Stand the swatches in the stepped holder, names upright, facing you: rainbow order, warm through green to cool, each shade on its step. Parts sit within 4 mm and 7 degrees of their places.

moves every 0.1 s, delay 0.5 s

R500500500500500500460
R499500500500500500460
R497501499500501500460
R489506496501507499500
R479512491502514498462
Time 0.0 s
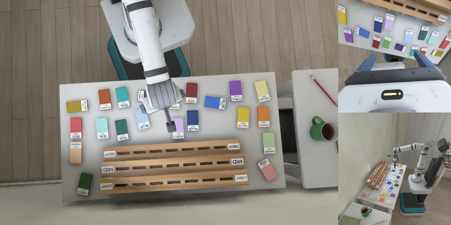C585 R496736280500600500408500461110e472656367

R472516488502521497500
R469517487502525495500
R471516488501528494500
R472515488500529494500
R474514489499528494500
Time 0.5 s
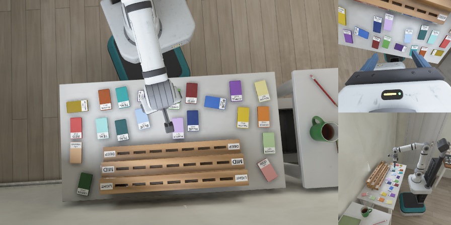C585 R494737279501600500406501465092e472657366

R476513489499528494500
R477513489499528494500
R477512489499528494500
R478511489499528494500
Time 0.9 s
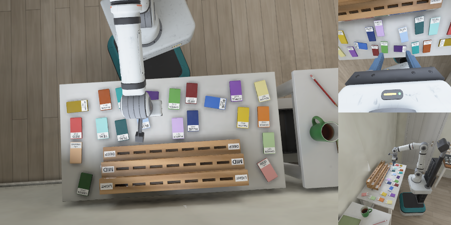C585 R482744273508600502400508499063e472657360

R478510489499528494500
R478510489500528494500
R478510489500528493500
R479510489499528493500
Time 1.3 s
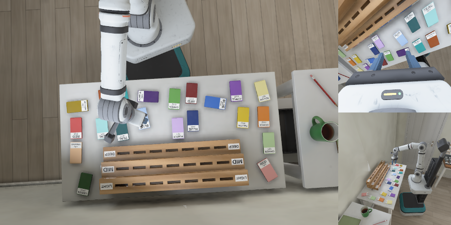C585 R473749269516599497408516535063e470657356

R478510489499528493500
R478510489499528493500
R478510488499528493500
R478510488500528493500
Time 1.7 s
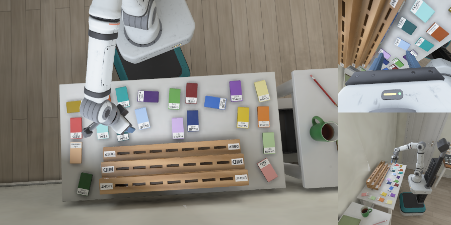C585 R462754263523596487436525573063e467658353

R477510489500528492500
R476511489499528492500
R476511489499527492500
R476511489500527492500
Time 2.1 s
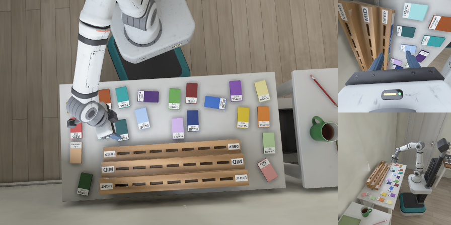C585 R453759258526593476474531591063e464659349

R475512488500528492500
R475513488500528492500
R474514488500527491500
R473515488500527491500
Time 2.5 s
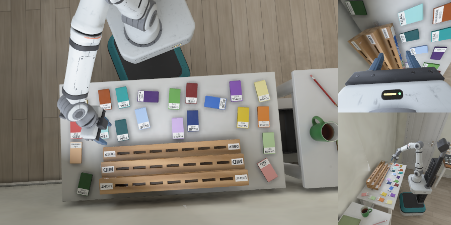C585 R443763253524590465517532593063e460660345

R471516488499528492500
R471517488499528492500
R469519488500527491500
R467523487500527491500
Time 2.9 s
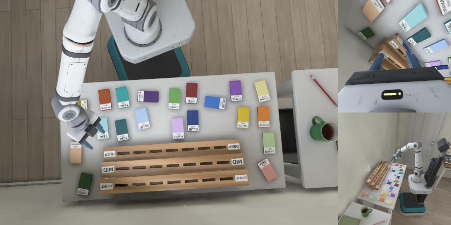C585 R432768248519588456557527578063e456662340

R466526486500527491500
R469527488500523492500
R474526490500518494500
R483520494501512497500
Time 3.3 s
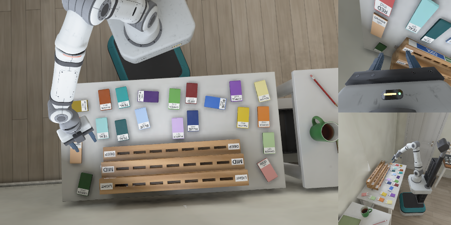C585 R421775242512585449586517548063e450666333

R492512498501506499500
R498505499
hold
R500500500500500500500
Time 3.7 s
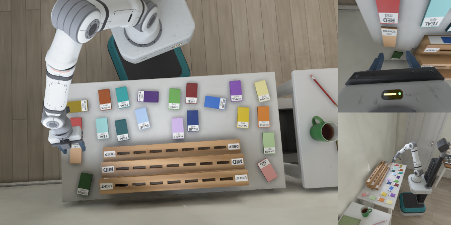C585 R407786236504585447599504513063e441672324

hold
hold
R500499500
hold
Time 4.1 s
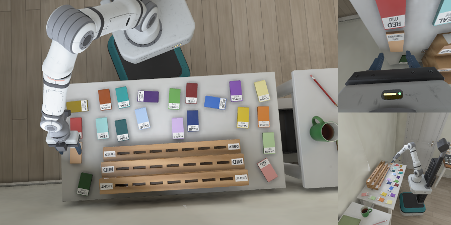C585 R402792235501585448600500501063e438676320

R502504499
R506512498
R506514498501499500500
R503509499
R501503500
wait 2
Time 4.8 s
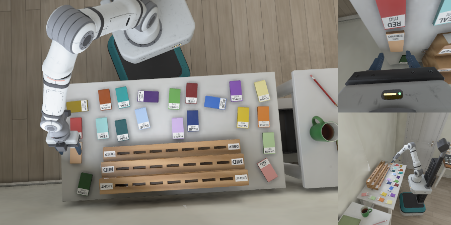C585 R402793234501585448600500501063e438676319

R500501500
R500505500501500500500
R500509500
R500510499501500500500
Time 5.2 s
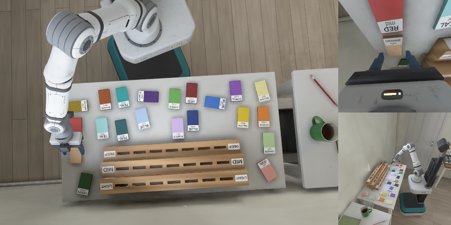C585 R404797234501586448600500502063e437678317

R500510500501500500500
R500507500
R500504500
hold
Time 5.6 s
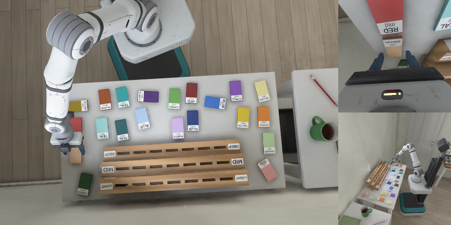C585 R404798234501586449600500502063e437678316

R500500500501500500500
R500500500501500500473
hold
hold
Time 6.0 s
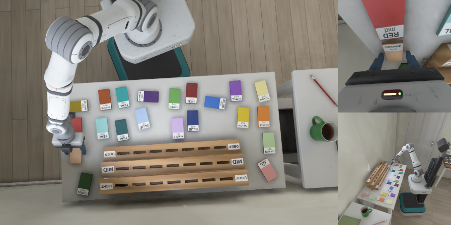C585 R404802234501586450600500502063e436681314

hold
hold
hold
hold
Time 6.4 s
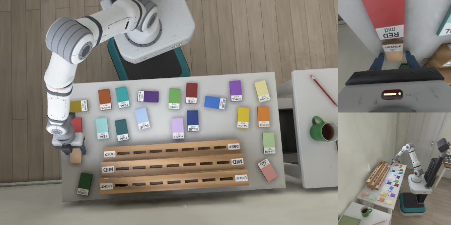C585 R404802234501587451600500502057e436681314

hold
R500495501499500500500
R501488501498500501500
R504478505498498504500
R509469507497494507500
R522465508497489510500
R534465506498484513500
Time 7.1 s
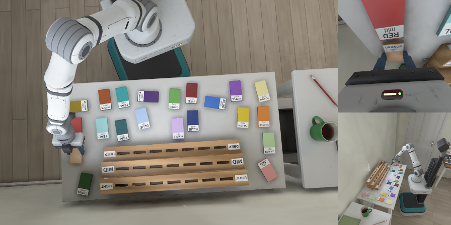C585 R404802234501587450600500502047e436681314

R541469502498480515500
R543475498498478515500
R543480496498477515500
R542482494499477516500
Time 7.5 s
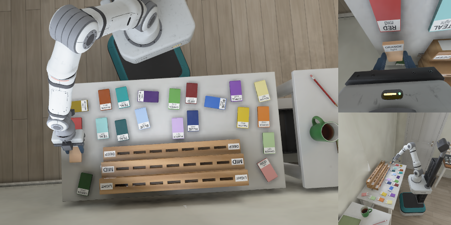C585 R407792236498585447599508508047e440675320

R540484494498477517500
R538486493498478517500
R537487493498478517500
R536487493498478517500
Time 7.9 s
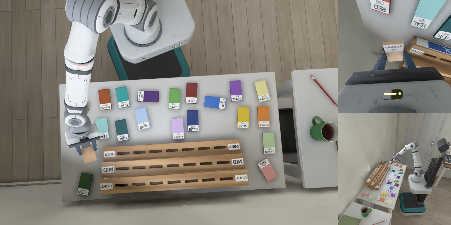C585 R424780237495582443589529535047e452666329

R535488493498478517500
R535489493498478517500
R535489493498478518500
R535489493498478518500
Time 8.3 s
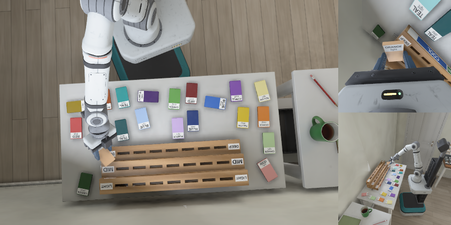C585 R441773234494579439562551559047e461663335

R535490493498479518500
R534491493498479518500
R534490493498479519500
R534490492497480519500
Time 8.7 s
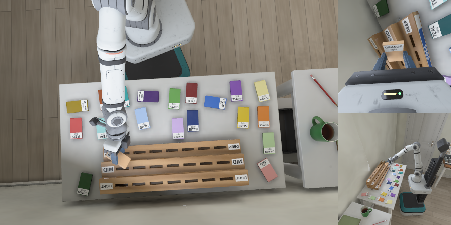C585 R457768232495576435525564572047e467661338

R535491492497480519500
R536491492497480520500
R536491491497480520500
R536491491497481520500
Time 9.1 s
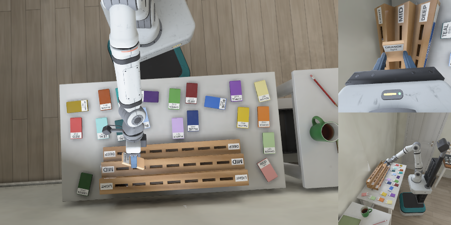C585 R472765229496571430484569571047e471661339

R537492490496481520500
R539491490496481520500
R542491489495481520500
R543492489495481521500
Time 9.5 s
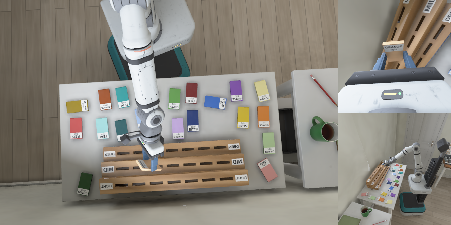C585 R487761226497567425445561557047e476661339

R546493488495482521500
R549494486495483520500
R553495484494483518500
R554497482494485516500
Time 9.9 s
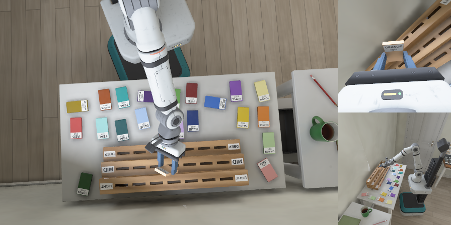C585 R503757222499561421416543534047e481662337

R543499483495489512500
R528501485497493507500
R513501490498497503500
R505501494499499502500
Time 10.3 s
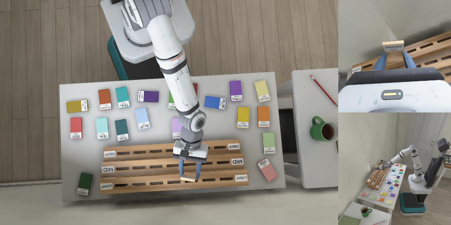C585 R524755217503555416402516508047e488665332

hold
hold
hold
hold
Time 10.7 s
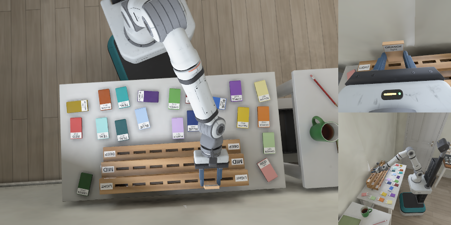C585 R540755211507550414400501493047e497670326

R499499500
R499498502499500499500
R500502507
R501506511500500499500
R501507508
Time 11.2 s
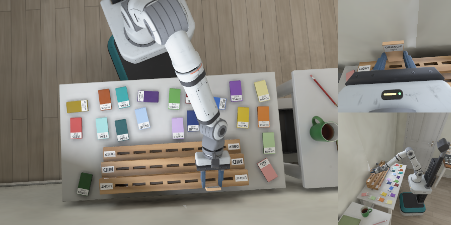C585 R540755210506550413400500493047e498671324

R500504503501500500500
hold
hold
hold
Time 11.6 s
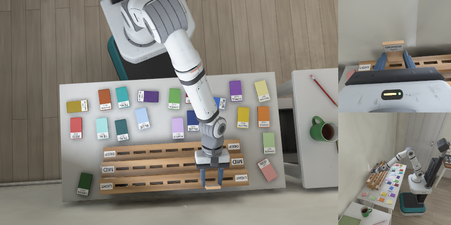C585 R540755211507549413400501493047e497670325

R500501501
R500503501
R500504501
R500505500
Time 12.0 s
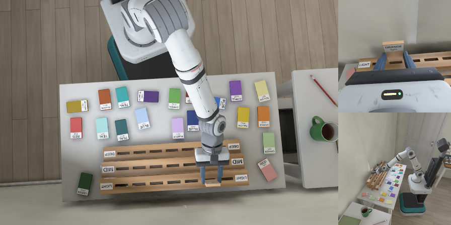C585 R540757213507550414400501493047e498670325

R500505500
R500505500
R500505500
R500506500
R500506500
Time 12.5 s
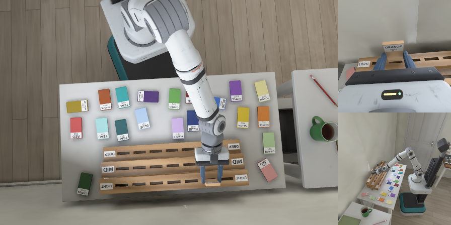C585 R540758213507550414400501493047e498671325

R500505500
R500505501
R500505501
R500505500
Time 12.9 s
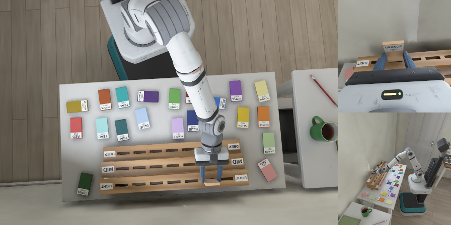C585 R540760213507550414400501493047e499671324

R500505500
R500504500
hold
hold
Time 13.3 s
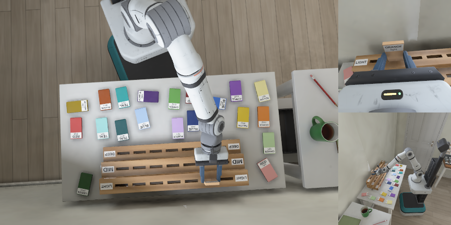C585 R540763213507550414400501493047e499672323

hold
R499500500500500500510
R499500500500500500508
hold
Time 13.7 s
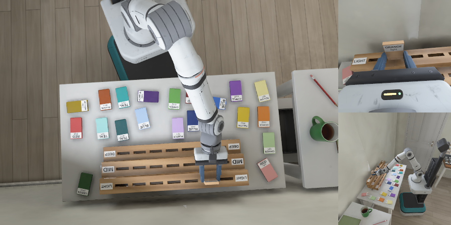C585 R540765213507550414400501493047e500673322

hold
R500496504
R500490512500499500500
R503489518500495503507
R509492517500489508500
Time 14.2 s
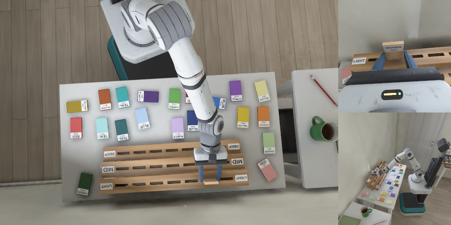C585 R540765213507550414400501493052e500673321

R516498512501483513500
R520503507502480516500
R521504504501478518500
R521504502500477518500
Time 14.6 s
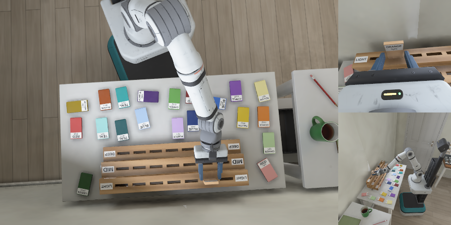C585 R540763216508550414400501491055e499672324

R519504501499477518500
R517502501499477518500
R517501500498477518500
R516500500497477518500
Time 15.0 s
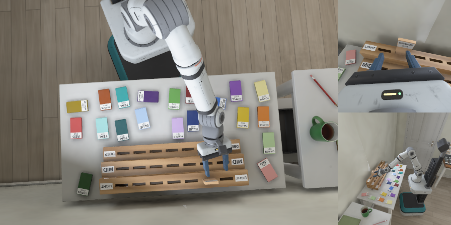C585 R547762221519553418408481467062e498669327

R516500500496477518500
R516499500496477518500
R516498500496477518500
R516498500495477518500
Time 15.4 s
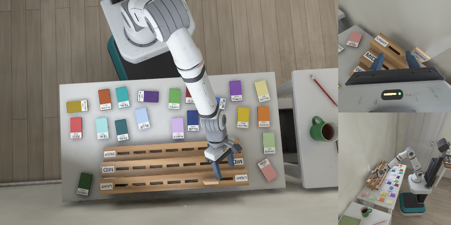C585 R555764222530559425432458440062e498670326

R517498500494477518500
R517498500494477517500
R517497499494477517500
R516497499494477517500
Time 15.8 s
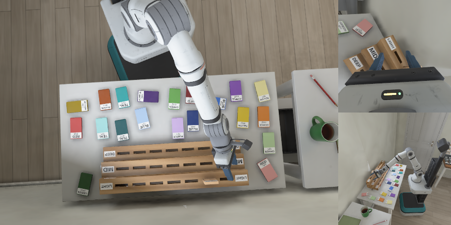C585 R562764222538563433470440426062e499671324

R517498500493477517500
R517498500493477517500
R517499500493477517500
R517499500493477516500
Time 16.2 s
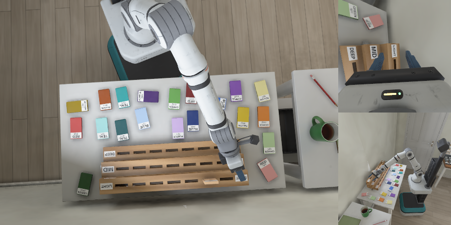C585 R569763222543568441513431429062e501673322

R518499501493477516500
R518499501492477517500
R519500500492477517500
R519501500492477516500
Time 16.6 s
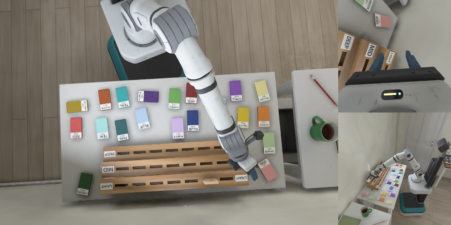C585 R576762222543574448552433448062e504675320

R519502500493477516500
R520503501493477517500
R522505500492478517500
R522509499492478517500
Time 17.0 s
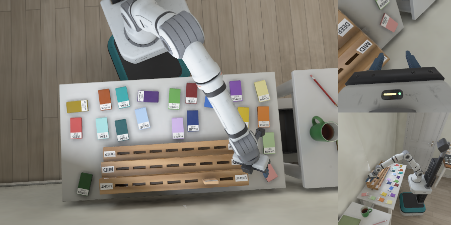C585 R583762222541579454581445479062e508678318

R522513499493478517500
R522518497494478518500
R522530494495482515500
R521546490498489509500
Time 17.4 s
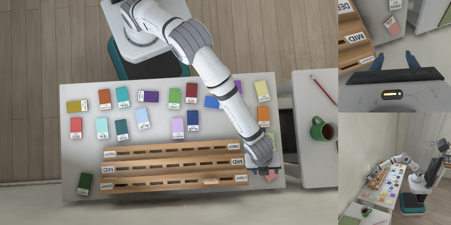C585 R592763222536583458593467514062e514683315

R516552488501496505500
R510548488502500502500
R504536492501501501500
R501523496501500500500
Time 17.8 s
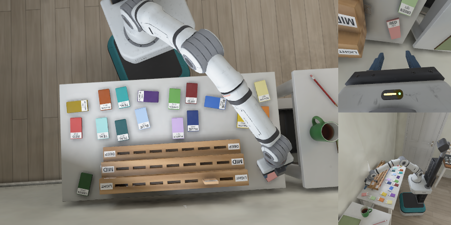C585 R601770221527587459589494546062e523692311

R500511499501500500500
hold
hold
R500499500
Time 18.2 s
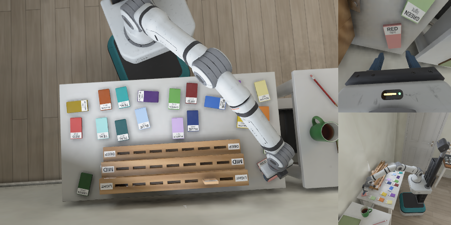C585 R608791217523589461586500551062e532709304

hold
R500503501
R499508504
R499512504
R500513503
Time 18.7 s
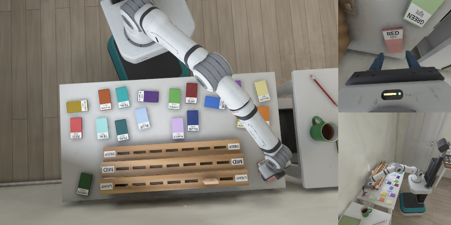C585 R608795216523590462586500551062e533714302

R500512501
R500508500
R500504500500500500474
hold
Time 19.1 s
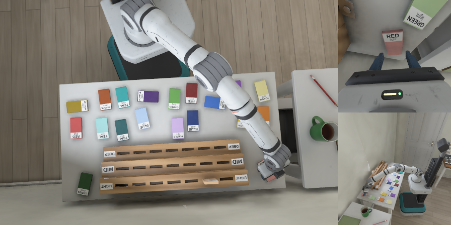C585 R607797217523590462586500551062e533714302

hold
hold
hold
hold
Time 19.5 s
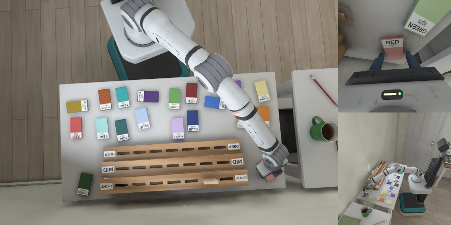C585 R608802217523590462586500551062e534716302

R499497500
R500494500
R503487502500503496500
R508478505500508491500
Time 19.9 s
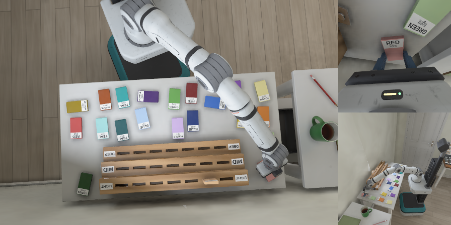C585 R608802217523590462586500551047e534716302

R508469506501513486500
R506466506502517482500
R500467503504520481500
R494470501506520481500
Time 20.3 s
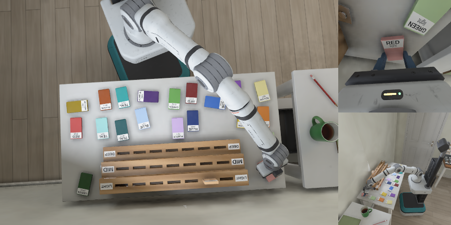C585 R608800217523590462586499551047e534715302

R490473499506520481500
R487475498506521481500
R486477498507521482500
R485479497507520482500
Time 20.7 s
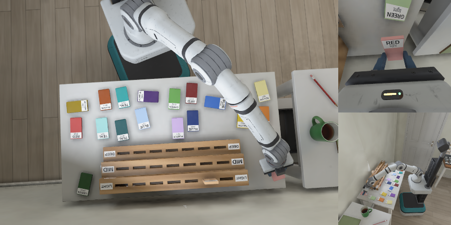C585 R611788220534584458592478531047e531706306

R484480497507520482500
R484481498507520482500
R484482498507521482500
R484484498507521482500
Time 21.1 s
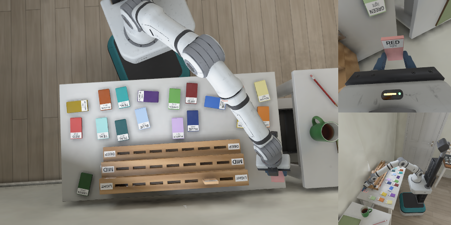C585 R607778219543578455589454504047e524696309

R484486498507520481500
R484486499507520481500
R483488499507520482500
R483489499507520482500
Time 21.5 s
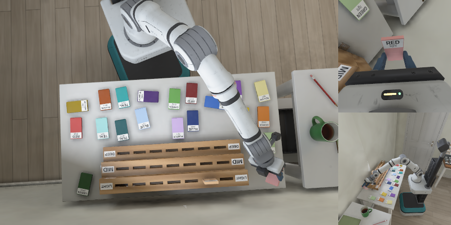C585 R599768218549570449566432470047e518688312

R482490498506520482500
R482491499506520482500
R482492500506520482500
R482494500506520482500
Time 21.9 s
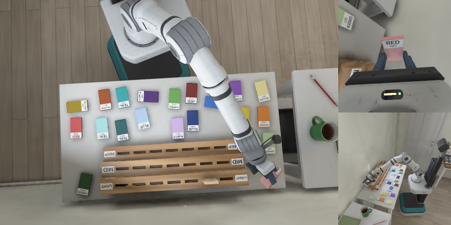C585 R593762217551562441532422446047e512682315

R481495499506521482500
R481497499506521482500
R481497500506521482500
R481497500505521481500
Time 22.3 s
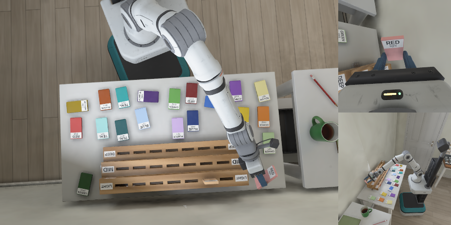C585 R586758216548556433498424435047e509678319

R481498500505520481500
R481499500504520482500
R480499500504521482500
R480499500503522481500
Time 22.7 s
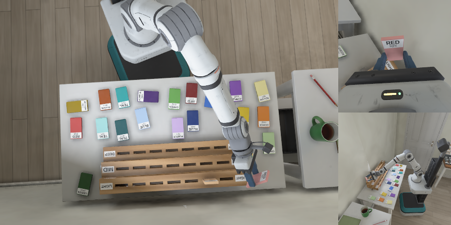C585 R577756216540551424454439435047e507676322

R480499499502522481500
R481499499502521482500
R482499499501519484500
R484500499500517486500
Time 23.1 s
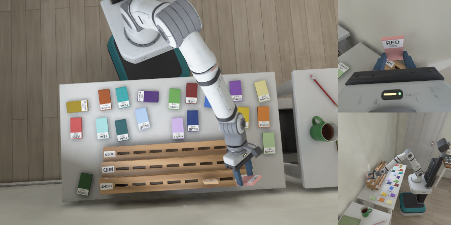C585 R569755216529547417423461451047e506674324

R488501499500513490500
R494501498500507494500
hold
R500500499500501500500
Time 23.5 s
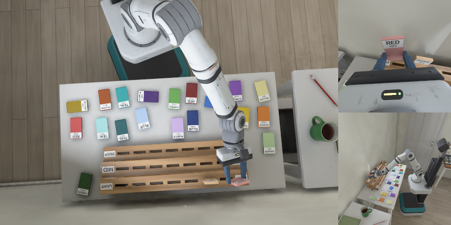C585 R561755215515545412404487477047e506673325

R500499500
R500499500500500500500
hold
hold
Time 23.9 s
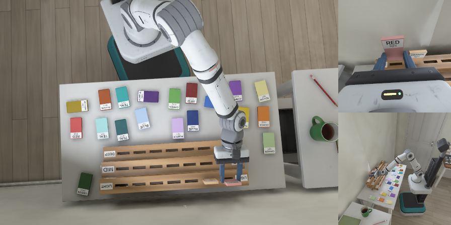C585 R557755214507543410400500493047e506674325

R500503501
R500507501500500499500
R500511501
R500514501
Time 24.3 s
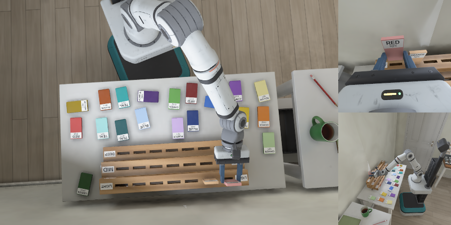C585 R557755214506543410400500493047e506674324

R500515501
R500514500
R500512500
R500511500
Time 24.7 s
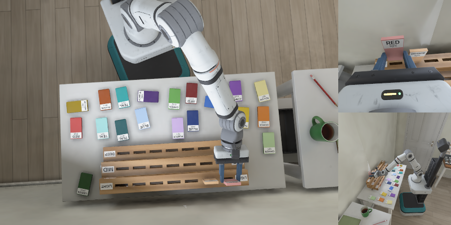C585 R557757214507543410400501493047e507674324

R500509500
R500508500
R500506500
R500504500
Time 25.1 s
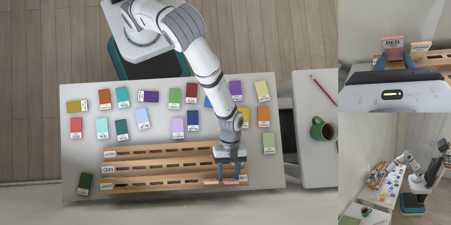C585 R557763214507543410400501493047e509676322

R500502500
hold
hold
hold
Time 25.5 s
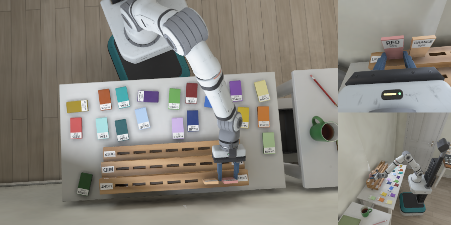C585 R557767214507543410400501493047e510678320

R500500500500500500510
R500500500500500500508
hold
hold
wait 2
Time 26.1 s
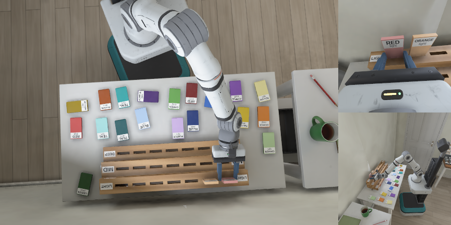C585 R557768214507544410400501493047e511679319

R499497505
R499492513500499500500
R502490523502496498507
R508493532506493496500
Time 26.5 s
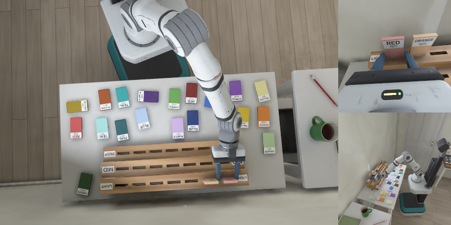C585 R557768214507544410400501493055e511679319

R514500539511491493500
R520506544516489490500
R523510544519488488500
R524511542521488488500
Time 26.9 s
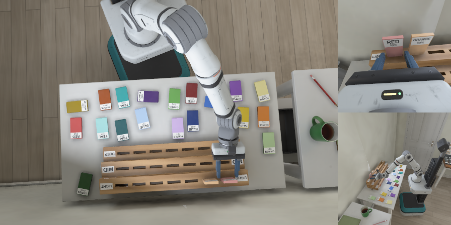C585 R557766218508544410400501492055e510677321

R523512539523490489500
R523511537524491491500
R523509535524492493500
R522508534525492495500
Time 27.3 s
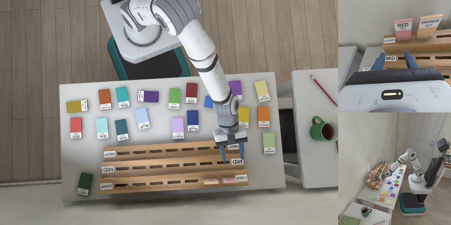C585 R563767235526557422403515479058e504670330

R521508534526493498500
R521508533526493501500
R521509533525493504500
R521510533524493507500
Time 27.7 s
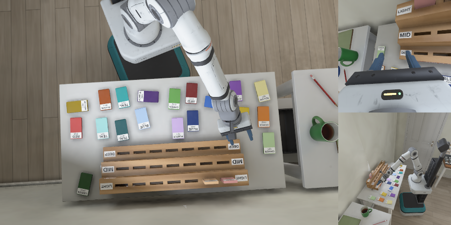C585 R573772252545574449410536474062e501667334

R521511533523493510500
R521512533522493513500
R521514534520493515500
R521516535518493517500
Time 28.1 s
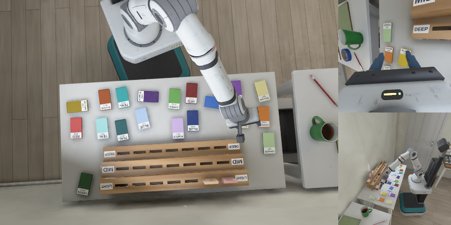C585 R581775267548586483413545480062e503669332

R522519537516493519500
R523523538513492521500
R520524534510492519500
R515522526506494514500
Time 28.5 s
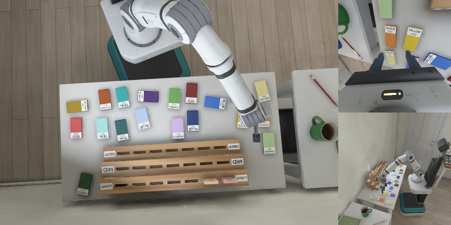C585 R589779279536593513408537485062e512675327

R508517516504497508500
R504510507502499504500
R501505502
hold
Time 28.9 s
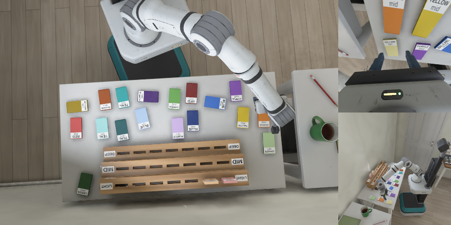C585 R599789297502592538403510479062e529689323

R499500500500500500500
hold
hold
R499506503499500499500
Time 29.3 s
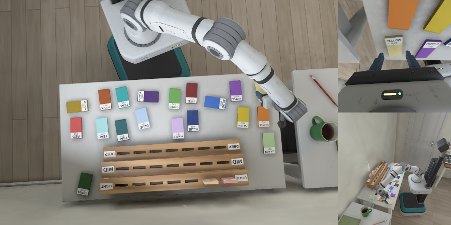C585 R602795302489590542403500476062e539699323

R497512506
R497514505
R499513502500499500500
R500509500500499501500
R500505500500500501474
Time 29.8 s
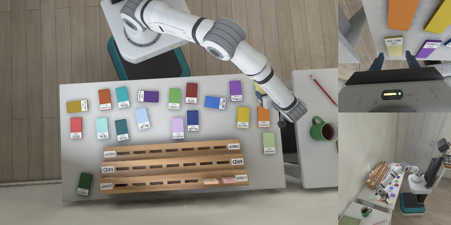C585 R602795302489590542403500476062e539699323

hold
hold
hold
hold
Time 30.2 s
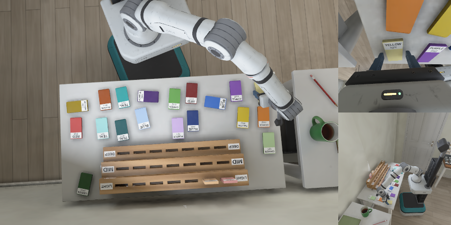C585 R601801304490590542403501475062e540700323

hold
hold
R500496500
R499490499499500498500
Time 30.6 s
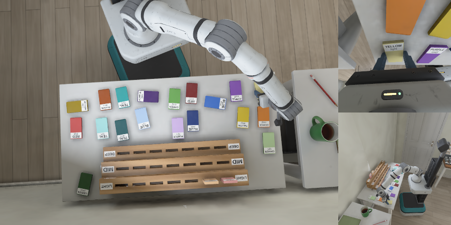C585 R601802304489590542403500475048e541701322

R494482493498501496500
R487475486497503493500
R477470475494506489500
R469467467491507485500
R464467462488507484500
R464470461486507483500
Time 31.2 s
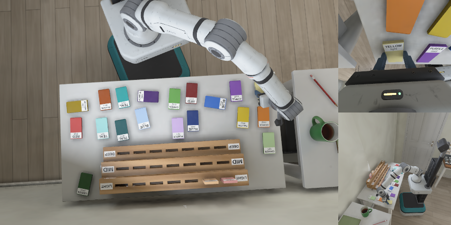C585 R601801304489590541403500475047e540700323

R464473461482507484500
R463475461479506485500
R464476462477506487500
R465478462476506490500
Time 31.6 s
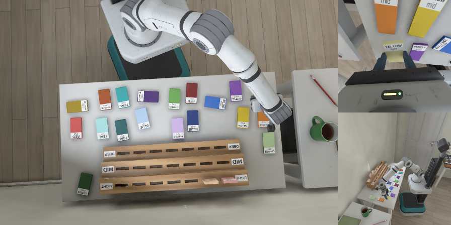C585 R592789294507594534403514482047e526686324

R465480462474505493500
R465481462473505496500
R464482461473506498500
R464482460473507501500
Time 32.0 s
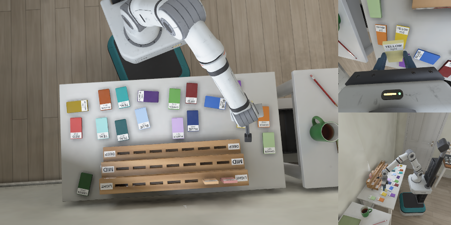C585 R577777277533594508407534485047e506671330

R463483459474508504500
R463483457475508507500
R461484455476509509500
R459485453477511510500
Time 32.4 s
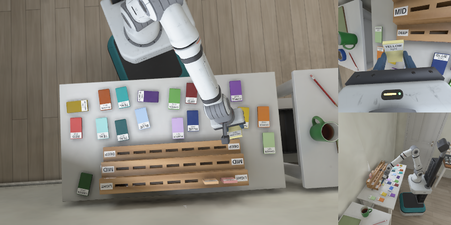C585 R562768260544585472411539478047e493664338

R459486451480512511500
R461487451483512510500
R470492457487510508500
R481497466492507506500
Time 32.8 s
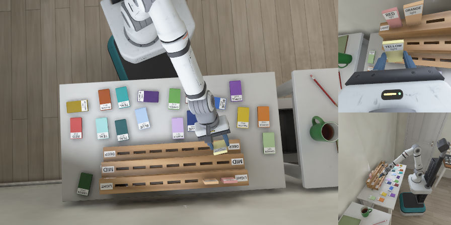C585 R547760243537569437407527475047e488662341

R491500478496504503500
R497501488498502501500
hold
hold
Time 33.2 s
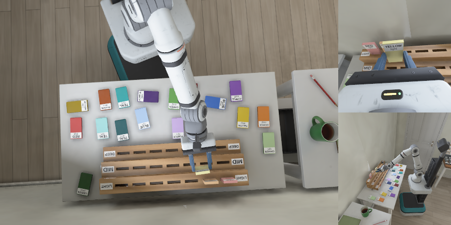C585 R529754222516551415401507486047e488664335

hold
hold
R501503500
R500507500
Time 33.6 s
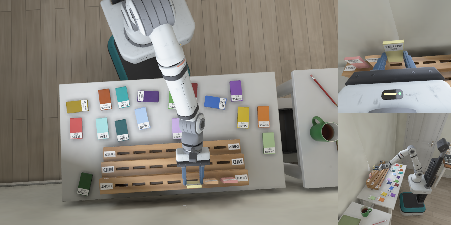C585 R524753212507544411400500493047e490667328

R500511501
R499513501
R500514501
R500513500
R500511500
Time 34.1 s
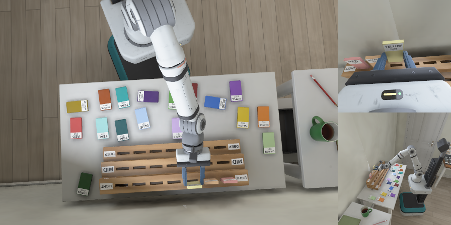C585 R524754211506544410400500493047e490667328

R500511500
R500510500
R500508500
R500505500
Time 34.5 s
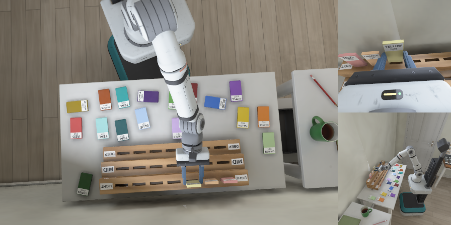C585 R524759212506544410400500493047e491669325

R500504500
R500502500
R500501500
hold
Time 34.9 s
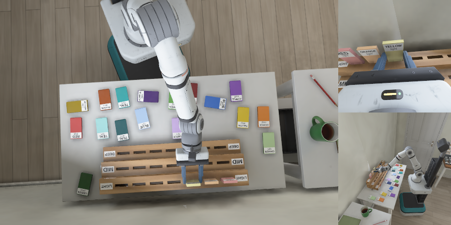C585 R524764212507544411400500493047e493671322

hold
R500500500500500500510
R500500500500500500508
hold
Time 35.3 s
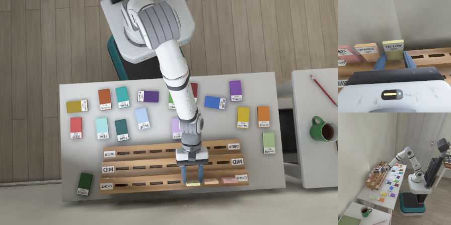C585 R524766212507544410400500493047e493671321

hold
R500499501
R499494508
R500489516500499499507
R508488522502497497500
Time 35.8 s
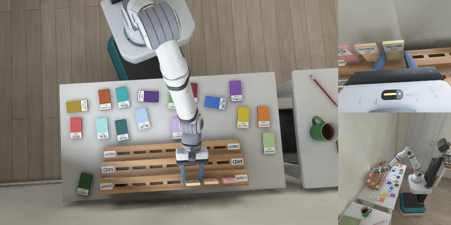C585 R524766212507544410400500493055e493671321

R518492523506494495500
R534498522511492491500
R545503521516490489500
R549506518519490488500
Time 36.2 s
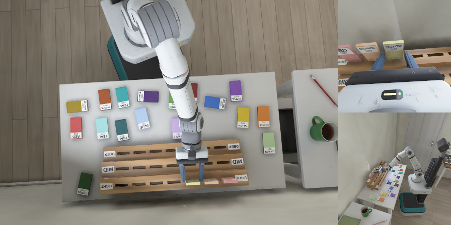C585 R524764214507544411400500493055e493671322

R548506516521490489500
R545507514522492491500
R542507513523493494500
R541507512523494496500
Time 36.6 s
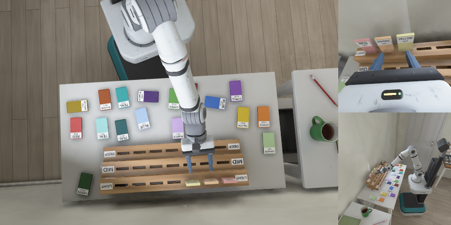C585 R534762224520553417402512484062e491666330

R540507512523495498500
R539510511523496501500
R538511511523496503500
R537513511522497506500
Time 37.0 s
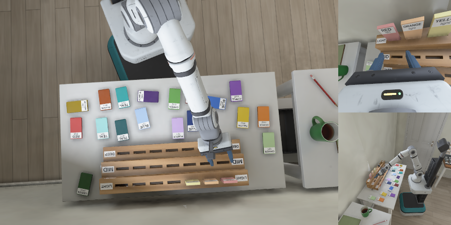C585 R553765231537571440407531479062e493667330

R536514511521498508500
R537517511519498511500
R537520512518499512500
R537523512515500513500
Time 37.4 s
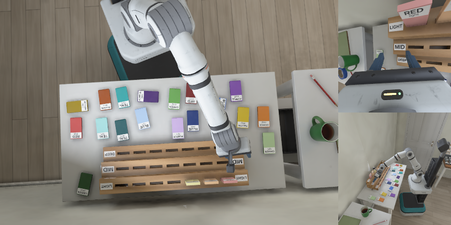C585 R570769236540586470408537484062e500672323

R536525511512500514500
R535527511509500513500
R532529510506500511500
R526527509504500509500
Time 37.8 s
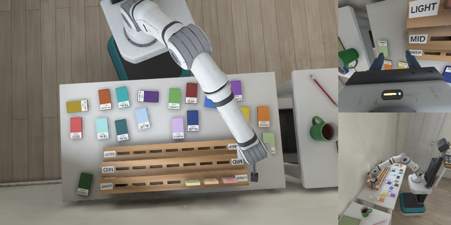C585 R586775241527596498404527491062e513685312

R519523507502500506500
R511516504501500503500
R504508501
R501502500500500500500
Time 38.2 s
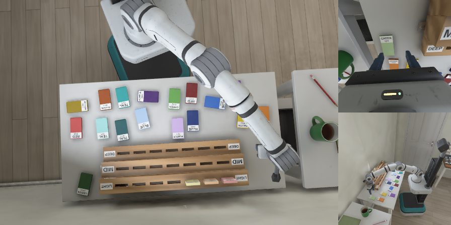C585 R601786246507599514400508495062e531708304

hold
hold
hold
hold
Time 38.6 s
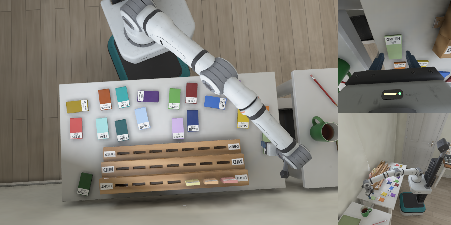C585 R607795249499599517400500495062e540727302

hold
hold
hold
hold
R500506501
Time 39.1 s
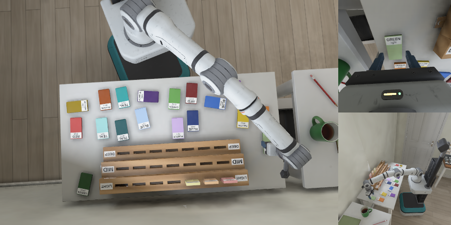C585 R608796248499599517400500495062e541728302

R499513501499500499500
R499516501499500500500
R500513501
R501510501
R500506500501500500474
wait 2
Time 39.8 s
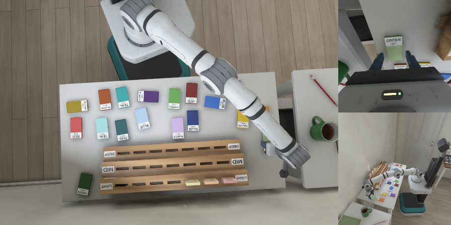C585 R608798249500599516400501495062e540728302

hold
hold
hold
R500499500
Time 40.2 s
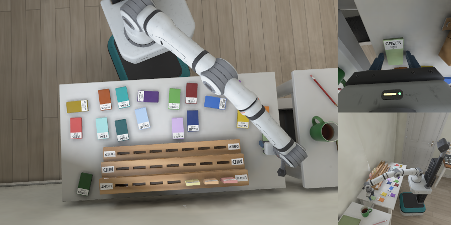C585 R608803249499599517400500495062e541729302

R500495500
R498489500499500500500
R492479501498500498500
R485469500497500496500
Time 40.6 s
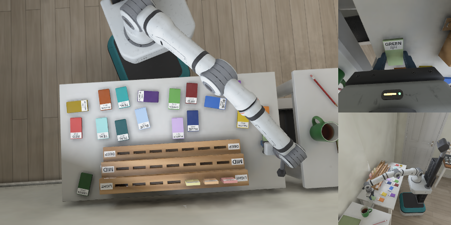C585 R608803249499599517400500495047e541730301

R475462499495500494500
R469461498493500492500
R464461497490499490500
R462463495487499489500
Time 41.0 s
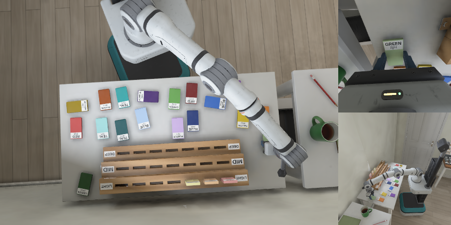C585 R607800249500599516400501495047e541728302

R459467494484500489500
R458470492482500489500
R458474491480500489500
R458478489479501491500
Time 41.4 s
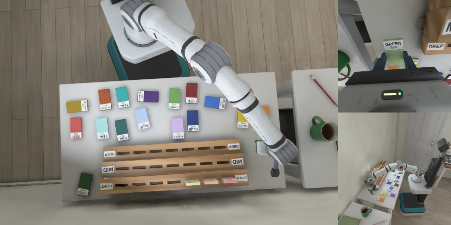C585 R598787248508599509401509495047e530704307

R458481487478501493500
R459483486477502494500
R458485485476502495500
R457487483476503498500
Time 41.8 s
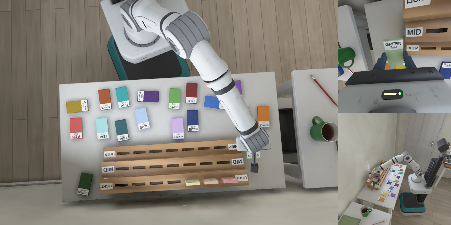C585 R579771244528595484404526489047e512680318

R457488482476504500500
R457489481476505501500
R454490480476506503500
R451491478476508505500
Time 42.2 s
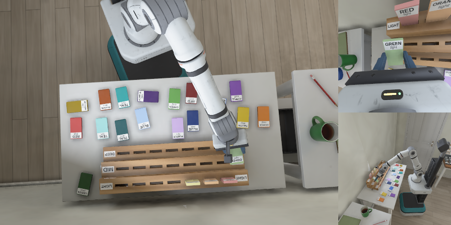C585 R561763238538581454407532481047e497668330

R449491477476509506500
R447491476477510507500
R445491474480511508500
R447492473482511508500
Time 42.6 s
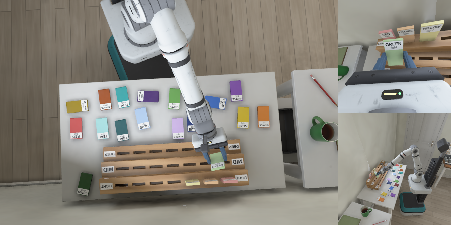C585 R543758231535559427406525476047e489664336

R462496477487509505500
R479500482493506503500
R492502487496503502500
R498503490
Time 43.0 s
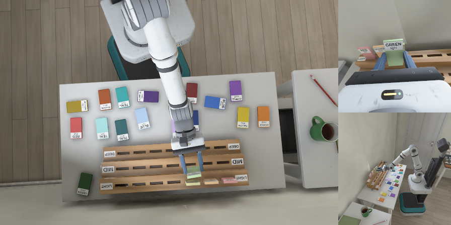C585 R521754221520533408402510482047e486665332

R501502494
hold
hold
R500500500
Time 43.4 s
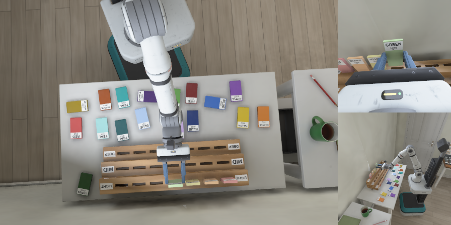C585 R507753211508519402400501492047e485668324

R500499500
R500496500499500500500
R500493501
R503494507
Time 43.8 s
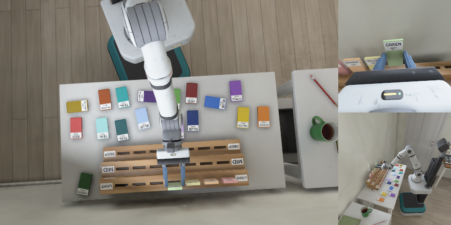C585 R508754209507518402400500493047e486670321

R506498515501499499500
R513508531504499498500
R519519545508499498500
R523526553510499498500
R524530552510500498500
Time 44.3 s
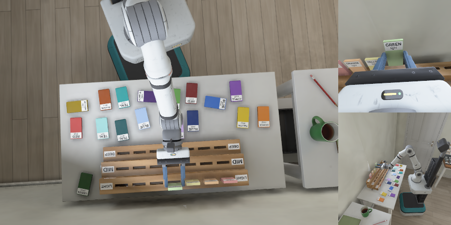C585 R508753209507517402400500493047e486669322

R524532550511501498500
R526534548511501498500
R527535547511501499500
R528537545511501500500
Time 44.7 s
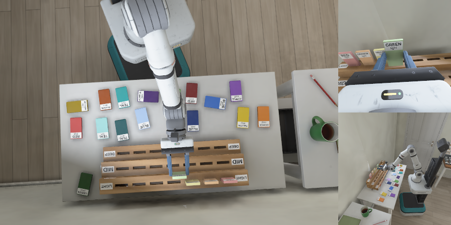C585 R512756222509523403400503491047e487666328

R530539542510500501500
R531540539510499502500
R532542535509499503500
R532542531508498504500
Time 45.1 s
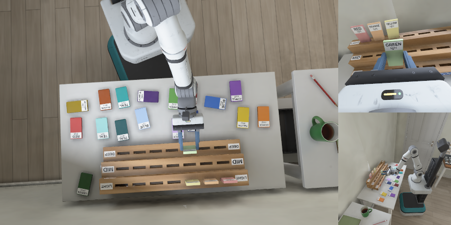C585 R523769244509537408400507493047e493665334

R526538522506498504500
R518532515505499503500
R510522507503500502500
R504512503
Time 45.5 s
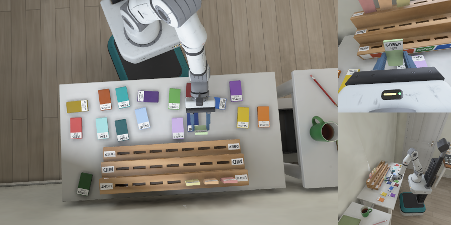C585 R533783260508549413400507494047e506669335

R501508500502499501500
R500508500
hold
hold
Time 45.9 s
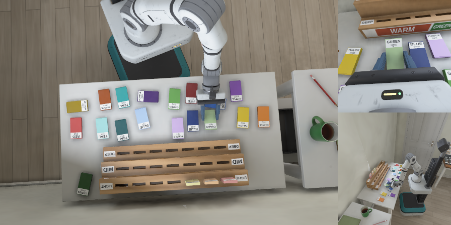C585 R546801272506558419400501493048e522678333

R500510500
R500512500504499502500
R501501499500500500500
hold
hold
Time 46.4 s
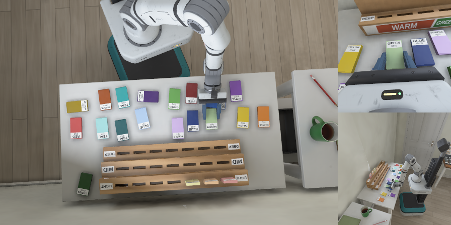C585 R547802273506557418400501494047e524679333

hold
hold
hold
R500500500500500500500
hold
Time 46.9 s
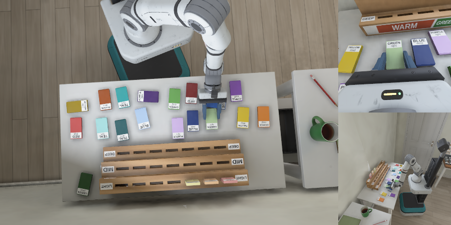C585 R547802273506557418400501494047e524679334

hold
hold
R500500500
hold
hold
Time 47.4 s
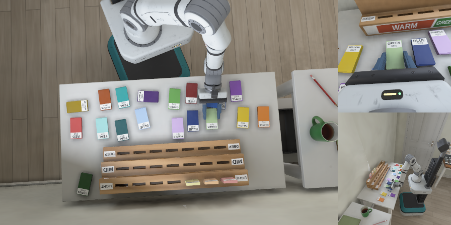C585 R547802273506557418400501494047e524679334

hold
R500500499500500500515
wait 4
R499497498501500499500
R499493498502499498500
R500492498506499495500
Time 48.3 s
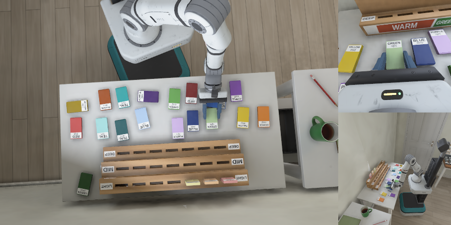C585 R547802274505557418400501494051e525679334

R500493499511500491500
R500494499516500489500
R500495499520500488500
R501496498521500488500
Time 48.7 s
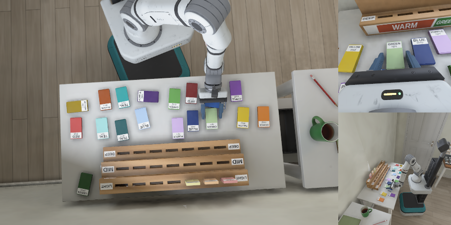C585 R547802274506557418400502494062e524679334

R501496498521500490500
R500497498522499492500
R500497497522498493500
R501498497521497494500
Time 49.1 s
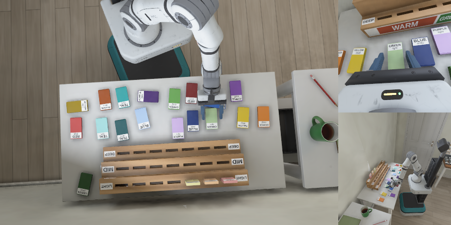C585 R547799273513568428401513494062e514672335

R501498498521497496500
R500498498521497499500
R499498497521496500500
R500499497522495501500
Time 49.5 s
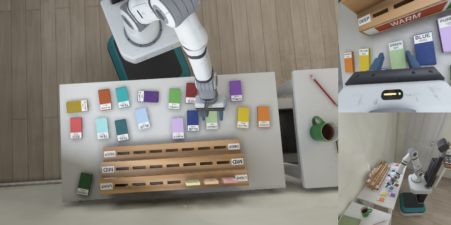C585 R548797272524584452404528501062e502668334

R500499497522493503500
R500499497521492505500
R500498497520492507500
R500498496520492509500
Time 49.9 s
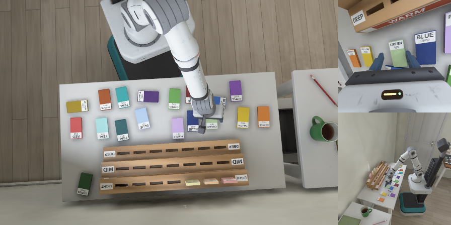C585 R548797271530592477406533506062e498668329

R500499496519491511500
R499499496517491511500
R500499497514493511500
R500500498510495508500
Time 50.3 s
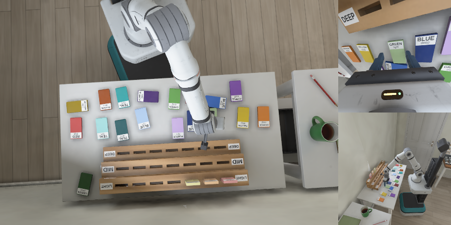C585 R547796269526596513403525506062e499674319

R500501499506496505500
R500501500503498503500
hold
hold
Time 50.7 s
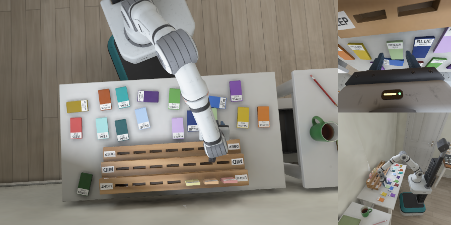C585 R547795267508591541400509499062e506685307

hold
R500499501
R500498503
R499498512500501500500
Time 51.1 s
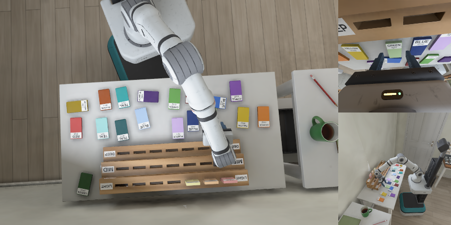C585 R547795267497587550400500494062e510692303

R498499520
R499500516500501500500
hold
R500501500
hold
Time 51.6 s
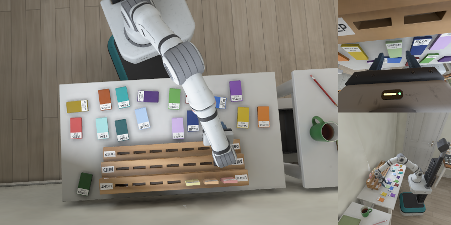C585 R547795267497586550400500494062e510691303

hold
hold
R500506501499500499500
R500512502498500499500
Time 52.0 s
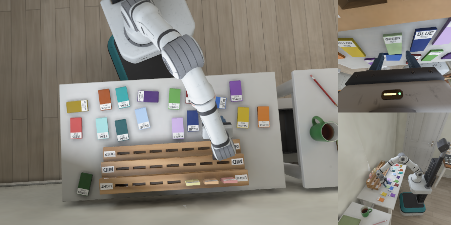C585 R547795273497586550400500495062e509688306

R500515501
R500514500500499500500
R500510500
R500505500501500500474
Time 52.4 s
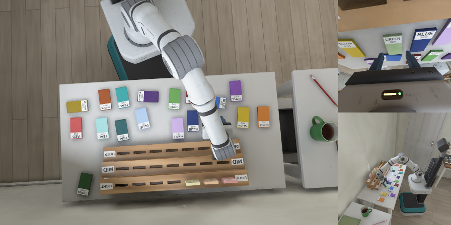C585 R547795273497586550400500495062e509688306

R500502500
hold
hold
hold
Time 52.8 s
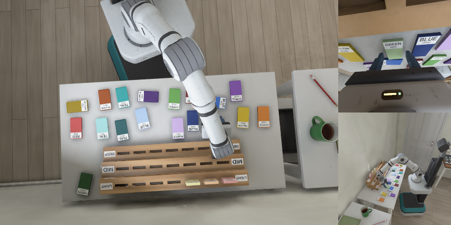C585 R547801273498587549400500495062e510690304

hold
R500499500
R500495500499500500500
R499489499497500499500
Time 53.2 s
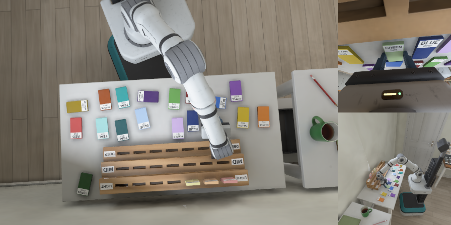C585 R547803273498587550400500495048e511691303

R495479494493501495500
R490470487489503491500
R484464480483504488500
R480463475478504487500
R478465474475504487500
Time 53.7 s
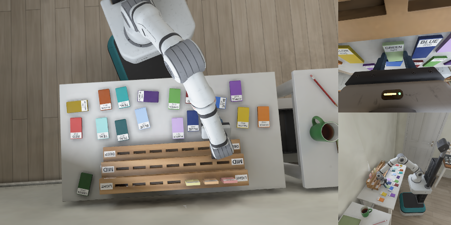C585 R547801273498587549400500495047e510691304

R478468474474504489500
R478470475473504491500
R477472475472503493500
R476473475471503496500
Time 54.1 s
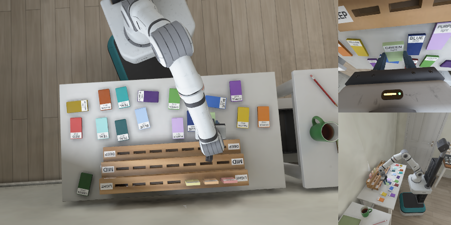C585 R542789266513594531401514497047e501680312

R476474474471503499500
R475475472472503501500
R475476469472504503500
R475478464473505506500
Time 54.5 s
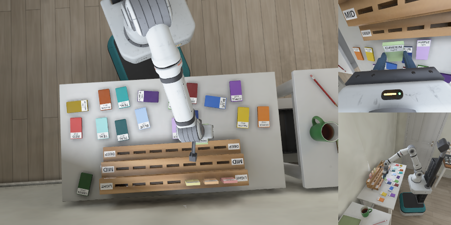C585 R533775255530595493405529494047e488667328

R475479459474505508500
R475481452475506510500
R476484448477507511500
R481490452483507510500
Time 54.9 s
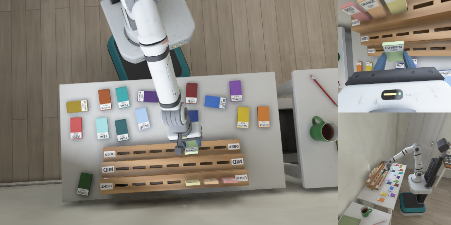C585 R524765245531585458405528487047e481661341

R488495460488505507500
R494499474493503504500
R498501487
R500501496499501500500
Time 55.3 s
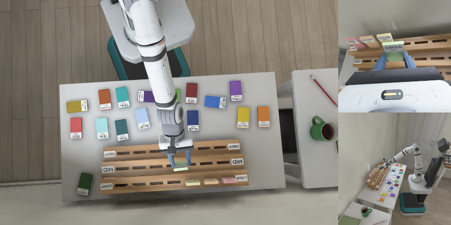C585 R512755225517562424401511487047e480661341

hold
R501500500
R501500500
hold
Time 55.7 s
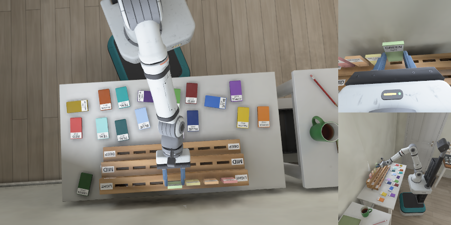C585 R507753210507551414400500492047e482665330

R500503500
R500507500501500500500
R499511500
R499513500501500500500
R500514501
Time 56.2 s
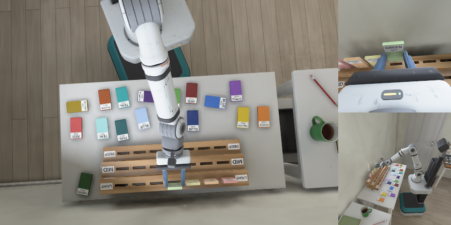C585 R507753210506550414400500493047e483665329

R500513501
R500511500
R500510500
R500509500
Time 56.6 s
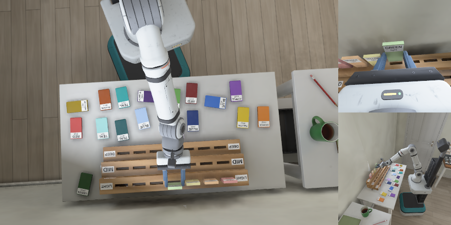C585 R507756210506551414400500493047e483666328

R500507500
R500505500
R500504500
R500502500
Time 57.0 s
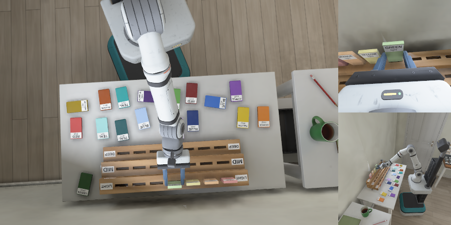C585 R507762210506552415400500493047e484668325

hold
hold
R500501500500500500510
R500501500500500500508
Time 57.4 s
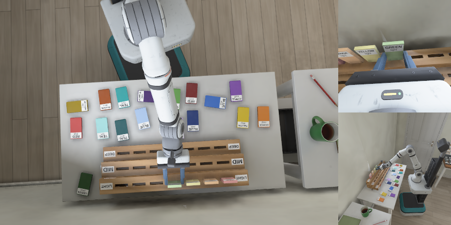C585 R507765210506552415400500493047e485669323

hold
hold
R499496504
R499490512
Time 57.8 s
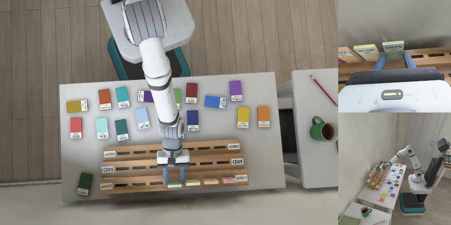C585 R507766210506552415400500493047e485669322

R494488520502499500507
R485493526505498500500
R471504530511499501500
R458514532517499502500
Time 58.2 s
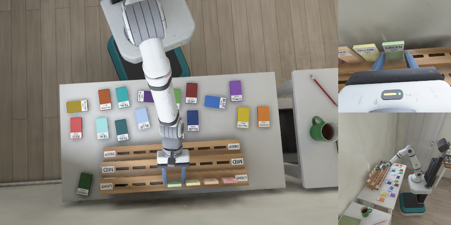C585 R507766210506552415400500493055e485669322

R452519532522498502500
R452521529524497502500
R454520526525497502500
R455520525526498503500
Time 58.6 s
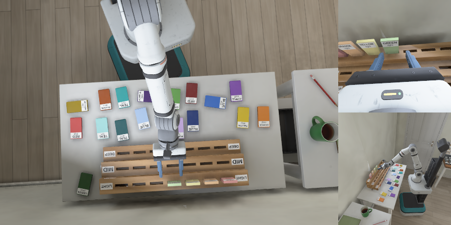C585 R504762217507554416400501492062e482665330

R456520524527498504500
R458518522528497504500
R459517521528498504500
R459517521528498505500
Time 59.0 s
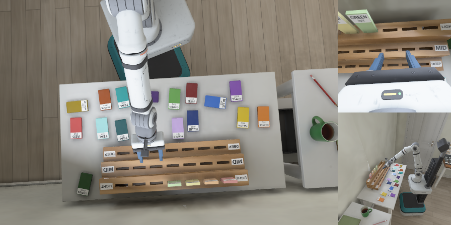C585 R486769230507576436401500489062e474662336

R460517522529498505500
R459518522529499505500
R458520522529501505500
R457521523529502505500
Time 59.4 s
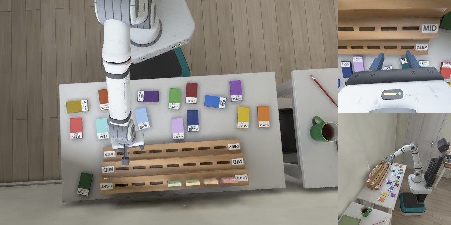C585 R467777240505595469401500484062e469664331

R461522521525502504500
R470521517519502502500
R482516511512502501500
R492510505506501501500
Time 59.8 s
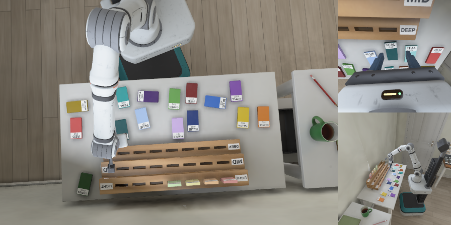C585 R447785251497599515402500482062e462671317

R498505501
R500502500501500501500
hold
R500500500500500500500
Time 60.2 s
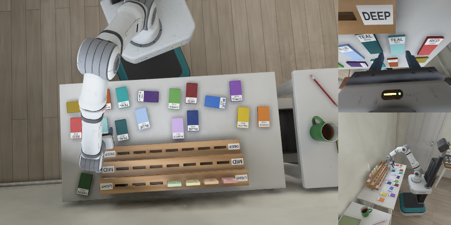C585 R432794259494588547401500486062e454683303

hold
R500503502499500500500
R499508504498500500500
R498512504
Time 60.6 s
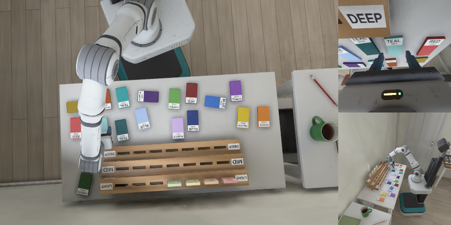C585 R431796259493586550401500486062e453687300

R498513502
R499511501501500500500
R500507501
R500503500500500500474
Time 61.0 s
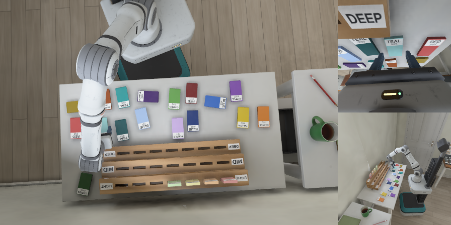C585 R431797260493587549401500486062e453687300

hold
hold
hold
hold
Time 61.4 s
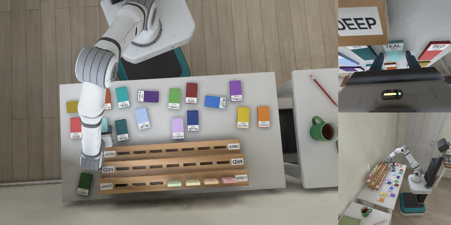C585 R430802261493587549401500486062e452688298

hold
R500497500
R500493500499500500500
R504486497496499501500
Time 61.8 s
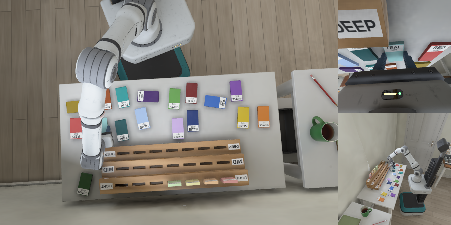C585 R430803261493587549401500486047e452689298

R510478493491498501500
R519472486484498501500
R528468479477498500500
R533467476473498499500
R534468477472498498500
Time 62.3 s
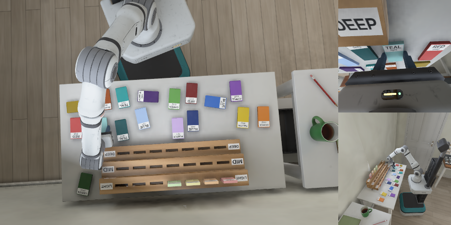C585 R430801260493587548401500486047e452688299

R534470479472499498500
R533471481472500497500
R533472482472501497500
R533472481472501496500
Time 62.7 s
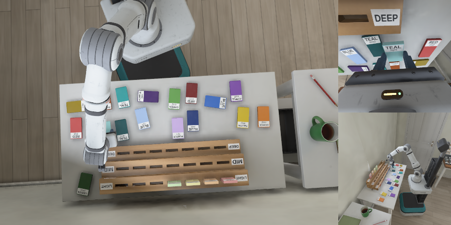C585 R438790255491596528401495484047e458677310

R534472479473501496500
R534472476473501496500
R535473472473500496500
R536474468474500495500
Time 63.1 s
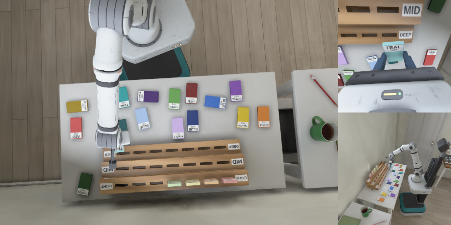C585 R453777246494599487401492485047e466665328

R537477462476500495500
R536480458478501495500
R533485457481501496500
R526491461486500497500
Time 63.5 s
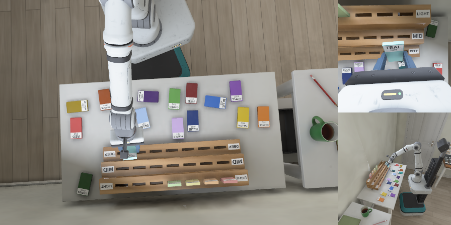C585 R467765237499586449401493490047e470660342

R517496469491499498500
R509499481495500499500
R503501491498500499500
hold
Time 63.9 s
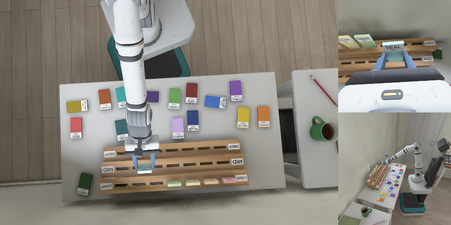C585 R483755222505563422400498492047e474661340

hold
R500500500
hold
R500501500
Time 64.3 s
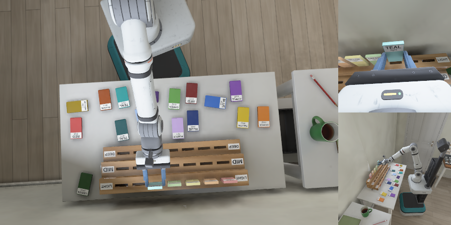C585 R491753210506550414400500493047e476664331

R499504500
R499508500501500500500
R499512500
R500513500
R500513501
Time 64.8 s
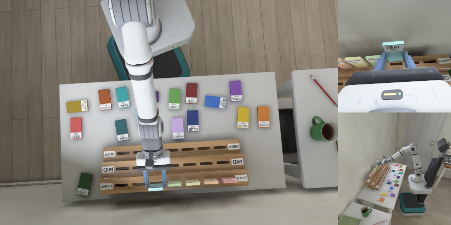C585 R491753209507550414400500492047e477664330

R500513501
R500511500
R500510500
R500509500
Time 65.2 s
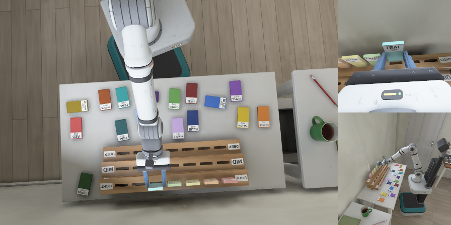C585 R491756209507551414400500492047e477665328

R500507500
R500505500
R500504500
hold
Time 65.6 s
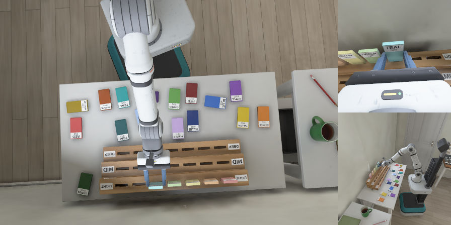C585 R491762209507551414400500492047e477667325

hold
R500500500500501500510
R500500500500501500508
hold
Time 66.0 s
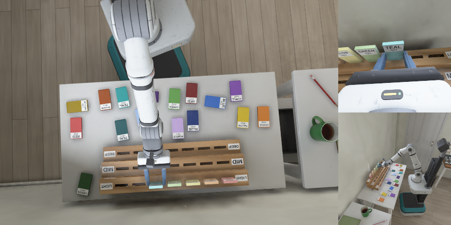C585 R491765209507551414400500492047e477668323

hold
R500499501
R499495506
R499489514500499500507
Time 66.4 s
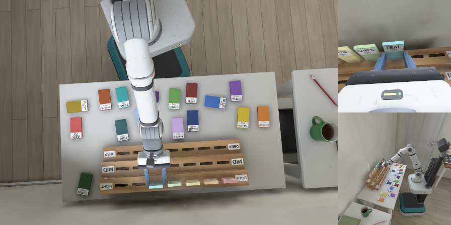C585 R491766209507551414400500492047e478668322

R497489527504499500500
R495494536509498501500
R493503542515498502500
R491511545521497503500
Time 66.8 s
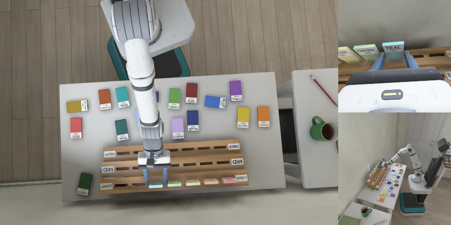C585 R491766209506551414400500493055e478668322

R491515543524497503500
R490516539524497503500
R490518535525497504500
R490518532526497505500
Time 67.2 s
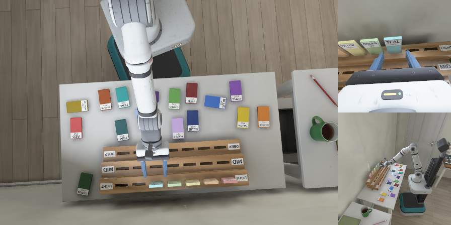C585 R489762219507556417400500491062e476663332

R490519529526497505500
R490519527526498504500
R490519526527498504500
R491520525527498505500
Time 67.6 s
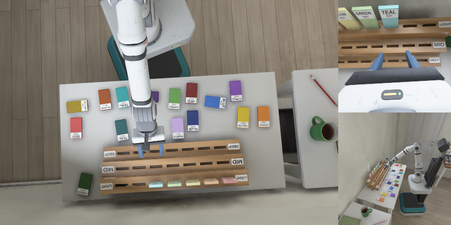C585 R485768237507579439401499487062e474660342

R491520525527498505500
R490519526527498505500
R490520527527498505500
R491521528527498504500
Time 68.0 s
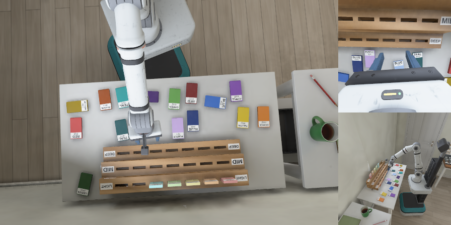C585 R481775250502596472402497482062e473661338

R493520524523499504500
R494518519518499503500
R497514512512499502500
R499509505506500501500
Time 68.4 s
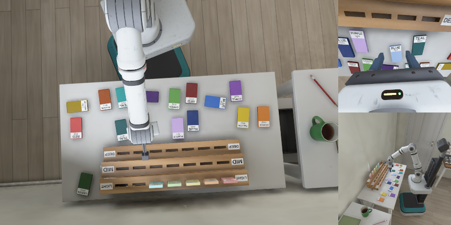C585 R477784261495599512402498478062e474666325

R500503501502500500500
hold
hold
R500500500
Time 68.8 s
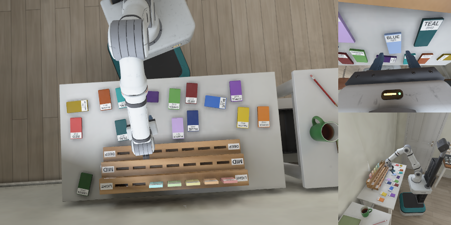C585 R473792271488589544403499476062e475675311

hold
hold
R500506500498500500500
R500512500497500500500
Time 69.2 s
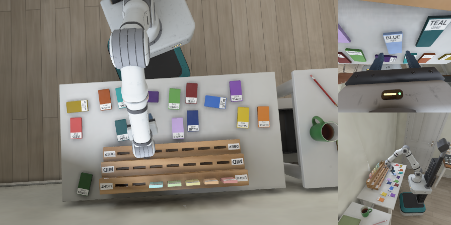C585 R473795272488587549403500475062e475677308

R500515500
R500515499500500500500
R500512500501500500500
R500507500501500500474
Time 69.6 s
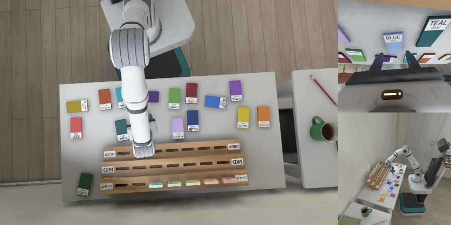C585 R473795272488587548403500475062e475677308

R500503500
hold
hold
R500499500
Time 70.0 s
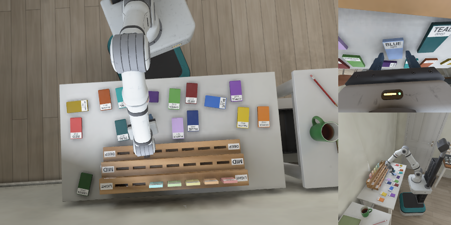C585 R473801272488587547403500475062e475679305

R500496500499500500500
R500491499498500500500
R500484495493500500500
R500477489487500500500
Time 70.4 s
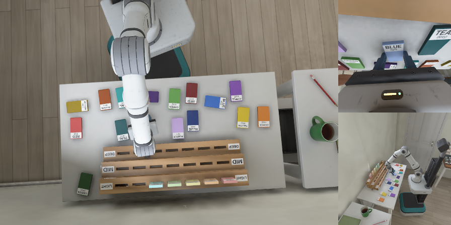C585 R473803272488587547403500475048e475681304

R499472481481501500500
R499469474476501500500
R500469471473501499500
R500470472472502499500
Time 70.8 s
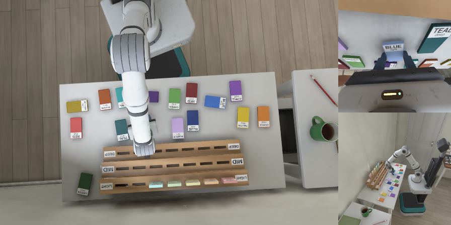C585 R473800271488588545403499475047e475679305

R499471473473502498500
R499471474473502498500
R500471474473502497500
R500471473473502497500
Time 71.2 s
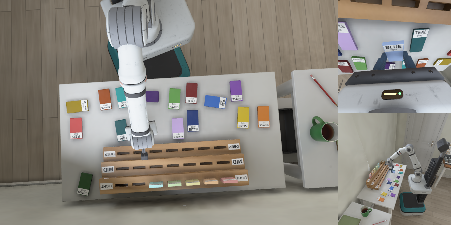C585 R473788262489598517403493477047e474670319

R500471471474502496500
R500471469474501495500
R500472464474501495500
R500474459475501495500
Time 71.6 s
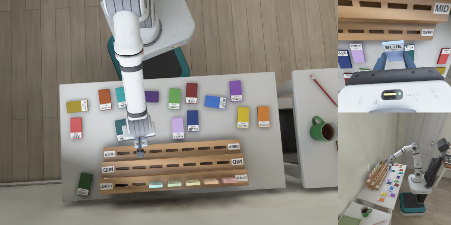C585 R473776251492597477402488484047e473662335

R501478453476500494500
R501481448477500494500
R500486451482500495500
R500492458487499496500
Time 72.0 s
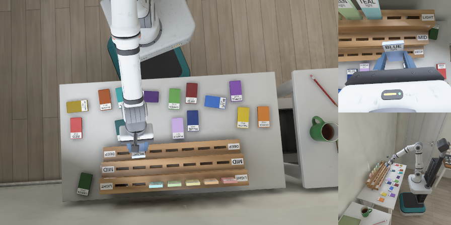C585 R473763238498582443401491491047e472659345

R500498472492499497500
R500501485
R501500494
hold
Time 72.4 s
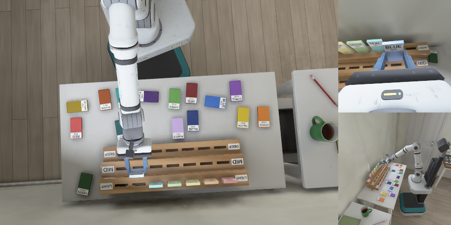C585 R474754218504558419400497493047e471661339

R500500500
hold
hold
R500503500
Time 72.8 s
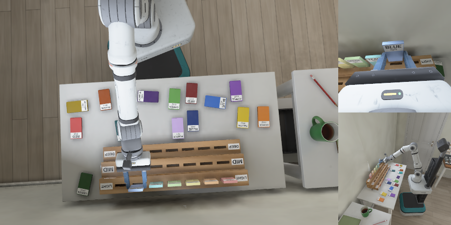C585 R474753208506550414400500493047e471664330

R499506501
R499510501
R499513501
R500515500
R500514500
R500512500
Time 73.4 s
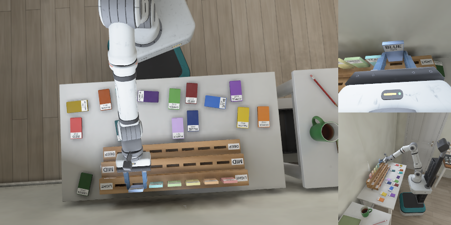C585 R474754208506550414400500493047e471665329

R500511501
R500510500
R500508500
R500506500
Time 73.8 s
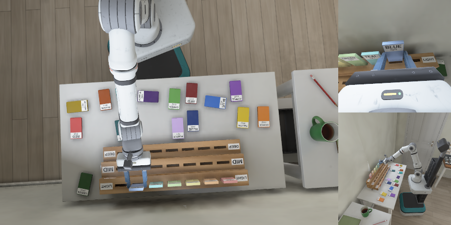C585 R474759208506550414400500493047e471666326

R500505500
hold
hold
R500500500500500499510
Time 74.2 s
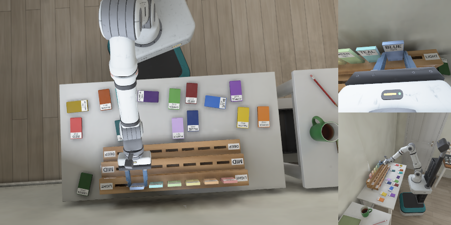C585 R474764208506550414400500493047e471668323

R500500500500500499508
hold
hold
R500500501
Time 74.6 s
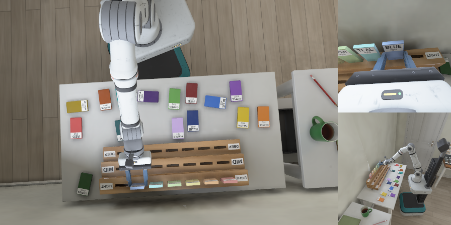C585 R474766208506550414400500493047e470668321

R499495507
R499489515
R503490524503501501500
R509496529507501501500
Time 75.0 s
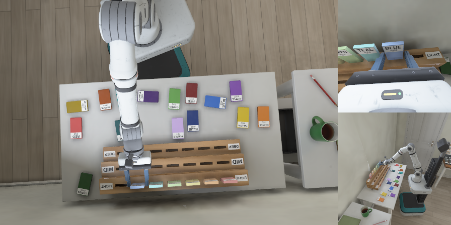C585 R474766208507550414400501493055e470668321

R518506533514500500500
R523514536521500500500
R526517535524500500500
R526516532525500500500
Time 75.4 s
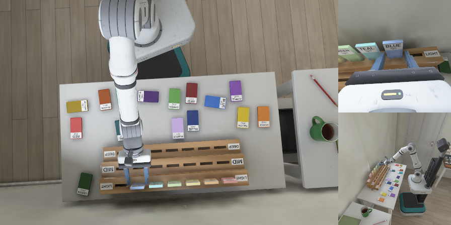C585 R474765209507550414400501493055e470667325

R524515528526500500500
R523514526526500501500
R523514525526500500500
R522514525526500500500
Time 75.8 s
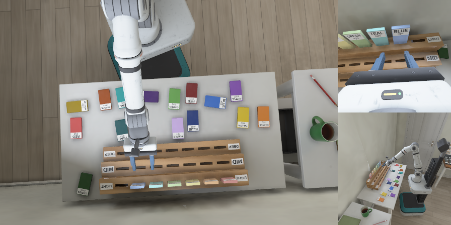C585 R480766225506566425400501494055e473662335

R521514524526500500500
R521515523527500501500
R520517523528499501500
R519519523528499501500
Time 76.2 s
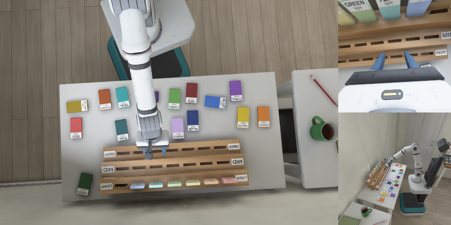C585 R490772237505589454400502494055e476662336

R518521523528499502500
R518523522528499502500
R516524519524499502500
R512524515519498502500
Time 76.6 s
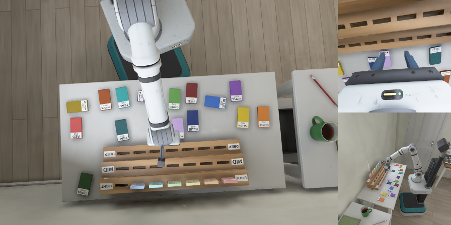C585 R499778248503599490400503496055e480666327

R507517510512499501500
R503510504507500500500
R500504501
hold
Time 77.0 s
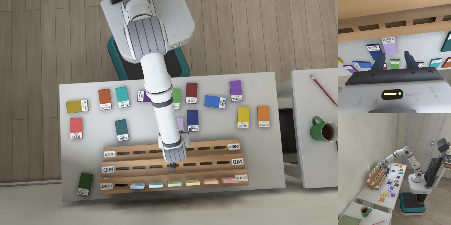C585 R506786257500597526400501495055e487676311

hold
hold
hold
R500506500498500500500
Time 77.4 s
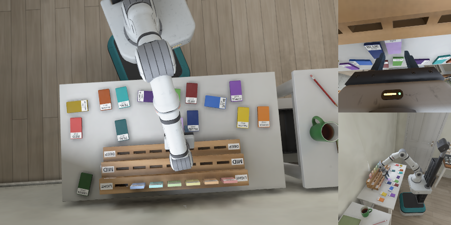C585 R511795262497587549400500494055e491685302

R499513500497500500500
R499515501
R500514501501500501500
R500510500
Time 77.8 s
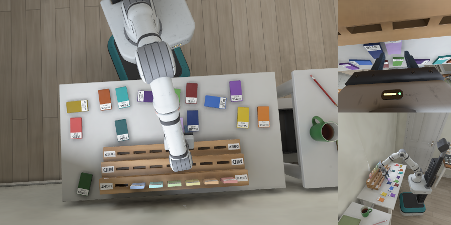C585 R510795262497587550400500494055e491685301

R500506499501500500481
R499502500
hold
hold
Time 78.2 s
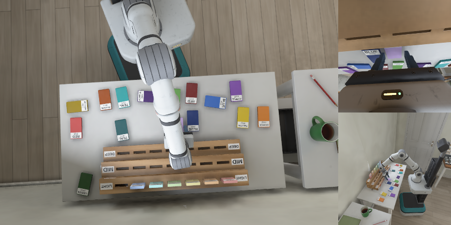C585 R510799262497588548400500494055e491686300

hold
hold
R500498500
R500493500498499500500
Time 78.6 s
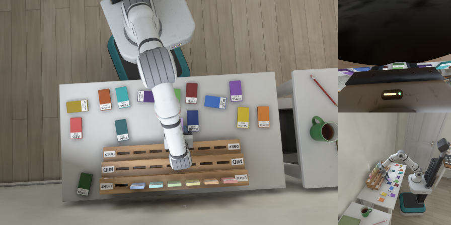C585 R510803262497587549400500494050e492688298

R500486500496499500500
R496477498491499500500
R491470495486500501500
R482465490480501502500
R474465484475501502500
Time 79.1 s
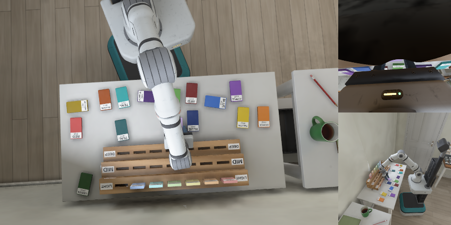C585 R510802262497587549400500494047e492688298

R469467480472501502500
R468470479471501503500
R468473478471500503500
R468474477472500502500
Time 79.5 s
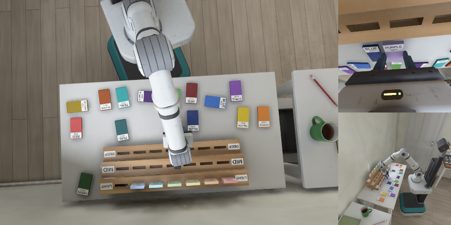C585 R508794261496593538400499493047e489680307

R468475476472500501500
R468475474472499500500
R468476472473499499500
R467476469474499498500
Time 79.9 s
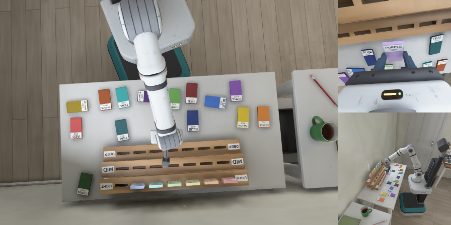C585 R496780253494600499400494496047e481666326

R466476465475498498500
R465476460475497497500
R465479454477497497500
R466481451480497496500
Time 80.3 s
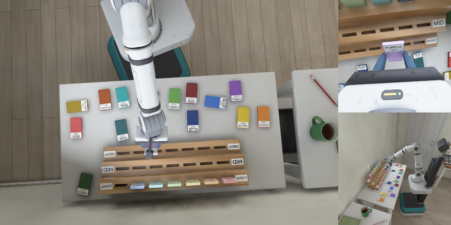C585 R483769242494591459400493498047e475661341

R473487456485497497500
R482493465490497498500
R491498477494498499500
R497501487
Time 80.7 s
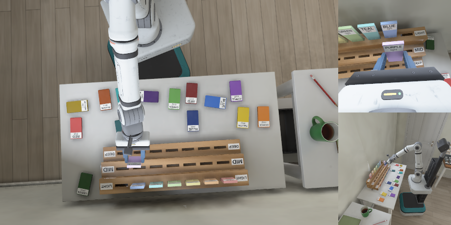C585 R469759228499570428400496498047e471660342

hold
R500500499
hold
hold
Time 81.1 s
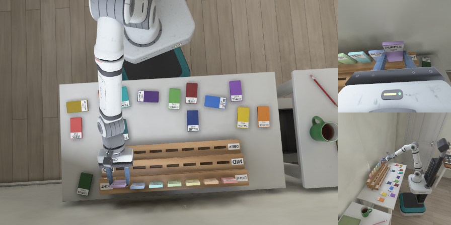C585 R458753210506552415400500493047e465664331

R500503500
R500507500
R499511500
R499513501
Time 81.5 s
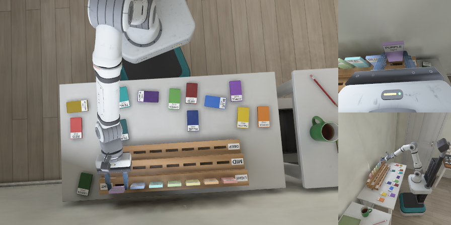C585 R458753206506550414400500493047e465665328

R500514501
R500513501
R500512500
R500510500
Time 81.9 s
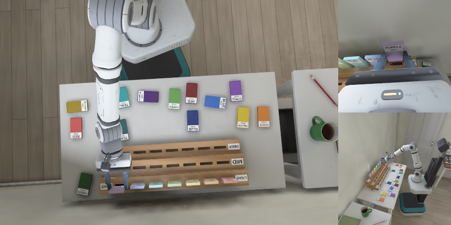C585 R458755206506550414400500493047e465666327

R500509500
R500508500
R500506500
R500504500
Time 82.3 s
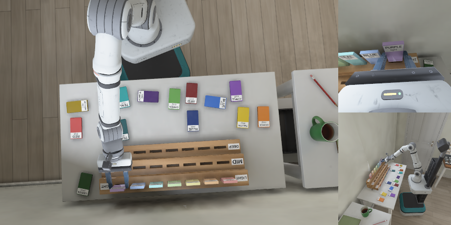C585 R457760206506550414400500493047e464667324

R500502500
hold
hold
R500500500500500501510
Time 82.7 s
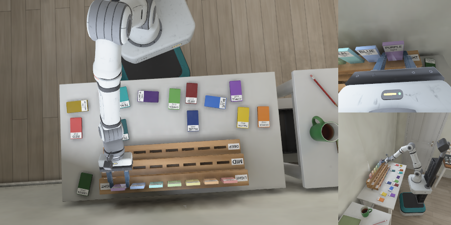C585 R457764206506550414400500493047e463669321

R500500500500500501508
hold
hold
R500497504
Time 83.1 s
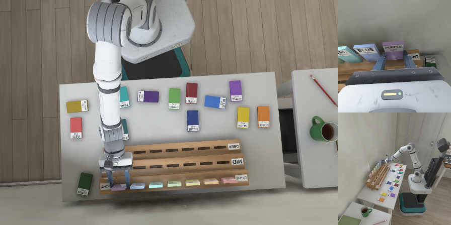C585 R457766206506550414400500493047e463669320

R499491512500501500500
R495489521501502501507
R489493527504503503500
R480502531510504507500
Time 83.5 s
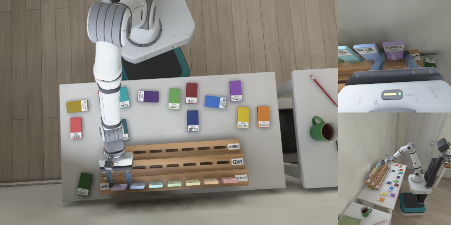C585 R457766206506550414400499493055e463669320

R470511535517506510500
R465515535521507511500
R465517532523506511500
R466516529524505510500
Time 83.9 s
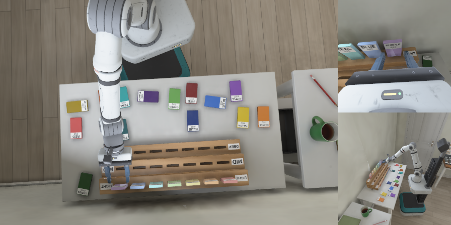C585 R456763213504551414400498495055e464667325

R467514527525504508500
R468513526526503506500
R470513525526503504500
R470514525527503501500
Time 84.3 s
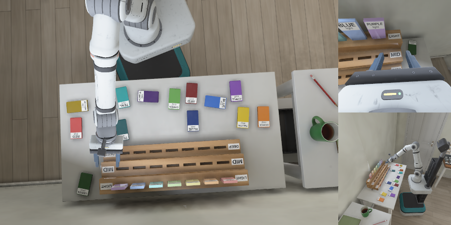C585 R443767227489570429401484501062e464663334

R471515525527503499500
R471517524526502496500
R471519524526503494500
R471522525525503492500
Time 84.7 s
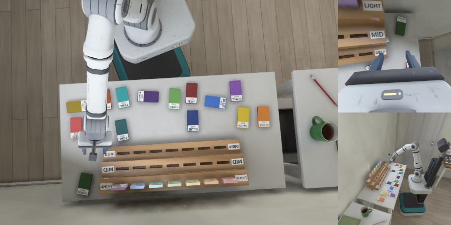C585 R429773238477588459404474498062e462664333

R471526526524504490500
R474527523521504490500
R479525518517503491500
R488520512511502494500
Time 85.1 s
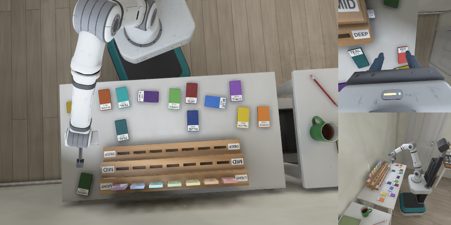C585 R417780248479598496403478491062e456669324

R495512506505502497500
R499505502502501499500
hold
hold
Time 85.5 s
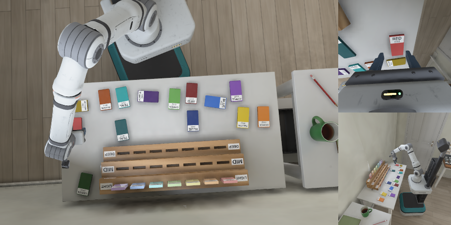C585 R405791258493595530400495492062e443680311

R500500500
hold
R499503500499500500500
R499509501498500501500
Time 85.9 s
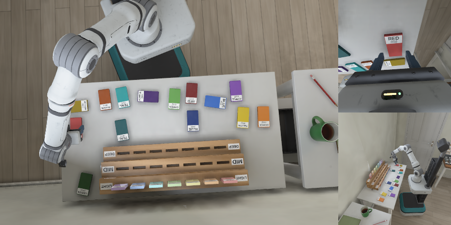C585 R403795260498593537400500494062e438686306

R499514501
R500515501500500500500
R500513501
R500508500
R500503500501500500474
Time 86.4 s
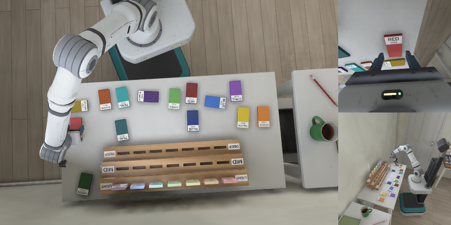C585 R402796260497593536400500494062e438687305

hold
hold
hold
hold
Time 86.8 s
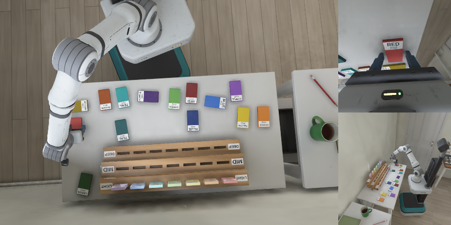C585 R402802261497593536400499494062e437689304

hold
R500498500499500500500
R500494500
R505489499498500500500
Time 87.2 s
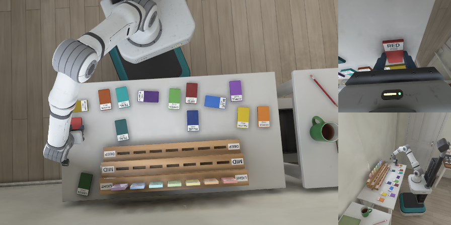C585 R402803261497593537400499494047e437690303

R514485497496498500500
R528481494493497500500
R545479491489496499500
R556479489485495498500
R561480488482496497500
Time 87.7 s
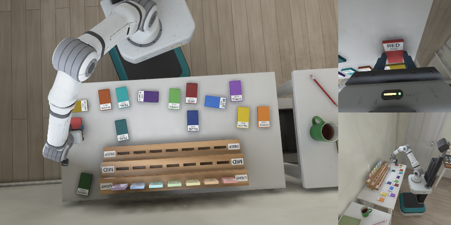C585 R402801261497593536400499494047e437689304

R561482488480497496500
R561484488479498495500
R561484488478499495500
R561484488477500496500
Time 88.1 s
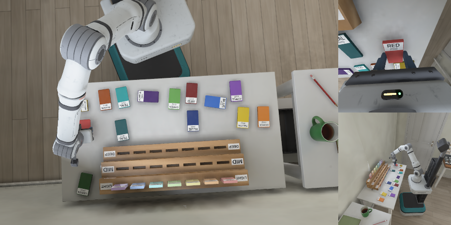C585 R417793258496597524401499489047e445680310

R561484489477501496500
R560484489477501496500
R560484488477500496500
R560484488478500497500
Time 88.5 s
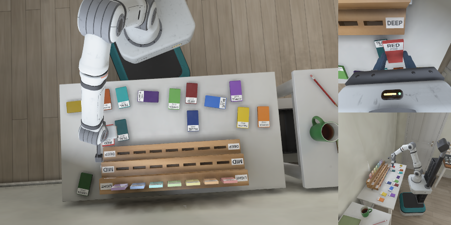C585 R443786253501600494401501485047e458668323

R560484488479501498500
R561484488480501498500
R562484488481500498500
R564484487482500499500
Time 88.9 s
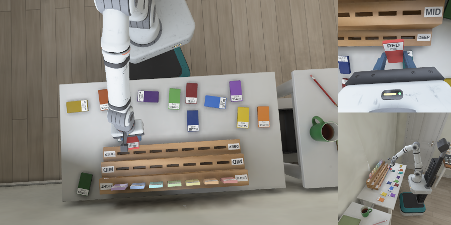C585 R469779249507592462401501485047e468662337

R564485486483501500500
R563486486484501500500
R563488486485501499500
R563489486485501499500
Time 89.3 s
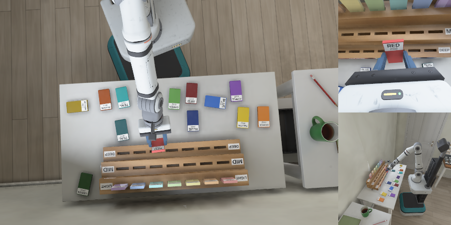C585 R494773245509576436401500486047e475660343

R562491484486501499500
R561492483488501498500
R552495483490502498500
R537498484493502498500
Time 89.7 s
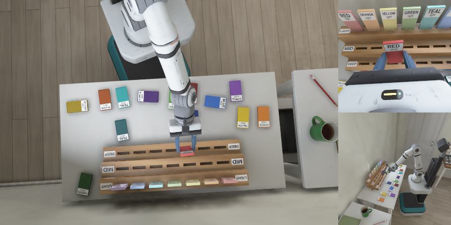C585 R521767240509559420401498488047e485662340

R521501487496501498500
R509501492498500499500
R503500497
R501500499
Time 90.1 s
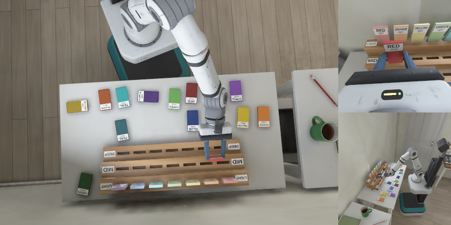C585 R548763233508543410400499491047e501668333

hold
hold
hold
R499503501
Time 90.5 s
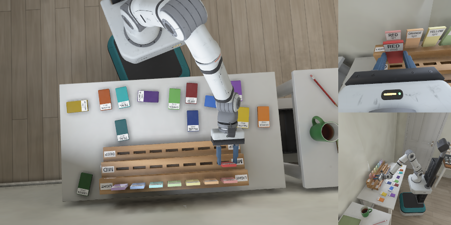C585 R556764229507538408400500493047e509673328

R499507501499501499500
R499511501
R500513501
R500514500
R500513500
R499512500
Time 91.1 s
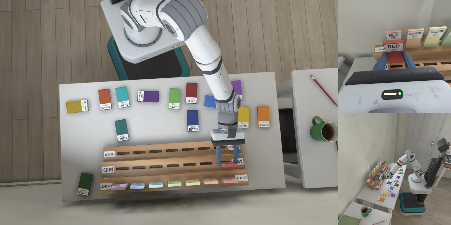C585 R556764229507538408400500492047e509673328

R499510501
R500509500
R500508500
R500506500
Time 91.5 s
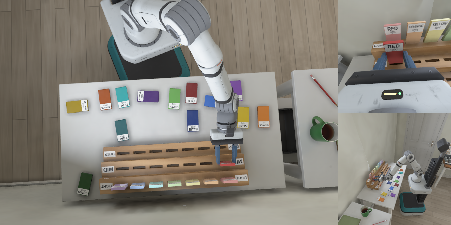C585 R556770229507537407400501493047e512676325

R500504500
hold
hold
R500504500
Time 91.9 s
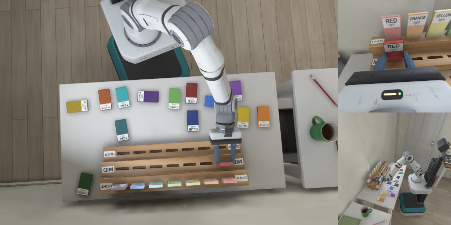C585 R556774229506537407400501493047e514678323

R500505500501500500510
R500505500501500500508
hold
hold
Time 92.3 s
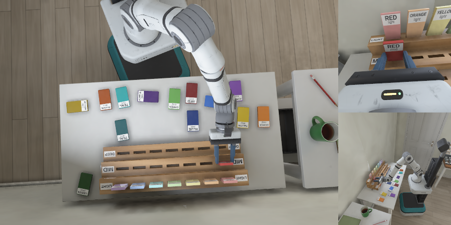C585 R556776229506536407400501493047e515679322

R500498501
R499493509501499500500
R500489518502497500507
R505490525506495496500
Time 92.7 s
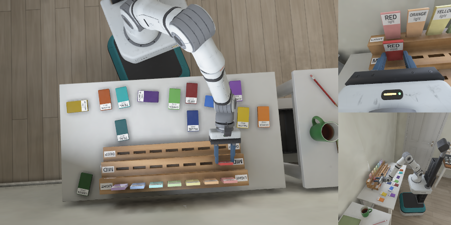C585 R556776229506536407400501494048e515679322

R513495529511493492500
R519502528517491488500
R523506525520491486500
R523507522522492487500
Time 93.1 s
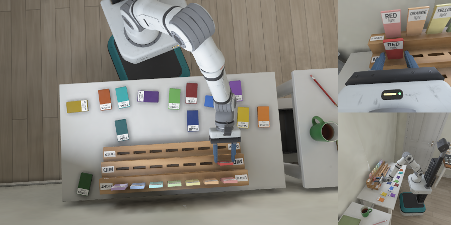C585 R556776231507537408400501492055e514679323

R524507520523493488500
R523505518524494490500
R522505516524495491500
R521504516524495493500
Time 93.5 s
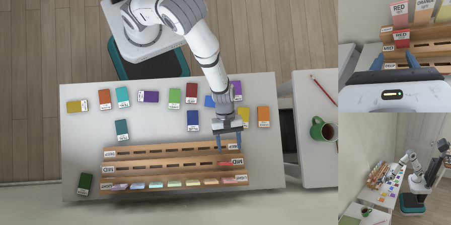C585 R561774243523552418403516483062e508671331

R520504516525495495500
R521503515525496498500
R521505515525496500500
R521506515524496502500
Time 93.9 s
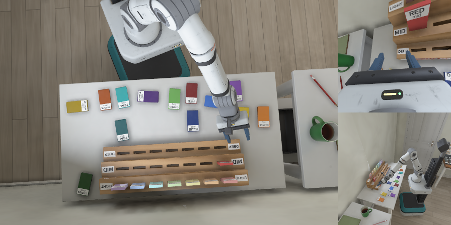C585 R571777252539571442409537483062e504669333

R520506515524496504500
R520507515523495507500
R520508516522495510500
R521510516521495512500
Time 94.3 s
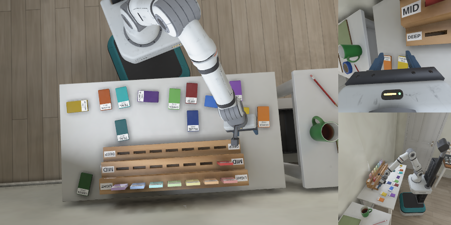C585 R580779258546585473411546493062e505671330

R521512517520494514500
R522516517518494516500
R522519518516494517500
R519521516512495515500
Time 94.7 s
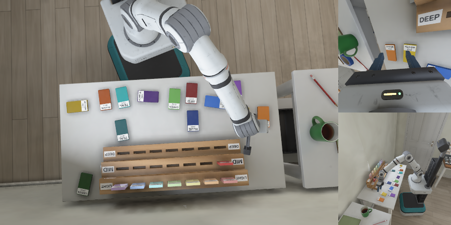C585 R588782265539592506408539502062e512678322

R514520512508497512500
R508514508505498507500
R503508503502499503500
hold
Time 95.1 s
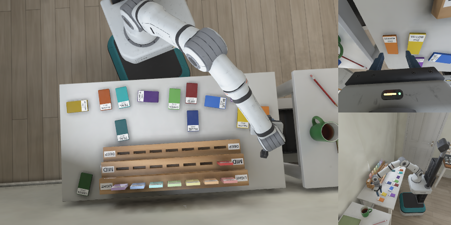C585 R597787272516593534401516502062e525693313

R500500500500500500500
hold
hold
R499506501499500499500
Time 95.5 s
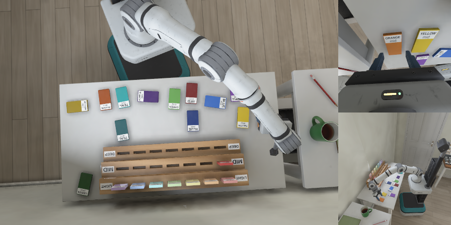C585 R602794276500590543400501499062e537710309

R500513501498499499500
R500516500499499500500
R500515500
R500510500
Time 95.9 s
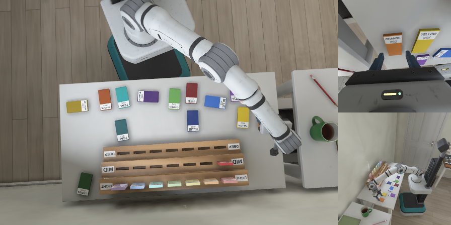C585 R602795276499590544400500499062e537711308

R500506500501500500474
R500502500
hold
hold
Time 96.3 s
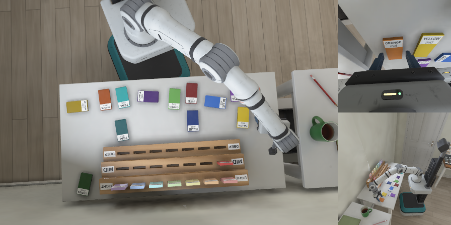C585 R602800277499590543400500498062e538712308

hold
hold
R500499500
R500495500499500500500
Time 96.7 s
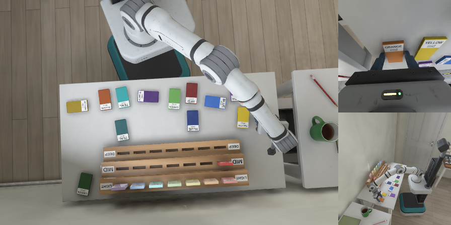C585 R602803276499590544400500498053e539714307

R499490499499500499500
R493484496497501496500
R486479492496503493500
R476473486493504488500
R469472481489505485500
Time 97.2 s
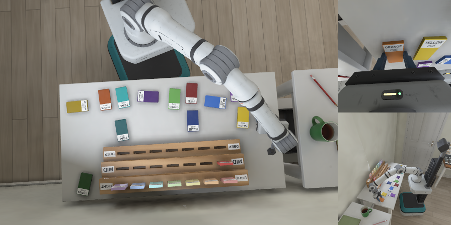C585 R602803276499590543400500498047e538714308

R465474480485505484500
R466477483482505484500
R468479485480505486500
R469480487479504489500
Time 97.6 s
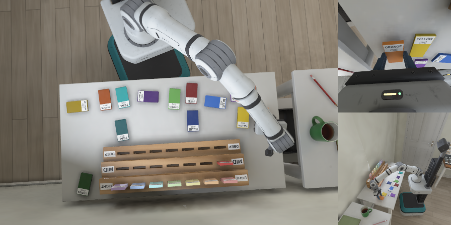C585 R598795274507592539400508500047e534706309

R470482488477503492500
R472483488476503494500
R472483487475503496500
R473483487475503498500
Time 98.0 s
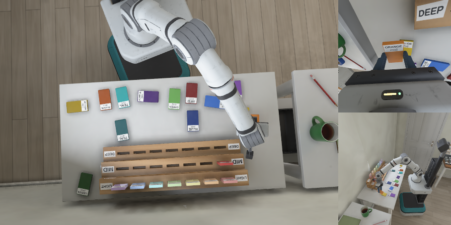C585 R584785266533593516405533503047e516685315

R472484486475503501500
R472485484475504503500
R472486481475505505500
R472487479475505508500
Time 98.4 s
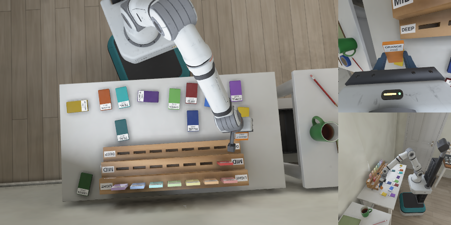C585 R572777260544588484410544494047e502671327

R472488476476506510500
R471489473477508512500
R470490468479509513500
R471492464481510514500
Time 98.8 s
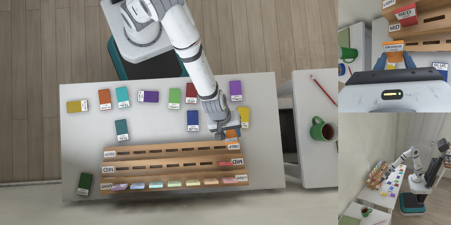C585 R562771255543578455410540484047e495664337

R477495465485509512500
R485499470489507508500
R492501480494505504500
R497501489497502502500
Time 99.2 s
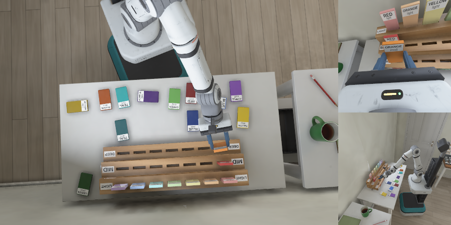C585 R550766244528561426404521481047e494664339

R500500496
hold
hold
hold
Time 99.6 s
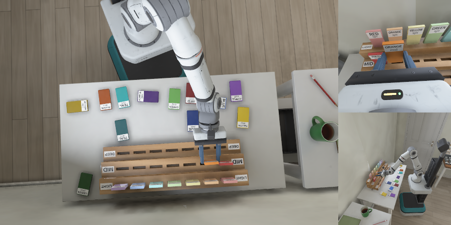C585 R540763230509546412400502490047e498667332

R500503500
R500507500500501500500
R500512499
R500514499
R500514500
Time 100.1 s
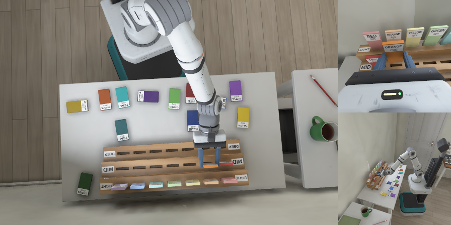C585 R539764227507544410400500492047e499669330

R500513501
R500512501
R500511500
R500509500
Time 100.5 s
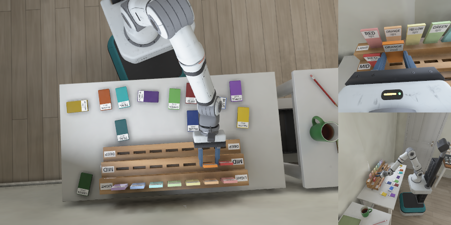C585 R539768227506544410400500493047e500670328

R500508500
R500506500
R499504500
hold
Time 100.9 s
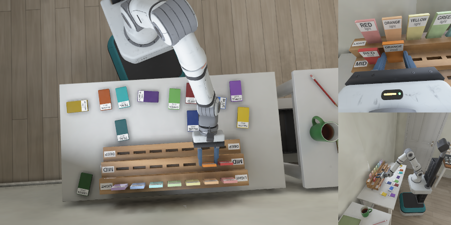C585 R539773227506544410400500493047e503672324

hold
hold
R500501500500500500510
R500501500500500500508
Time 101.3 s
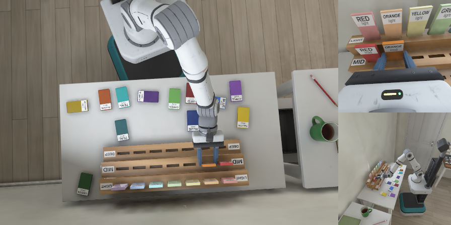C585 R539776227506544410400500493047e504674322

hold
hold
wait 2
R500496505
R500491513500499500500
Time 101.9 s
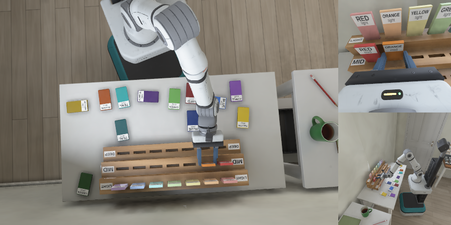C585 R539776227506543410400501493048e505674322

R503489522503497497507
R508492528509495493500
R515498530515494489500
R521505529520493487500
R524508525522494486500
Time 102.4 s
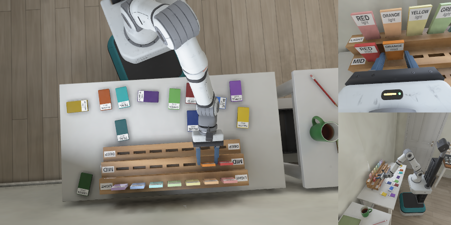C585 R539776228506544410400500493055e504674323

R524508522524495487500
R523507521525496489500
R521505520525496491500
R521505518525496493500
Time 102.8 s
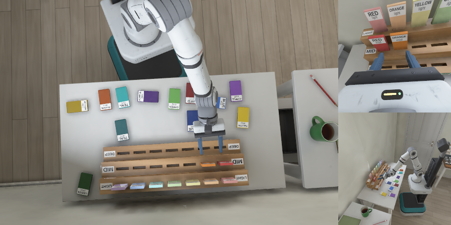C585 R544774240519556419402513487062e499668331

R521505518526497495500
R521505517526498498500
R521505517526498500500
R520507517526497502500
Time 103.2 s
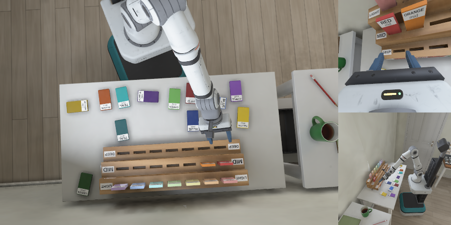C585 R553777250535576444407534489062e496666335

R520508518526496504500
R520510518526496507500
R520511518525496510500
R520514518524496512500
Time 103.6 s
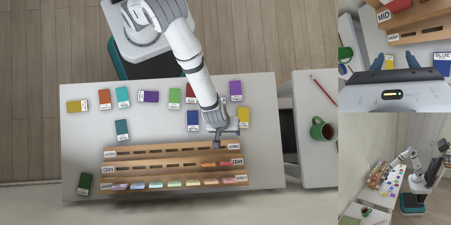C585 R562779258540589477409541500062e497667331

R520517519523495514500
R518520518520495514500
R516522516515495513500
R510518511510497509500
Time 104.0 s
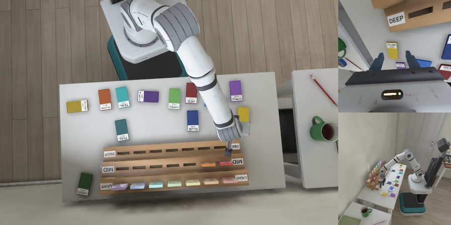C585 R570783265532594514405531509062e505675321

R505512506506498505500
R501505502
hold
R500500500
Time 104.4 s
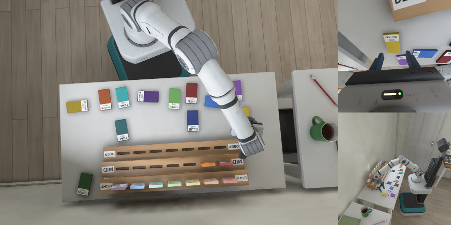C585 R578790273511589543401507509062e518690310

hold
hold
R500506500499500500500
R500513500498500499500
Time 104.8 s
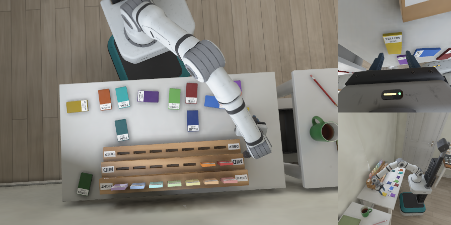C585 R580795275503586550400500506062e525699306

R500516501
R500514500500500500500
R500510500501500501500
R500506500500500501474
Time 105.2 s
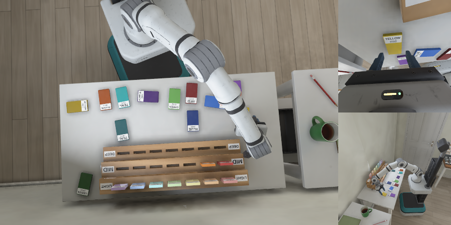C585 R580795275503587550400500506062e525699306

hold
R500500500500500500500
hold
R500500500
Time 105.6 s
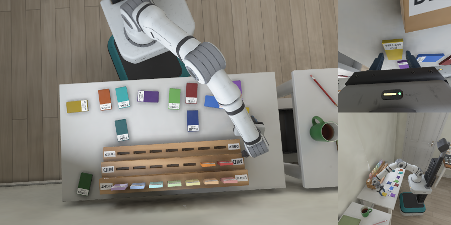C585 R580801275503587549400500506062e526701305

hold
hold
R500495500
R499490499498500498500
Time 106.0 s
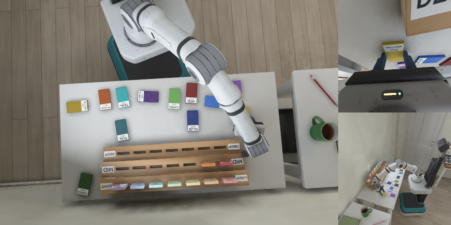C585 R581802275503587549400500506048e526702305

R494481496495501495500
R487473491491502491500
R478468485486504487500
R472468480482505485500
R470471479479504486500
R472475479476503488500
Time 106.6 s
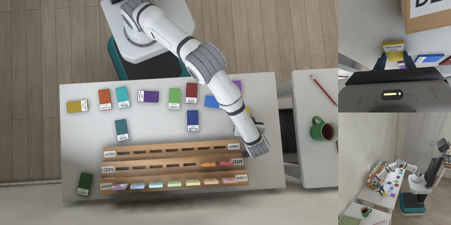C585 R581801275504587548400501506047e526701306

R473479480475503490500
R473480481474502492500
R473482481474502495500
R473484481474502498500
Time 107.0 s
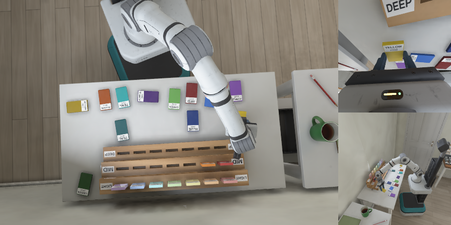C585 R572788269522593531403520509047e512684313

R472485481473502501500
R472485480473502503500
R471485479474503505500
R470486478475504507500
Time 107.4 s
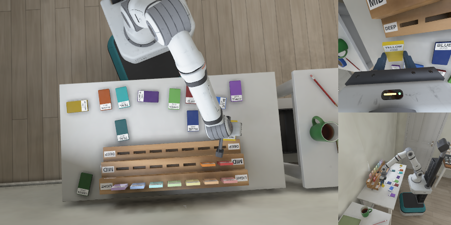C585 R561779260538592496408539502047e498670326

R469487476475504509500
R467488474476505512500
R463489470478507514500
R462490468480509514500
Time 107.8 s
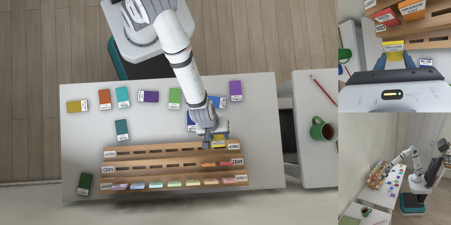C585 R550773253539585464408539491047e490664336

R470493470485508512500
R481498475490506508500
R491501482495503504500
R497502490498502502500
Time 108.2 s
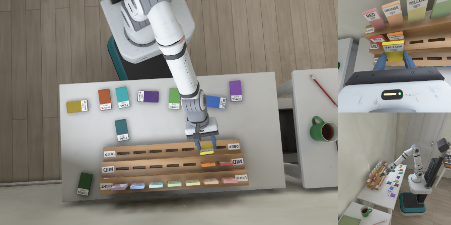C585 R536766241527567430404521483047e488662340

R499500496499501501500
hold
hold
R500503500
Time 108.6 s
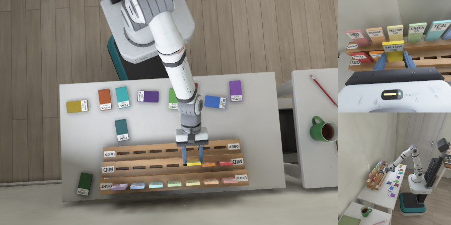C585 R524763229508552415400502491047e489664334

R501507500
R500512500500500499500
R500514500
R500514500
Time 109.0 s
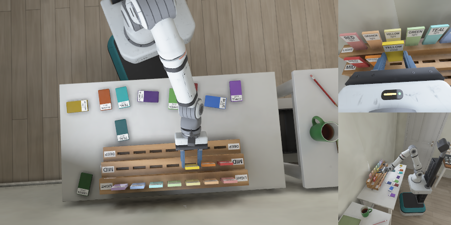C585 R523764226506550414400500493047e490665332

R500513501
R500511501
R500511501
R500509500
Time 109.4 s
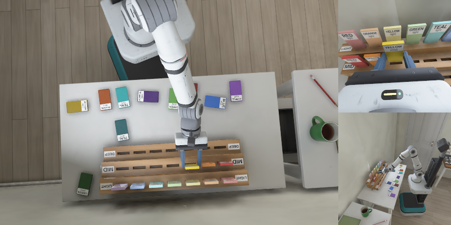C585 R523767226506550414400500493047e491666330

R500508500
R500506500
R500505500
hold
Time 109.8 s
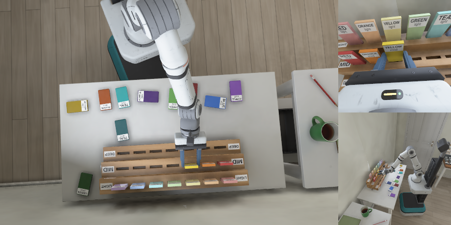C585 R523772226506550414400501493047e493669326

hold
hold
R500500500500500500510
R500500500500500500508
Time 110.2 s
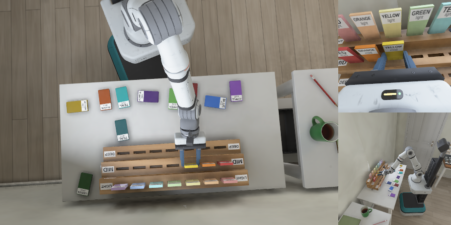C585 R523776226506550414400501493047e494670323

hold
hold
R499496504
R499491512500499500500
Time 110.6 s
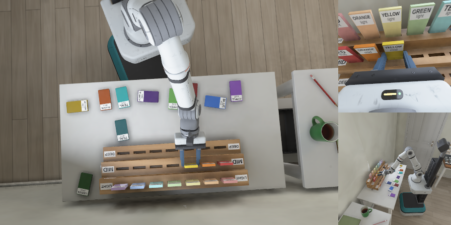C585 R523776226507550414400501493047e495671323

R498488524503498498507
R496491537509497496500
R494497544515496494500
R493504546520496492500
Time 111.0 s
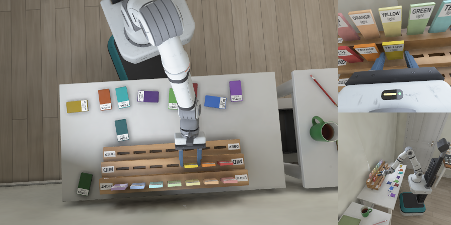C585 R523777226507550414400501493055e495671323

R492509543523497492500
R492511540524498493500
R493511537525498494500
R493511534526499496500
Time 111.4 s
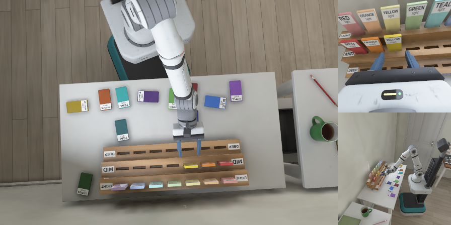C585 R521773238511557419401505490062e490665332

R492512532527499498500
R490514531527500500500
R491514530528500501500
R491513529528500503500
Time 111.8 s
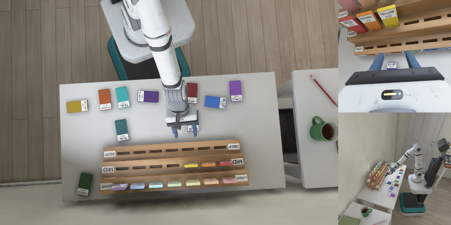C585 R518776256521578441402519490062e482660345

R491513528528500504500
R491513529528500506500
R492513530528499507500
R492514531527498508500
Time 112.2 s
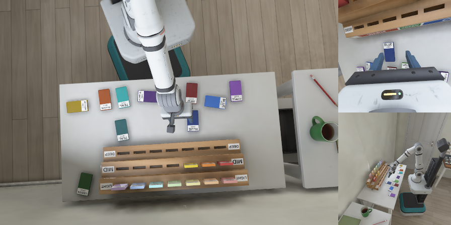C585 R514781270523594475403523497062e479659346

R493515528524498508500
R494515522520499507500
R496513515514499505500
R499509507507499502500
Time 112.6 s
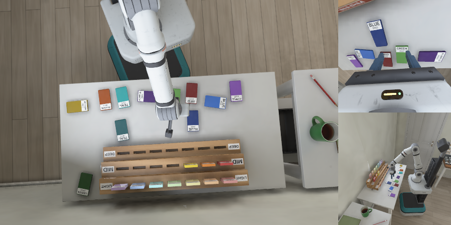C585 R510786280517598510401517504062e481662336

R500505502503500501500
hold
hold
hold
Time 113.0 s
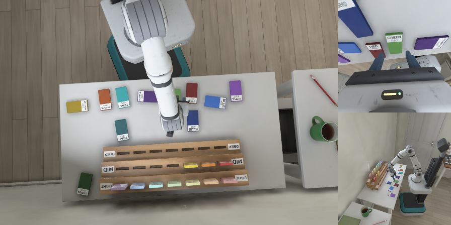C585 R507793293504589546400502506062e486669323

hold
hold
hold
hold
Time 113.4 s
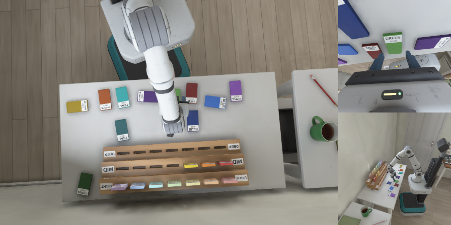C585 R507795294503587550400500506062e487671319

R500506500498500499500
R500513500496499499500
R500516501498500500500
R500515501501500501500
R500511499
R500506499501500500474
hold
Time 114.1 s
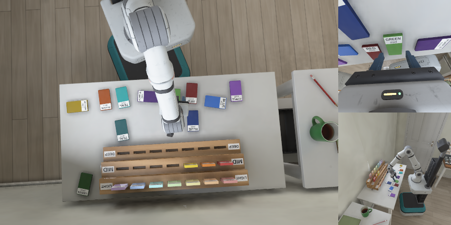C585 R507797293503588548400501505062e487671318

hold
hold
hold
hold
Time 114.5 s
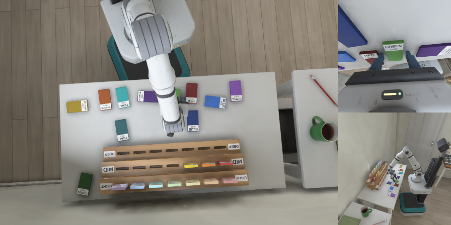C585 R507802293502587549400500505062e489674315

hold
R500496500499500500500
R500491499497500499500
R499484494492500497500
R499478487486501495500
R499475478480502494500
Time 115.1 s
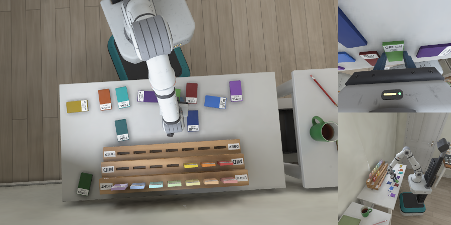C585 R507803293503587549400500505047e489675314

R499476471476502494500
R499477467473501494500
R499479467473501495500
R499479468473501496500
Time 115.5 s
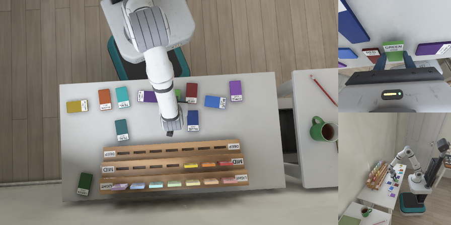C585 R507798292506591541400504505047e487671318

R499479467473500497500
R499479467473499498500
R499480467473499500500
R499479466473500502500
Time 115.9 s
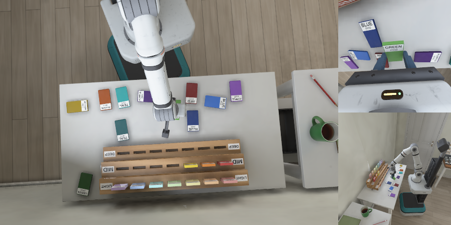C585 R507788279515599507401515504047e481663334

R499478464473500503500
R499478462474500504500
R498479459475501505500
R498480453475502507500
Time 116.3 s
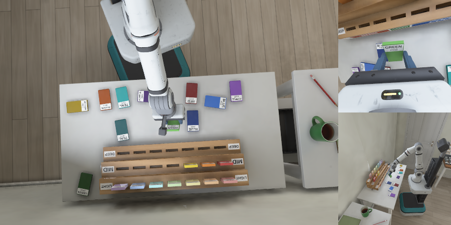C585 R506780267520594473402520498047e477659346

R499482450477503507500
R500488454482503506500
R500494462488503504500
R500499475493502502500
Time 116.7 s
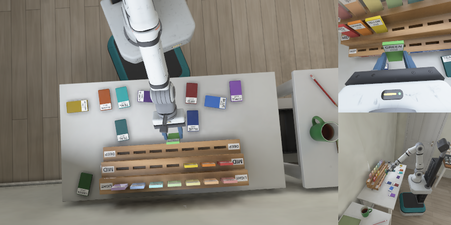C585 R506770250517575436401514490047e477659349

R500501486496501501500
hold
R500500499
hold
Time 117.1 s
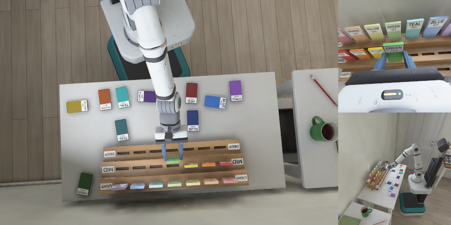C585 R506763230508554416400502492047e481661339

hold
R500501500
R500503500
R500504500499500500500
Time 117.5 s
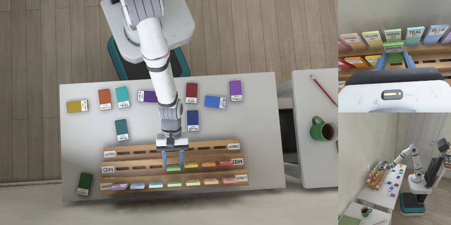C585 R506763225506550413400500493047e483664333

R500505501
R500505501
R500505500499500500500
R499505500
R500505500
R500505501
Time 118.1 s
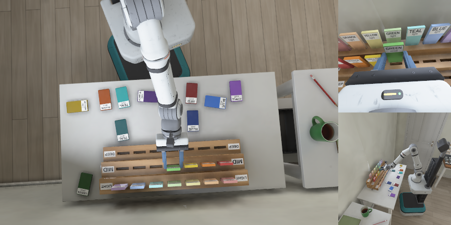C585 R506765225506549413400500493047e483664332

R500505500
R500505500
R500505500
R500505501
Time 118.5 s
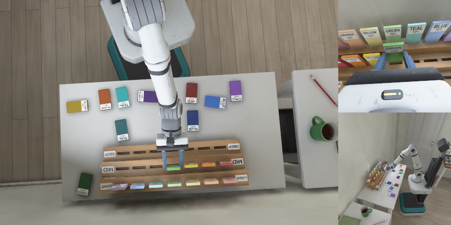C585 R506767225506548413400500493047e484665330

R500505500
R500505500
R500504500
R500504500
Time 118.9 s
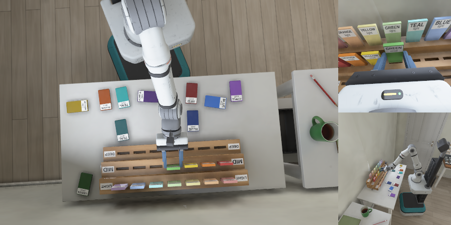C585 R506769225506548413400500493047e485666328

R500505500
R500505500
R500505500
R500504500
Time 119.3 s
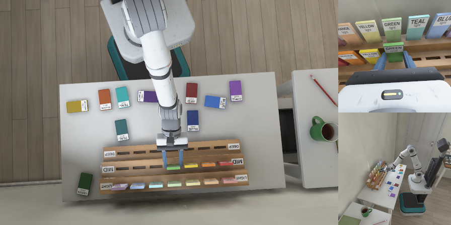C585 R506771225506548413400500493047e485667326

hold
hold
hold
R500500500500500499510
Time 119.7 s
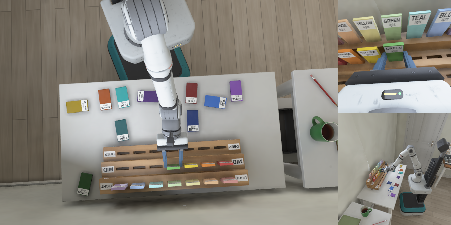C585 R506774225506548413400500493047e486668325

R500500500500500500508
hold
hold
R499496505
R499490512499500499500
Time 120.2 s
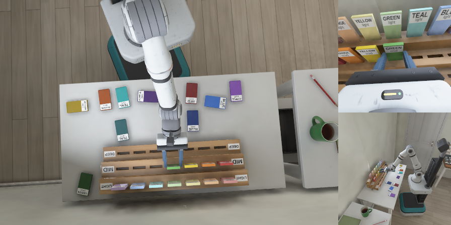C585 R506775225506548413400500493047e486668324

R494489523502499500507
R487493533507498501500
R477500540512498501500
R469509545518498502500
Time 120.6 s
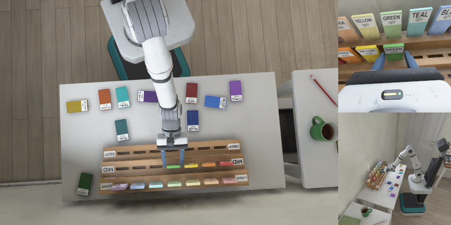C585 R506775225506548413400500493055e486668324

R465514545523497503500
R465515542525497503500
R467515539525497504500
R468514536525497505500
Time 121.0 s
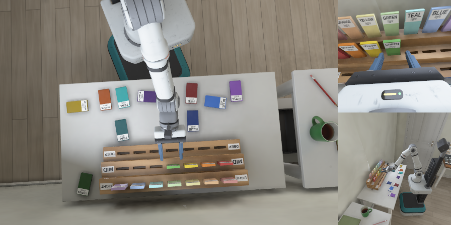C585 R503771234507552415400500491062e483664333

R469514534526497505500
R468513533527498505500
R469512533528498506500
R470511532529498506500
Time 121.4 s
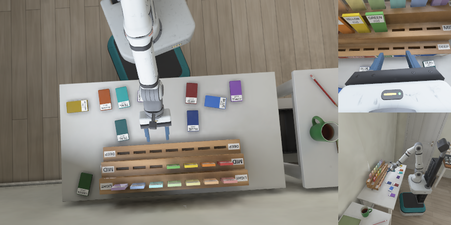C585 R489776252508575434401499487062e475659347

R471512532529498506500
R472512532529498506500
R471513533529499506500
R471514533530501505500
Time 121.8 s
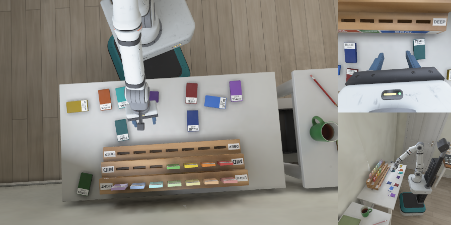C585 R478781265504592461402497483062e472658350

R474515529527501503500
R480515522521501502500
R488513515514501501500
R495509507508501501500
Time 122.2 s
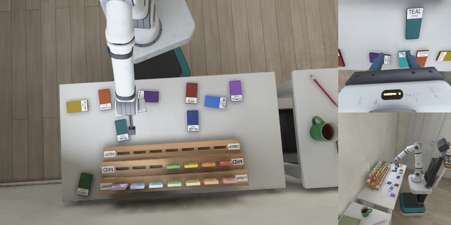C585 R463787281495600506403497478062e470661340

R499505502
hold
R500500500
hold
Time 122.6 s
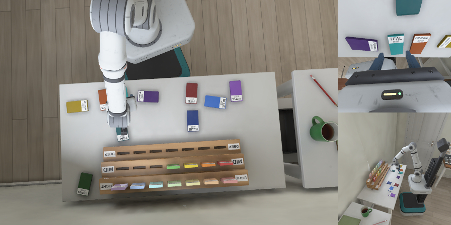C585 R452793292490590542402499478062e465667325

hold
hold
hold
hold
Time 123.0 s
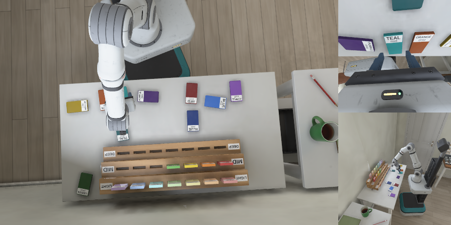C585 R451795294490587549402500479062e464669320

hold
hold
hold
R499507500498500500500
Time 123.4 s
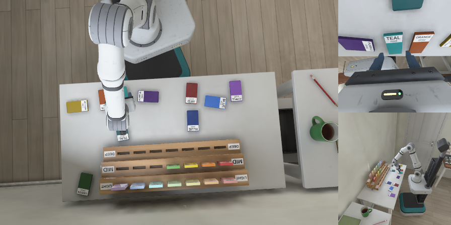C585 R451795294490587549402500479062e464669320

R499513500497500500500
R499515500
R500514499501500500500
R500510499
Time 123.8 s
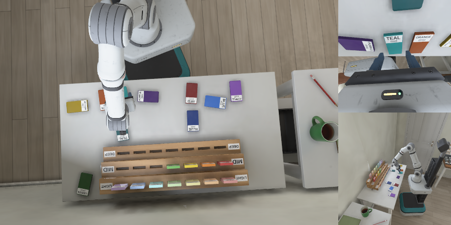C585 R451795294490587549402500479062e464669320

R500506499501500500474
hold
R500501501
hold
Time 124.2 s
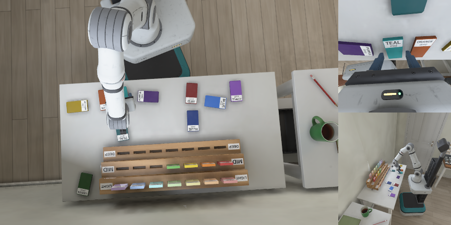C585 R451800294490588547402500479062e464671318

hold
hold
R500499500
R500496500499500500500
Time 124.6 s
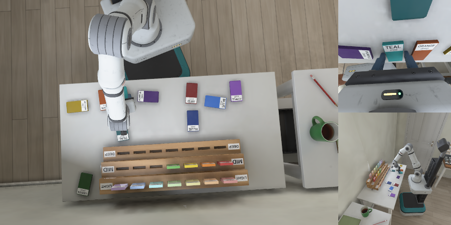C585 R451803294490587548402500479049e463673314

R501491499497500500500
R503484494492499501500
R507479486486499501500
R513476477479499499500
R517476469475499498500
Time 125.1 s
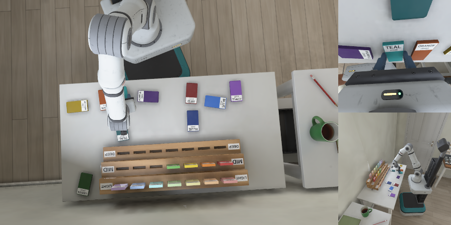C585 R451802294490587548402500479047e463673315

R519477465473500498500
R520479465472501497500
R519479465472501496500
R519479466472501496500
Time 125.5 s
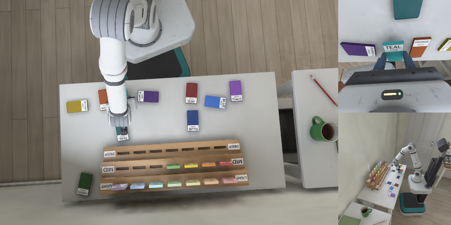C585 R453795290489593534402496479047e465668323

R519479465472502496500
R520479465473502495500
R521479463474502495500
R522478461474502495500
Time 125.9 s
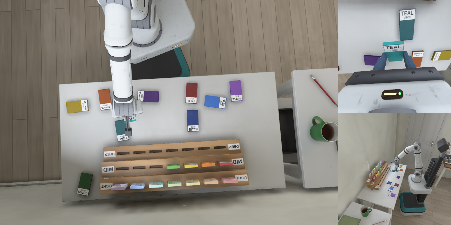C585 R462786276493600495402492481047e469661341

R524478458474502495500
R525478456475501495500
R527480451476501495500
R527483449479501495500
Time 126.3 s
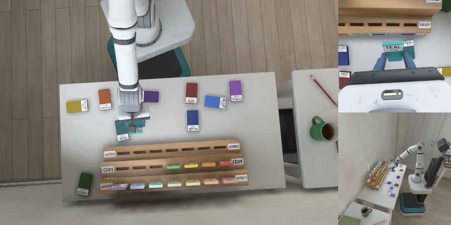C585 R470777261499590456401493487047e471658351

R522491454484501496500
R516496463489500498500
R509500476494500499500
R503502488
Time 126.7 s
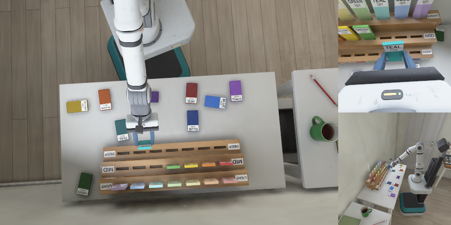C585 R480767243504568427400496491047e473658349

R500502496
hold
R500500500
hold
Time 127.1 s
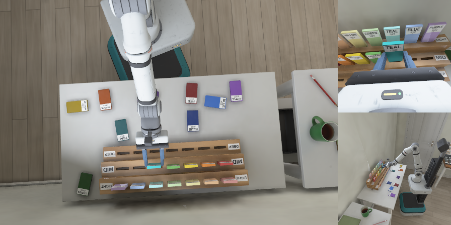C585 R489763225506551414400500492047e476662336

R500500500
R500503500499500500500
R500507500
R500511500
R500513500
R500514501
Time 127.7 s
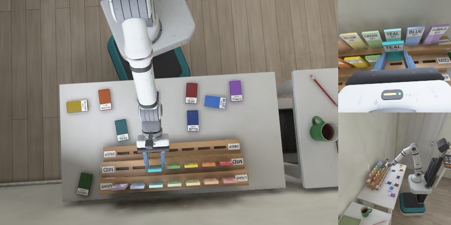C585 R490764223506550414400500493047e477663333

R500513501
R500511501
R500511500
R500509500
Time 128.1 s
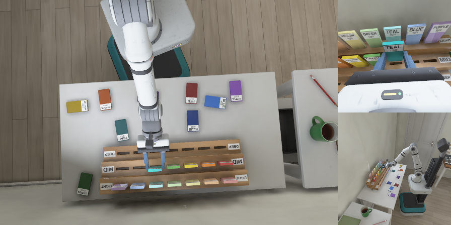C585 R490766223506550413400500493047e477664331

R500508500
R500506500
R500504500
hold
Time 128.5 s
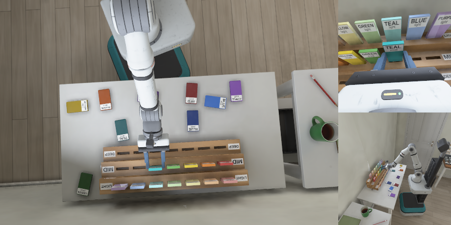C585 R490772223506550413400500493047e478666326

hold
hold
R500500500500500500510
R500500500500500500508
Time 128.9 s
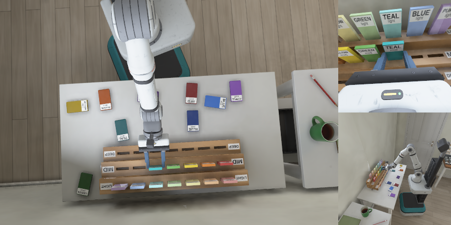C585 R490775223506550414400500493047e478668323

hold
hold
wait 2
R500497504
R499491512
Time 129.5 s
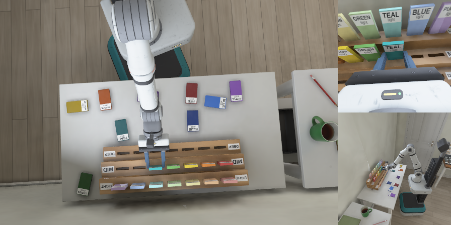C585 R490776223506550413400500493049e478668322

R503488521501498500507
R510491529504495501500
R521497534509491503500
R530504538515487506500
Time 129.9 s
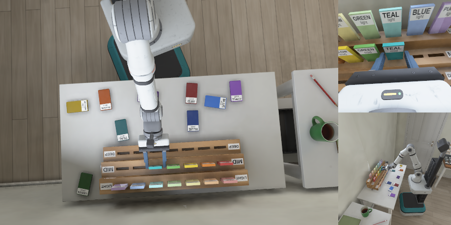C585 R490776223506550413400500493055e478668322

R535507538518485508500
R535508534518484509500
R533508531518483510500
R531507528518483511500
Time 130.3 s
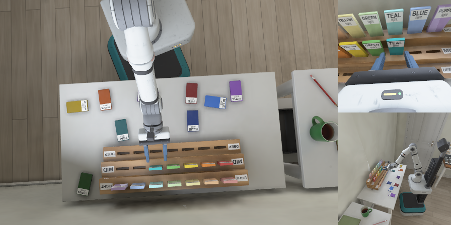C585 R491773232509552415401500489058e477664331

R530506527518483512500
R530505526517482513500
R529505525517482514500
R527506523516483514500
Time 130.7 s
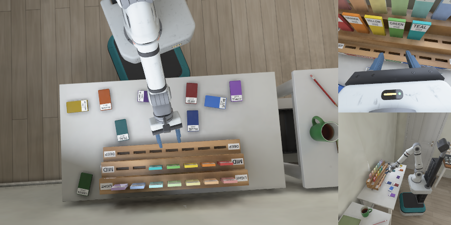C585 R505775247518571432405494469062e478660342

R526507522516483515500
R526507523516483516500
R525507523515483516500
R525508522514484517500
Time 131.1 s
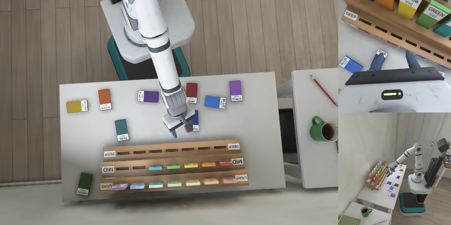C585 R517778259517589457418488444062e481660345

R526510522514484517500
R527512523514484518500
R527514524513484518500
R527517525512484519500
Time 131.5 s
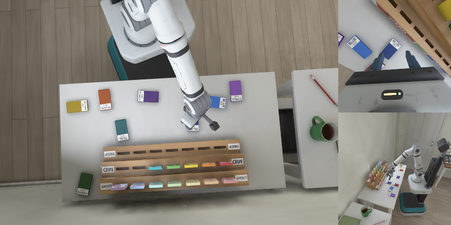C585 R528780270503598481438487422062e489662340

R525519522510487517500
R520520517508490513500
R512516511506494509500
R505510506503497505500
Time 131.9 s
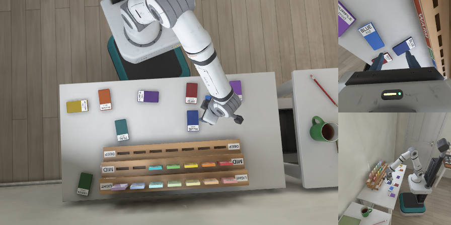C585 R539784279479598499462491408062e503668333

R502504502
R500501500
hold
hold
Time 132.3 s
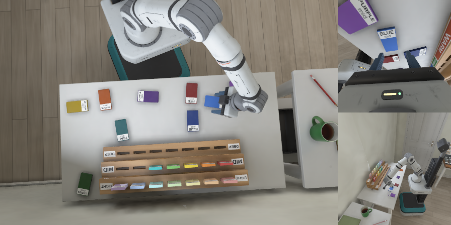C585 R549792289455589506482498402062e521679329

hold
R500506501499499498500
R500513502499498497500
R500516501500498499500
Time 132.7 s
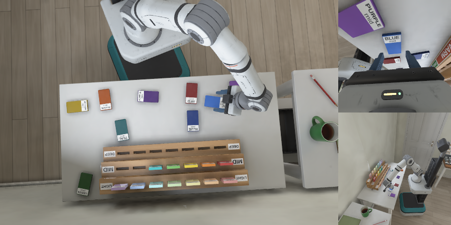C585 R551795290451587507485500401062e524682328

R500515500
R501510500
R500505501500500501474
hold
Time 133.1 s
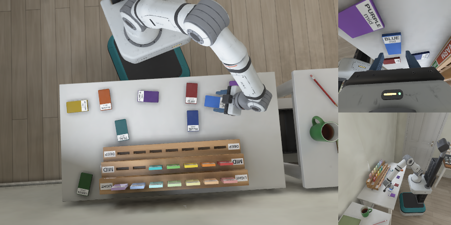C585 R551796290452587507486499401062e524682328

R500501500
hold
hold
hold
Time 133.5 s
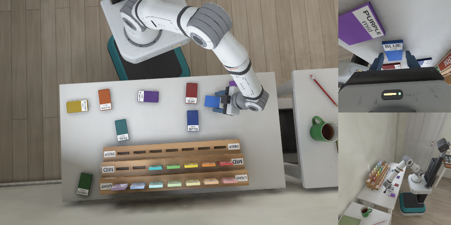C585 R551802291452588506487500401062e527685326

R500499500
R500496500500500499500
R499491499499500498500
R493483495497503495500
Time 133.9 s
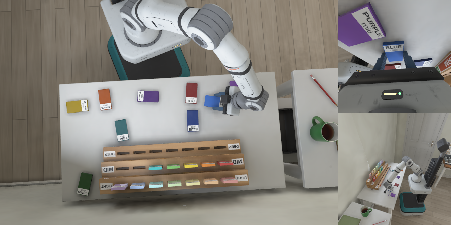C585 R551802291451587506487500401047e527685326

R485477489494506492500
R475472481491510488500
R468471476489514485500
R465473474487516483500
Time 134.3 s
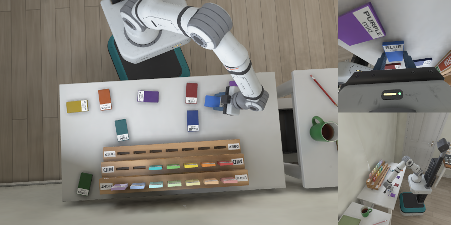C585 R551801291452588506487500401047e527685326

R465476474486516483500
R466479474485516484500
R467481475484517484500
R467483475484517484500
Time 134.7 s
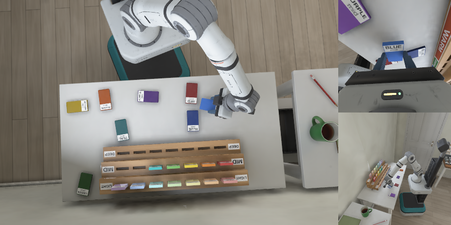C585 R543791284466594501476492403047e515676329

R467484475483517484500
R467485475483517484500
R467485475483516485500
R466486474483516486500
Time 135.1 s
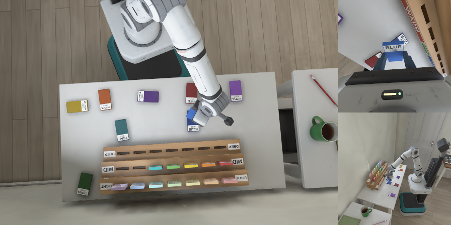C585 R529782273489599487450483415047e495665337

R465487472483517486500
R463486470482517486500
R461486468482517486500
R458487466483516487500
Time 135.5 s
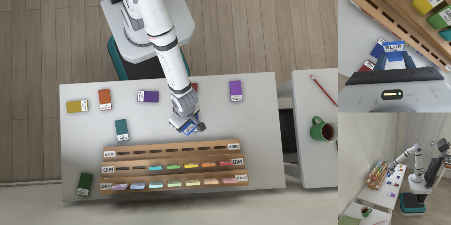C585 R515775262507593464426481435047e482660346

R455487463483516488500
R454488460483515489500
R455490459484514491500
R465495463488511494500
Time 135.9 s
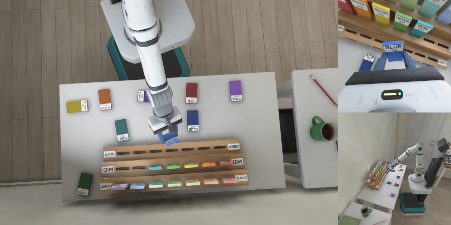C585 R502770251514581442411484457047e476658350

R477499470493507497500
R489501481496503498500
R497502490
hold
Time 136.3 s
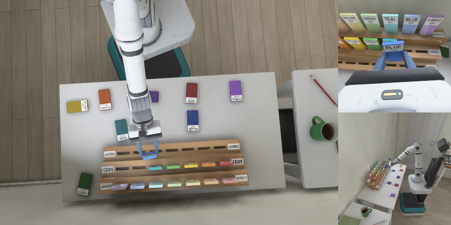C585 R481764234511559420401496484047e473660344

R501500499
hold
hold
R500503500
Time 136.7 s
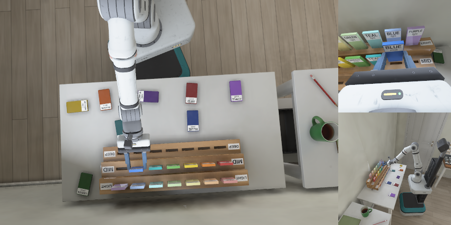C585 R473764223506550414400500493047e470663333

R500507501
R499511501
R499513500
R500514500
R500514500
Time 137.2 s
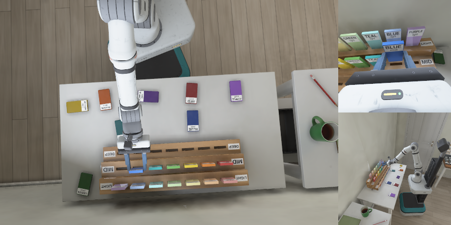C585 R473764222507550414400500493047e470663332

R500512501499500500500
R500511501
R500509500
R500508500
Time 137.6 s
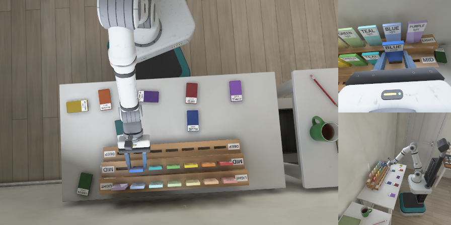C585 R473769222507550414400500493047e470665329

R500505500
R500504500
hold
hold
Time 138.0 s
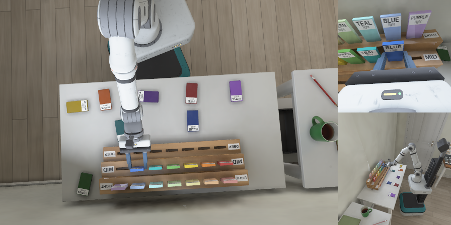C585 R473774222507549413400500493047e470667324

hold
R500500500500500500510
R500500500500500500508
hold
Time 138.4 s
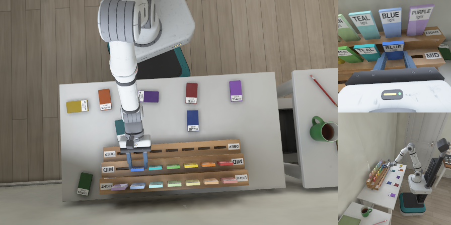C585 R473776222507549413400500493047e470668322

hold
R500497505
R499491512
R504488520501500499507
R514491527504500499500
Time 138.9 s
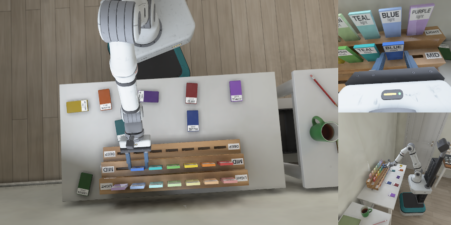C585 R473776222507549413400500493055e470668322

R527497533508498498500
R540503537512496497500
R548507539516496496500
R552510539519497495500
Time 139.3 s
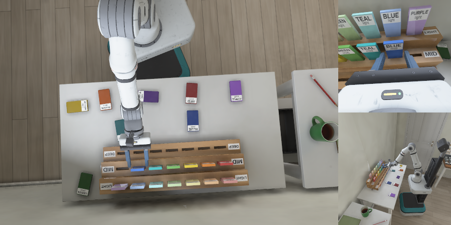C585 R473774225507549413400500493055e470667324

R552510537521497495500
R550510536522497496500
R550510534523498497500
R550510533524499498500
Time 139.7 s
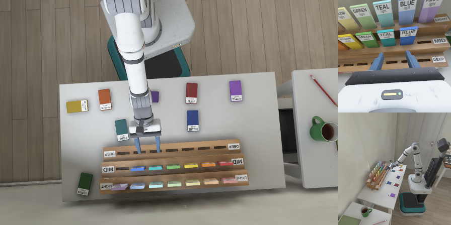C585 R485774240511560421401505490062e473662337

R550510533525500498500
R550509532526500499500
R548508531527500500500
R547509531527500501500
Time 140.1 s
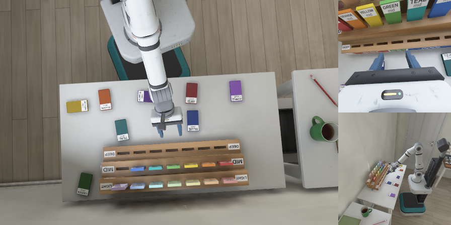C585 R506778256518580443402514489062e478659346

R547509531526500502500
R548509531526499504500
R549509531526498505500
R549510532525497505500
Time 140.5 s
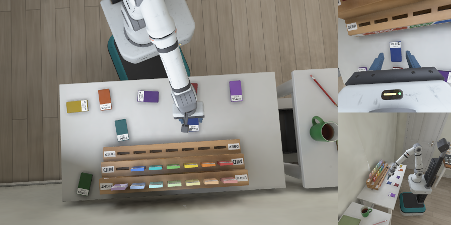C585 R526782270518595475402517495062e484660344

R549512534523496505500
R550514534520494506500
R543515529516494506500
R531515521511495504500
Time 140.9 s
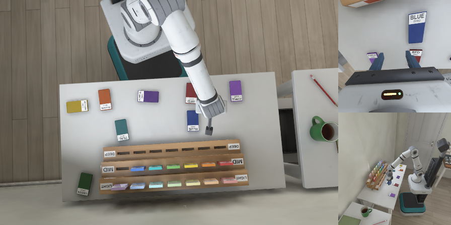C585 R546785284513598512401513501062e495666335

R517511513506497502500
R508507506503499501500
R503504501
hold
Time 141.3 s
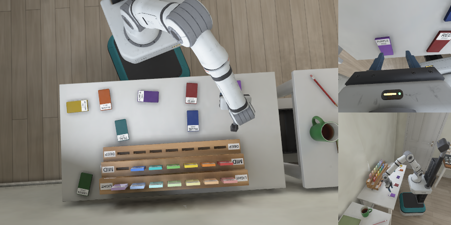C585 R566790299501591542400503496062e513676325

hold
hold
R499507500499499499500
R499513501
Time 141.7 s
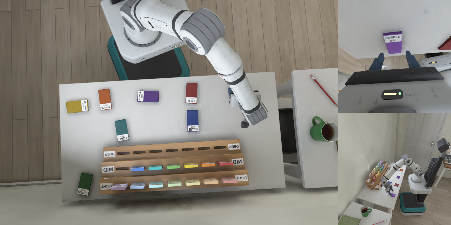C585 R573795304496587550400500493062e522684322

R500516501
R500514500
R500510500
R500506500500500501474
hold
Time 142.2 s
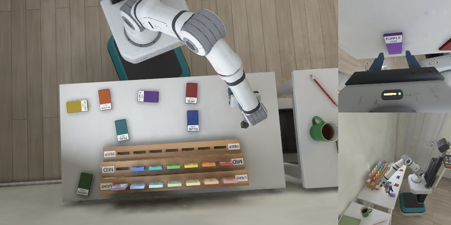C585 R573796303497587549400501492062e522684322

R500501500
hold
hold
hold
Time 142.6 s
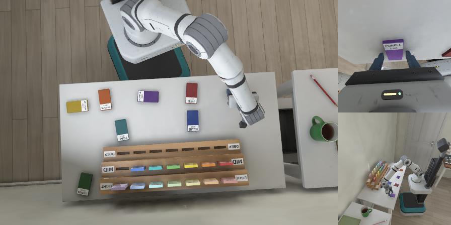C585 R573802304497587549400501492062e524687320

R500499500
R500496500500500499500
R498491499499500499500
R492486495497501498500
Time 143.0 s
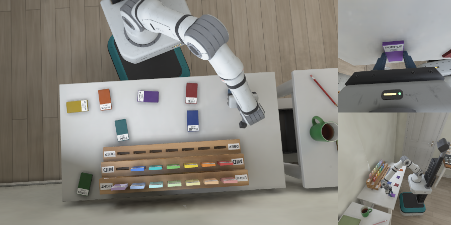C585 R573802304496587549400500492047e525688320

R483483490495503498500
R469480480491505497500
R457479471487505497500
R450479467483505497500
R448482467480504497500
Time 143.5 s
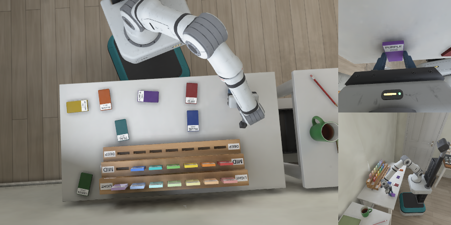C585 R572800303497588548400501492047e524686320

R448484467477503497500
R448485467476502498500
R448485466475501499500
R448485466475500499500
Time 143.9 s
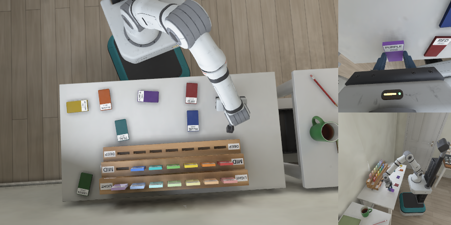C585 R561793295504593537400505497047e512677324

R448486466475499499500
R448486466475499500500
R448486466475499501500
R448485466476499501500
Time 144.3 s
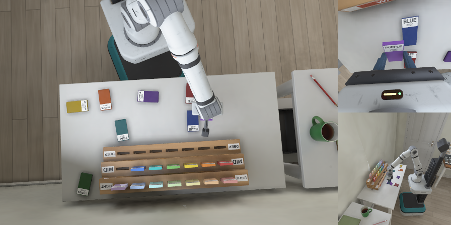C585 R539786281510599507401510500047e494666334

R447485465477500502500
R445485464478501502500
R445484464480501502500
R444483464481500502500
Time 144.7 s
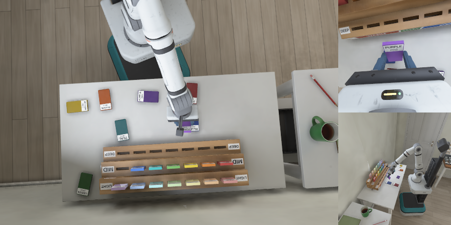C585 R515779264513594467401512495047e482660344

R443483464482501502500
R444484464483502502500
R445484463484503503500
R449486464486503503500
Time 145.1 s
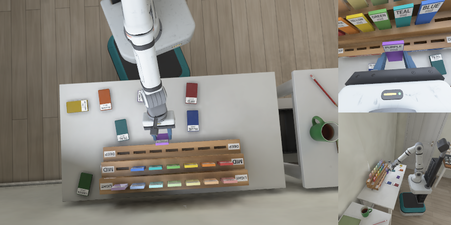C585 R493773249512578439401508492047e476659347

R463491471490502502500
R479497479495501501500
R492501485497500501500
R498502489
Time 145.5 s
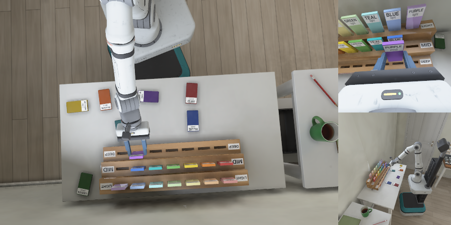C585 R473767236510563423400504491047e470660342

R500502494499499500500
hold
R500500500
hold
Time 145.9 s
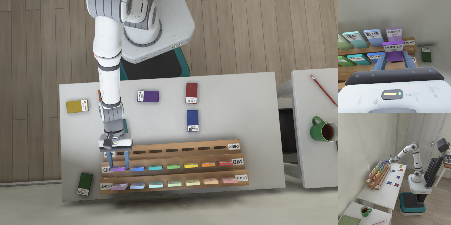C585 R456763223506551414400500494047e464663334

hold
hold
R500503501
R500507501
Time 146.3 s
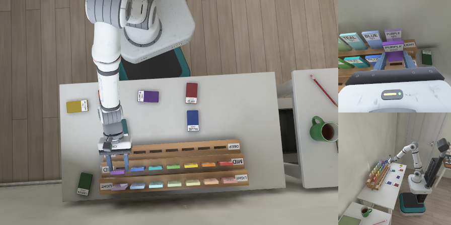C585 R456764221507550414400500492047e464664331

R499511501
R499513500
R500514500
R500513500
R500512501
R500511501
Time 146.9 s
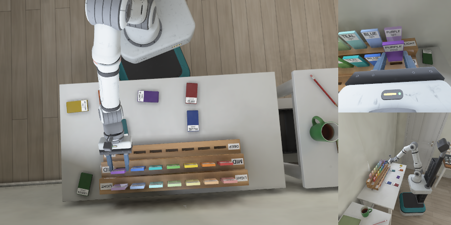C585 R456766221507550414400500492047e463665330

R500509500
R500507500
R500506500
R500504500
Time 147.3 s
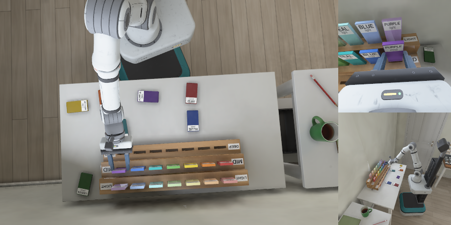C585 R456771221507550414400500492047e462667325

R500502500
hold
hold
R500500500500500500510
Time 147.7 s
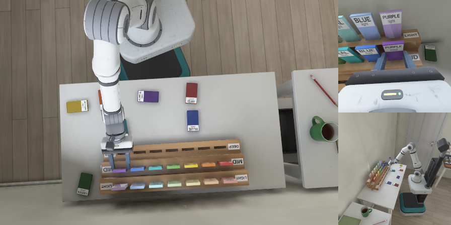C585 R456776221507550414400500492047e462669322

R500500500500500500508
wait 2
R500499501
R500494508500501500500
R501489517500501500507
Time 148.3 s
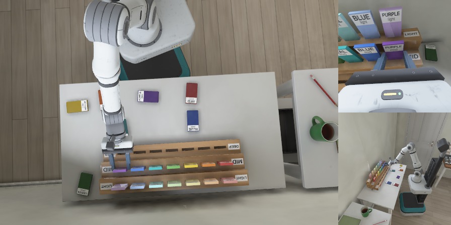C585 R456776221507550414400500492047e462669321

R507489526502501500500
R515494532506501500500
R528501538512501499500
R537507543517501498500
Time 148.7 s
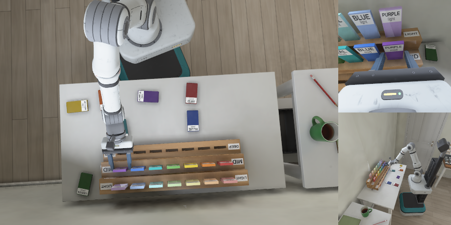C585 R456776221507550414400500492055e462669321

R540511544520502498500
R540513542521502498500
R540512539523502498500
R539512538524502497500
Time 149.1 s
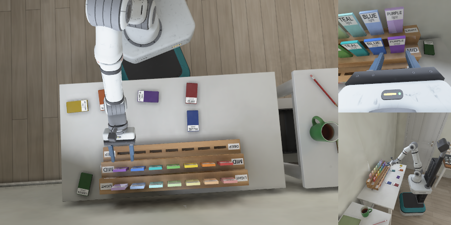C585 R459773231505553415400500494062e465664331

R539511536524502497500
R539511535525502497500
R538510533526502497500
R536510533526502497500
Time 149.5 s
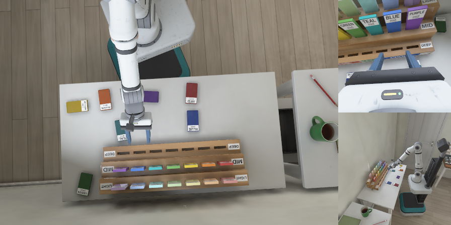C585 R475777249505574432400504497062e471659345

R535510533527502497500
R535510533528501498500
R536510532528500498500
R536511533528500499500
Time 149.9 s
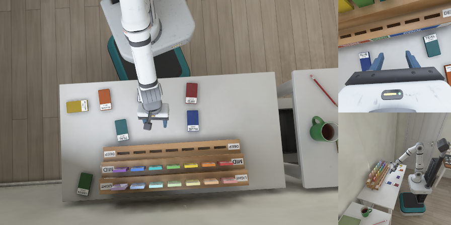C585 R491781265506592461400507503062e475658349

R537513535527498500500
R536514535526496501500
R528515527520496501500
R519514518514497501500
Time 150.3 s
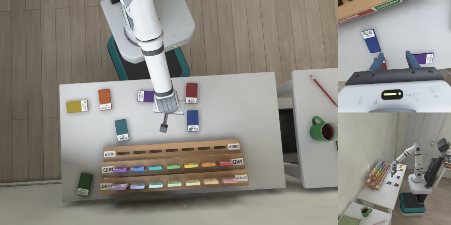C585 R503785278508600494401508508062e480661342

R509510509508499501500
R503506503504500501500
hold
R500501500
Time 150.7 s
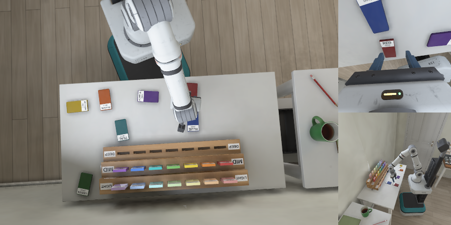C585 R520791295506593537400503508062e490667329

hold
hold
hold
R500506500498500499500
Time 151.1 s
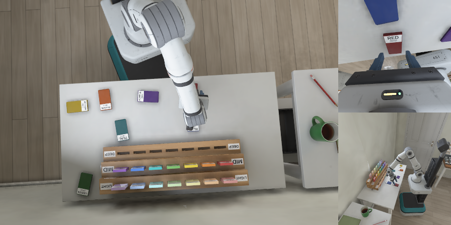C585 R525795300503587549400500506062e496672322

R500513500497500499500
R500516501
R500515500501500500500
R500510500502500501500
R500506500501500501474
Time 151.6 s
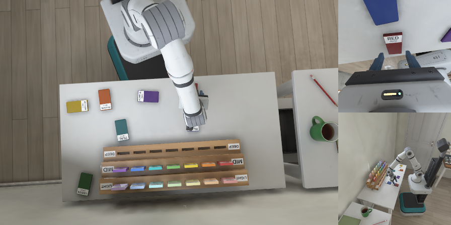C585 R525795300503587550400500506062e496672322

hold
hold
hold
hold
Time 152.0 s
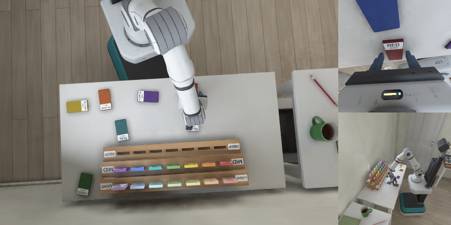C585 R525802300503587549400501505062e498674318

hold
R500499500
R500495500499500499500
R501490499497500498500
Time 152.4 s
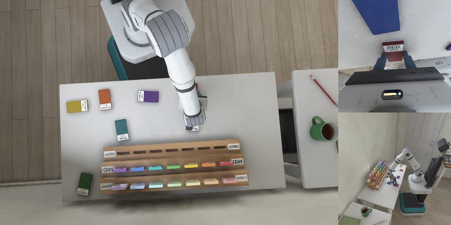C585 R525803300503587549400500505047e499675317

R503485494492501495500
R506481488487502492500
R510480481481502489500
R514480475476502487500
R516482472474502488500
R516484472473502489500
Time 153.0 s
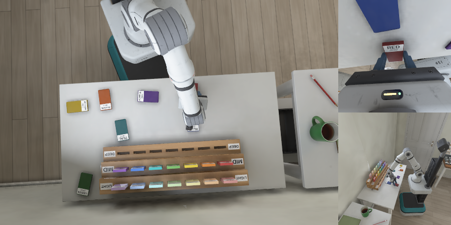C585 R526801300504588547400501505047e497674319

R517486473473501491500
R517486474473500494500
R517485473472500497500
R518485473472500498500
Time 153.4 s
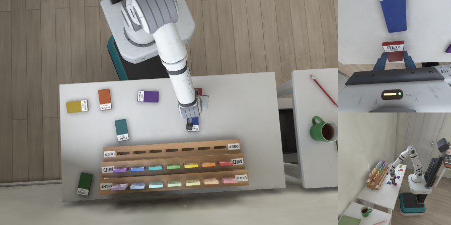C585 R530793292519595523402519506047e491666331

R517485473473500501500
R517485472474501504500
R518485470474502506500
R518484468474503508500
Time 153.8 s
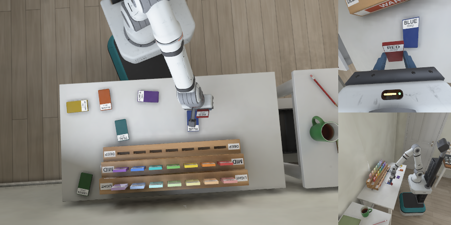C585 R536787282532594490405532498047e487661342

R518485464475505510500
R516487461477507511500
R512492462482508509500
R507497466487508507500
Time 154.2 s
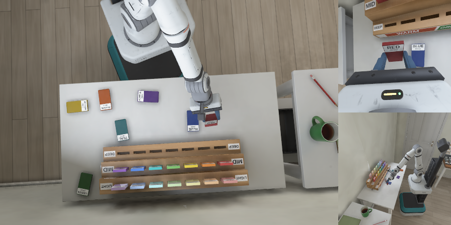C585 R545780269532580450405528484047e490661345

R503501475492506505500
R502503485495503503500
R500501493
hold
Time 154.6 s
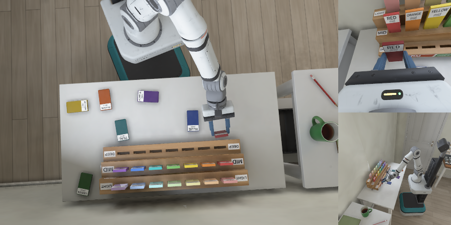C585 R553774255518561423402510484047e501665340

hold
hold
R500503500
R500507500500501499500
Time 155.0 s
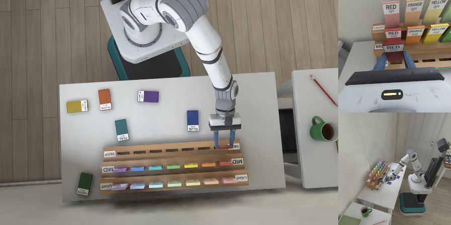C585 R555774244507550414400500492047e509671333

R500512500
R501514500
R500514501
R500513501
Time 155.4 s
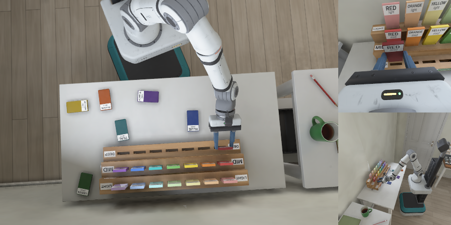C585 R555774243507550414400500492047e509671332

R500512500
R500511500
R500509500
R500508500
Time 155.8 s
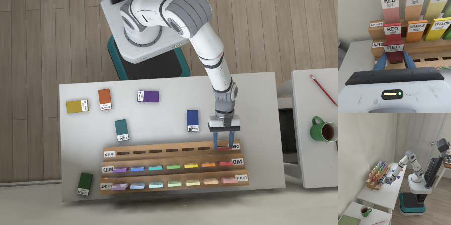C585 R555779243506550414400501493047e512674330

R500507500
R500504500
hold
R500500500
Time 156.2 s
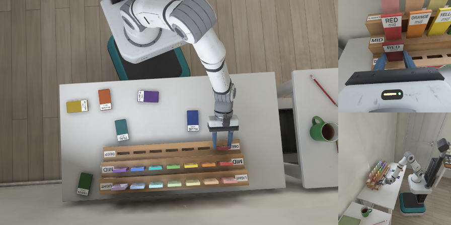C585 R555784243506550414400501493047e515676327

hold
hold
R500500500500500500510
R500500500500500500508
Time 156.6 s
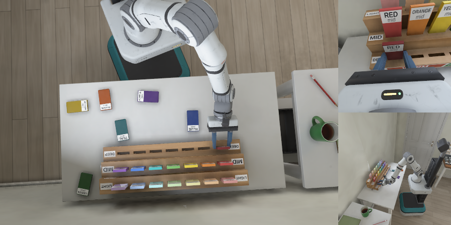C585 R555787243506550414400501493047e516678326

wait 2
R499497505
R499491512500498500500
R493487519502497500507
R481489523504497500500
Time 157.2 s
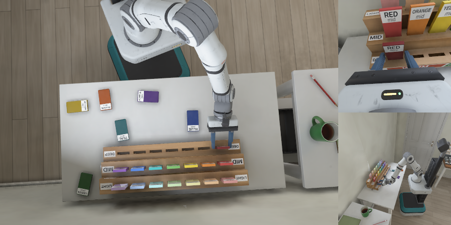C585 R555787243506550414400501493057e516678326

R466494524508496500500
R452499525512496501500
R444502525515496501500
R442504524517496500500
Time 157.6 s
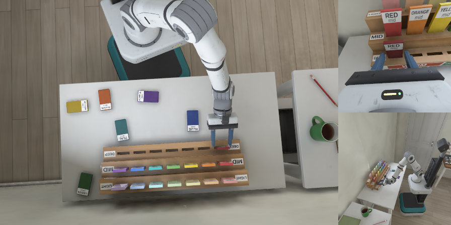C585 R555786245507550414400501492055e515676328

R441505522518496500500
R441506521519497500500
R442506521520498501500
R443505520520498502500
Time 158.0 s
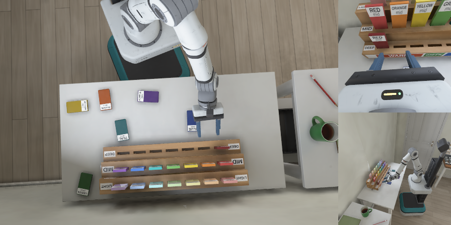C585 R538783256512561422401501486062e502667335

R444505519520498503500
R444506518521498504500
R443507517523498505500
R442506517524498507500
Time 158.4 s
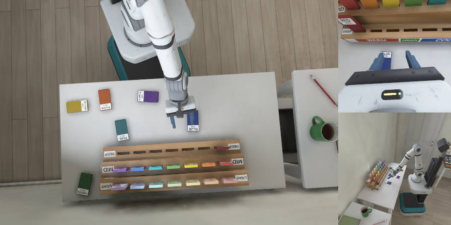C585 R513785266515580442402505481062e484660344

R442505518524498508500
R443504518525498508500
R444505517526499508500
R443505517526499509500
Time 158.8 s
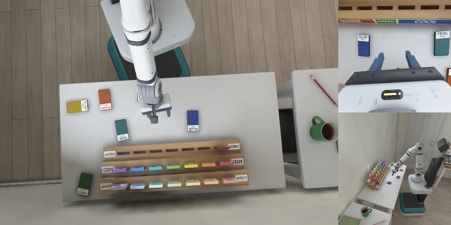C585 R489787273513594468402506480062e475658349

R442506518525500508500
R442508519524503507500
R449510516520504505500
R464511511515504503500
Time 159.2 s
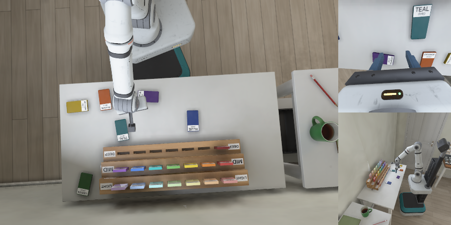C585 R464789281502600504402503478062e469660342

R480510506509502502500
R491508502505501501500
hold
R500502499
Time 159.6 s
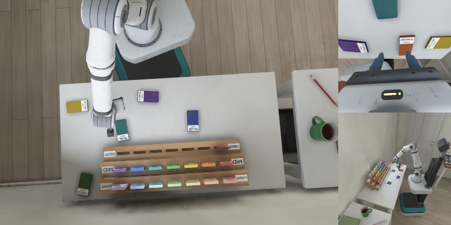C585 R440791289493592538402500481062e461666327

hold
hold
hold
R500506500498500500500
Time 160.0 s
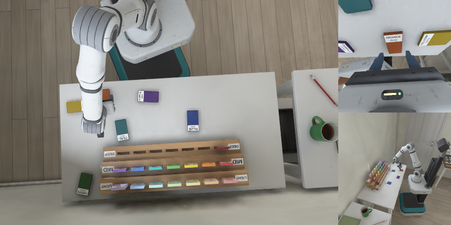C585 R432795292492587550401500485062e454672319

R499513500497500501500
R499516500
R500515500501500500500
R500511500
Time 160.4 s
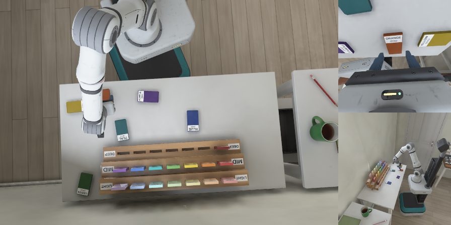C585 R432795292492587550401500484062e454672318

R500506499501500499474
hold
hold
hold
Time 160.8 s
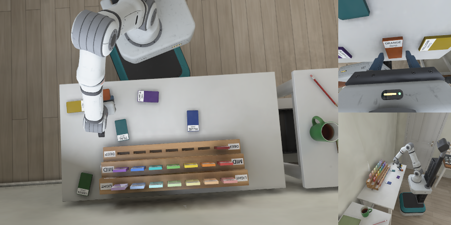C585 R432800292492588548401499485062e453673316

hold
hold
hold
R500496500499500500500
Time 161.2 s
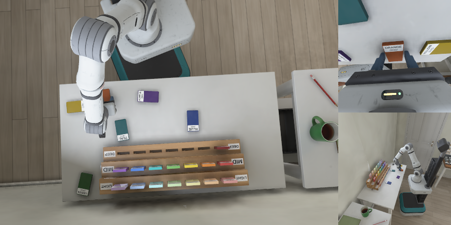C585 R432803291492587549401500485055e452676313

R501492500498499501500
R507487497495499501500
R516484493491498500500
R530481486485497498500
R543481481479497497500
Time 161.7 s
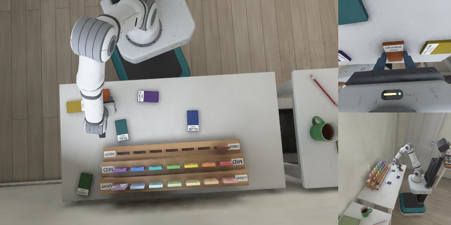C585 R432803291492587549401500485047e452676313

R549482479476498495500
R550484478475499494500
R548486478474501493500
R548487479474502493500
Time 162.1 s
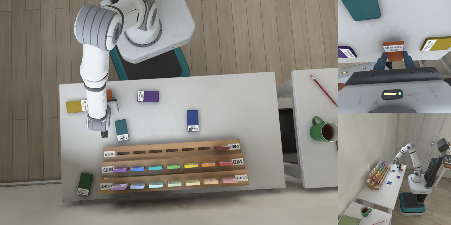C585 R437797289491591539402498482047e456671319

R548487479474502493500
R548487479475502493500
R548486479475502494500
R549486478476502494500
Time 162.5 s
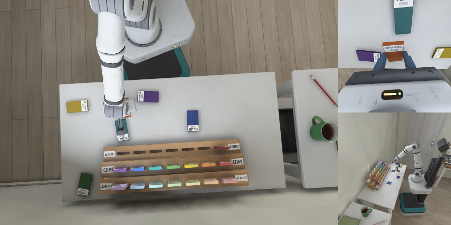C585 R457790280497600506402498480047e466662336

R551486478477502495500
R552487477478502496500
R554486476480502497500
R555486476481502499500
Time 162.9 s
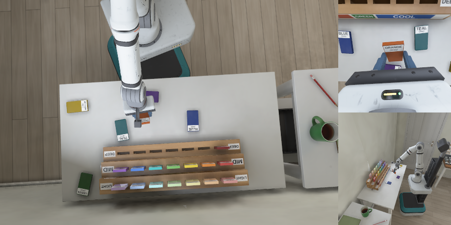C585 R478784272507595469401501483047e471658350

R555488475482502500500
R556491474483502500500
R555493472485502499500
R551496471486503499500
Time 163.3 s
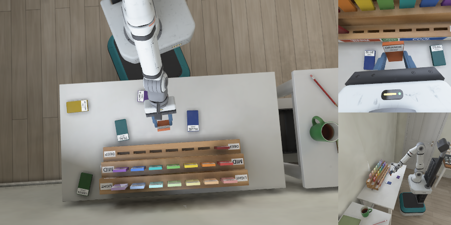C585 R499779263511579440401503485047e476658352

R539499474490503500500
R527502479494502500500
R513502487497501500500
R505501493498501500500
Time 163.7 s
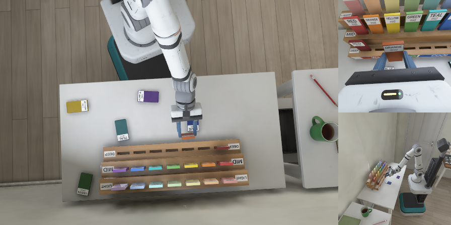C585 R523774253509562422401500488047e486661344

R501500497
hold
hold
hold
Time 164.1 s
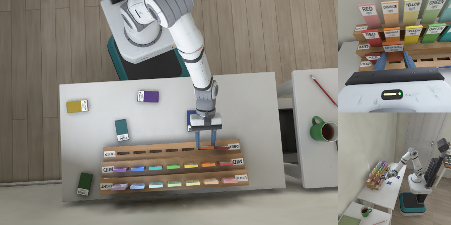C585 R538774243507551414400500492047e499667334

R499503500500500499500
R499507500
R500511500
R500513500
R500514500
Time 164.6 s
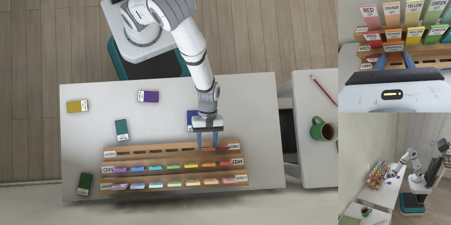C585 R539774242506550414400500493047e501668332

R499513500
R500512501
R500511501
R500509500
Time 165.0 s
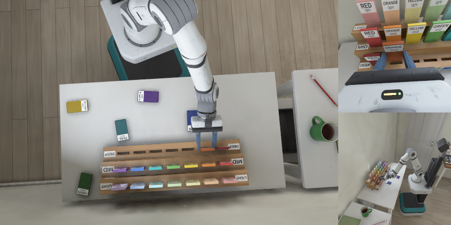C585 R538778242506550414400501493047e502669331

R500508500
R500506500
R500504500
hold
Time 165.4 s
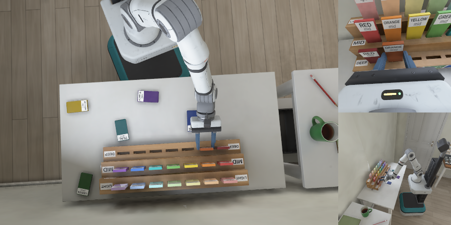C585 R538783242506550414400501493047e505672327

hold
hold
R500500500500500500510
R500500500500500500508
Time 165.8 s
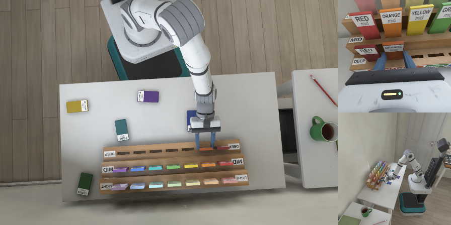C585 R538787242506550414400501493047e507674325

hold
hold
R500496505500499500500
R499490513500498500500
R495486519501496501507
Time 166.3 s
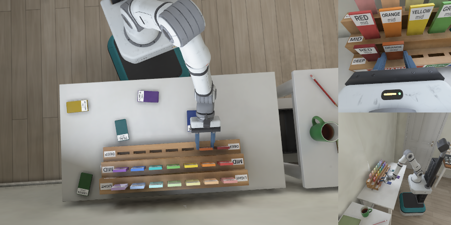C585 R538787242506550414400501493052e508674324

R487487521502494503500
R473493519504491507500
R456499518507488512500
R447503517509485516500
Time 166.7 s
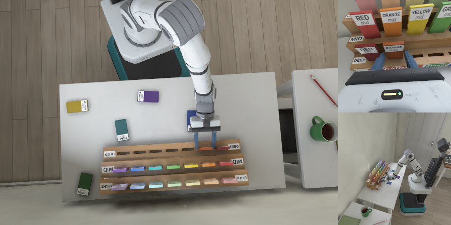C585 R538786242507550414400501493055e507674325

R447504515510483517500
R451504513509483518500
R453504512508482519500
R457503511508482519500
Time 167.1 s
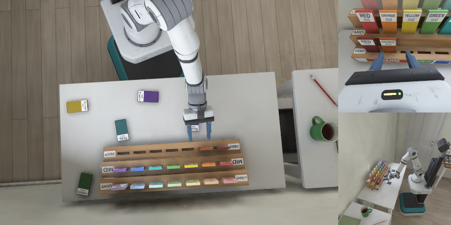C585 R530782251512554417402493481062e499668332

R459503510508482520500
R462502509508481520500
R463502508508481520500
R464502508507481520500
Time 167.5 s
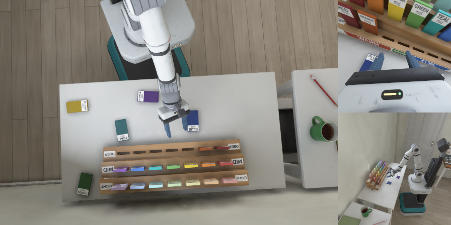C585 R508783257516568428414473456062e484662339

R466502507507481521500
R467501507508482521500
R467500507508482521500
R466500507508482520500
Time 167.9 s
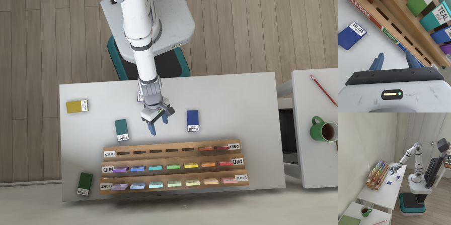C585 R490785261512579441441458431062e476660344

R466500507509482521500
R467501507510483521500
R466501507511483521500
R464502508511483521500
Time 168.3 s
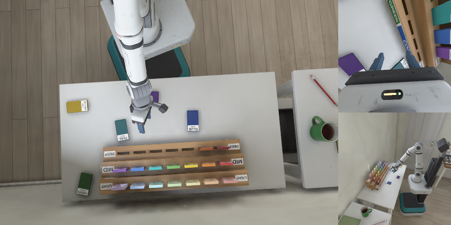C585 R476786264502587452477453415062e472659347

R460502510512484521500
R455503512513488519500
R447505514513493517500
R442506516510501512500
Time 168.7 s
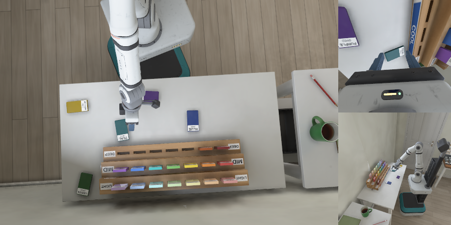C585 R461786267485591462514464408062e471659346

R439507518505511506500
R439508520502517501500
R439510520501519500500
R448511517501516500500
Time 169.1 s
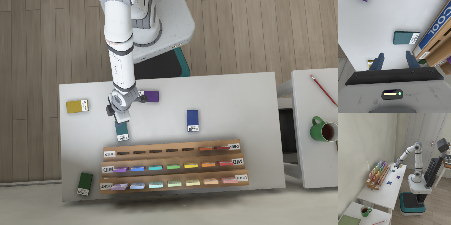C585 R443788271465590473541488409062e469660343

R463511512501512500500
R479509507501507499500
R491507503
R498504501500502500500
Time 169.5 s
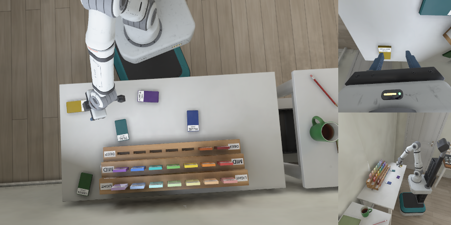C585 R417791279456589486527498404062e461662337

hold
hold
hold
R499506500499499499500
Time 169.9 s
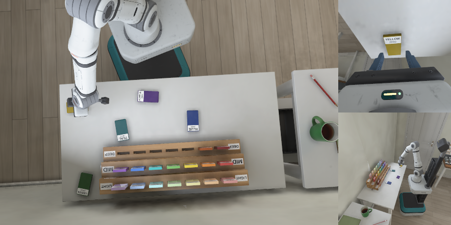C585 R403795283455589494513500401062e452665332

R499512500498499498500
R499515501499500498500
R500513501501500499500
R500509500
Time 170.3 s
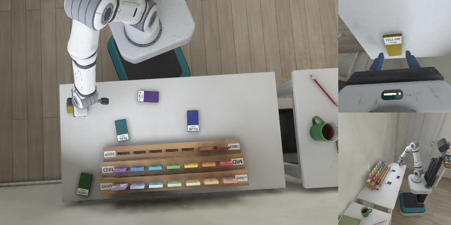C585 R402796283455589495511500401062e452666331

R500505500501500499474
R500503500
hold
hold
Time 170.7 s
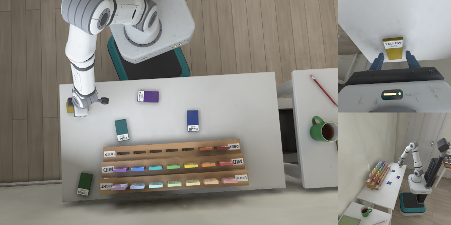C585 R402801283457590494512499401062e450667329

hold
hold
R500499500
R500496500499500501500
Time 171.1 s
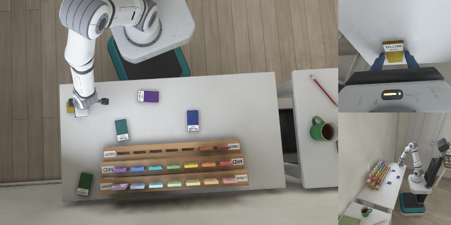C585 R402803283458590495512500401053e448669326

R502493500498501500500
R512492496495504498500
R523491491490508494500
R536489486485512490500
R546488483482515487500
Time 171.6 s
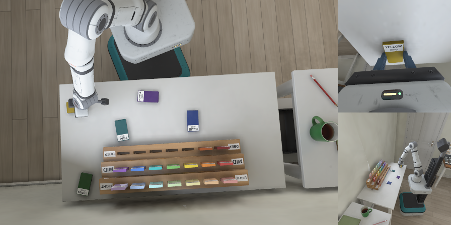C585 R402803283458590495512500401047e448669326

R550489481481517486500
R552490480482517484500
R552490479482516483500
R553490479482516483500
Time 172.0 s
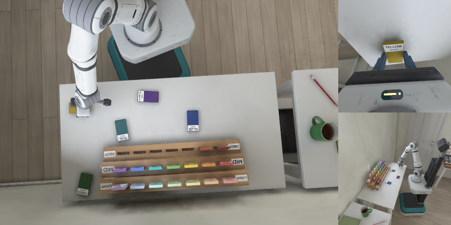C585 R407800281460591490506491401047e451666330

R554490479483516482500
R555490479483516481500
R556491479484515481500
R557491479484515481500
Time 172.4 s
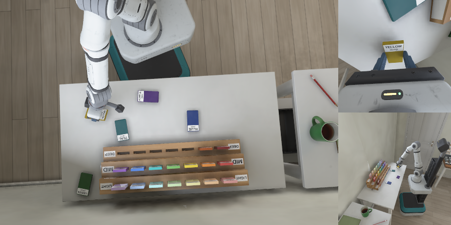C585 R428795274475593473479468408047e459662337

R558491478485515481500
R558490479485514480500
R558489479486513480500
R558487479486513480500
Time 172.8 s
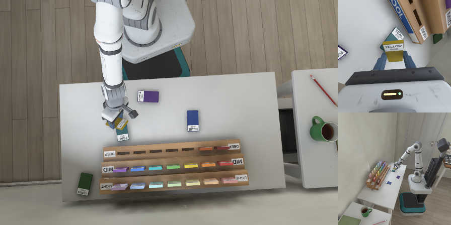C585 R450790265491589454449456426047e466660342

R559486478486513480500
R559486479486513481500
R558486479486513481500
R556486480486512482500
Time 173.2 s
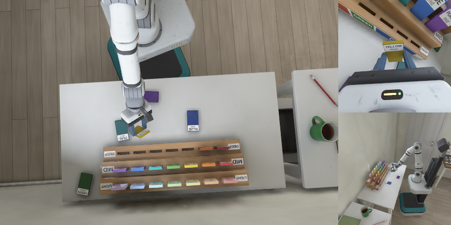C585 R474785257502578437423461450047e472660342

R547489483488511485500
R537491487490508489500
R522495492494505493500
R509498496
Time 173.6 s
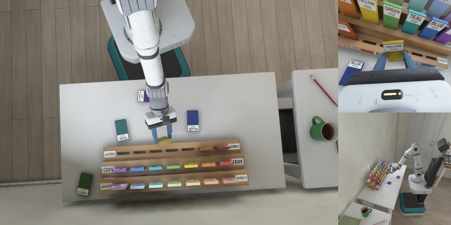C585 R496780249508564424408476470047e481662337

R501499498
hold
hold
R500500500499500500500
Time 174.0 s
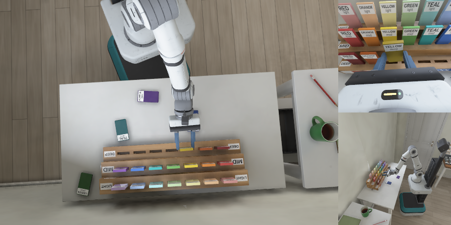C585 R518775242507547412401496490047e493666331

hold
R500500500500500500500
hold
hold
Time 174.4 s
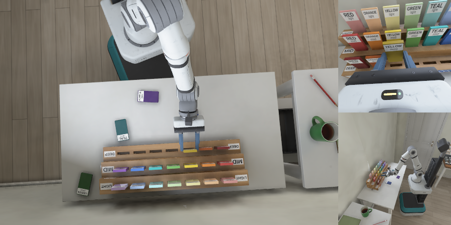C585 R522774240507544411400500492047e494667331

R500503501
R499507502501500500500
R499511502
R500513501501500500500
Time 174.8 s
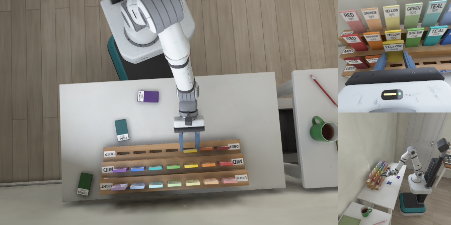C585 R522774240507543410400500492047e494667330

R500514500
R500513500
R500511501
R500510501
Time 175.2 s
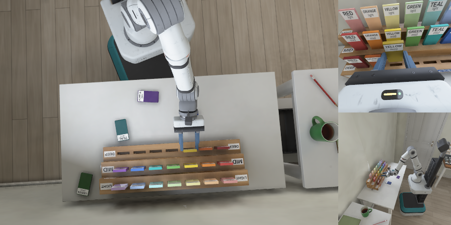C585 R522775241507544410400500492047e495668330

R500509500
R500508500
R500505500
R500504500
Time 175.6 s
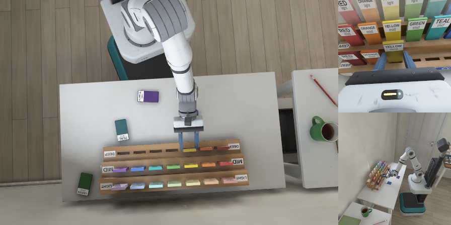C585 R522781241507545411400500493047e498670325

hold
R500501500
hold
hold
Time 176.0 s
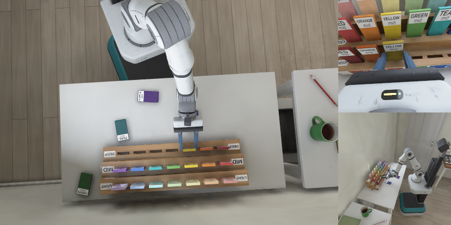C585 R522786241507545411400500492047e500673322

R500500500500500500510
R500500500500500500508
hold
hold
R500499502
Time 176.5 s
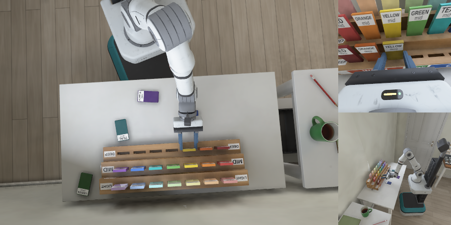C585 R522787241507545411400500493047e500674321

R499494508
R497489515500499499540
R489489514502501497540
R479492509504505495540
R463495500507510491540
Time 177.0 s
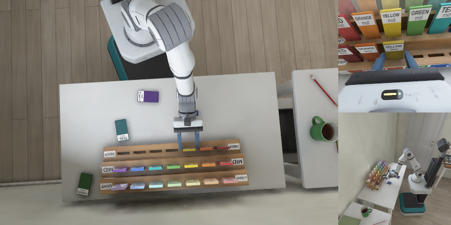C585 R522787241507545411400500493055e500674321

R450497494510515488535
R446498492512518485500
R450499492512518483500
R453498494512518482500
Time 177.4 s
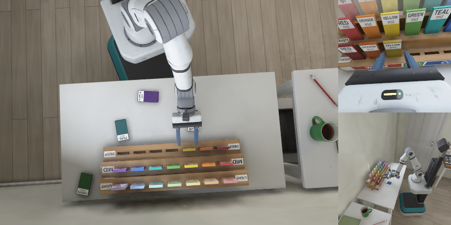C585 R520783246508546411400502493060e497670326

R454496495512518482500
R456495496511519482500
R458495496511519483500
R459496496511518483500
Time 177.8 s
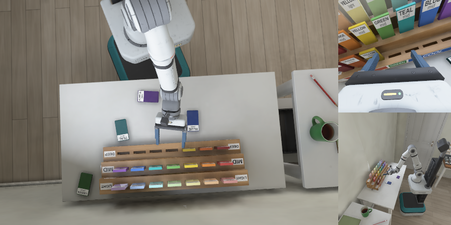C585 R501782244499557418403518513096e486665330

R460495496511518482500
R459496497512518482500
R459496496512518483500
R458497495512518484500
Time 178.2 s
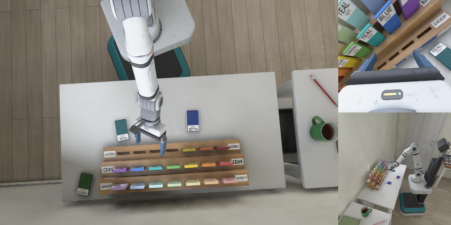C585 R481780241496571430418538543104e476663335

R457497494513518484500
R457498492513518484500
R457499490513517484500
R457501486514516485500
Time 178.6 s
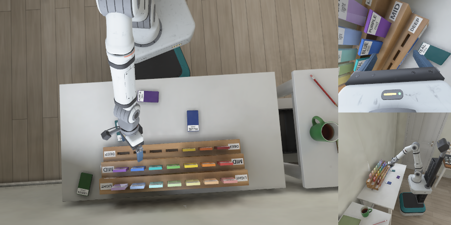C585 R464778239500583444444546569104e469662335

R456503481514515485500
R459508475514514487500
R464513469513511488500
R472517464511508490500
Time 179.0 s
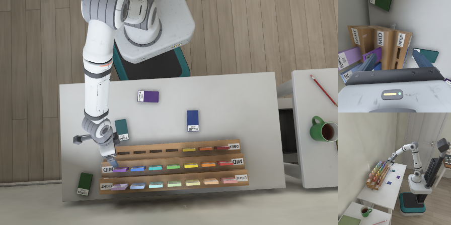C585 R446777236508591460476541588104e460665329

R478520461510506492500
R486523460508504494500
R491525461506503496500
R495524467504502498500
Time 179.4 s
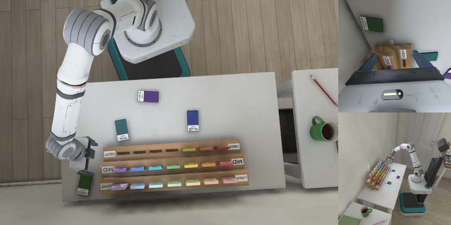C585 R429777229520595475502525597104e447676315

R497520475502501499500
R499513486501500499500
R500507495
R500502499
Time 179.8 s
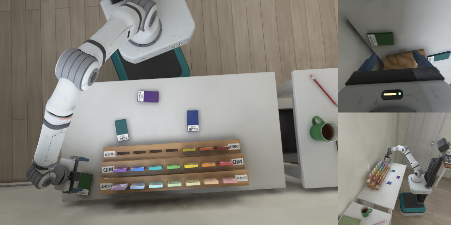C585 R418787212531594490516505599104e436697296

hold
hold
R500505502
R501511503499501501500
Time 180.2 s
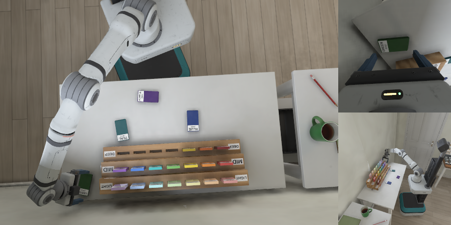C585 R416795201534594495517499598104e433715286

R500514503
R500513501500500500500
R500510500
R500506500
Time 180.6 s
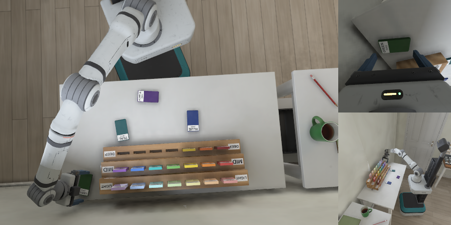C585 R416796201534594494517500598104e433715286

hold
hold
R500500500500500500474
hold
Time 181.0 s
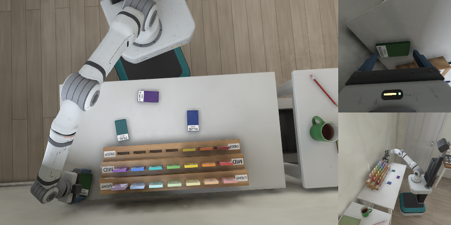C585 R417801202533594493518500598104e433716286

hold
hold
hold
hold
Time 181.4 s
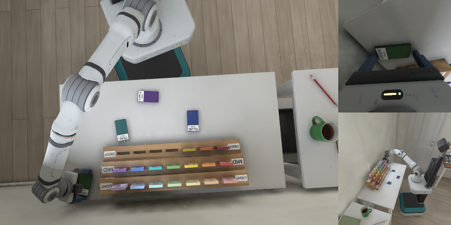C585 R417803202533594494518500598104e433717285

hold
hold
R500496500
R500492502
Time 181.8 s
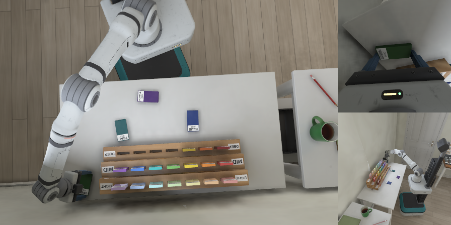C585 R417803202533594494518500598089e433717285

R500489509
R500490520501501499500
R500491536
R501493550501500499500
R503495558500500499500
R504498559
R506500559499499501500
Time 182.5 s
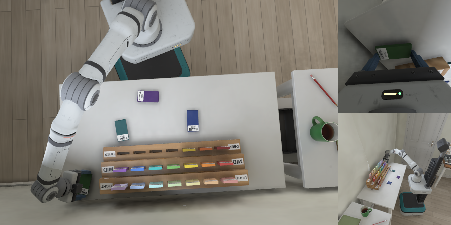C585 R417800203533594494518500598089e433714287

R509500559498498502500
R512501559
R512503556500500501500
R508506541502500500500
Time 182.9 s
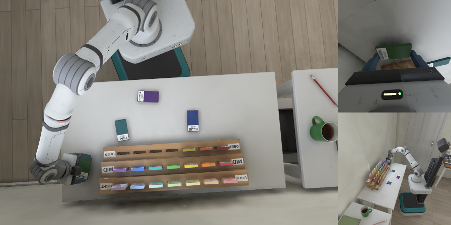C585 R417798222535594493519500598089e433697298

R504508524
R502509510502500499500
R501506503
hold
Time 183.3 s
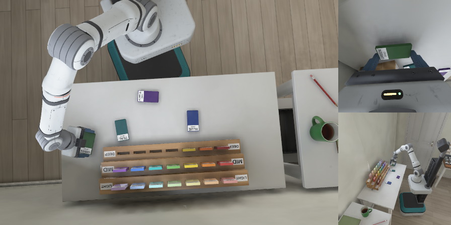C585 R420798247533594491518503598089e436682312

hold
hold
R500501500
R500502500
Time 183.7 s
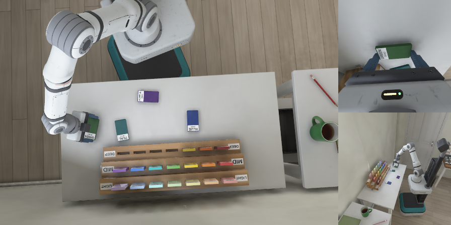C585 R422801260533594493518501598089e437678317

R500503500
R500503500
R500503500
R500502500
R500502500
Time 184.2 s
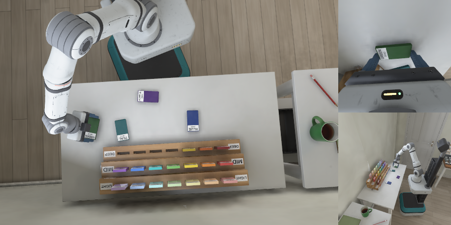C585 R422802260534594493518501598089e436679317

R500500500
hold
hold
hold
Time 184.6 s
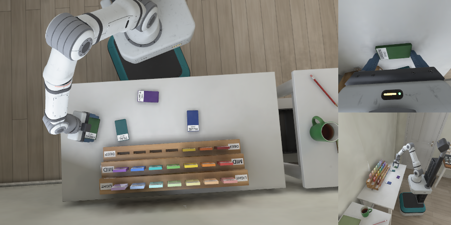C585 R422803260534594493518501598089e436679316

hold
hold
R500500500500500500515
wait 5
R500498500
R500494500499499501500
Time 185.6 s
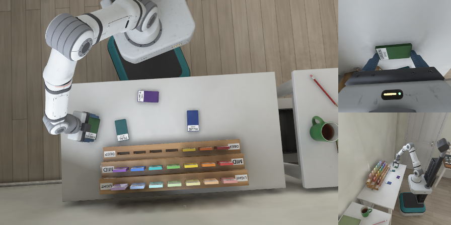C585 R422803260534594494518500598091e436679316

R500492500499494501500
R500493501499486501500
R500495501500480501500
R500496502500475500500
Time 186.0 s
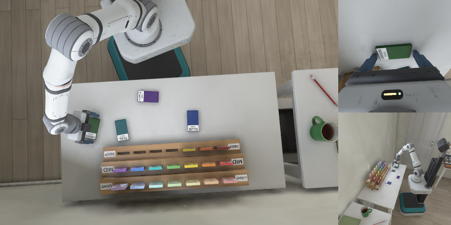C585 R422803260534594493518500598104e436679316

R500496502500473500500
R499497502501472500500
R499497502502472499500
R499497501502472499500
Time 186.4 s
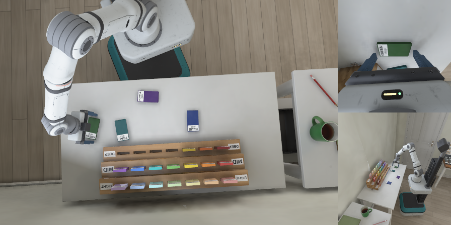C585 R422800260533594497504502600104e437678317

R498497501502472498500
R498496501503472498500
R498497500504473498500
R498497500504473498500
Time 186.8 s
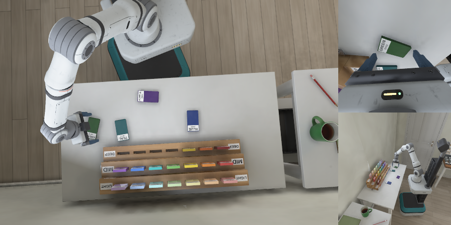C585 R422799261531594511465501594104e438680314

R498496500505473497500
R498496500505473496500
R498496499506475496500
R498496499505478497500
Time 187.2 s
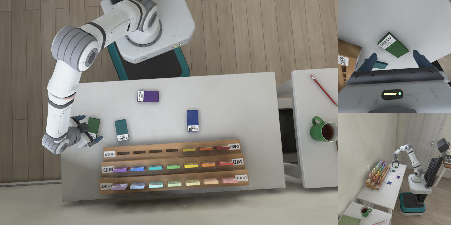C585 R421797261526593526430499571104e438683309

R498497500504484498500
R499498500503491499500
hold
R500500500500499500500
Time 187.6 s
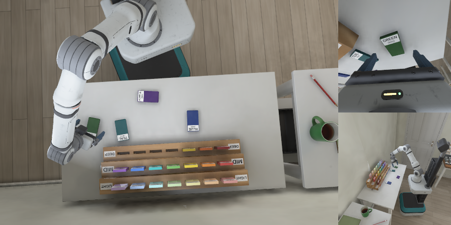C585 R420796261516589542408499538104e440686304

hold
hold
hold
R500507499499500500460
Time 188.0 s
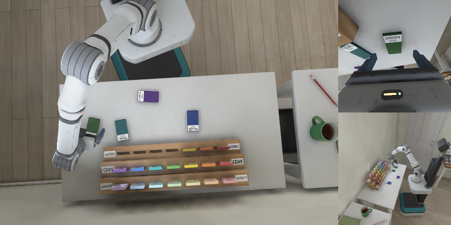C585 R420795261509587549402500519104e442689301

R500513499498500501460
R500516500499500501460
R500514500500500500500
R500511500501500499500
R500506500501500499460
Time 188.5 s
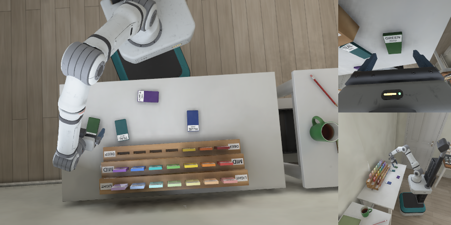C585 R420795261509587549402500518104e442689301

hold
R500500500
hold
hold
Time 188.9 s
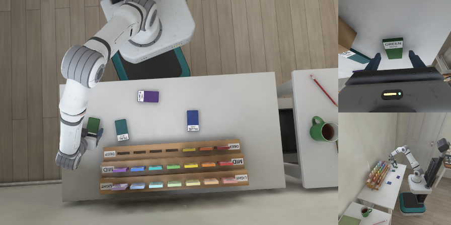C585 R420800261508587548402499518080e442691299

R500496500499500501500
R501491500498500501500
R508484498495499501500
R517481496490498502500
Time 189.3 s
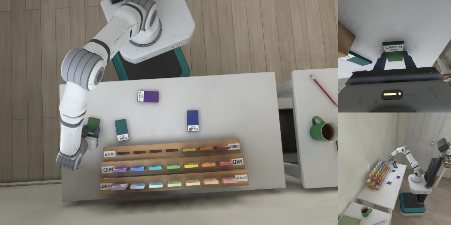C585 R420803260509587549402500518047e441692298

R532478493483497502500
R544478491478496502500
R547480490475496502500
R544484491474497502500
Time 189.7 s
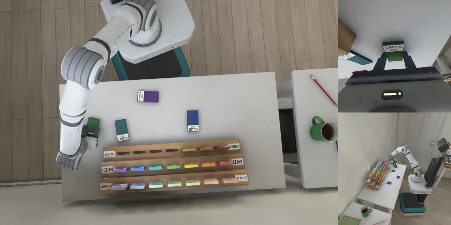C585 R420801260508588548402500518047e442691299

R541486492473498502500
R540486492473498501500
R540486492474498501500
R539486492475499501500
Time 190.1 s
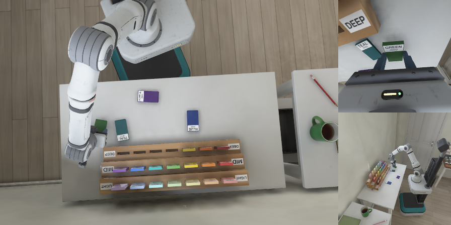C585 R432792258504596527401501514047e452677311

R538487492475499501500
R539487491475498502500
R540487491476497502500
R542487490477497502500
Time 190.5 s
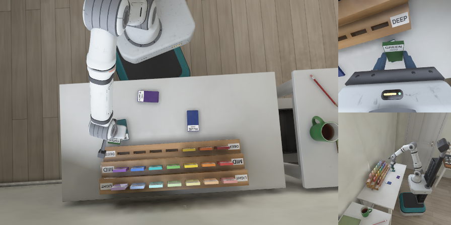C585 R451786254502599488400503509047e463665329

R545487489477497501500
R549487488478496502500
R553490485479494502500
R552493482481493502500
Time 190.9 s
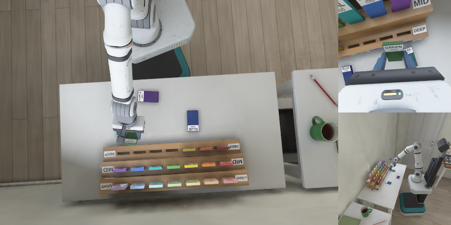C585 R467781251500588453400504506047e470660341

R541497482486495501500
R527500484492497500500
R513502488496499500500
R504502492
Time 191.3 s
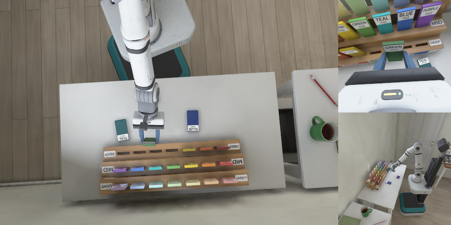C585 R486775247502568427400502500047e476660344

hold
R500500499
hold
hold
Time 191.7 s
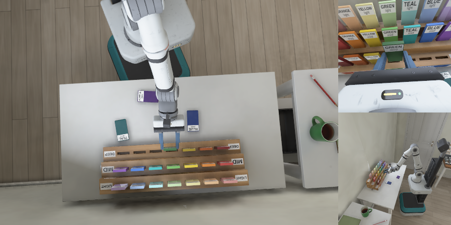C585 R504774241506552415400500493047e484663335

R500503501
R500507501500500499500
R500511500
R499513500
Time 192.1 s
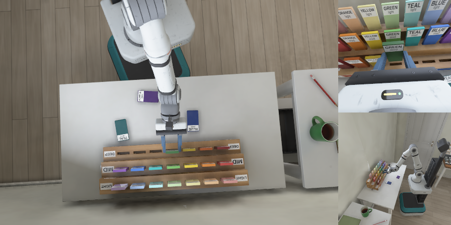C585 R505774239506551414400500493047e485664333

R499514501
R500513501
R501512500
R500511500
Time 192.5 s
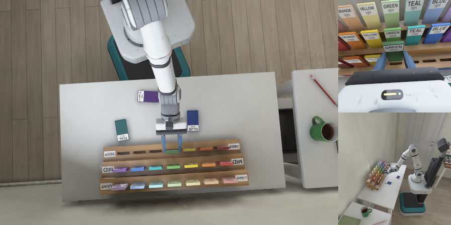C585 R505776239506551414400500493047e485665331

R500509500
R500508500
R500506500
R500504500
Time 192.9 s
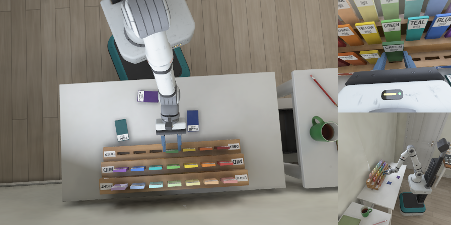C585 R505782239506551414400501493047e487668326

hold
hold
R500500500
hold
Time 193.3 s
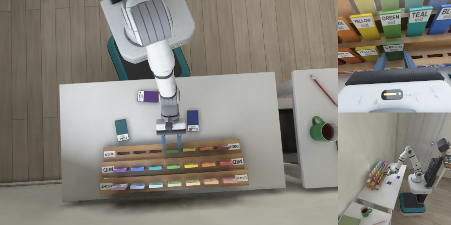C585 R505786239506551414400501493047e489670322

R500500500500500500510
R500500500500500500508
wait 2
R500499501
R499494508
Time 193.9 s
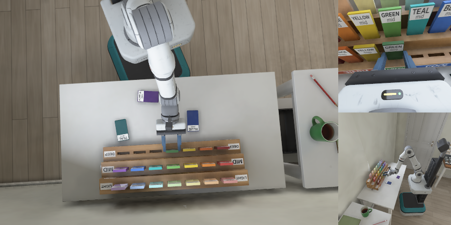C585 R505787239506551414400501493047e489671321

R498488515500499500507
R492488521504499500500
R484492521509499500500
R475498518514500500500
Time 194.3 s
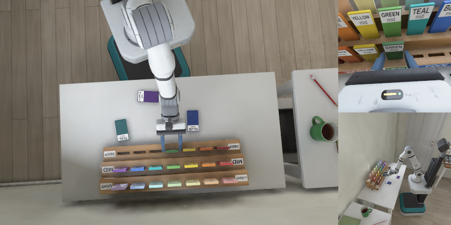C585 R505787239506551414400501493055e489671320

R470503515518500501500
R469506512520500501500
R471506510521500501500
R473505508521499502500
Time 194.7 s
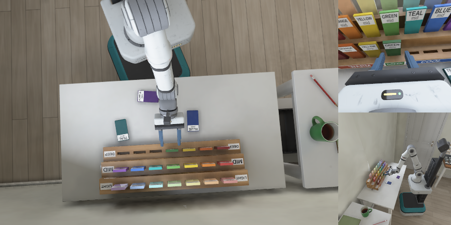C585 R503783246507554416400501492061e487667327

R475505507521498503500
R475505507522498503500
R475505506523497503500
R474505506523497503500
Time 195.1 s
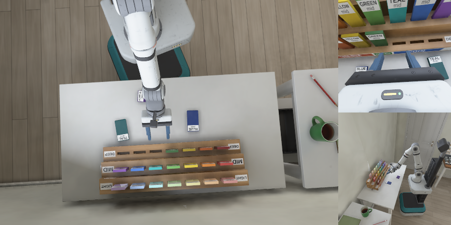C585 R490784251506574433400501492062e478662337

R475504507523497503500
R476504507524497504500
R476504506525497505500
R475505506525497505500
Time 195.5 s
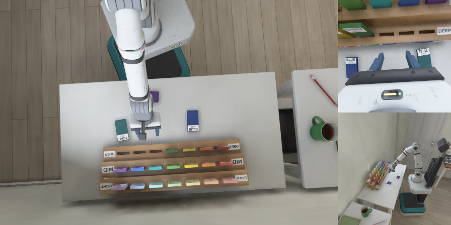C585 R479786254504591459401500489062e473661338

R474505507525498504500
R472507509526499504500
R472508509526499504500
R477510507521499503500
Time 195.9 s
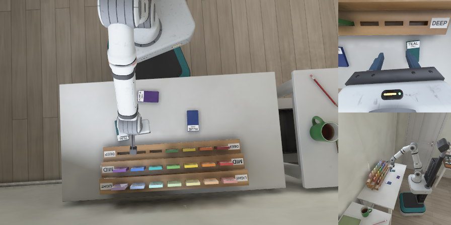C585 R469788257500600493401499484062e470664330

R483511505516500502500
R491509504510500501500
R496506501505500501500
R499503501
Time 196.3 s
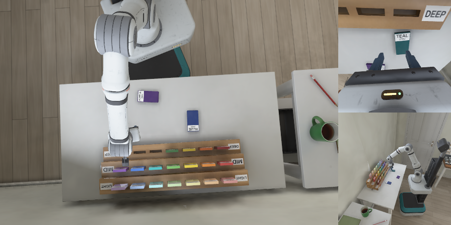C585 R457790260493595530402499481062e467673314

R500501501
hold
hold
hold
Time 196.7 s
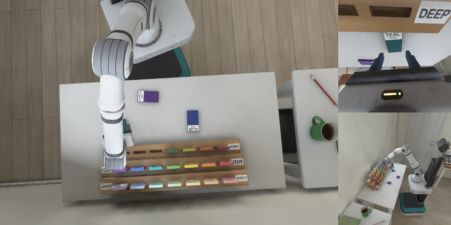C585 R451795261491587549402500480062e463682302

R501507500499500500500
R501513500498500500500
R500516500
R499514500500500500500
R500510500501500500500
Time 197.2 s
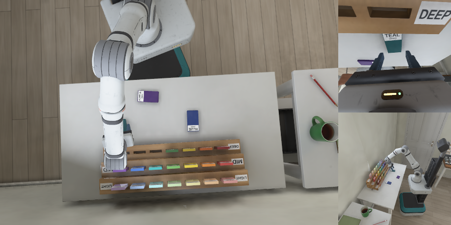C585 R451795261490587549402500480062e463683302

R500506500501500500474
hold
hold
R500500500
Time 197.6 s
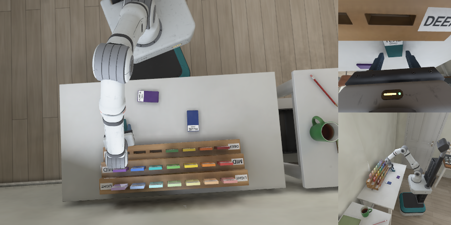C585 R451800261490587548402499480062e463684300

hold
hold
R500499500
R500495500498501500500
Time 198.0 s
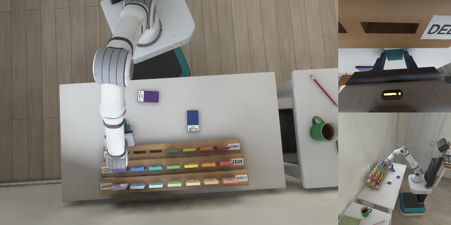C585 R451803261490587549402500481048e463686298

R501490500496501500500
R505484498490500500500
R510480495483500499500
R515479492477500499500
R518481490474501498500
R520484490473501498500
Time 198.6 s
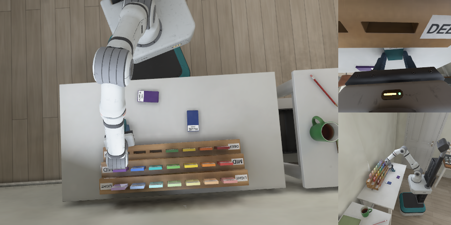C585 R451802261490587548402499481047e463685299

R519485490472501497500
R519486491473502497500
R518486491474502497500
R518487491474502497500
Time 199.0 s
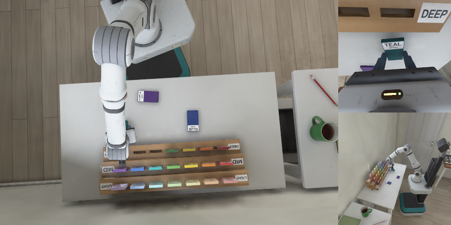C585 R454795260491595531402497482047e465675311

R518487491474502497500
R519487490475502497500
R520486489475502497500
R521487488476501496500
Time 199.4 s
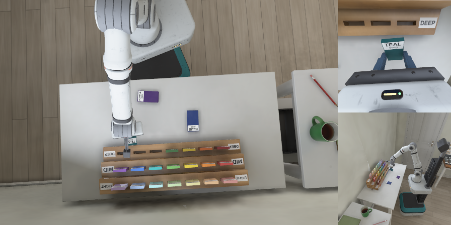C585 R463788255496599487401494486047e469665329

R523487487477501496500
R527489484478499497500
R527491482479499497500
R522495481483499497500
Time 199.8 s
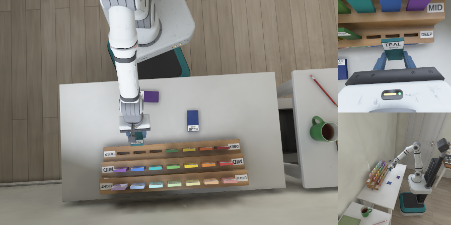C585 R471782251500588452401494491047e471661340

R517499481488499498500
R509501485492500499500
R504502491496500499500
R501501496
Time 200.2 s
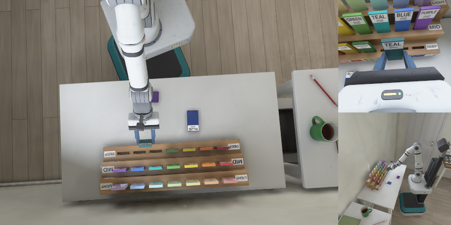C585 R479778247503570428400498494047e474661340

hold
hold
hold
R499503500
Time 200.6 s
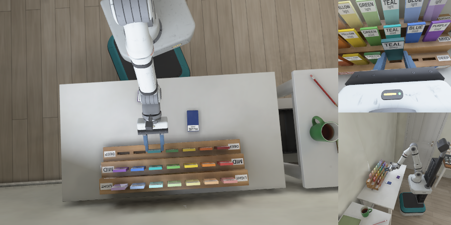C585 R488777239506551414400500493047e477664331

R499507500
R499511500
R500514500
R500514500499500500500
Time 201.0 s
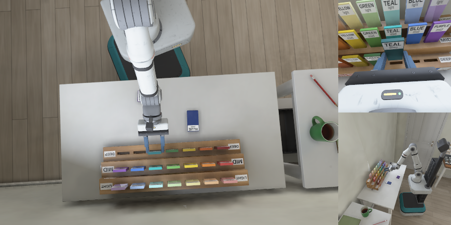C585 R489777238507550414400500493047e478665330

R500513500
R500511500
R500511501
R500510500
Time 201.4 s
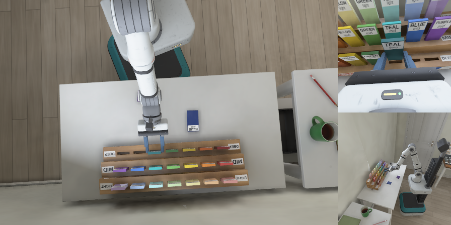C585 R488780238506550414400500493047e478666327

R500508500
R500505500
R500504500
hold
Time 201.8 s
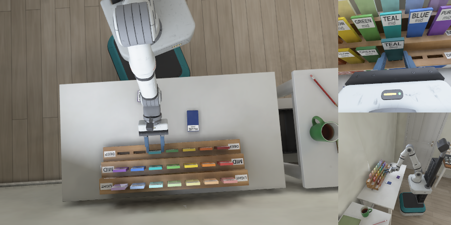C585 R488786238507549413400500493047e479669320

hold
hold
R500500500500500500510
R500500500500500500508
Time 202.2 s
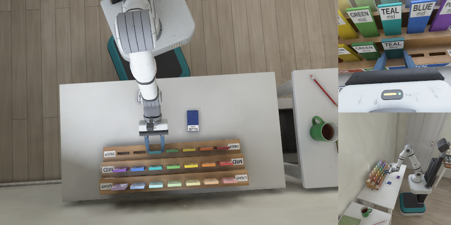C585 R488789238507549413400500493047e479671317

hold
hold
R499497505
R499491512
R502487519503500499507
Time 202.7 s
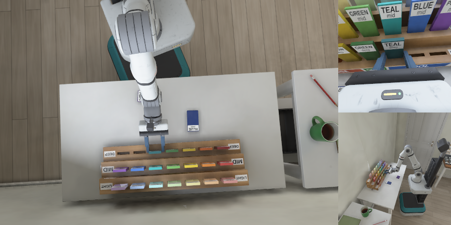C585 R488789238507550413400500493054e480672316

R507488522509500497500
R511493522515500496500
R514497519518500496500
R515499515519500496500
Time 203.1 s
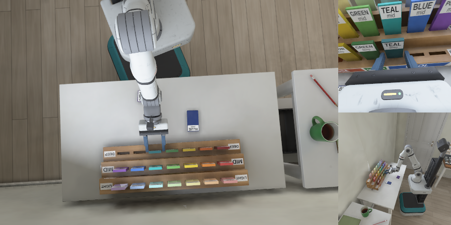C585 R488788239507550413400500493055e479671317

R515501512520500496500
R515501511520500497500
R515501510521500497500
R515500510521501497500
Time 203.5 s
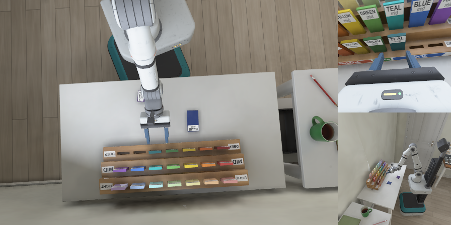C585 R491784248509562422400505493062e479665330

R514499510522501498500
R514499509522501499500
R514499509523500499500
R514499509523500499500
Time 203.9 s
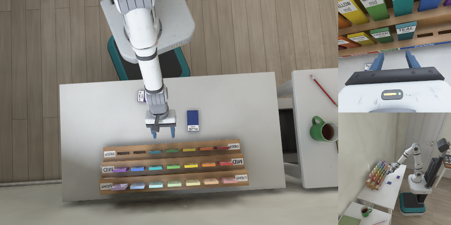C585 R498785253512581443401511496062e478661339

R514499509524500500500
R515500509525500501500
R516501509525500502500
R517501510525499502500
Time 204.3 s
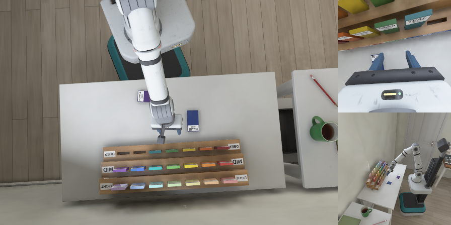C585 R504784257513595471401514502062e479662338

R518502511525498503500
R522507514523496503500
R529514519519493503500
R529519521513492503500
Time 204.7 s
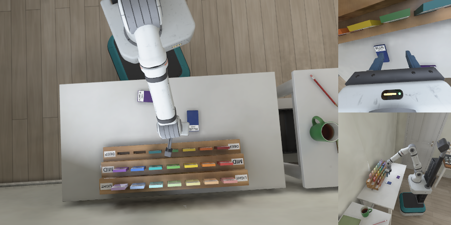C585 R510784261511599506401511506062e482666328

R522521516508493503500
R512518510505496502500
R505512504
R501505501
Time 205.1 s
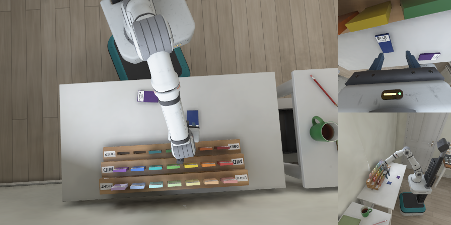C585 R518786267505592539400504504062e489674314

hold
R500500500
R500500500
hold
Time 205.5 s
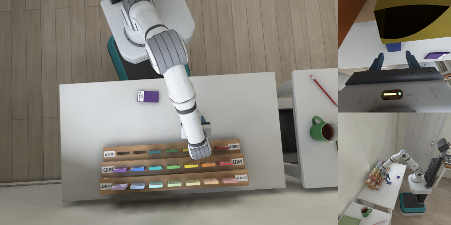C585 R527794273498587550400500496062e498682308

R500504500
R500510500499499499500
R500515500
R500515501
R500512501501500501500
R500508500
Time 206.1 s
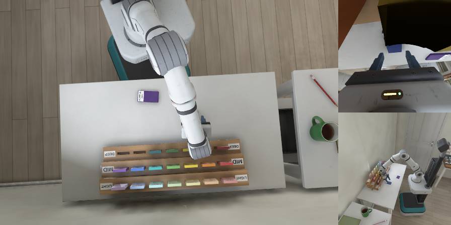C585 R527795273498587549400500496062e499683307

R500504500500500500474
R500501500500500500500
hold
R500500500
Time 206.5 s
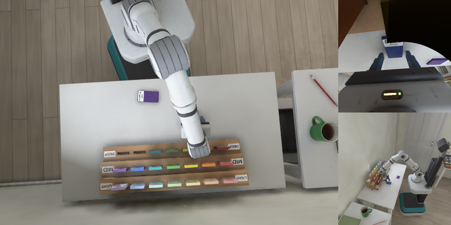C585 R527801273498587549400501495062e500685305

hold
hold
R500498500499500500500
R499493500498500499500
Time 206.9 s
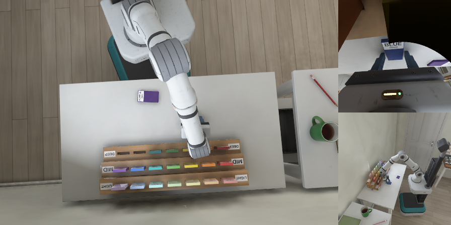C585 R527803273498587550400500495051e500686303

R496487498495500498500
R489481495489501497500
R480479491483502497500
R471479487477503497500
R466482486473502497500
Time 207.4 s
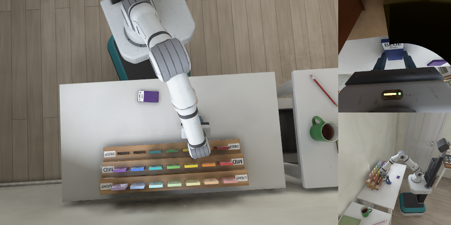C585 R527802273497587549400500495047e500686304

R465485487472501497500
R466487489472500498500
R468489491473500499500
R468489491473500500500
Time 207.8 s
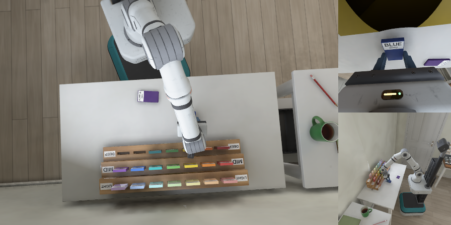C585 R522796271502593536400503497047e495677312

R468489490474500500500
R469489488474500500500
R469489487474500500500
R469489484475500501500
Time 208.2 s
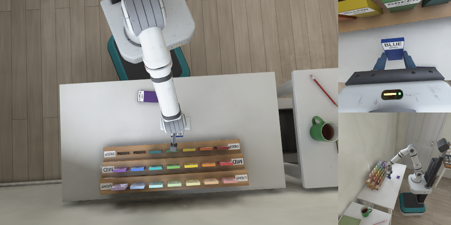C585 R508789265508600496400507496047e483665329

R468488479476500501500
R467488473476501502500
R468488468476502502500
R472489466479502502500
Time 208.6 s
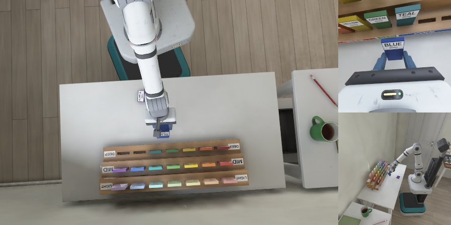C585 R494785260509591459400507494047e477660342

R478493467484501501500
R486497474489500501500
R494500484494500500500
R499501493
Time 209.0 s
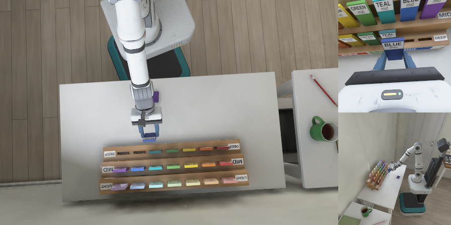C585 R481780252508571430400503492047e473660342

hold
hold
R500499500
hold
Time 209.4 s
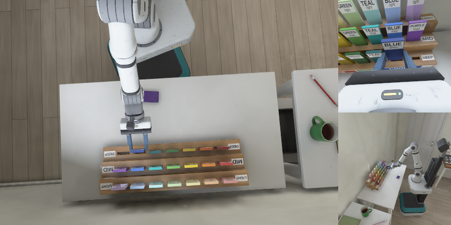C585 R472777238507552415400500492047e470664331

R500501500
R500505500
R500509500
R500513500
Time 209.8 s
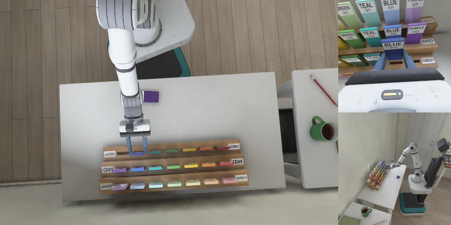C585 R472777236507550414400500493047e469665329

R500514500
R500514500
R500512501
R500511501
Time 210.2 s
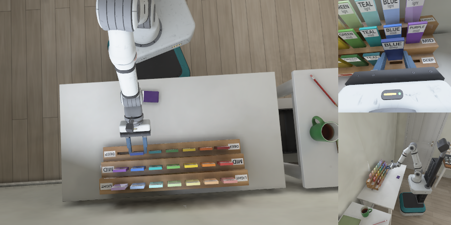C585 R472778236507550414400500493047e469665328

R500509500
R500509500
R500507500
R500505500
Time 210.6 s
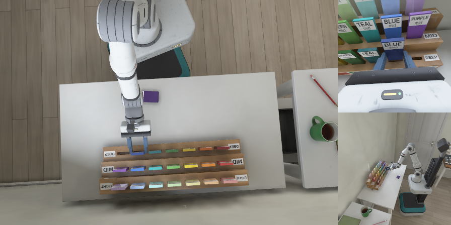C585 R472784236507550414400500493047e469668322

R500503500
hold
hold
R500500500500501500510
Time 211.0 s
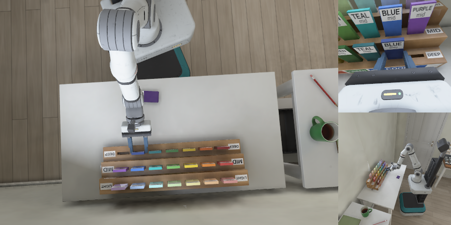C585 R472788236507550414400500493047e469671317

R500500500500501500508
hold
hold
R499498502
R499493508
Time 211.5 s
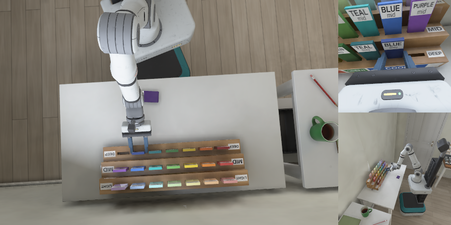C585 R472789236507550414400500493047e469672316

R499487515500501500507
R500476520502506497500
R501468521506511493500
R502468521509514488500
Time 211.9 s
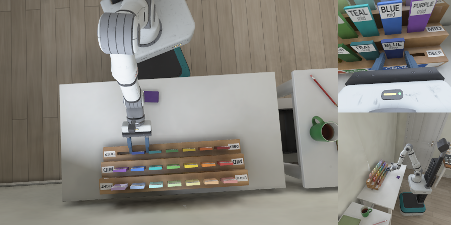C585 R472789236506550414400500493055e469672316

R503474521511516485500
R504484522513516484500
R505491524514515483500
R504498523515515482500
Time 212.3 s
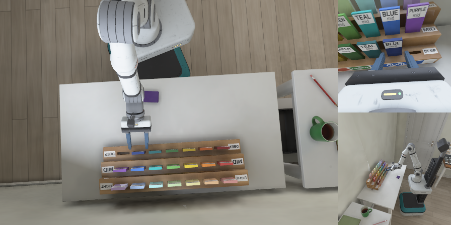C585 R471784242504551414400502497060e470667324

R504502521515515482500
R504504518515514482500
R504505517515514482500
R503506517515514482500
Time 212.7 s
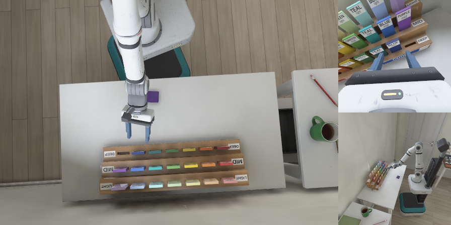C585 R473773251497564423404520521062e472659348

R503506517515515481500
R503506516515515481500
R502506515515515481500
R502507515515514481500
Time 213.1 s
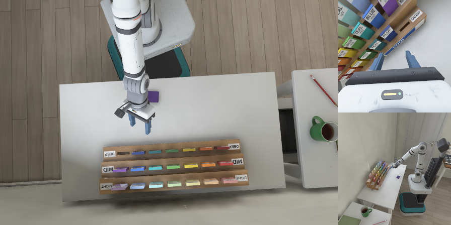C585 R474773260501580440419536547062e472657358

R503508516515514481500
R503508516515514481500
R502509516515515480500
R502510518515515481500
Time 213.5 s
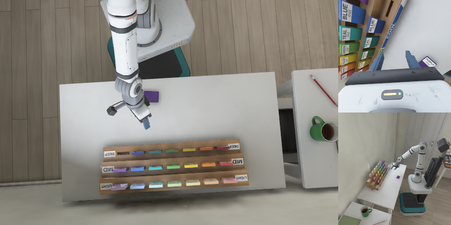C585 R476775268513589457443542571062e471657358

R502512521515514482500
R504519532516511485500
R505527541516507490500
R505526536514504494500
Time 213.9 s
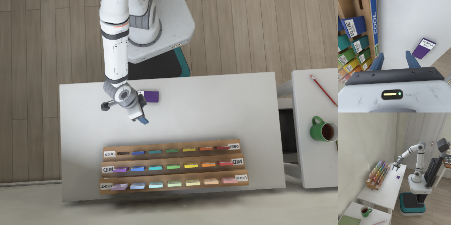C585 R477778274532591473472536589062e469658353

R503520523510502496500
R501515511507501498500
R500511504504500499500
R500506501502500500500
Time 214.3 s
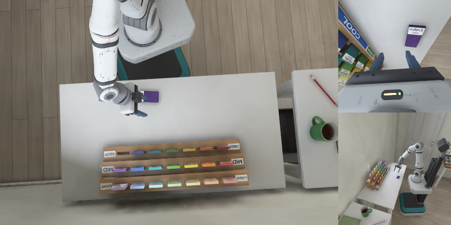C585 R477783282549586483496521598062e464660345

hold
hold
R500506500498500501500
R500513500497499502500
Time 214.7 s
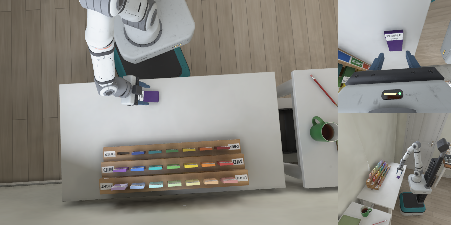C585 R479794295556583497503502600062e460662337

R500516501
R500514500501500500500
R499510500502501499500
R499506500502500499474
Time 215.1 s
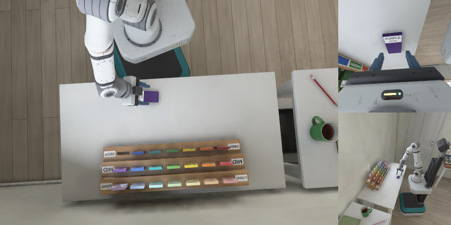C585 R479795295556583498503500600062e459663335

hold
hold
hold
hold
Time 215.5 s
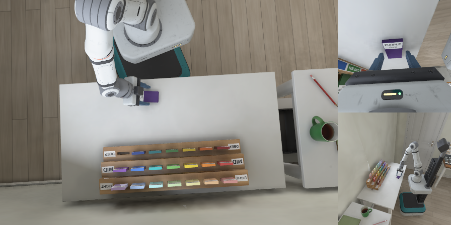C585 R479801295555584497503502600062e457666329

hold
hold
R500496500498500501500
R500491499496498503500
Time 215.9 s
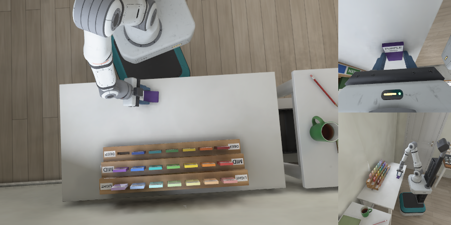C585 R478803295556583499503500600050e456667327

R499486496493494506500
R497483491490491509500
R494483486488487513500
R492484482486484516500
R491486480486483517500
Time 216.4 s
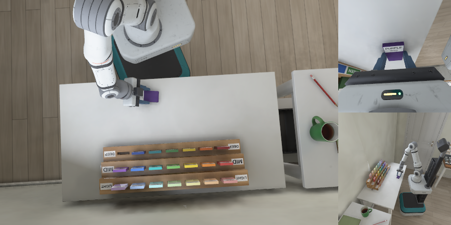C585 R478802295555583498503501600047e457666328

R490488480486483517500
R490490481486483518500
R489490481486483518500
R489490481487482518500
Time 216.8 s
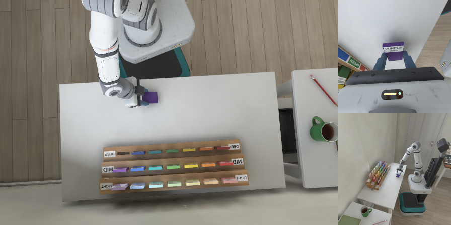C585 R477796292545589492489514598047e463661339

R488490481487483518500
R488489480486483517500
R487489481486483517500
R486489480486483517500
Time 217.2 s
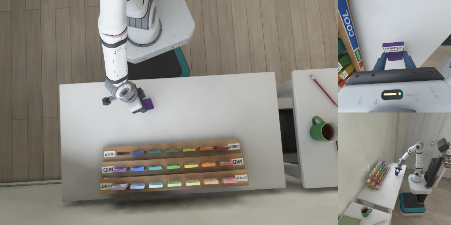C585 R473790283524595481459528587047e468659348

R487489477486483517500
R487489475485483516500
R487489473485483516500
R487489470484482515500
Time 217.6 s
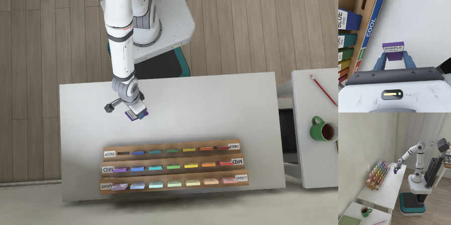C585 R469786275506594465432529567047e470658352

R487489466484482513500
R488489461484482512500
R488489458484482511500
R491492460487485508500
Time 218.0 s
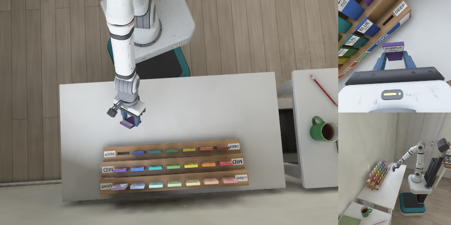C585 R463781265496584446411521541047e470658353

R493495465490489505500
R497498477494493503500
R499500488
R500500496499499501500
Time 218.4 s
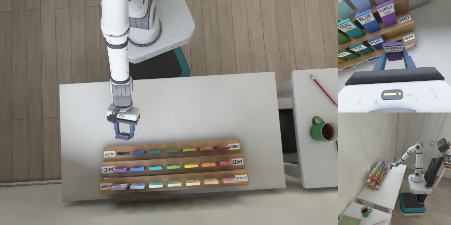C585 R458776251497568427401509512047e467659345

hold
hold
hold
R500503501
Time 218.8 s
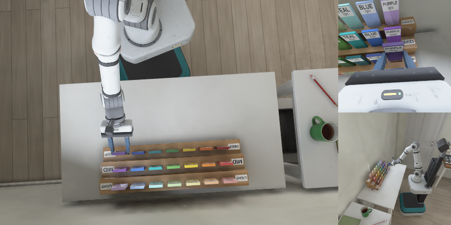C585 R455774237505557418400501495047e463663334

R499507501
R499511500
R500513500
R500514500
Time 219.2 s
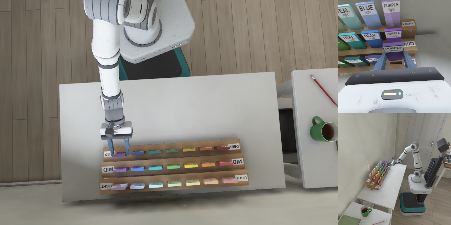C585 R455774235506556417400500493047e463664333

R500513500
R500512500
R500510500
R500509501
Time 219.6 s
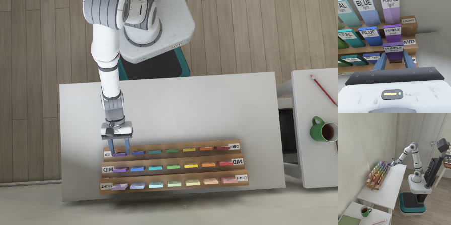C585 R455778235506556417400500493047e462665330

R500507500
R500506500
R500504500
hold
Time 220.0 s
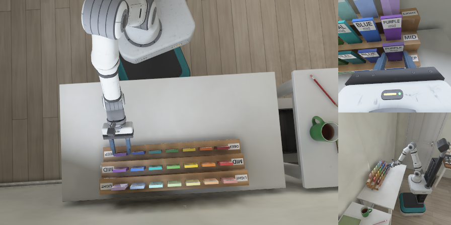C585 R455783235506556417400500493047e461667325

hold
R500500500
hold
R500500500500500500510
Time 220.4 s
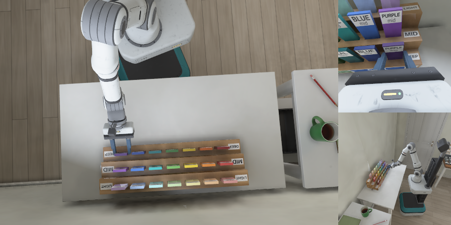C585 R455786235506556417400500493047e460669322

R500500500500500500508
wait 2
R500499502
R500493508499500500500
R499485514498501500540
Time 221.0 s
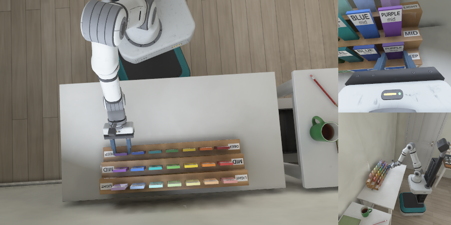C585 R455787235506556417400500493051e460669321

R499474513496501501540
R499465506494501502540
R500452496490500502540
R500443488487499503540
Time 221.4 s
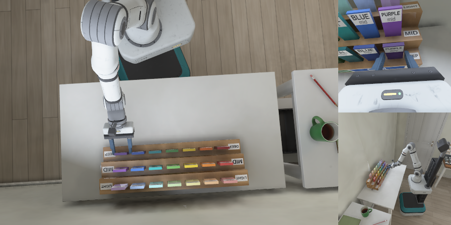C585 R455786236506556417400500493055e460669321

R500445487488499503536
R500454490490499503500
R500469494493500502500
R500482497495500501500
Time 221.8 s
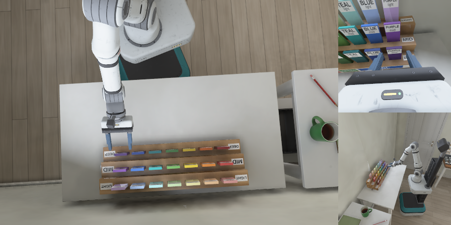C585 R455774240504550413400498494070e462664332

R500492498
hold
hold
hold
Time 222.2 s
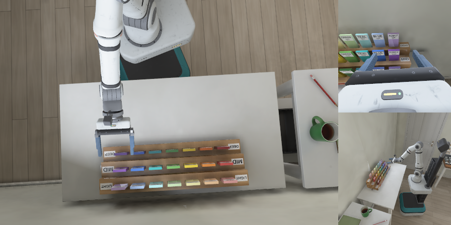C585 R455753235503535406400492494106e466659345

hold
hold
hold
hold
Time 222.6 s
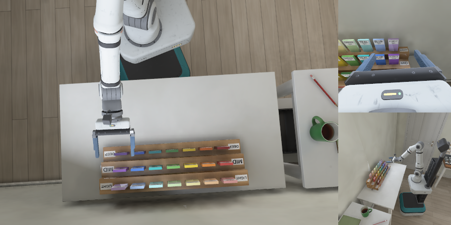C585 R455749235503532405401492494110e466659348

hold
hold
hold
hold
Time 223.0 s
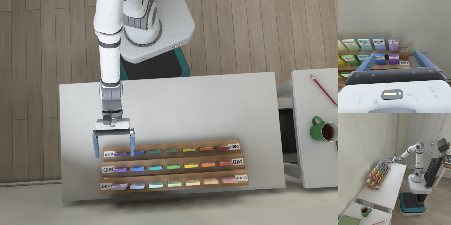C585 R455750235503532405401492494110e466659348

hold
hold
hold
hold
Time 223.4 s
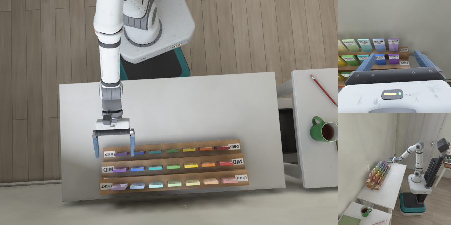C585 R455750235503532405401492494110e466659348

hold
hold
hold
hold
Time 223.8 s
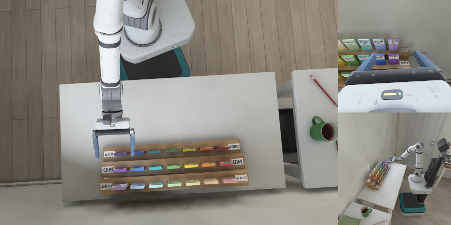C585 R455750235503532405401492494110e466659348

done
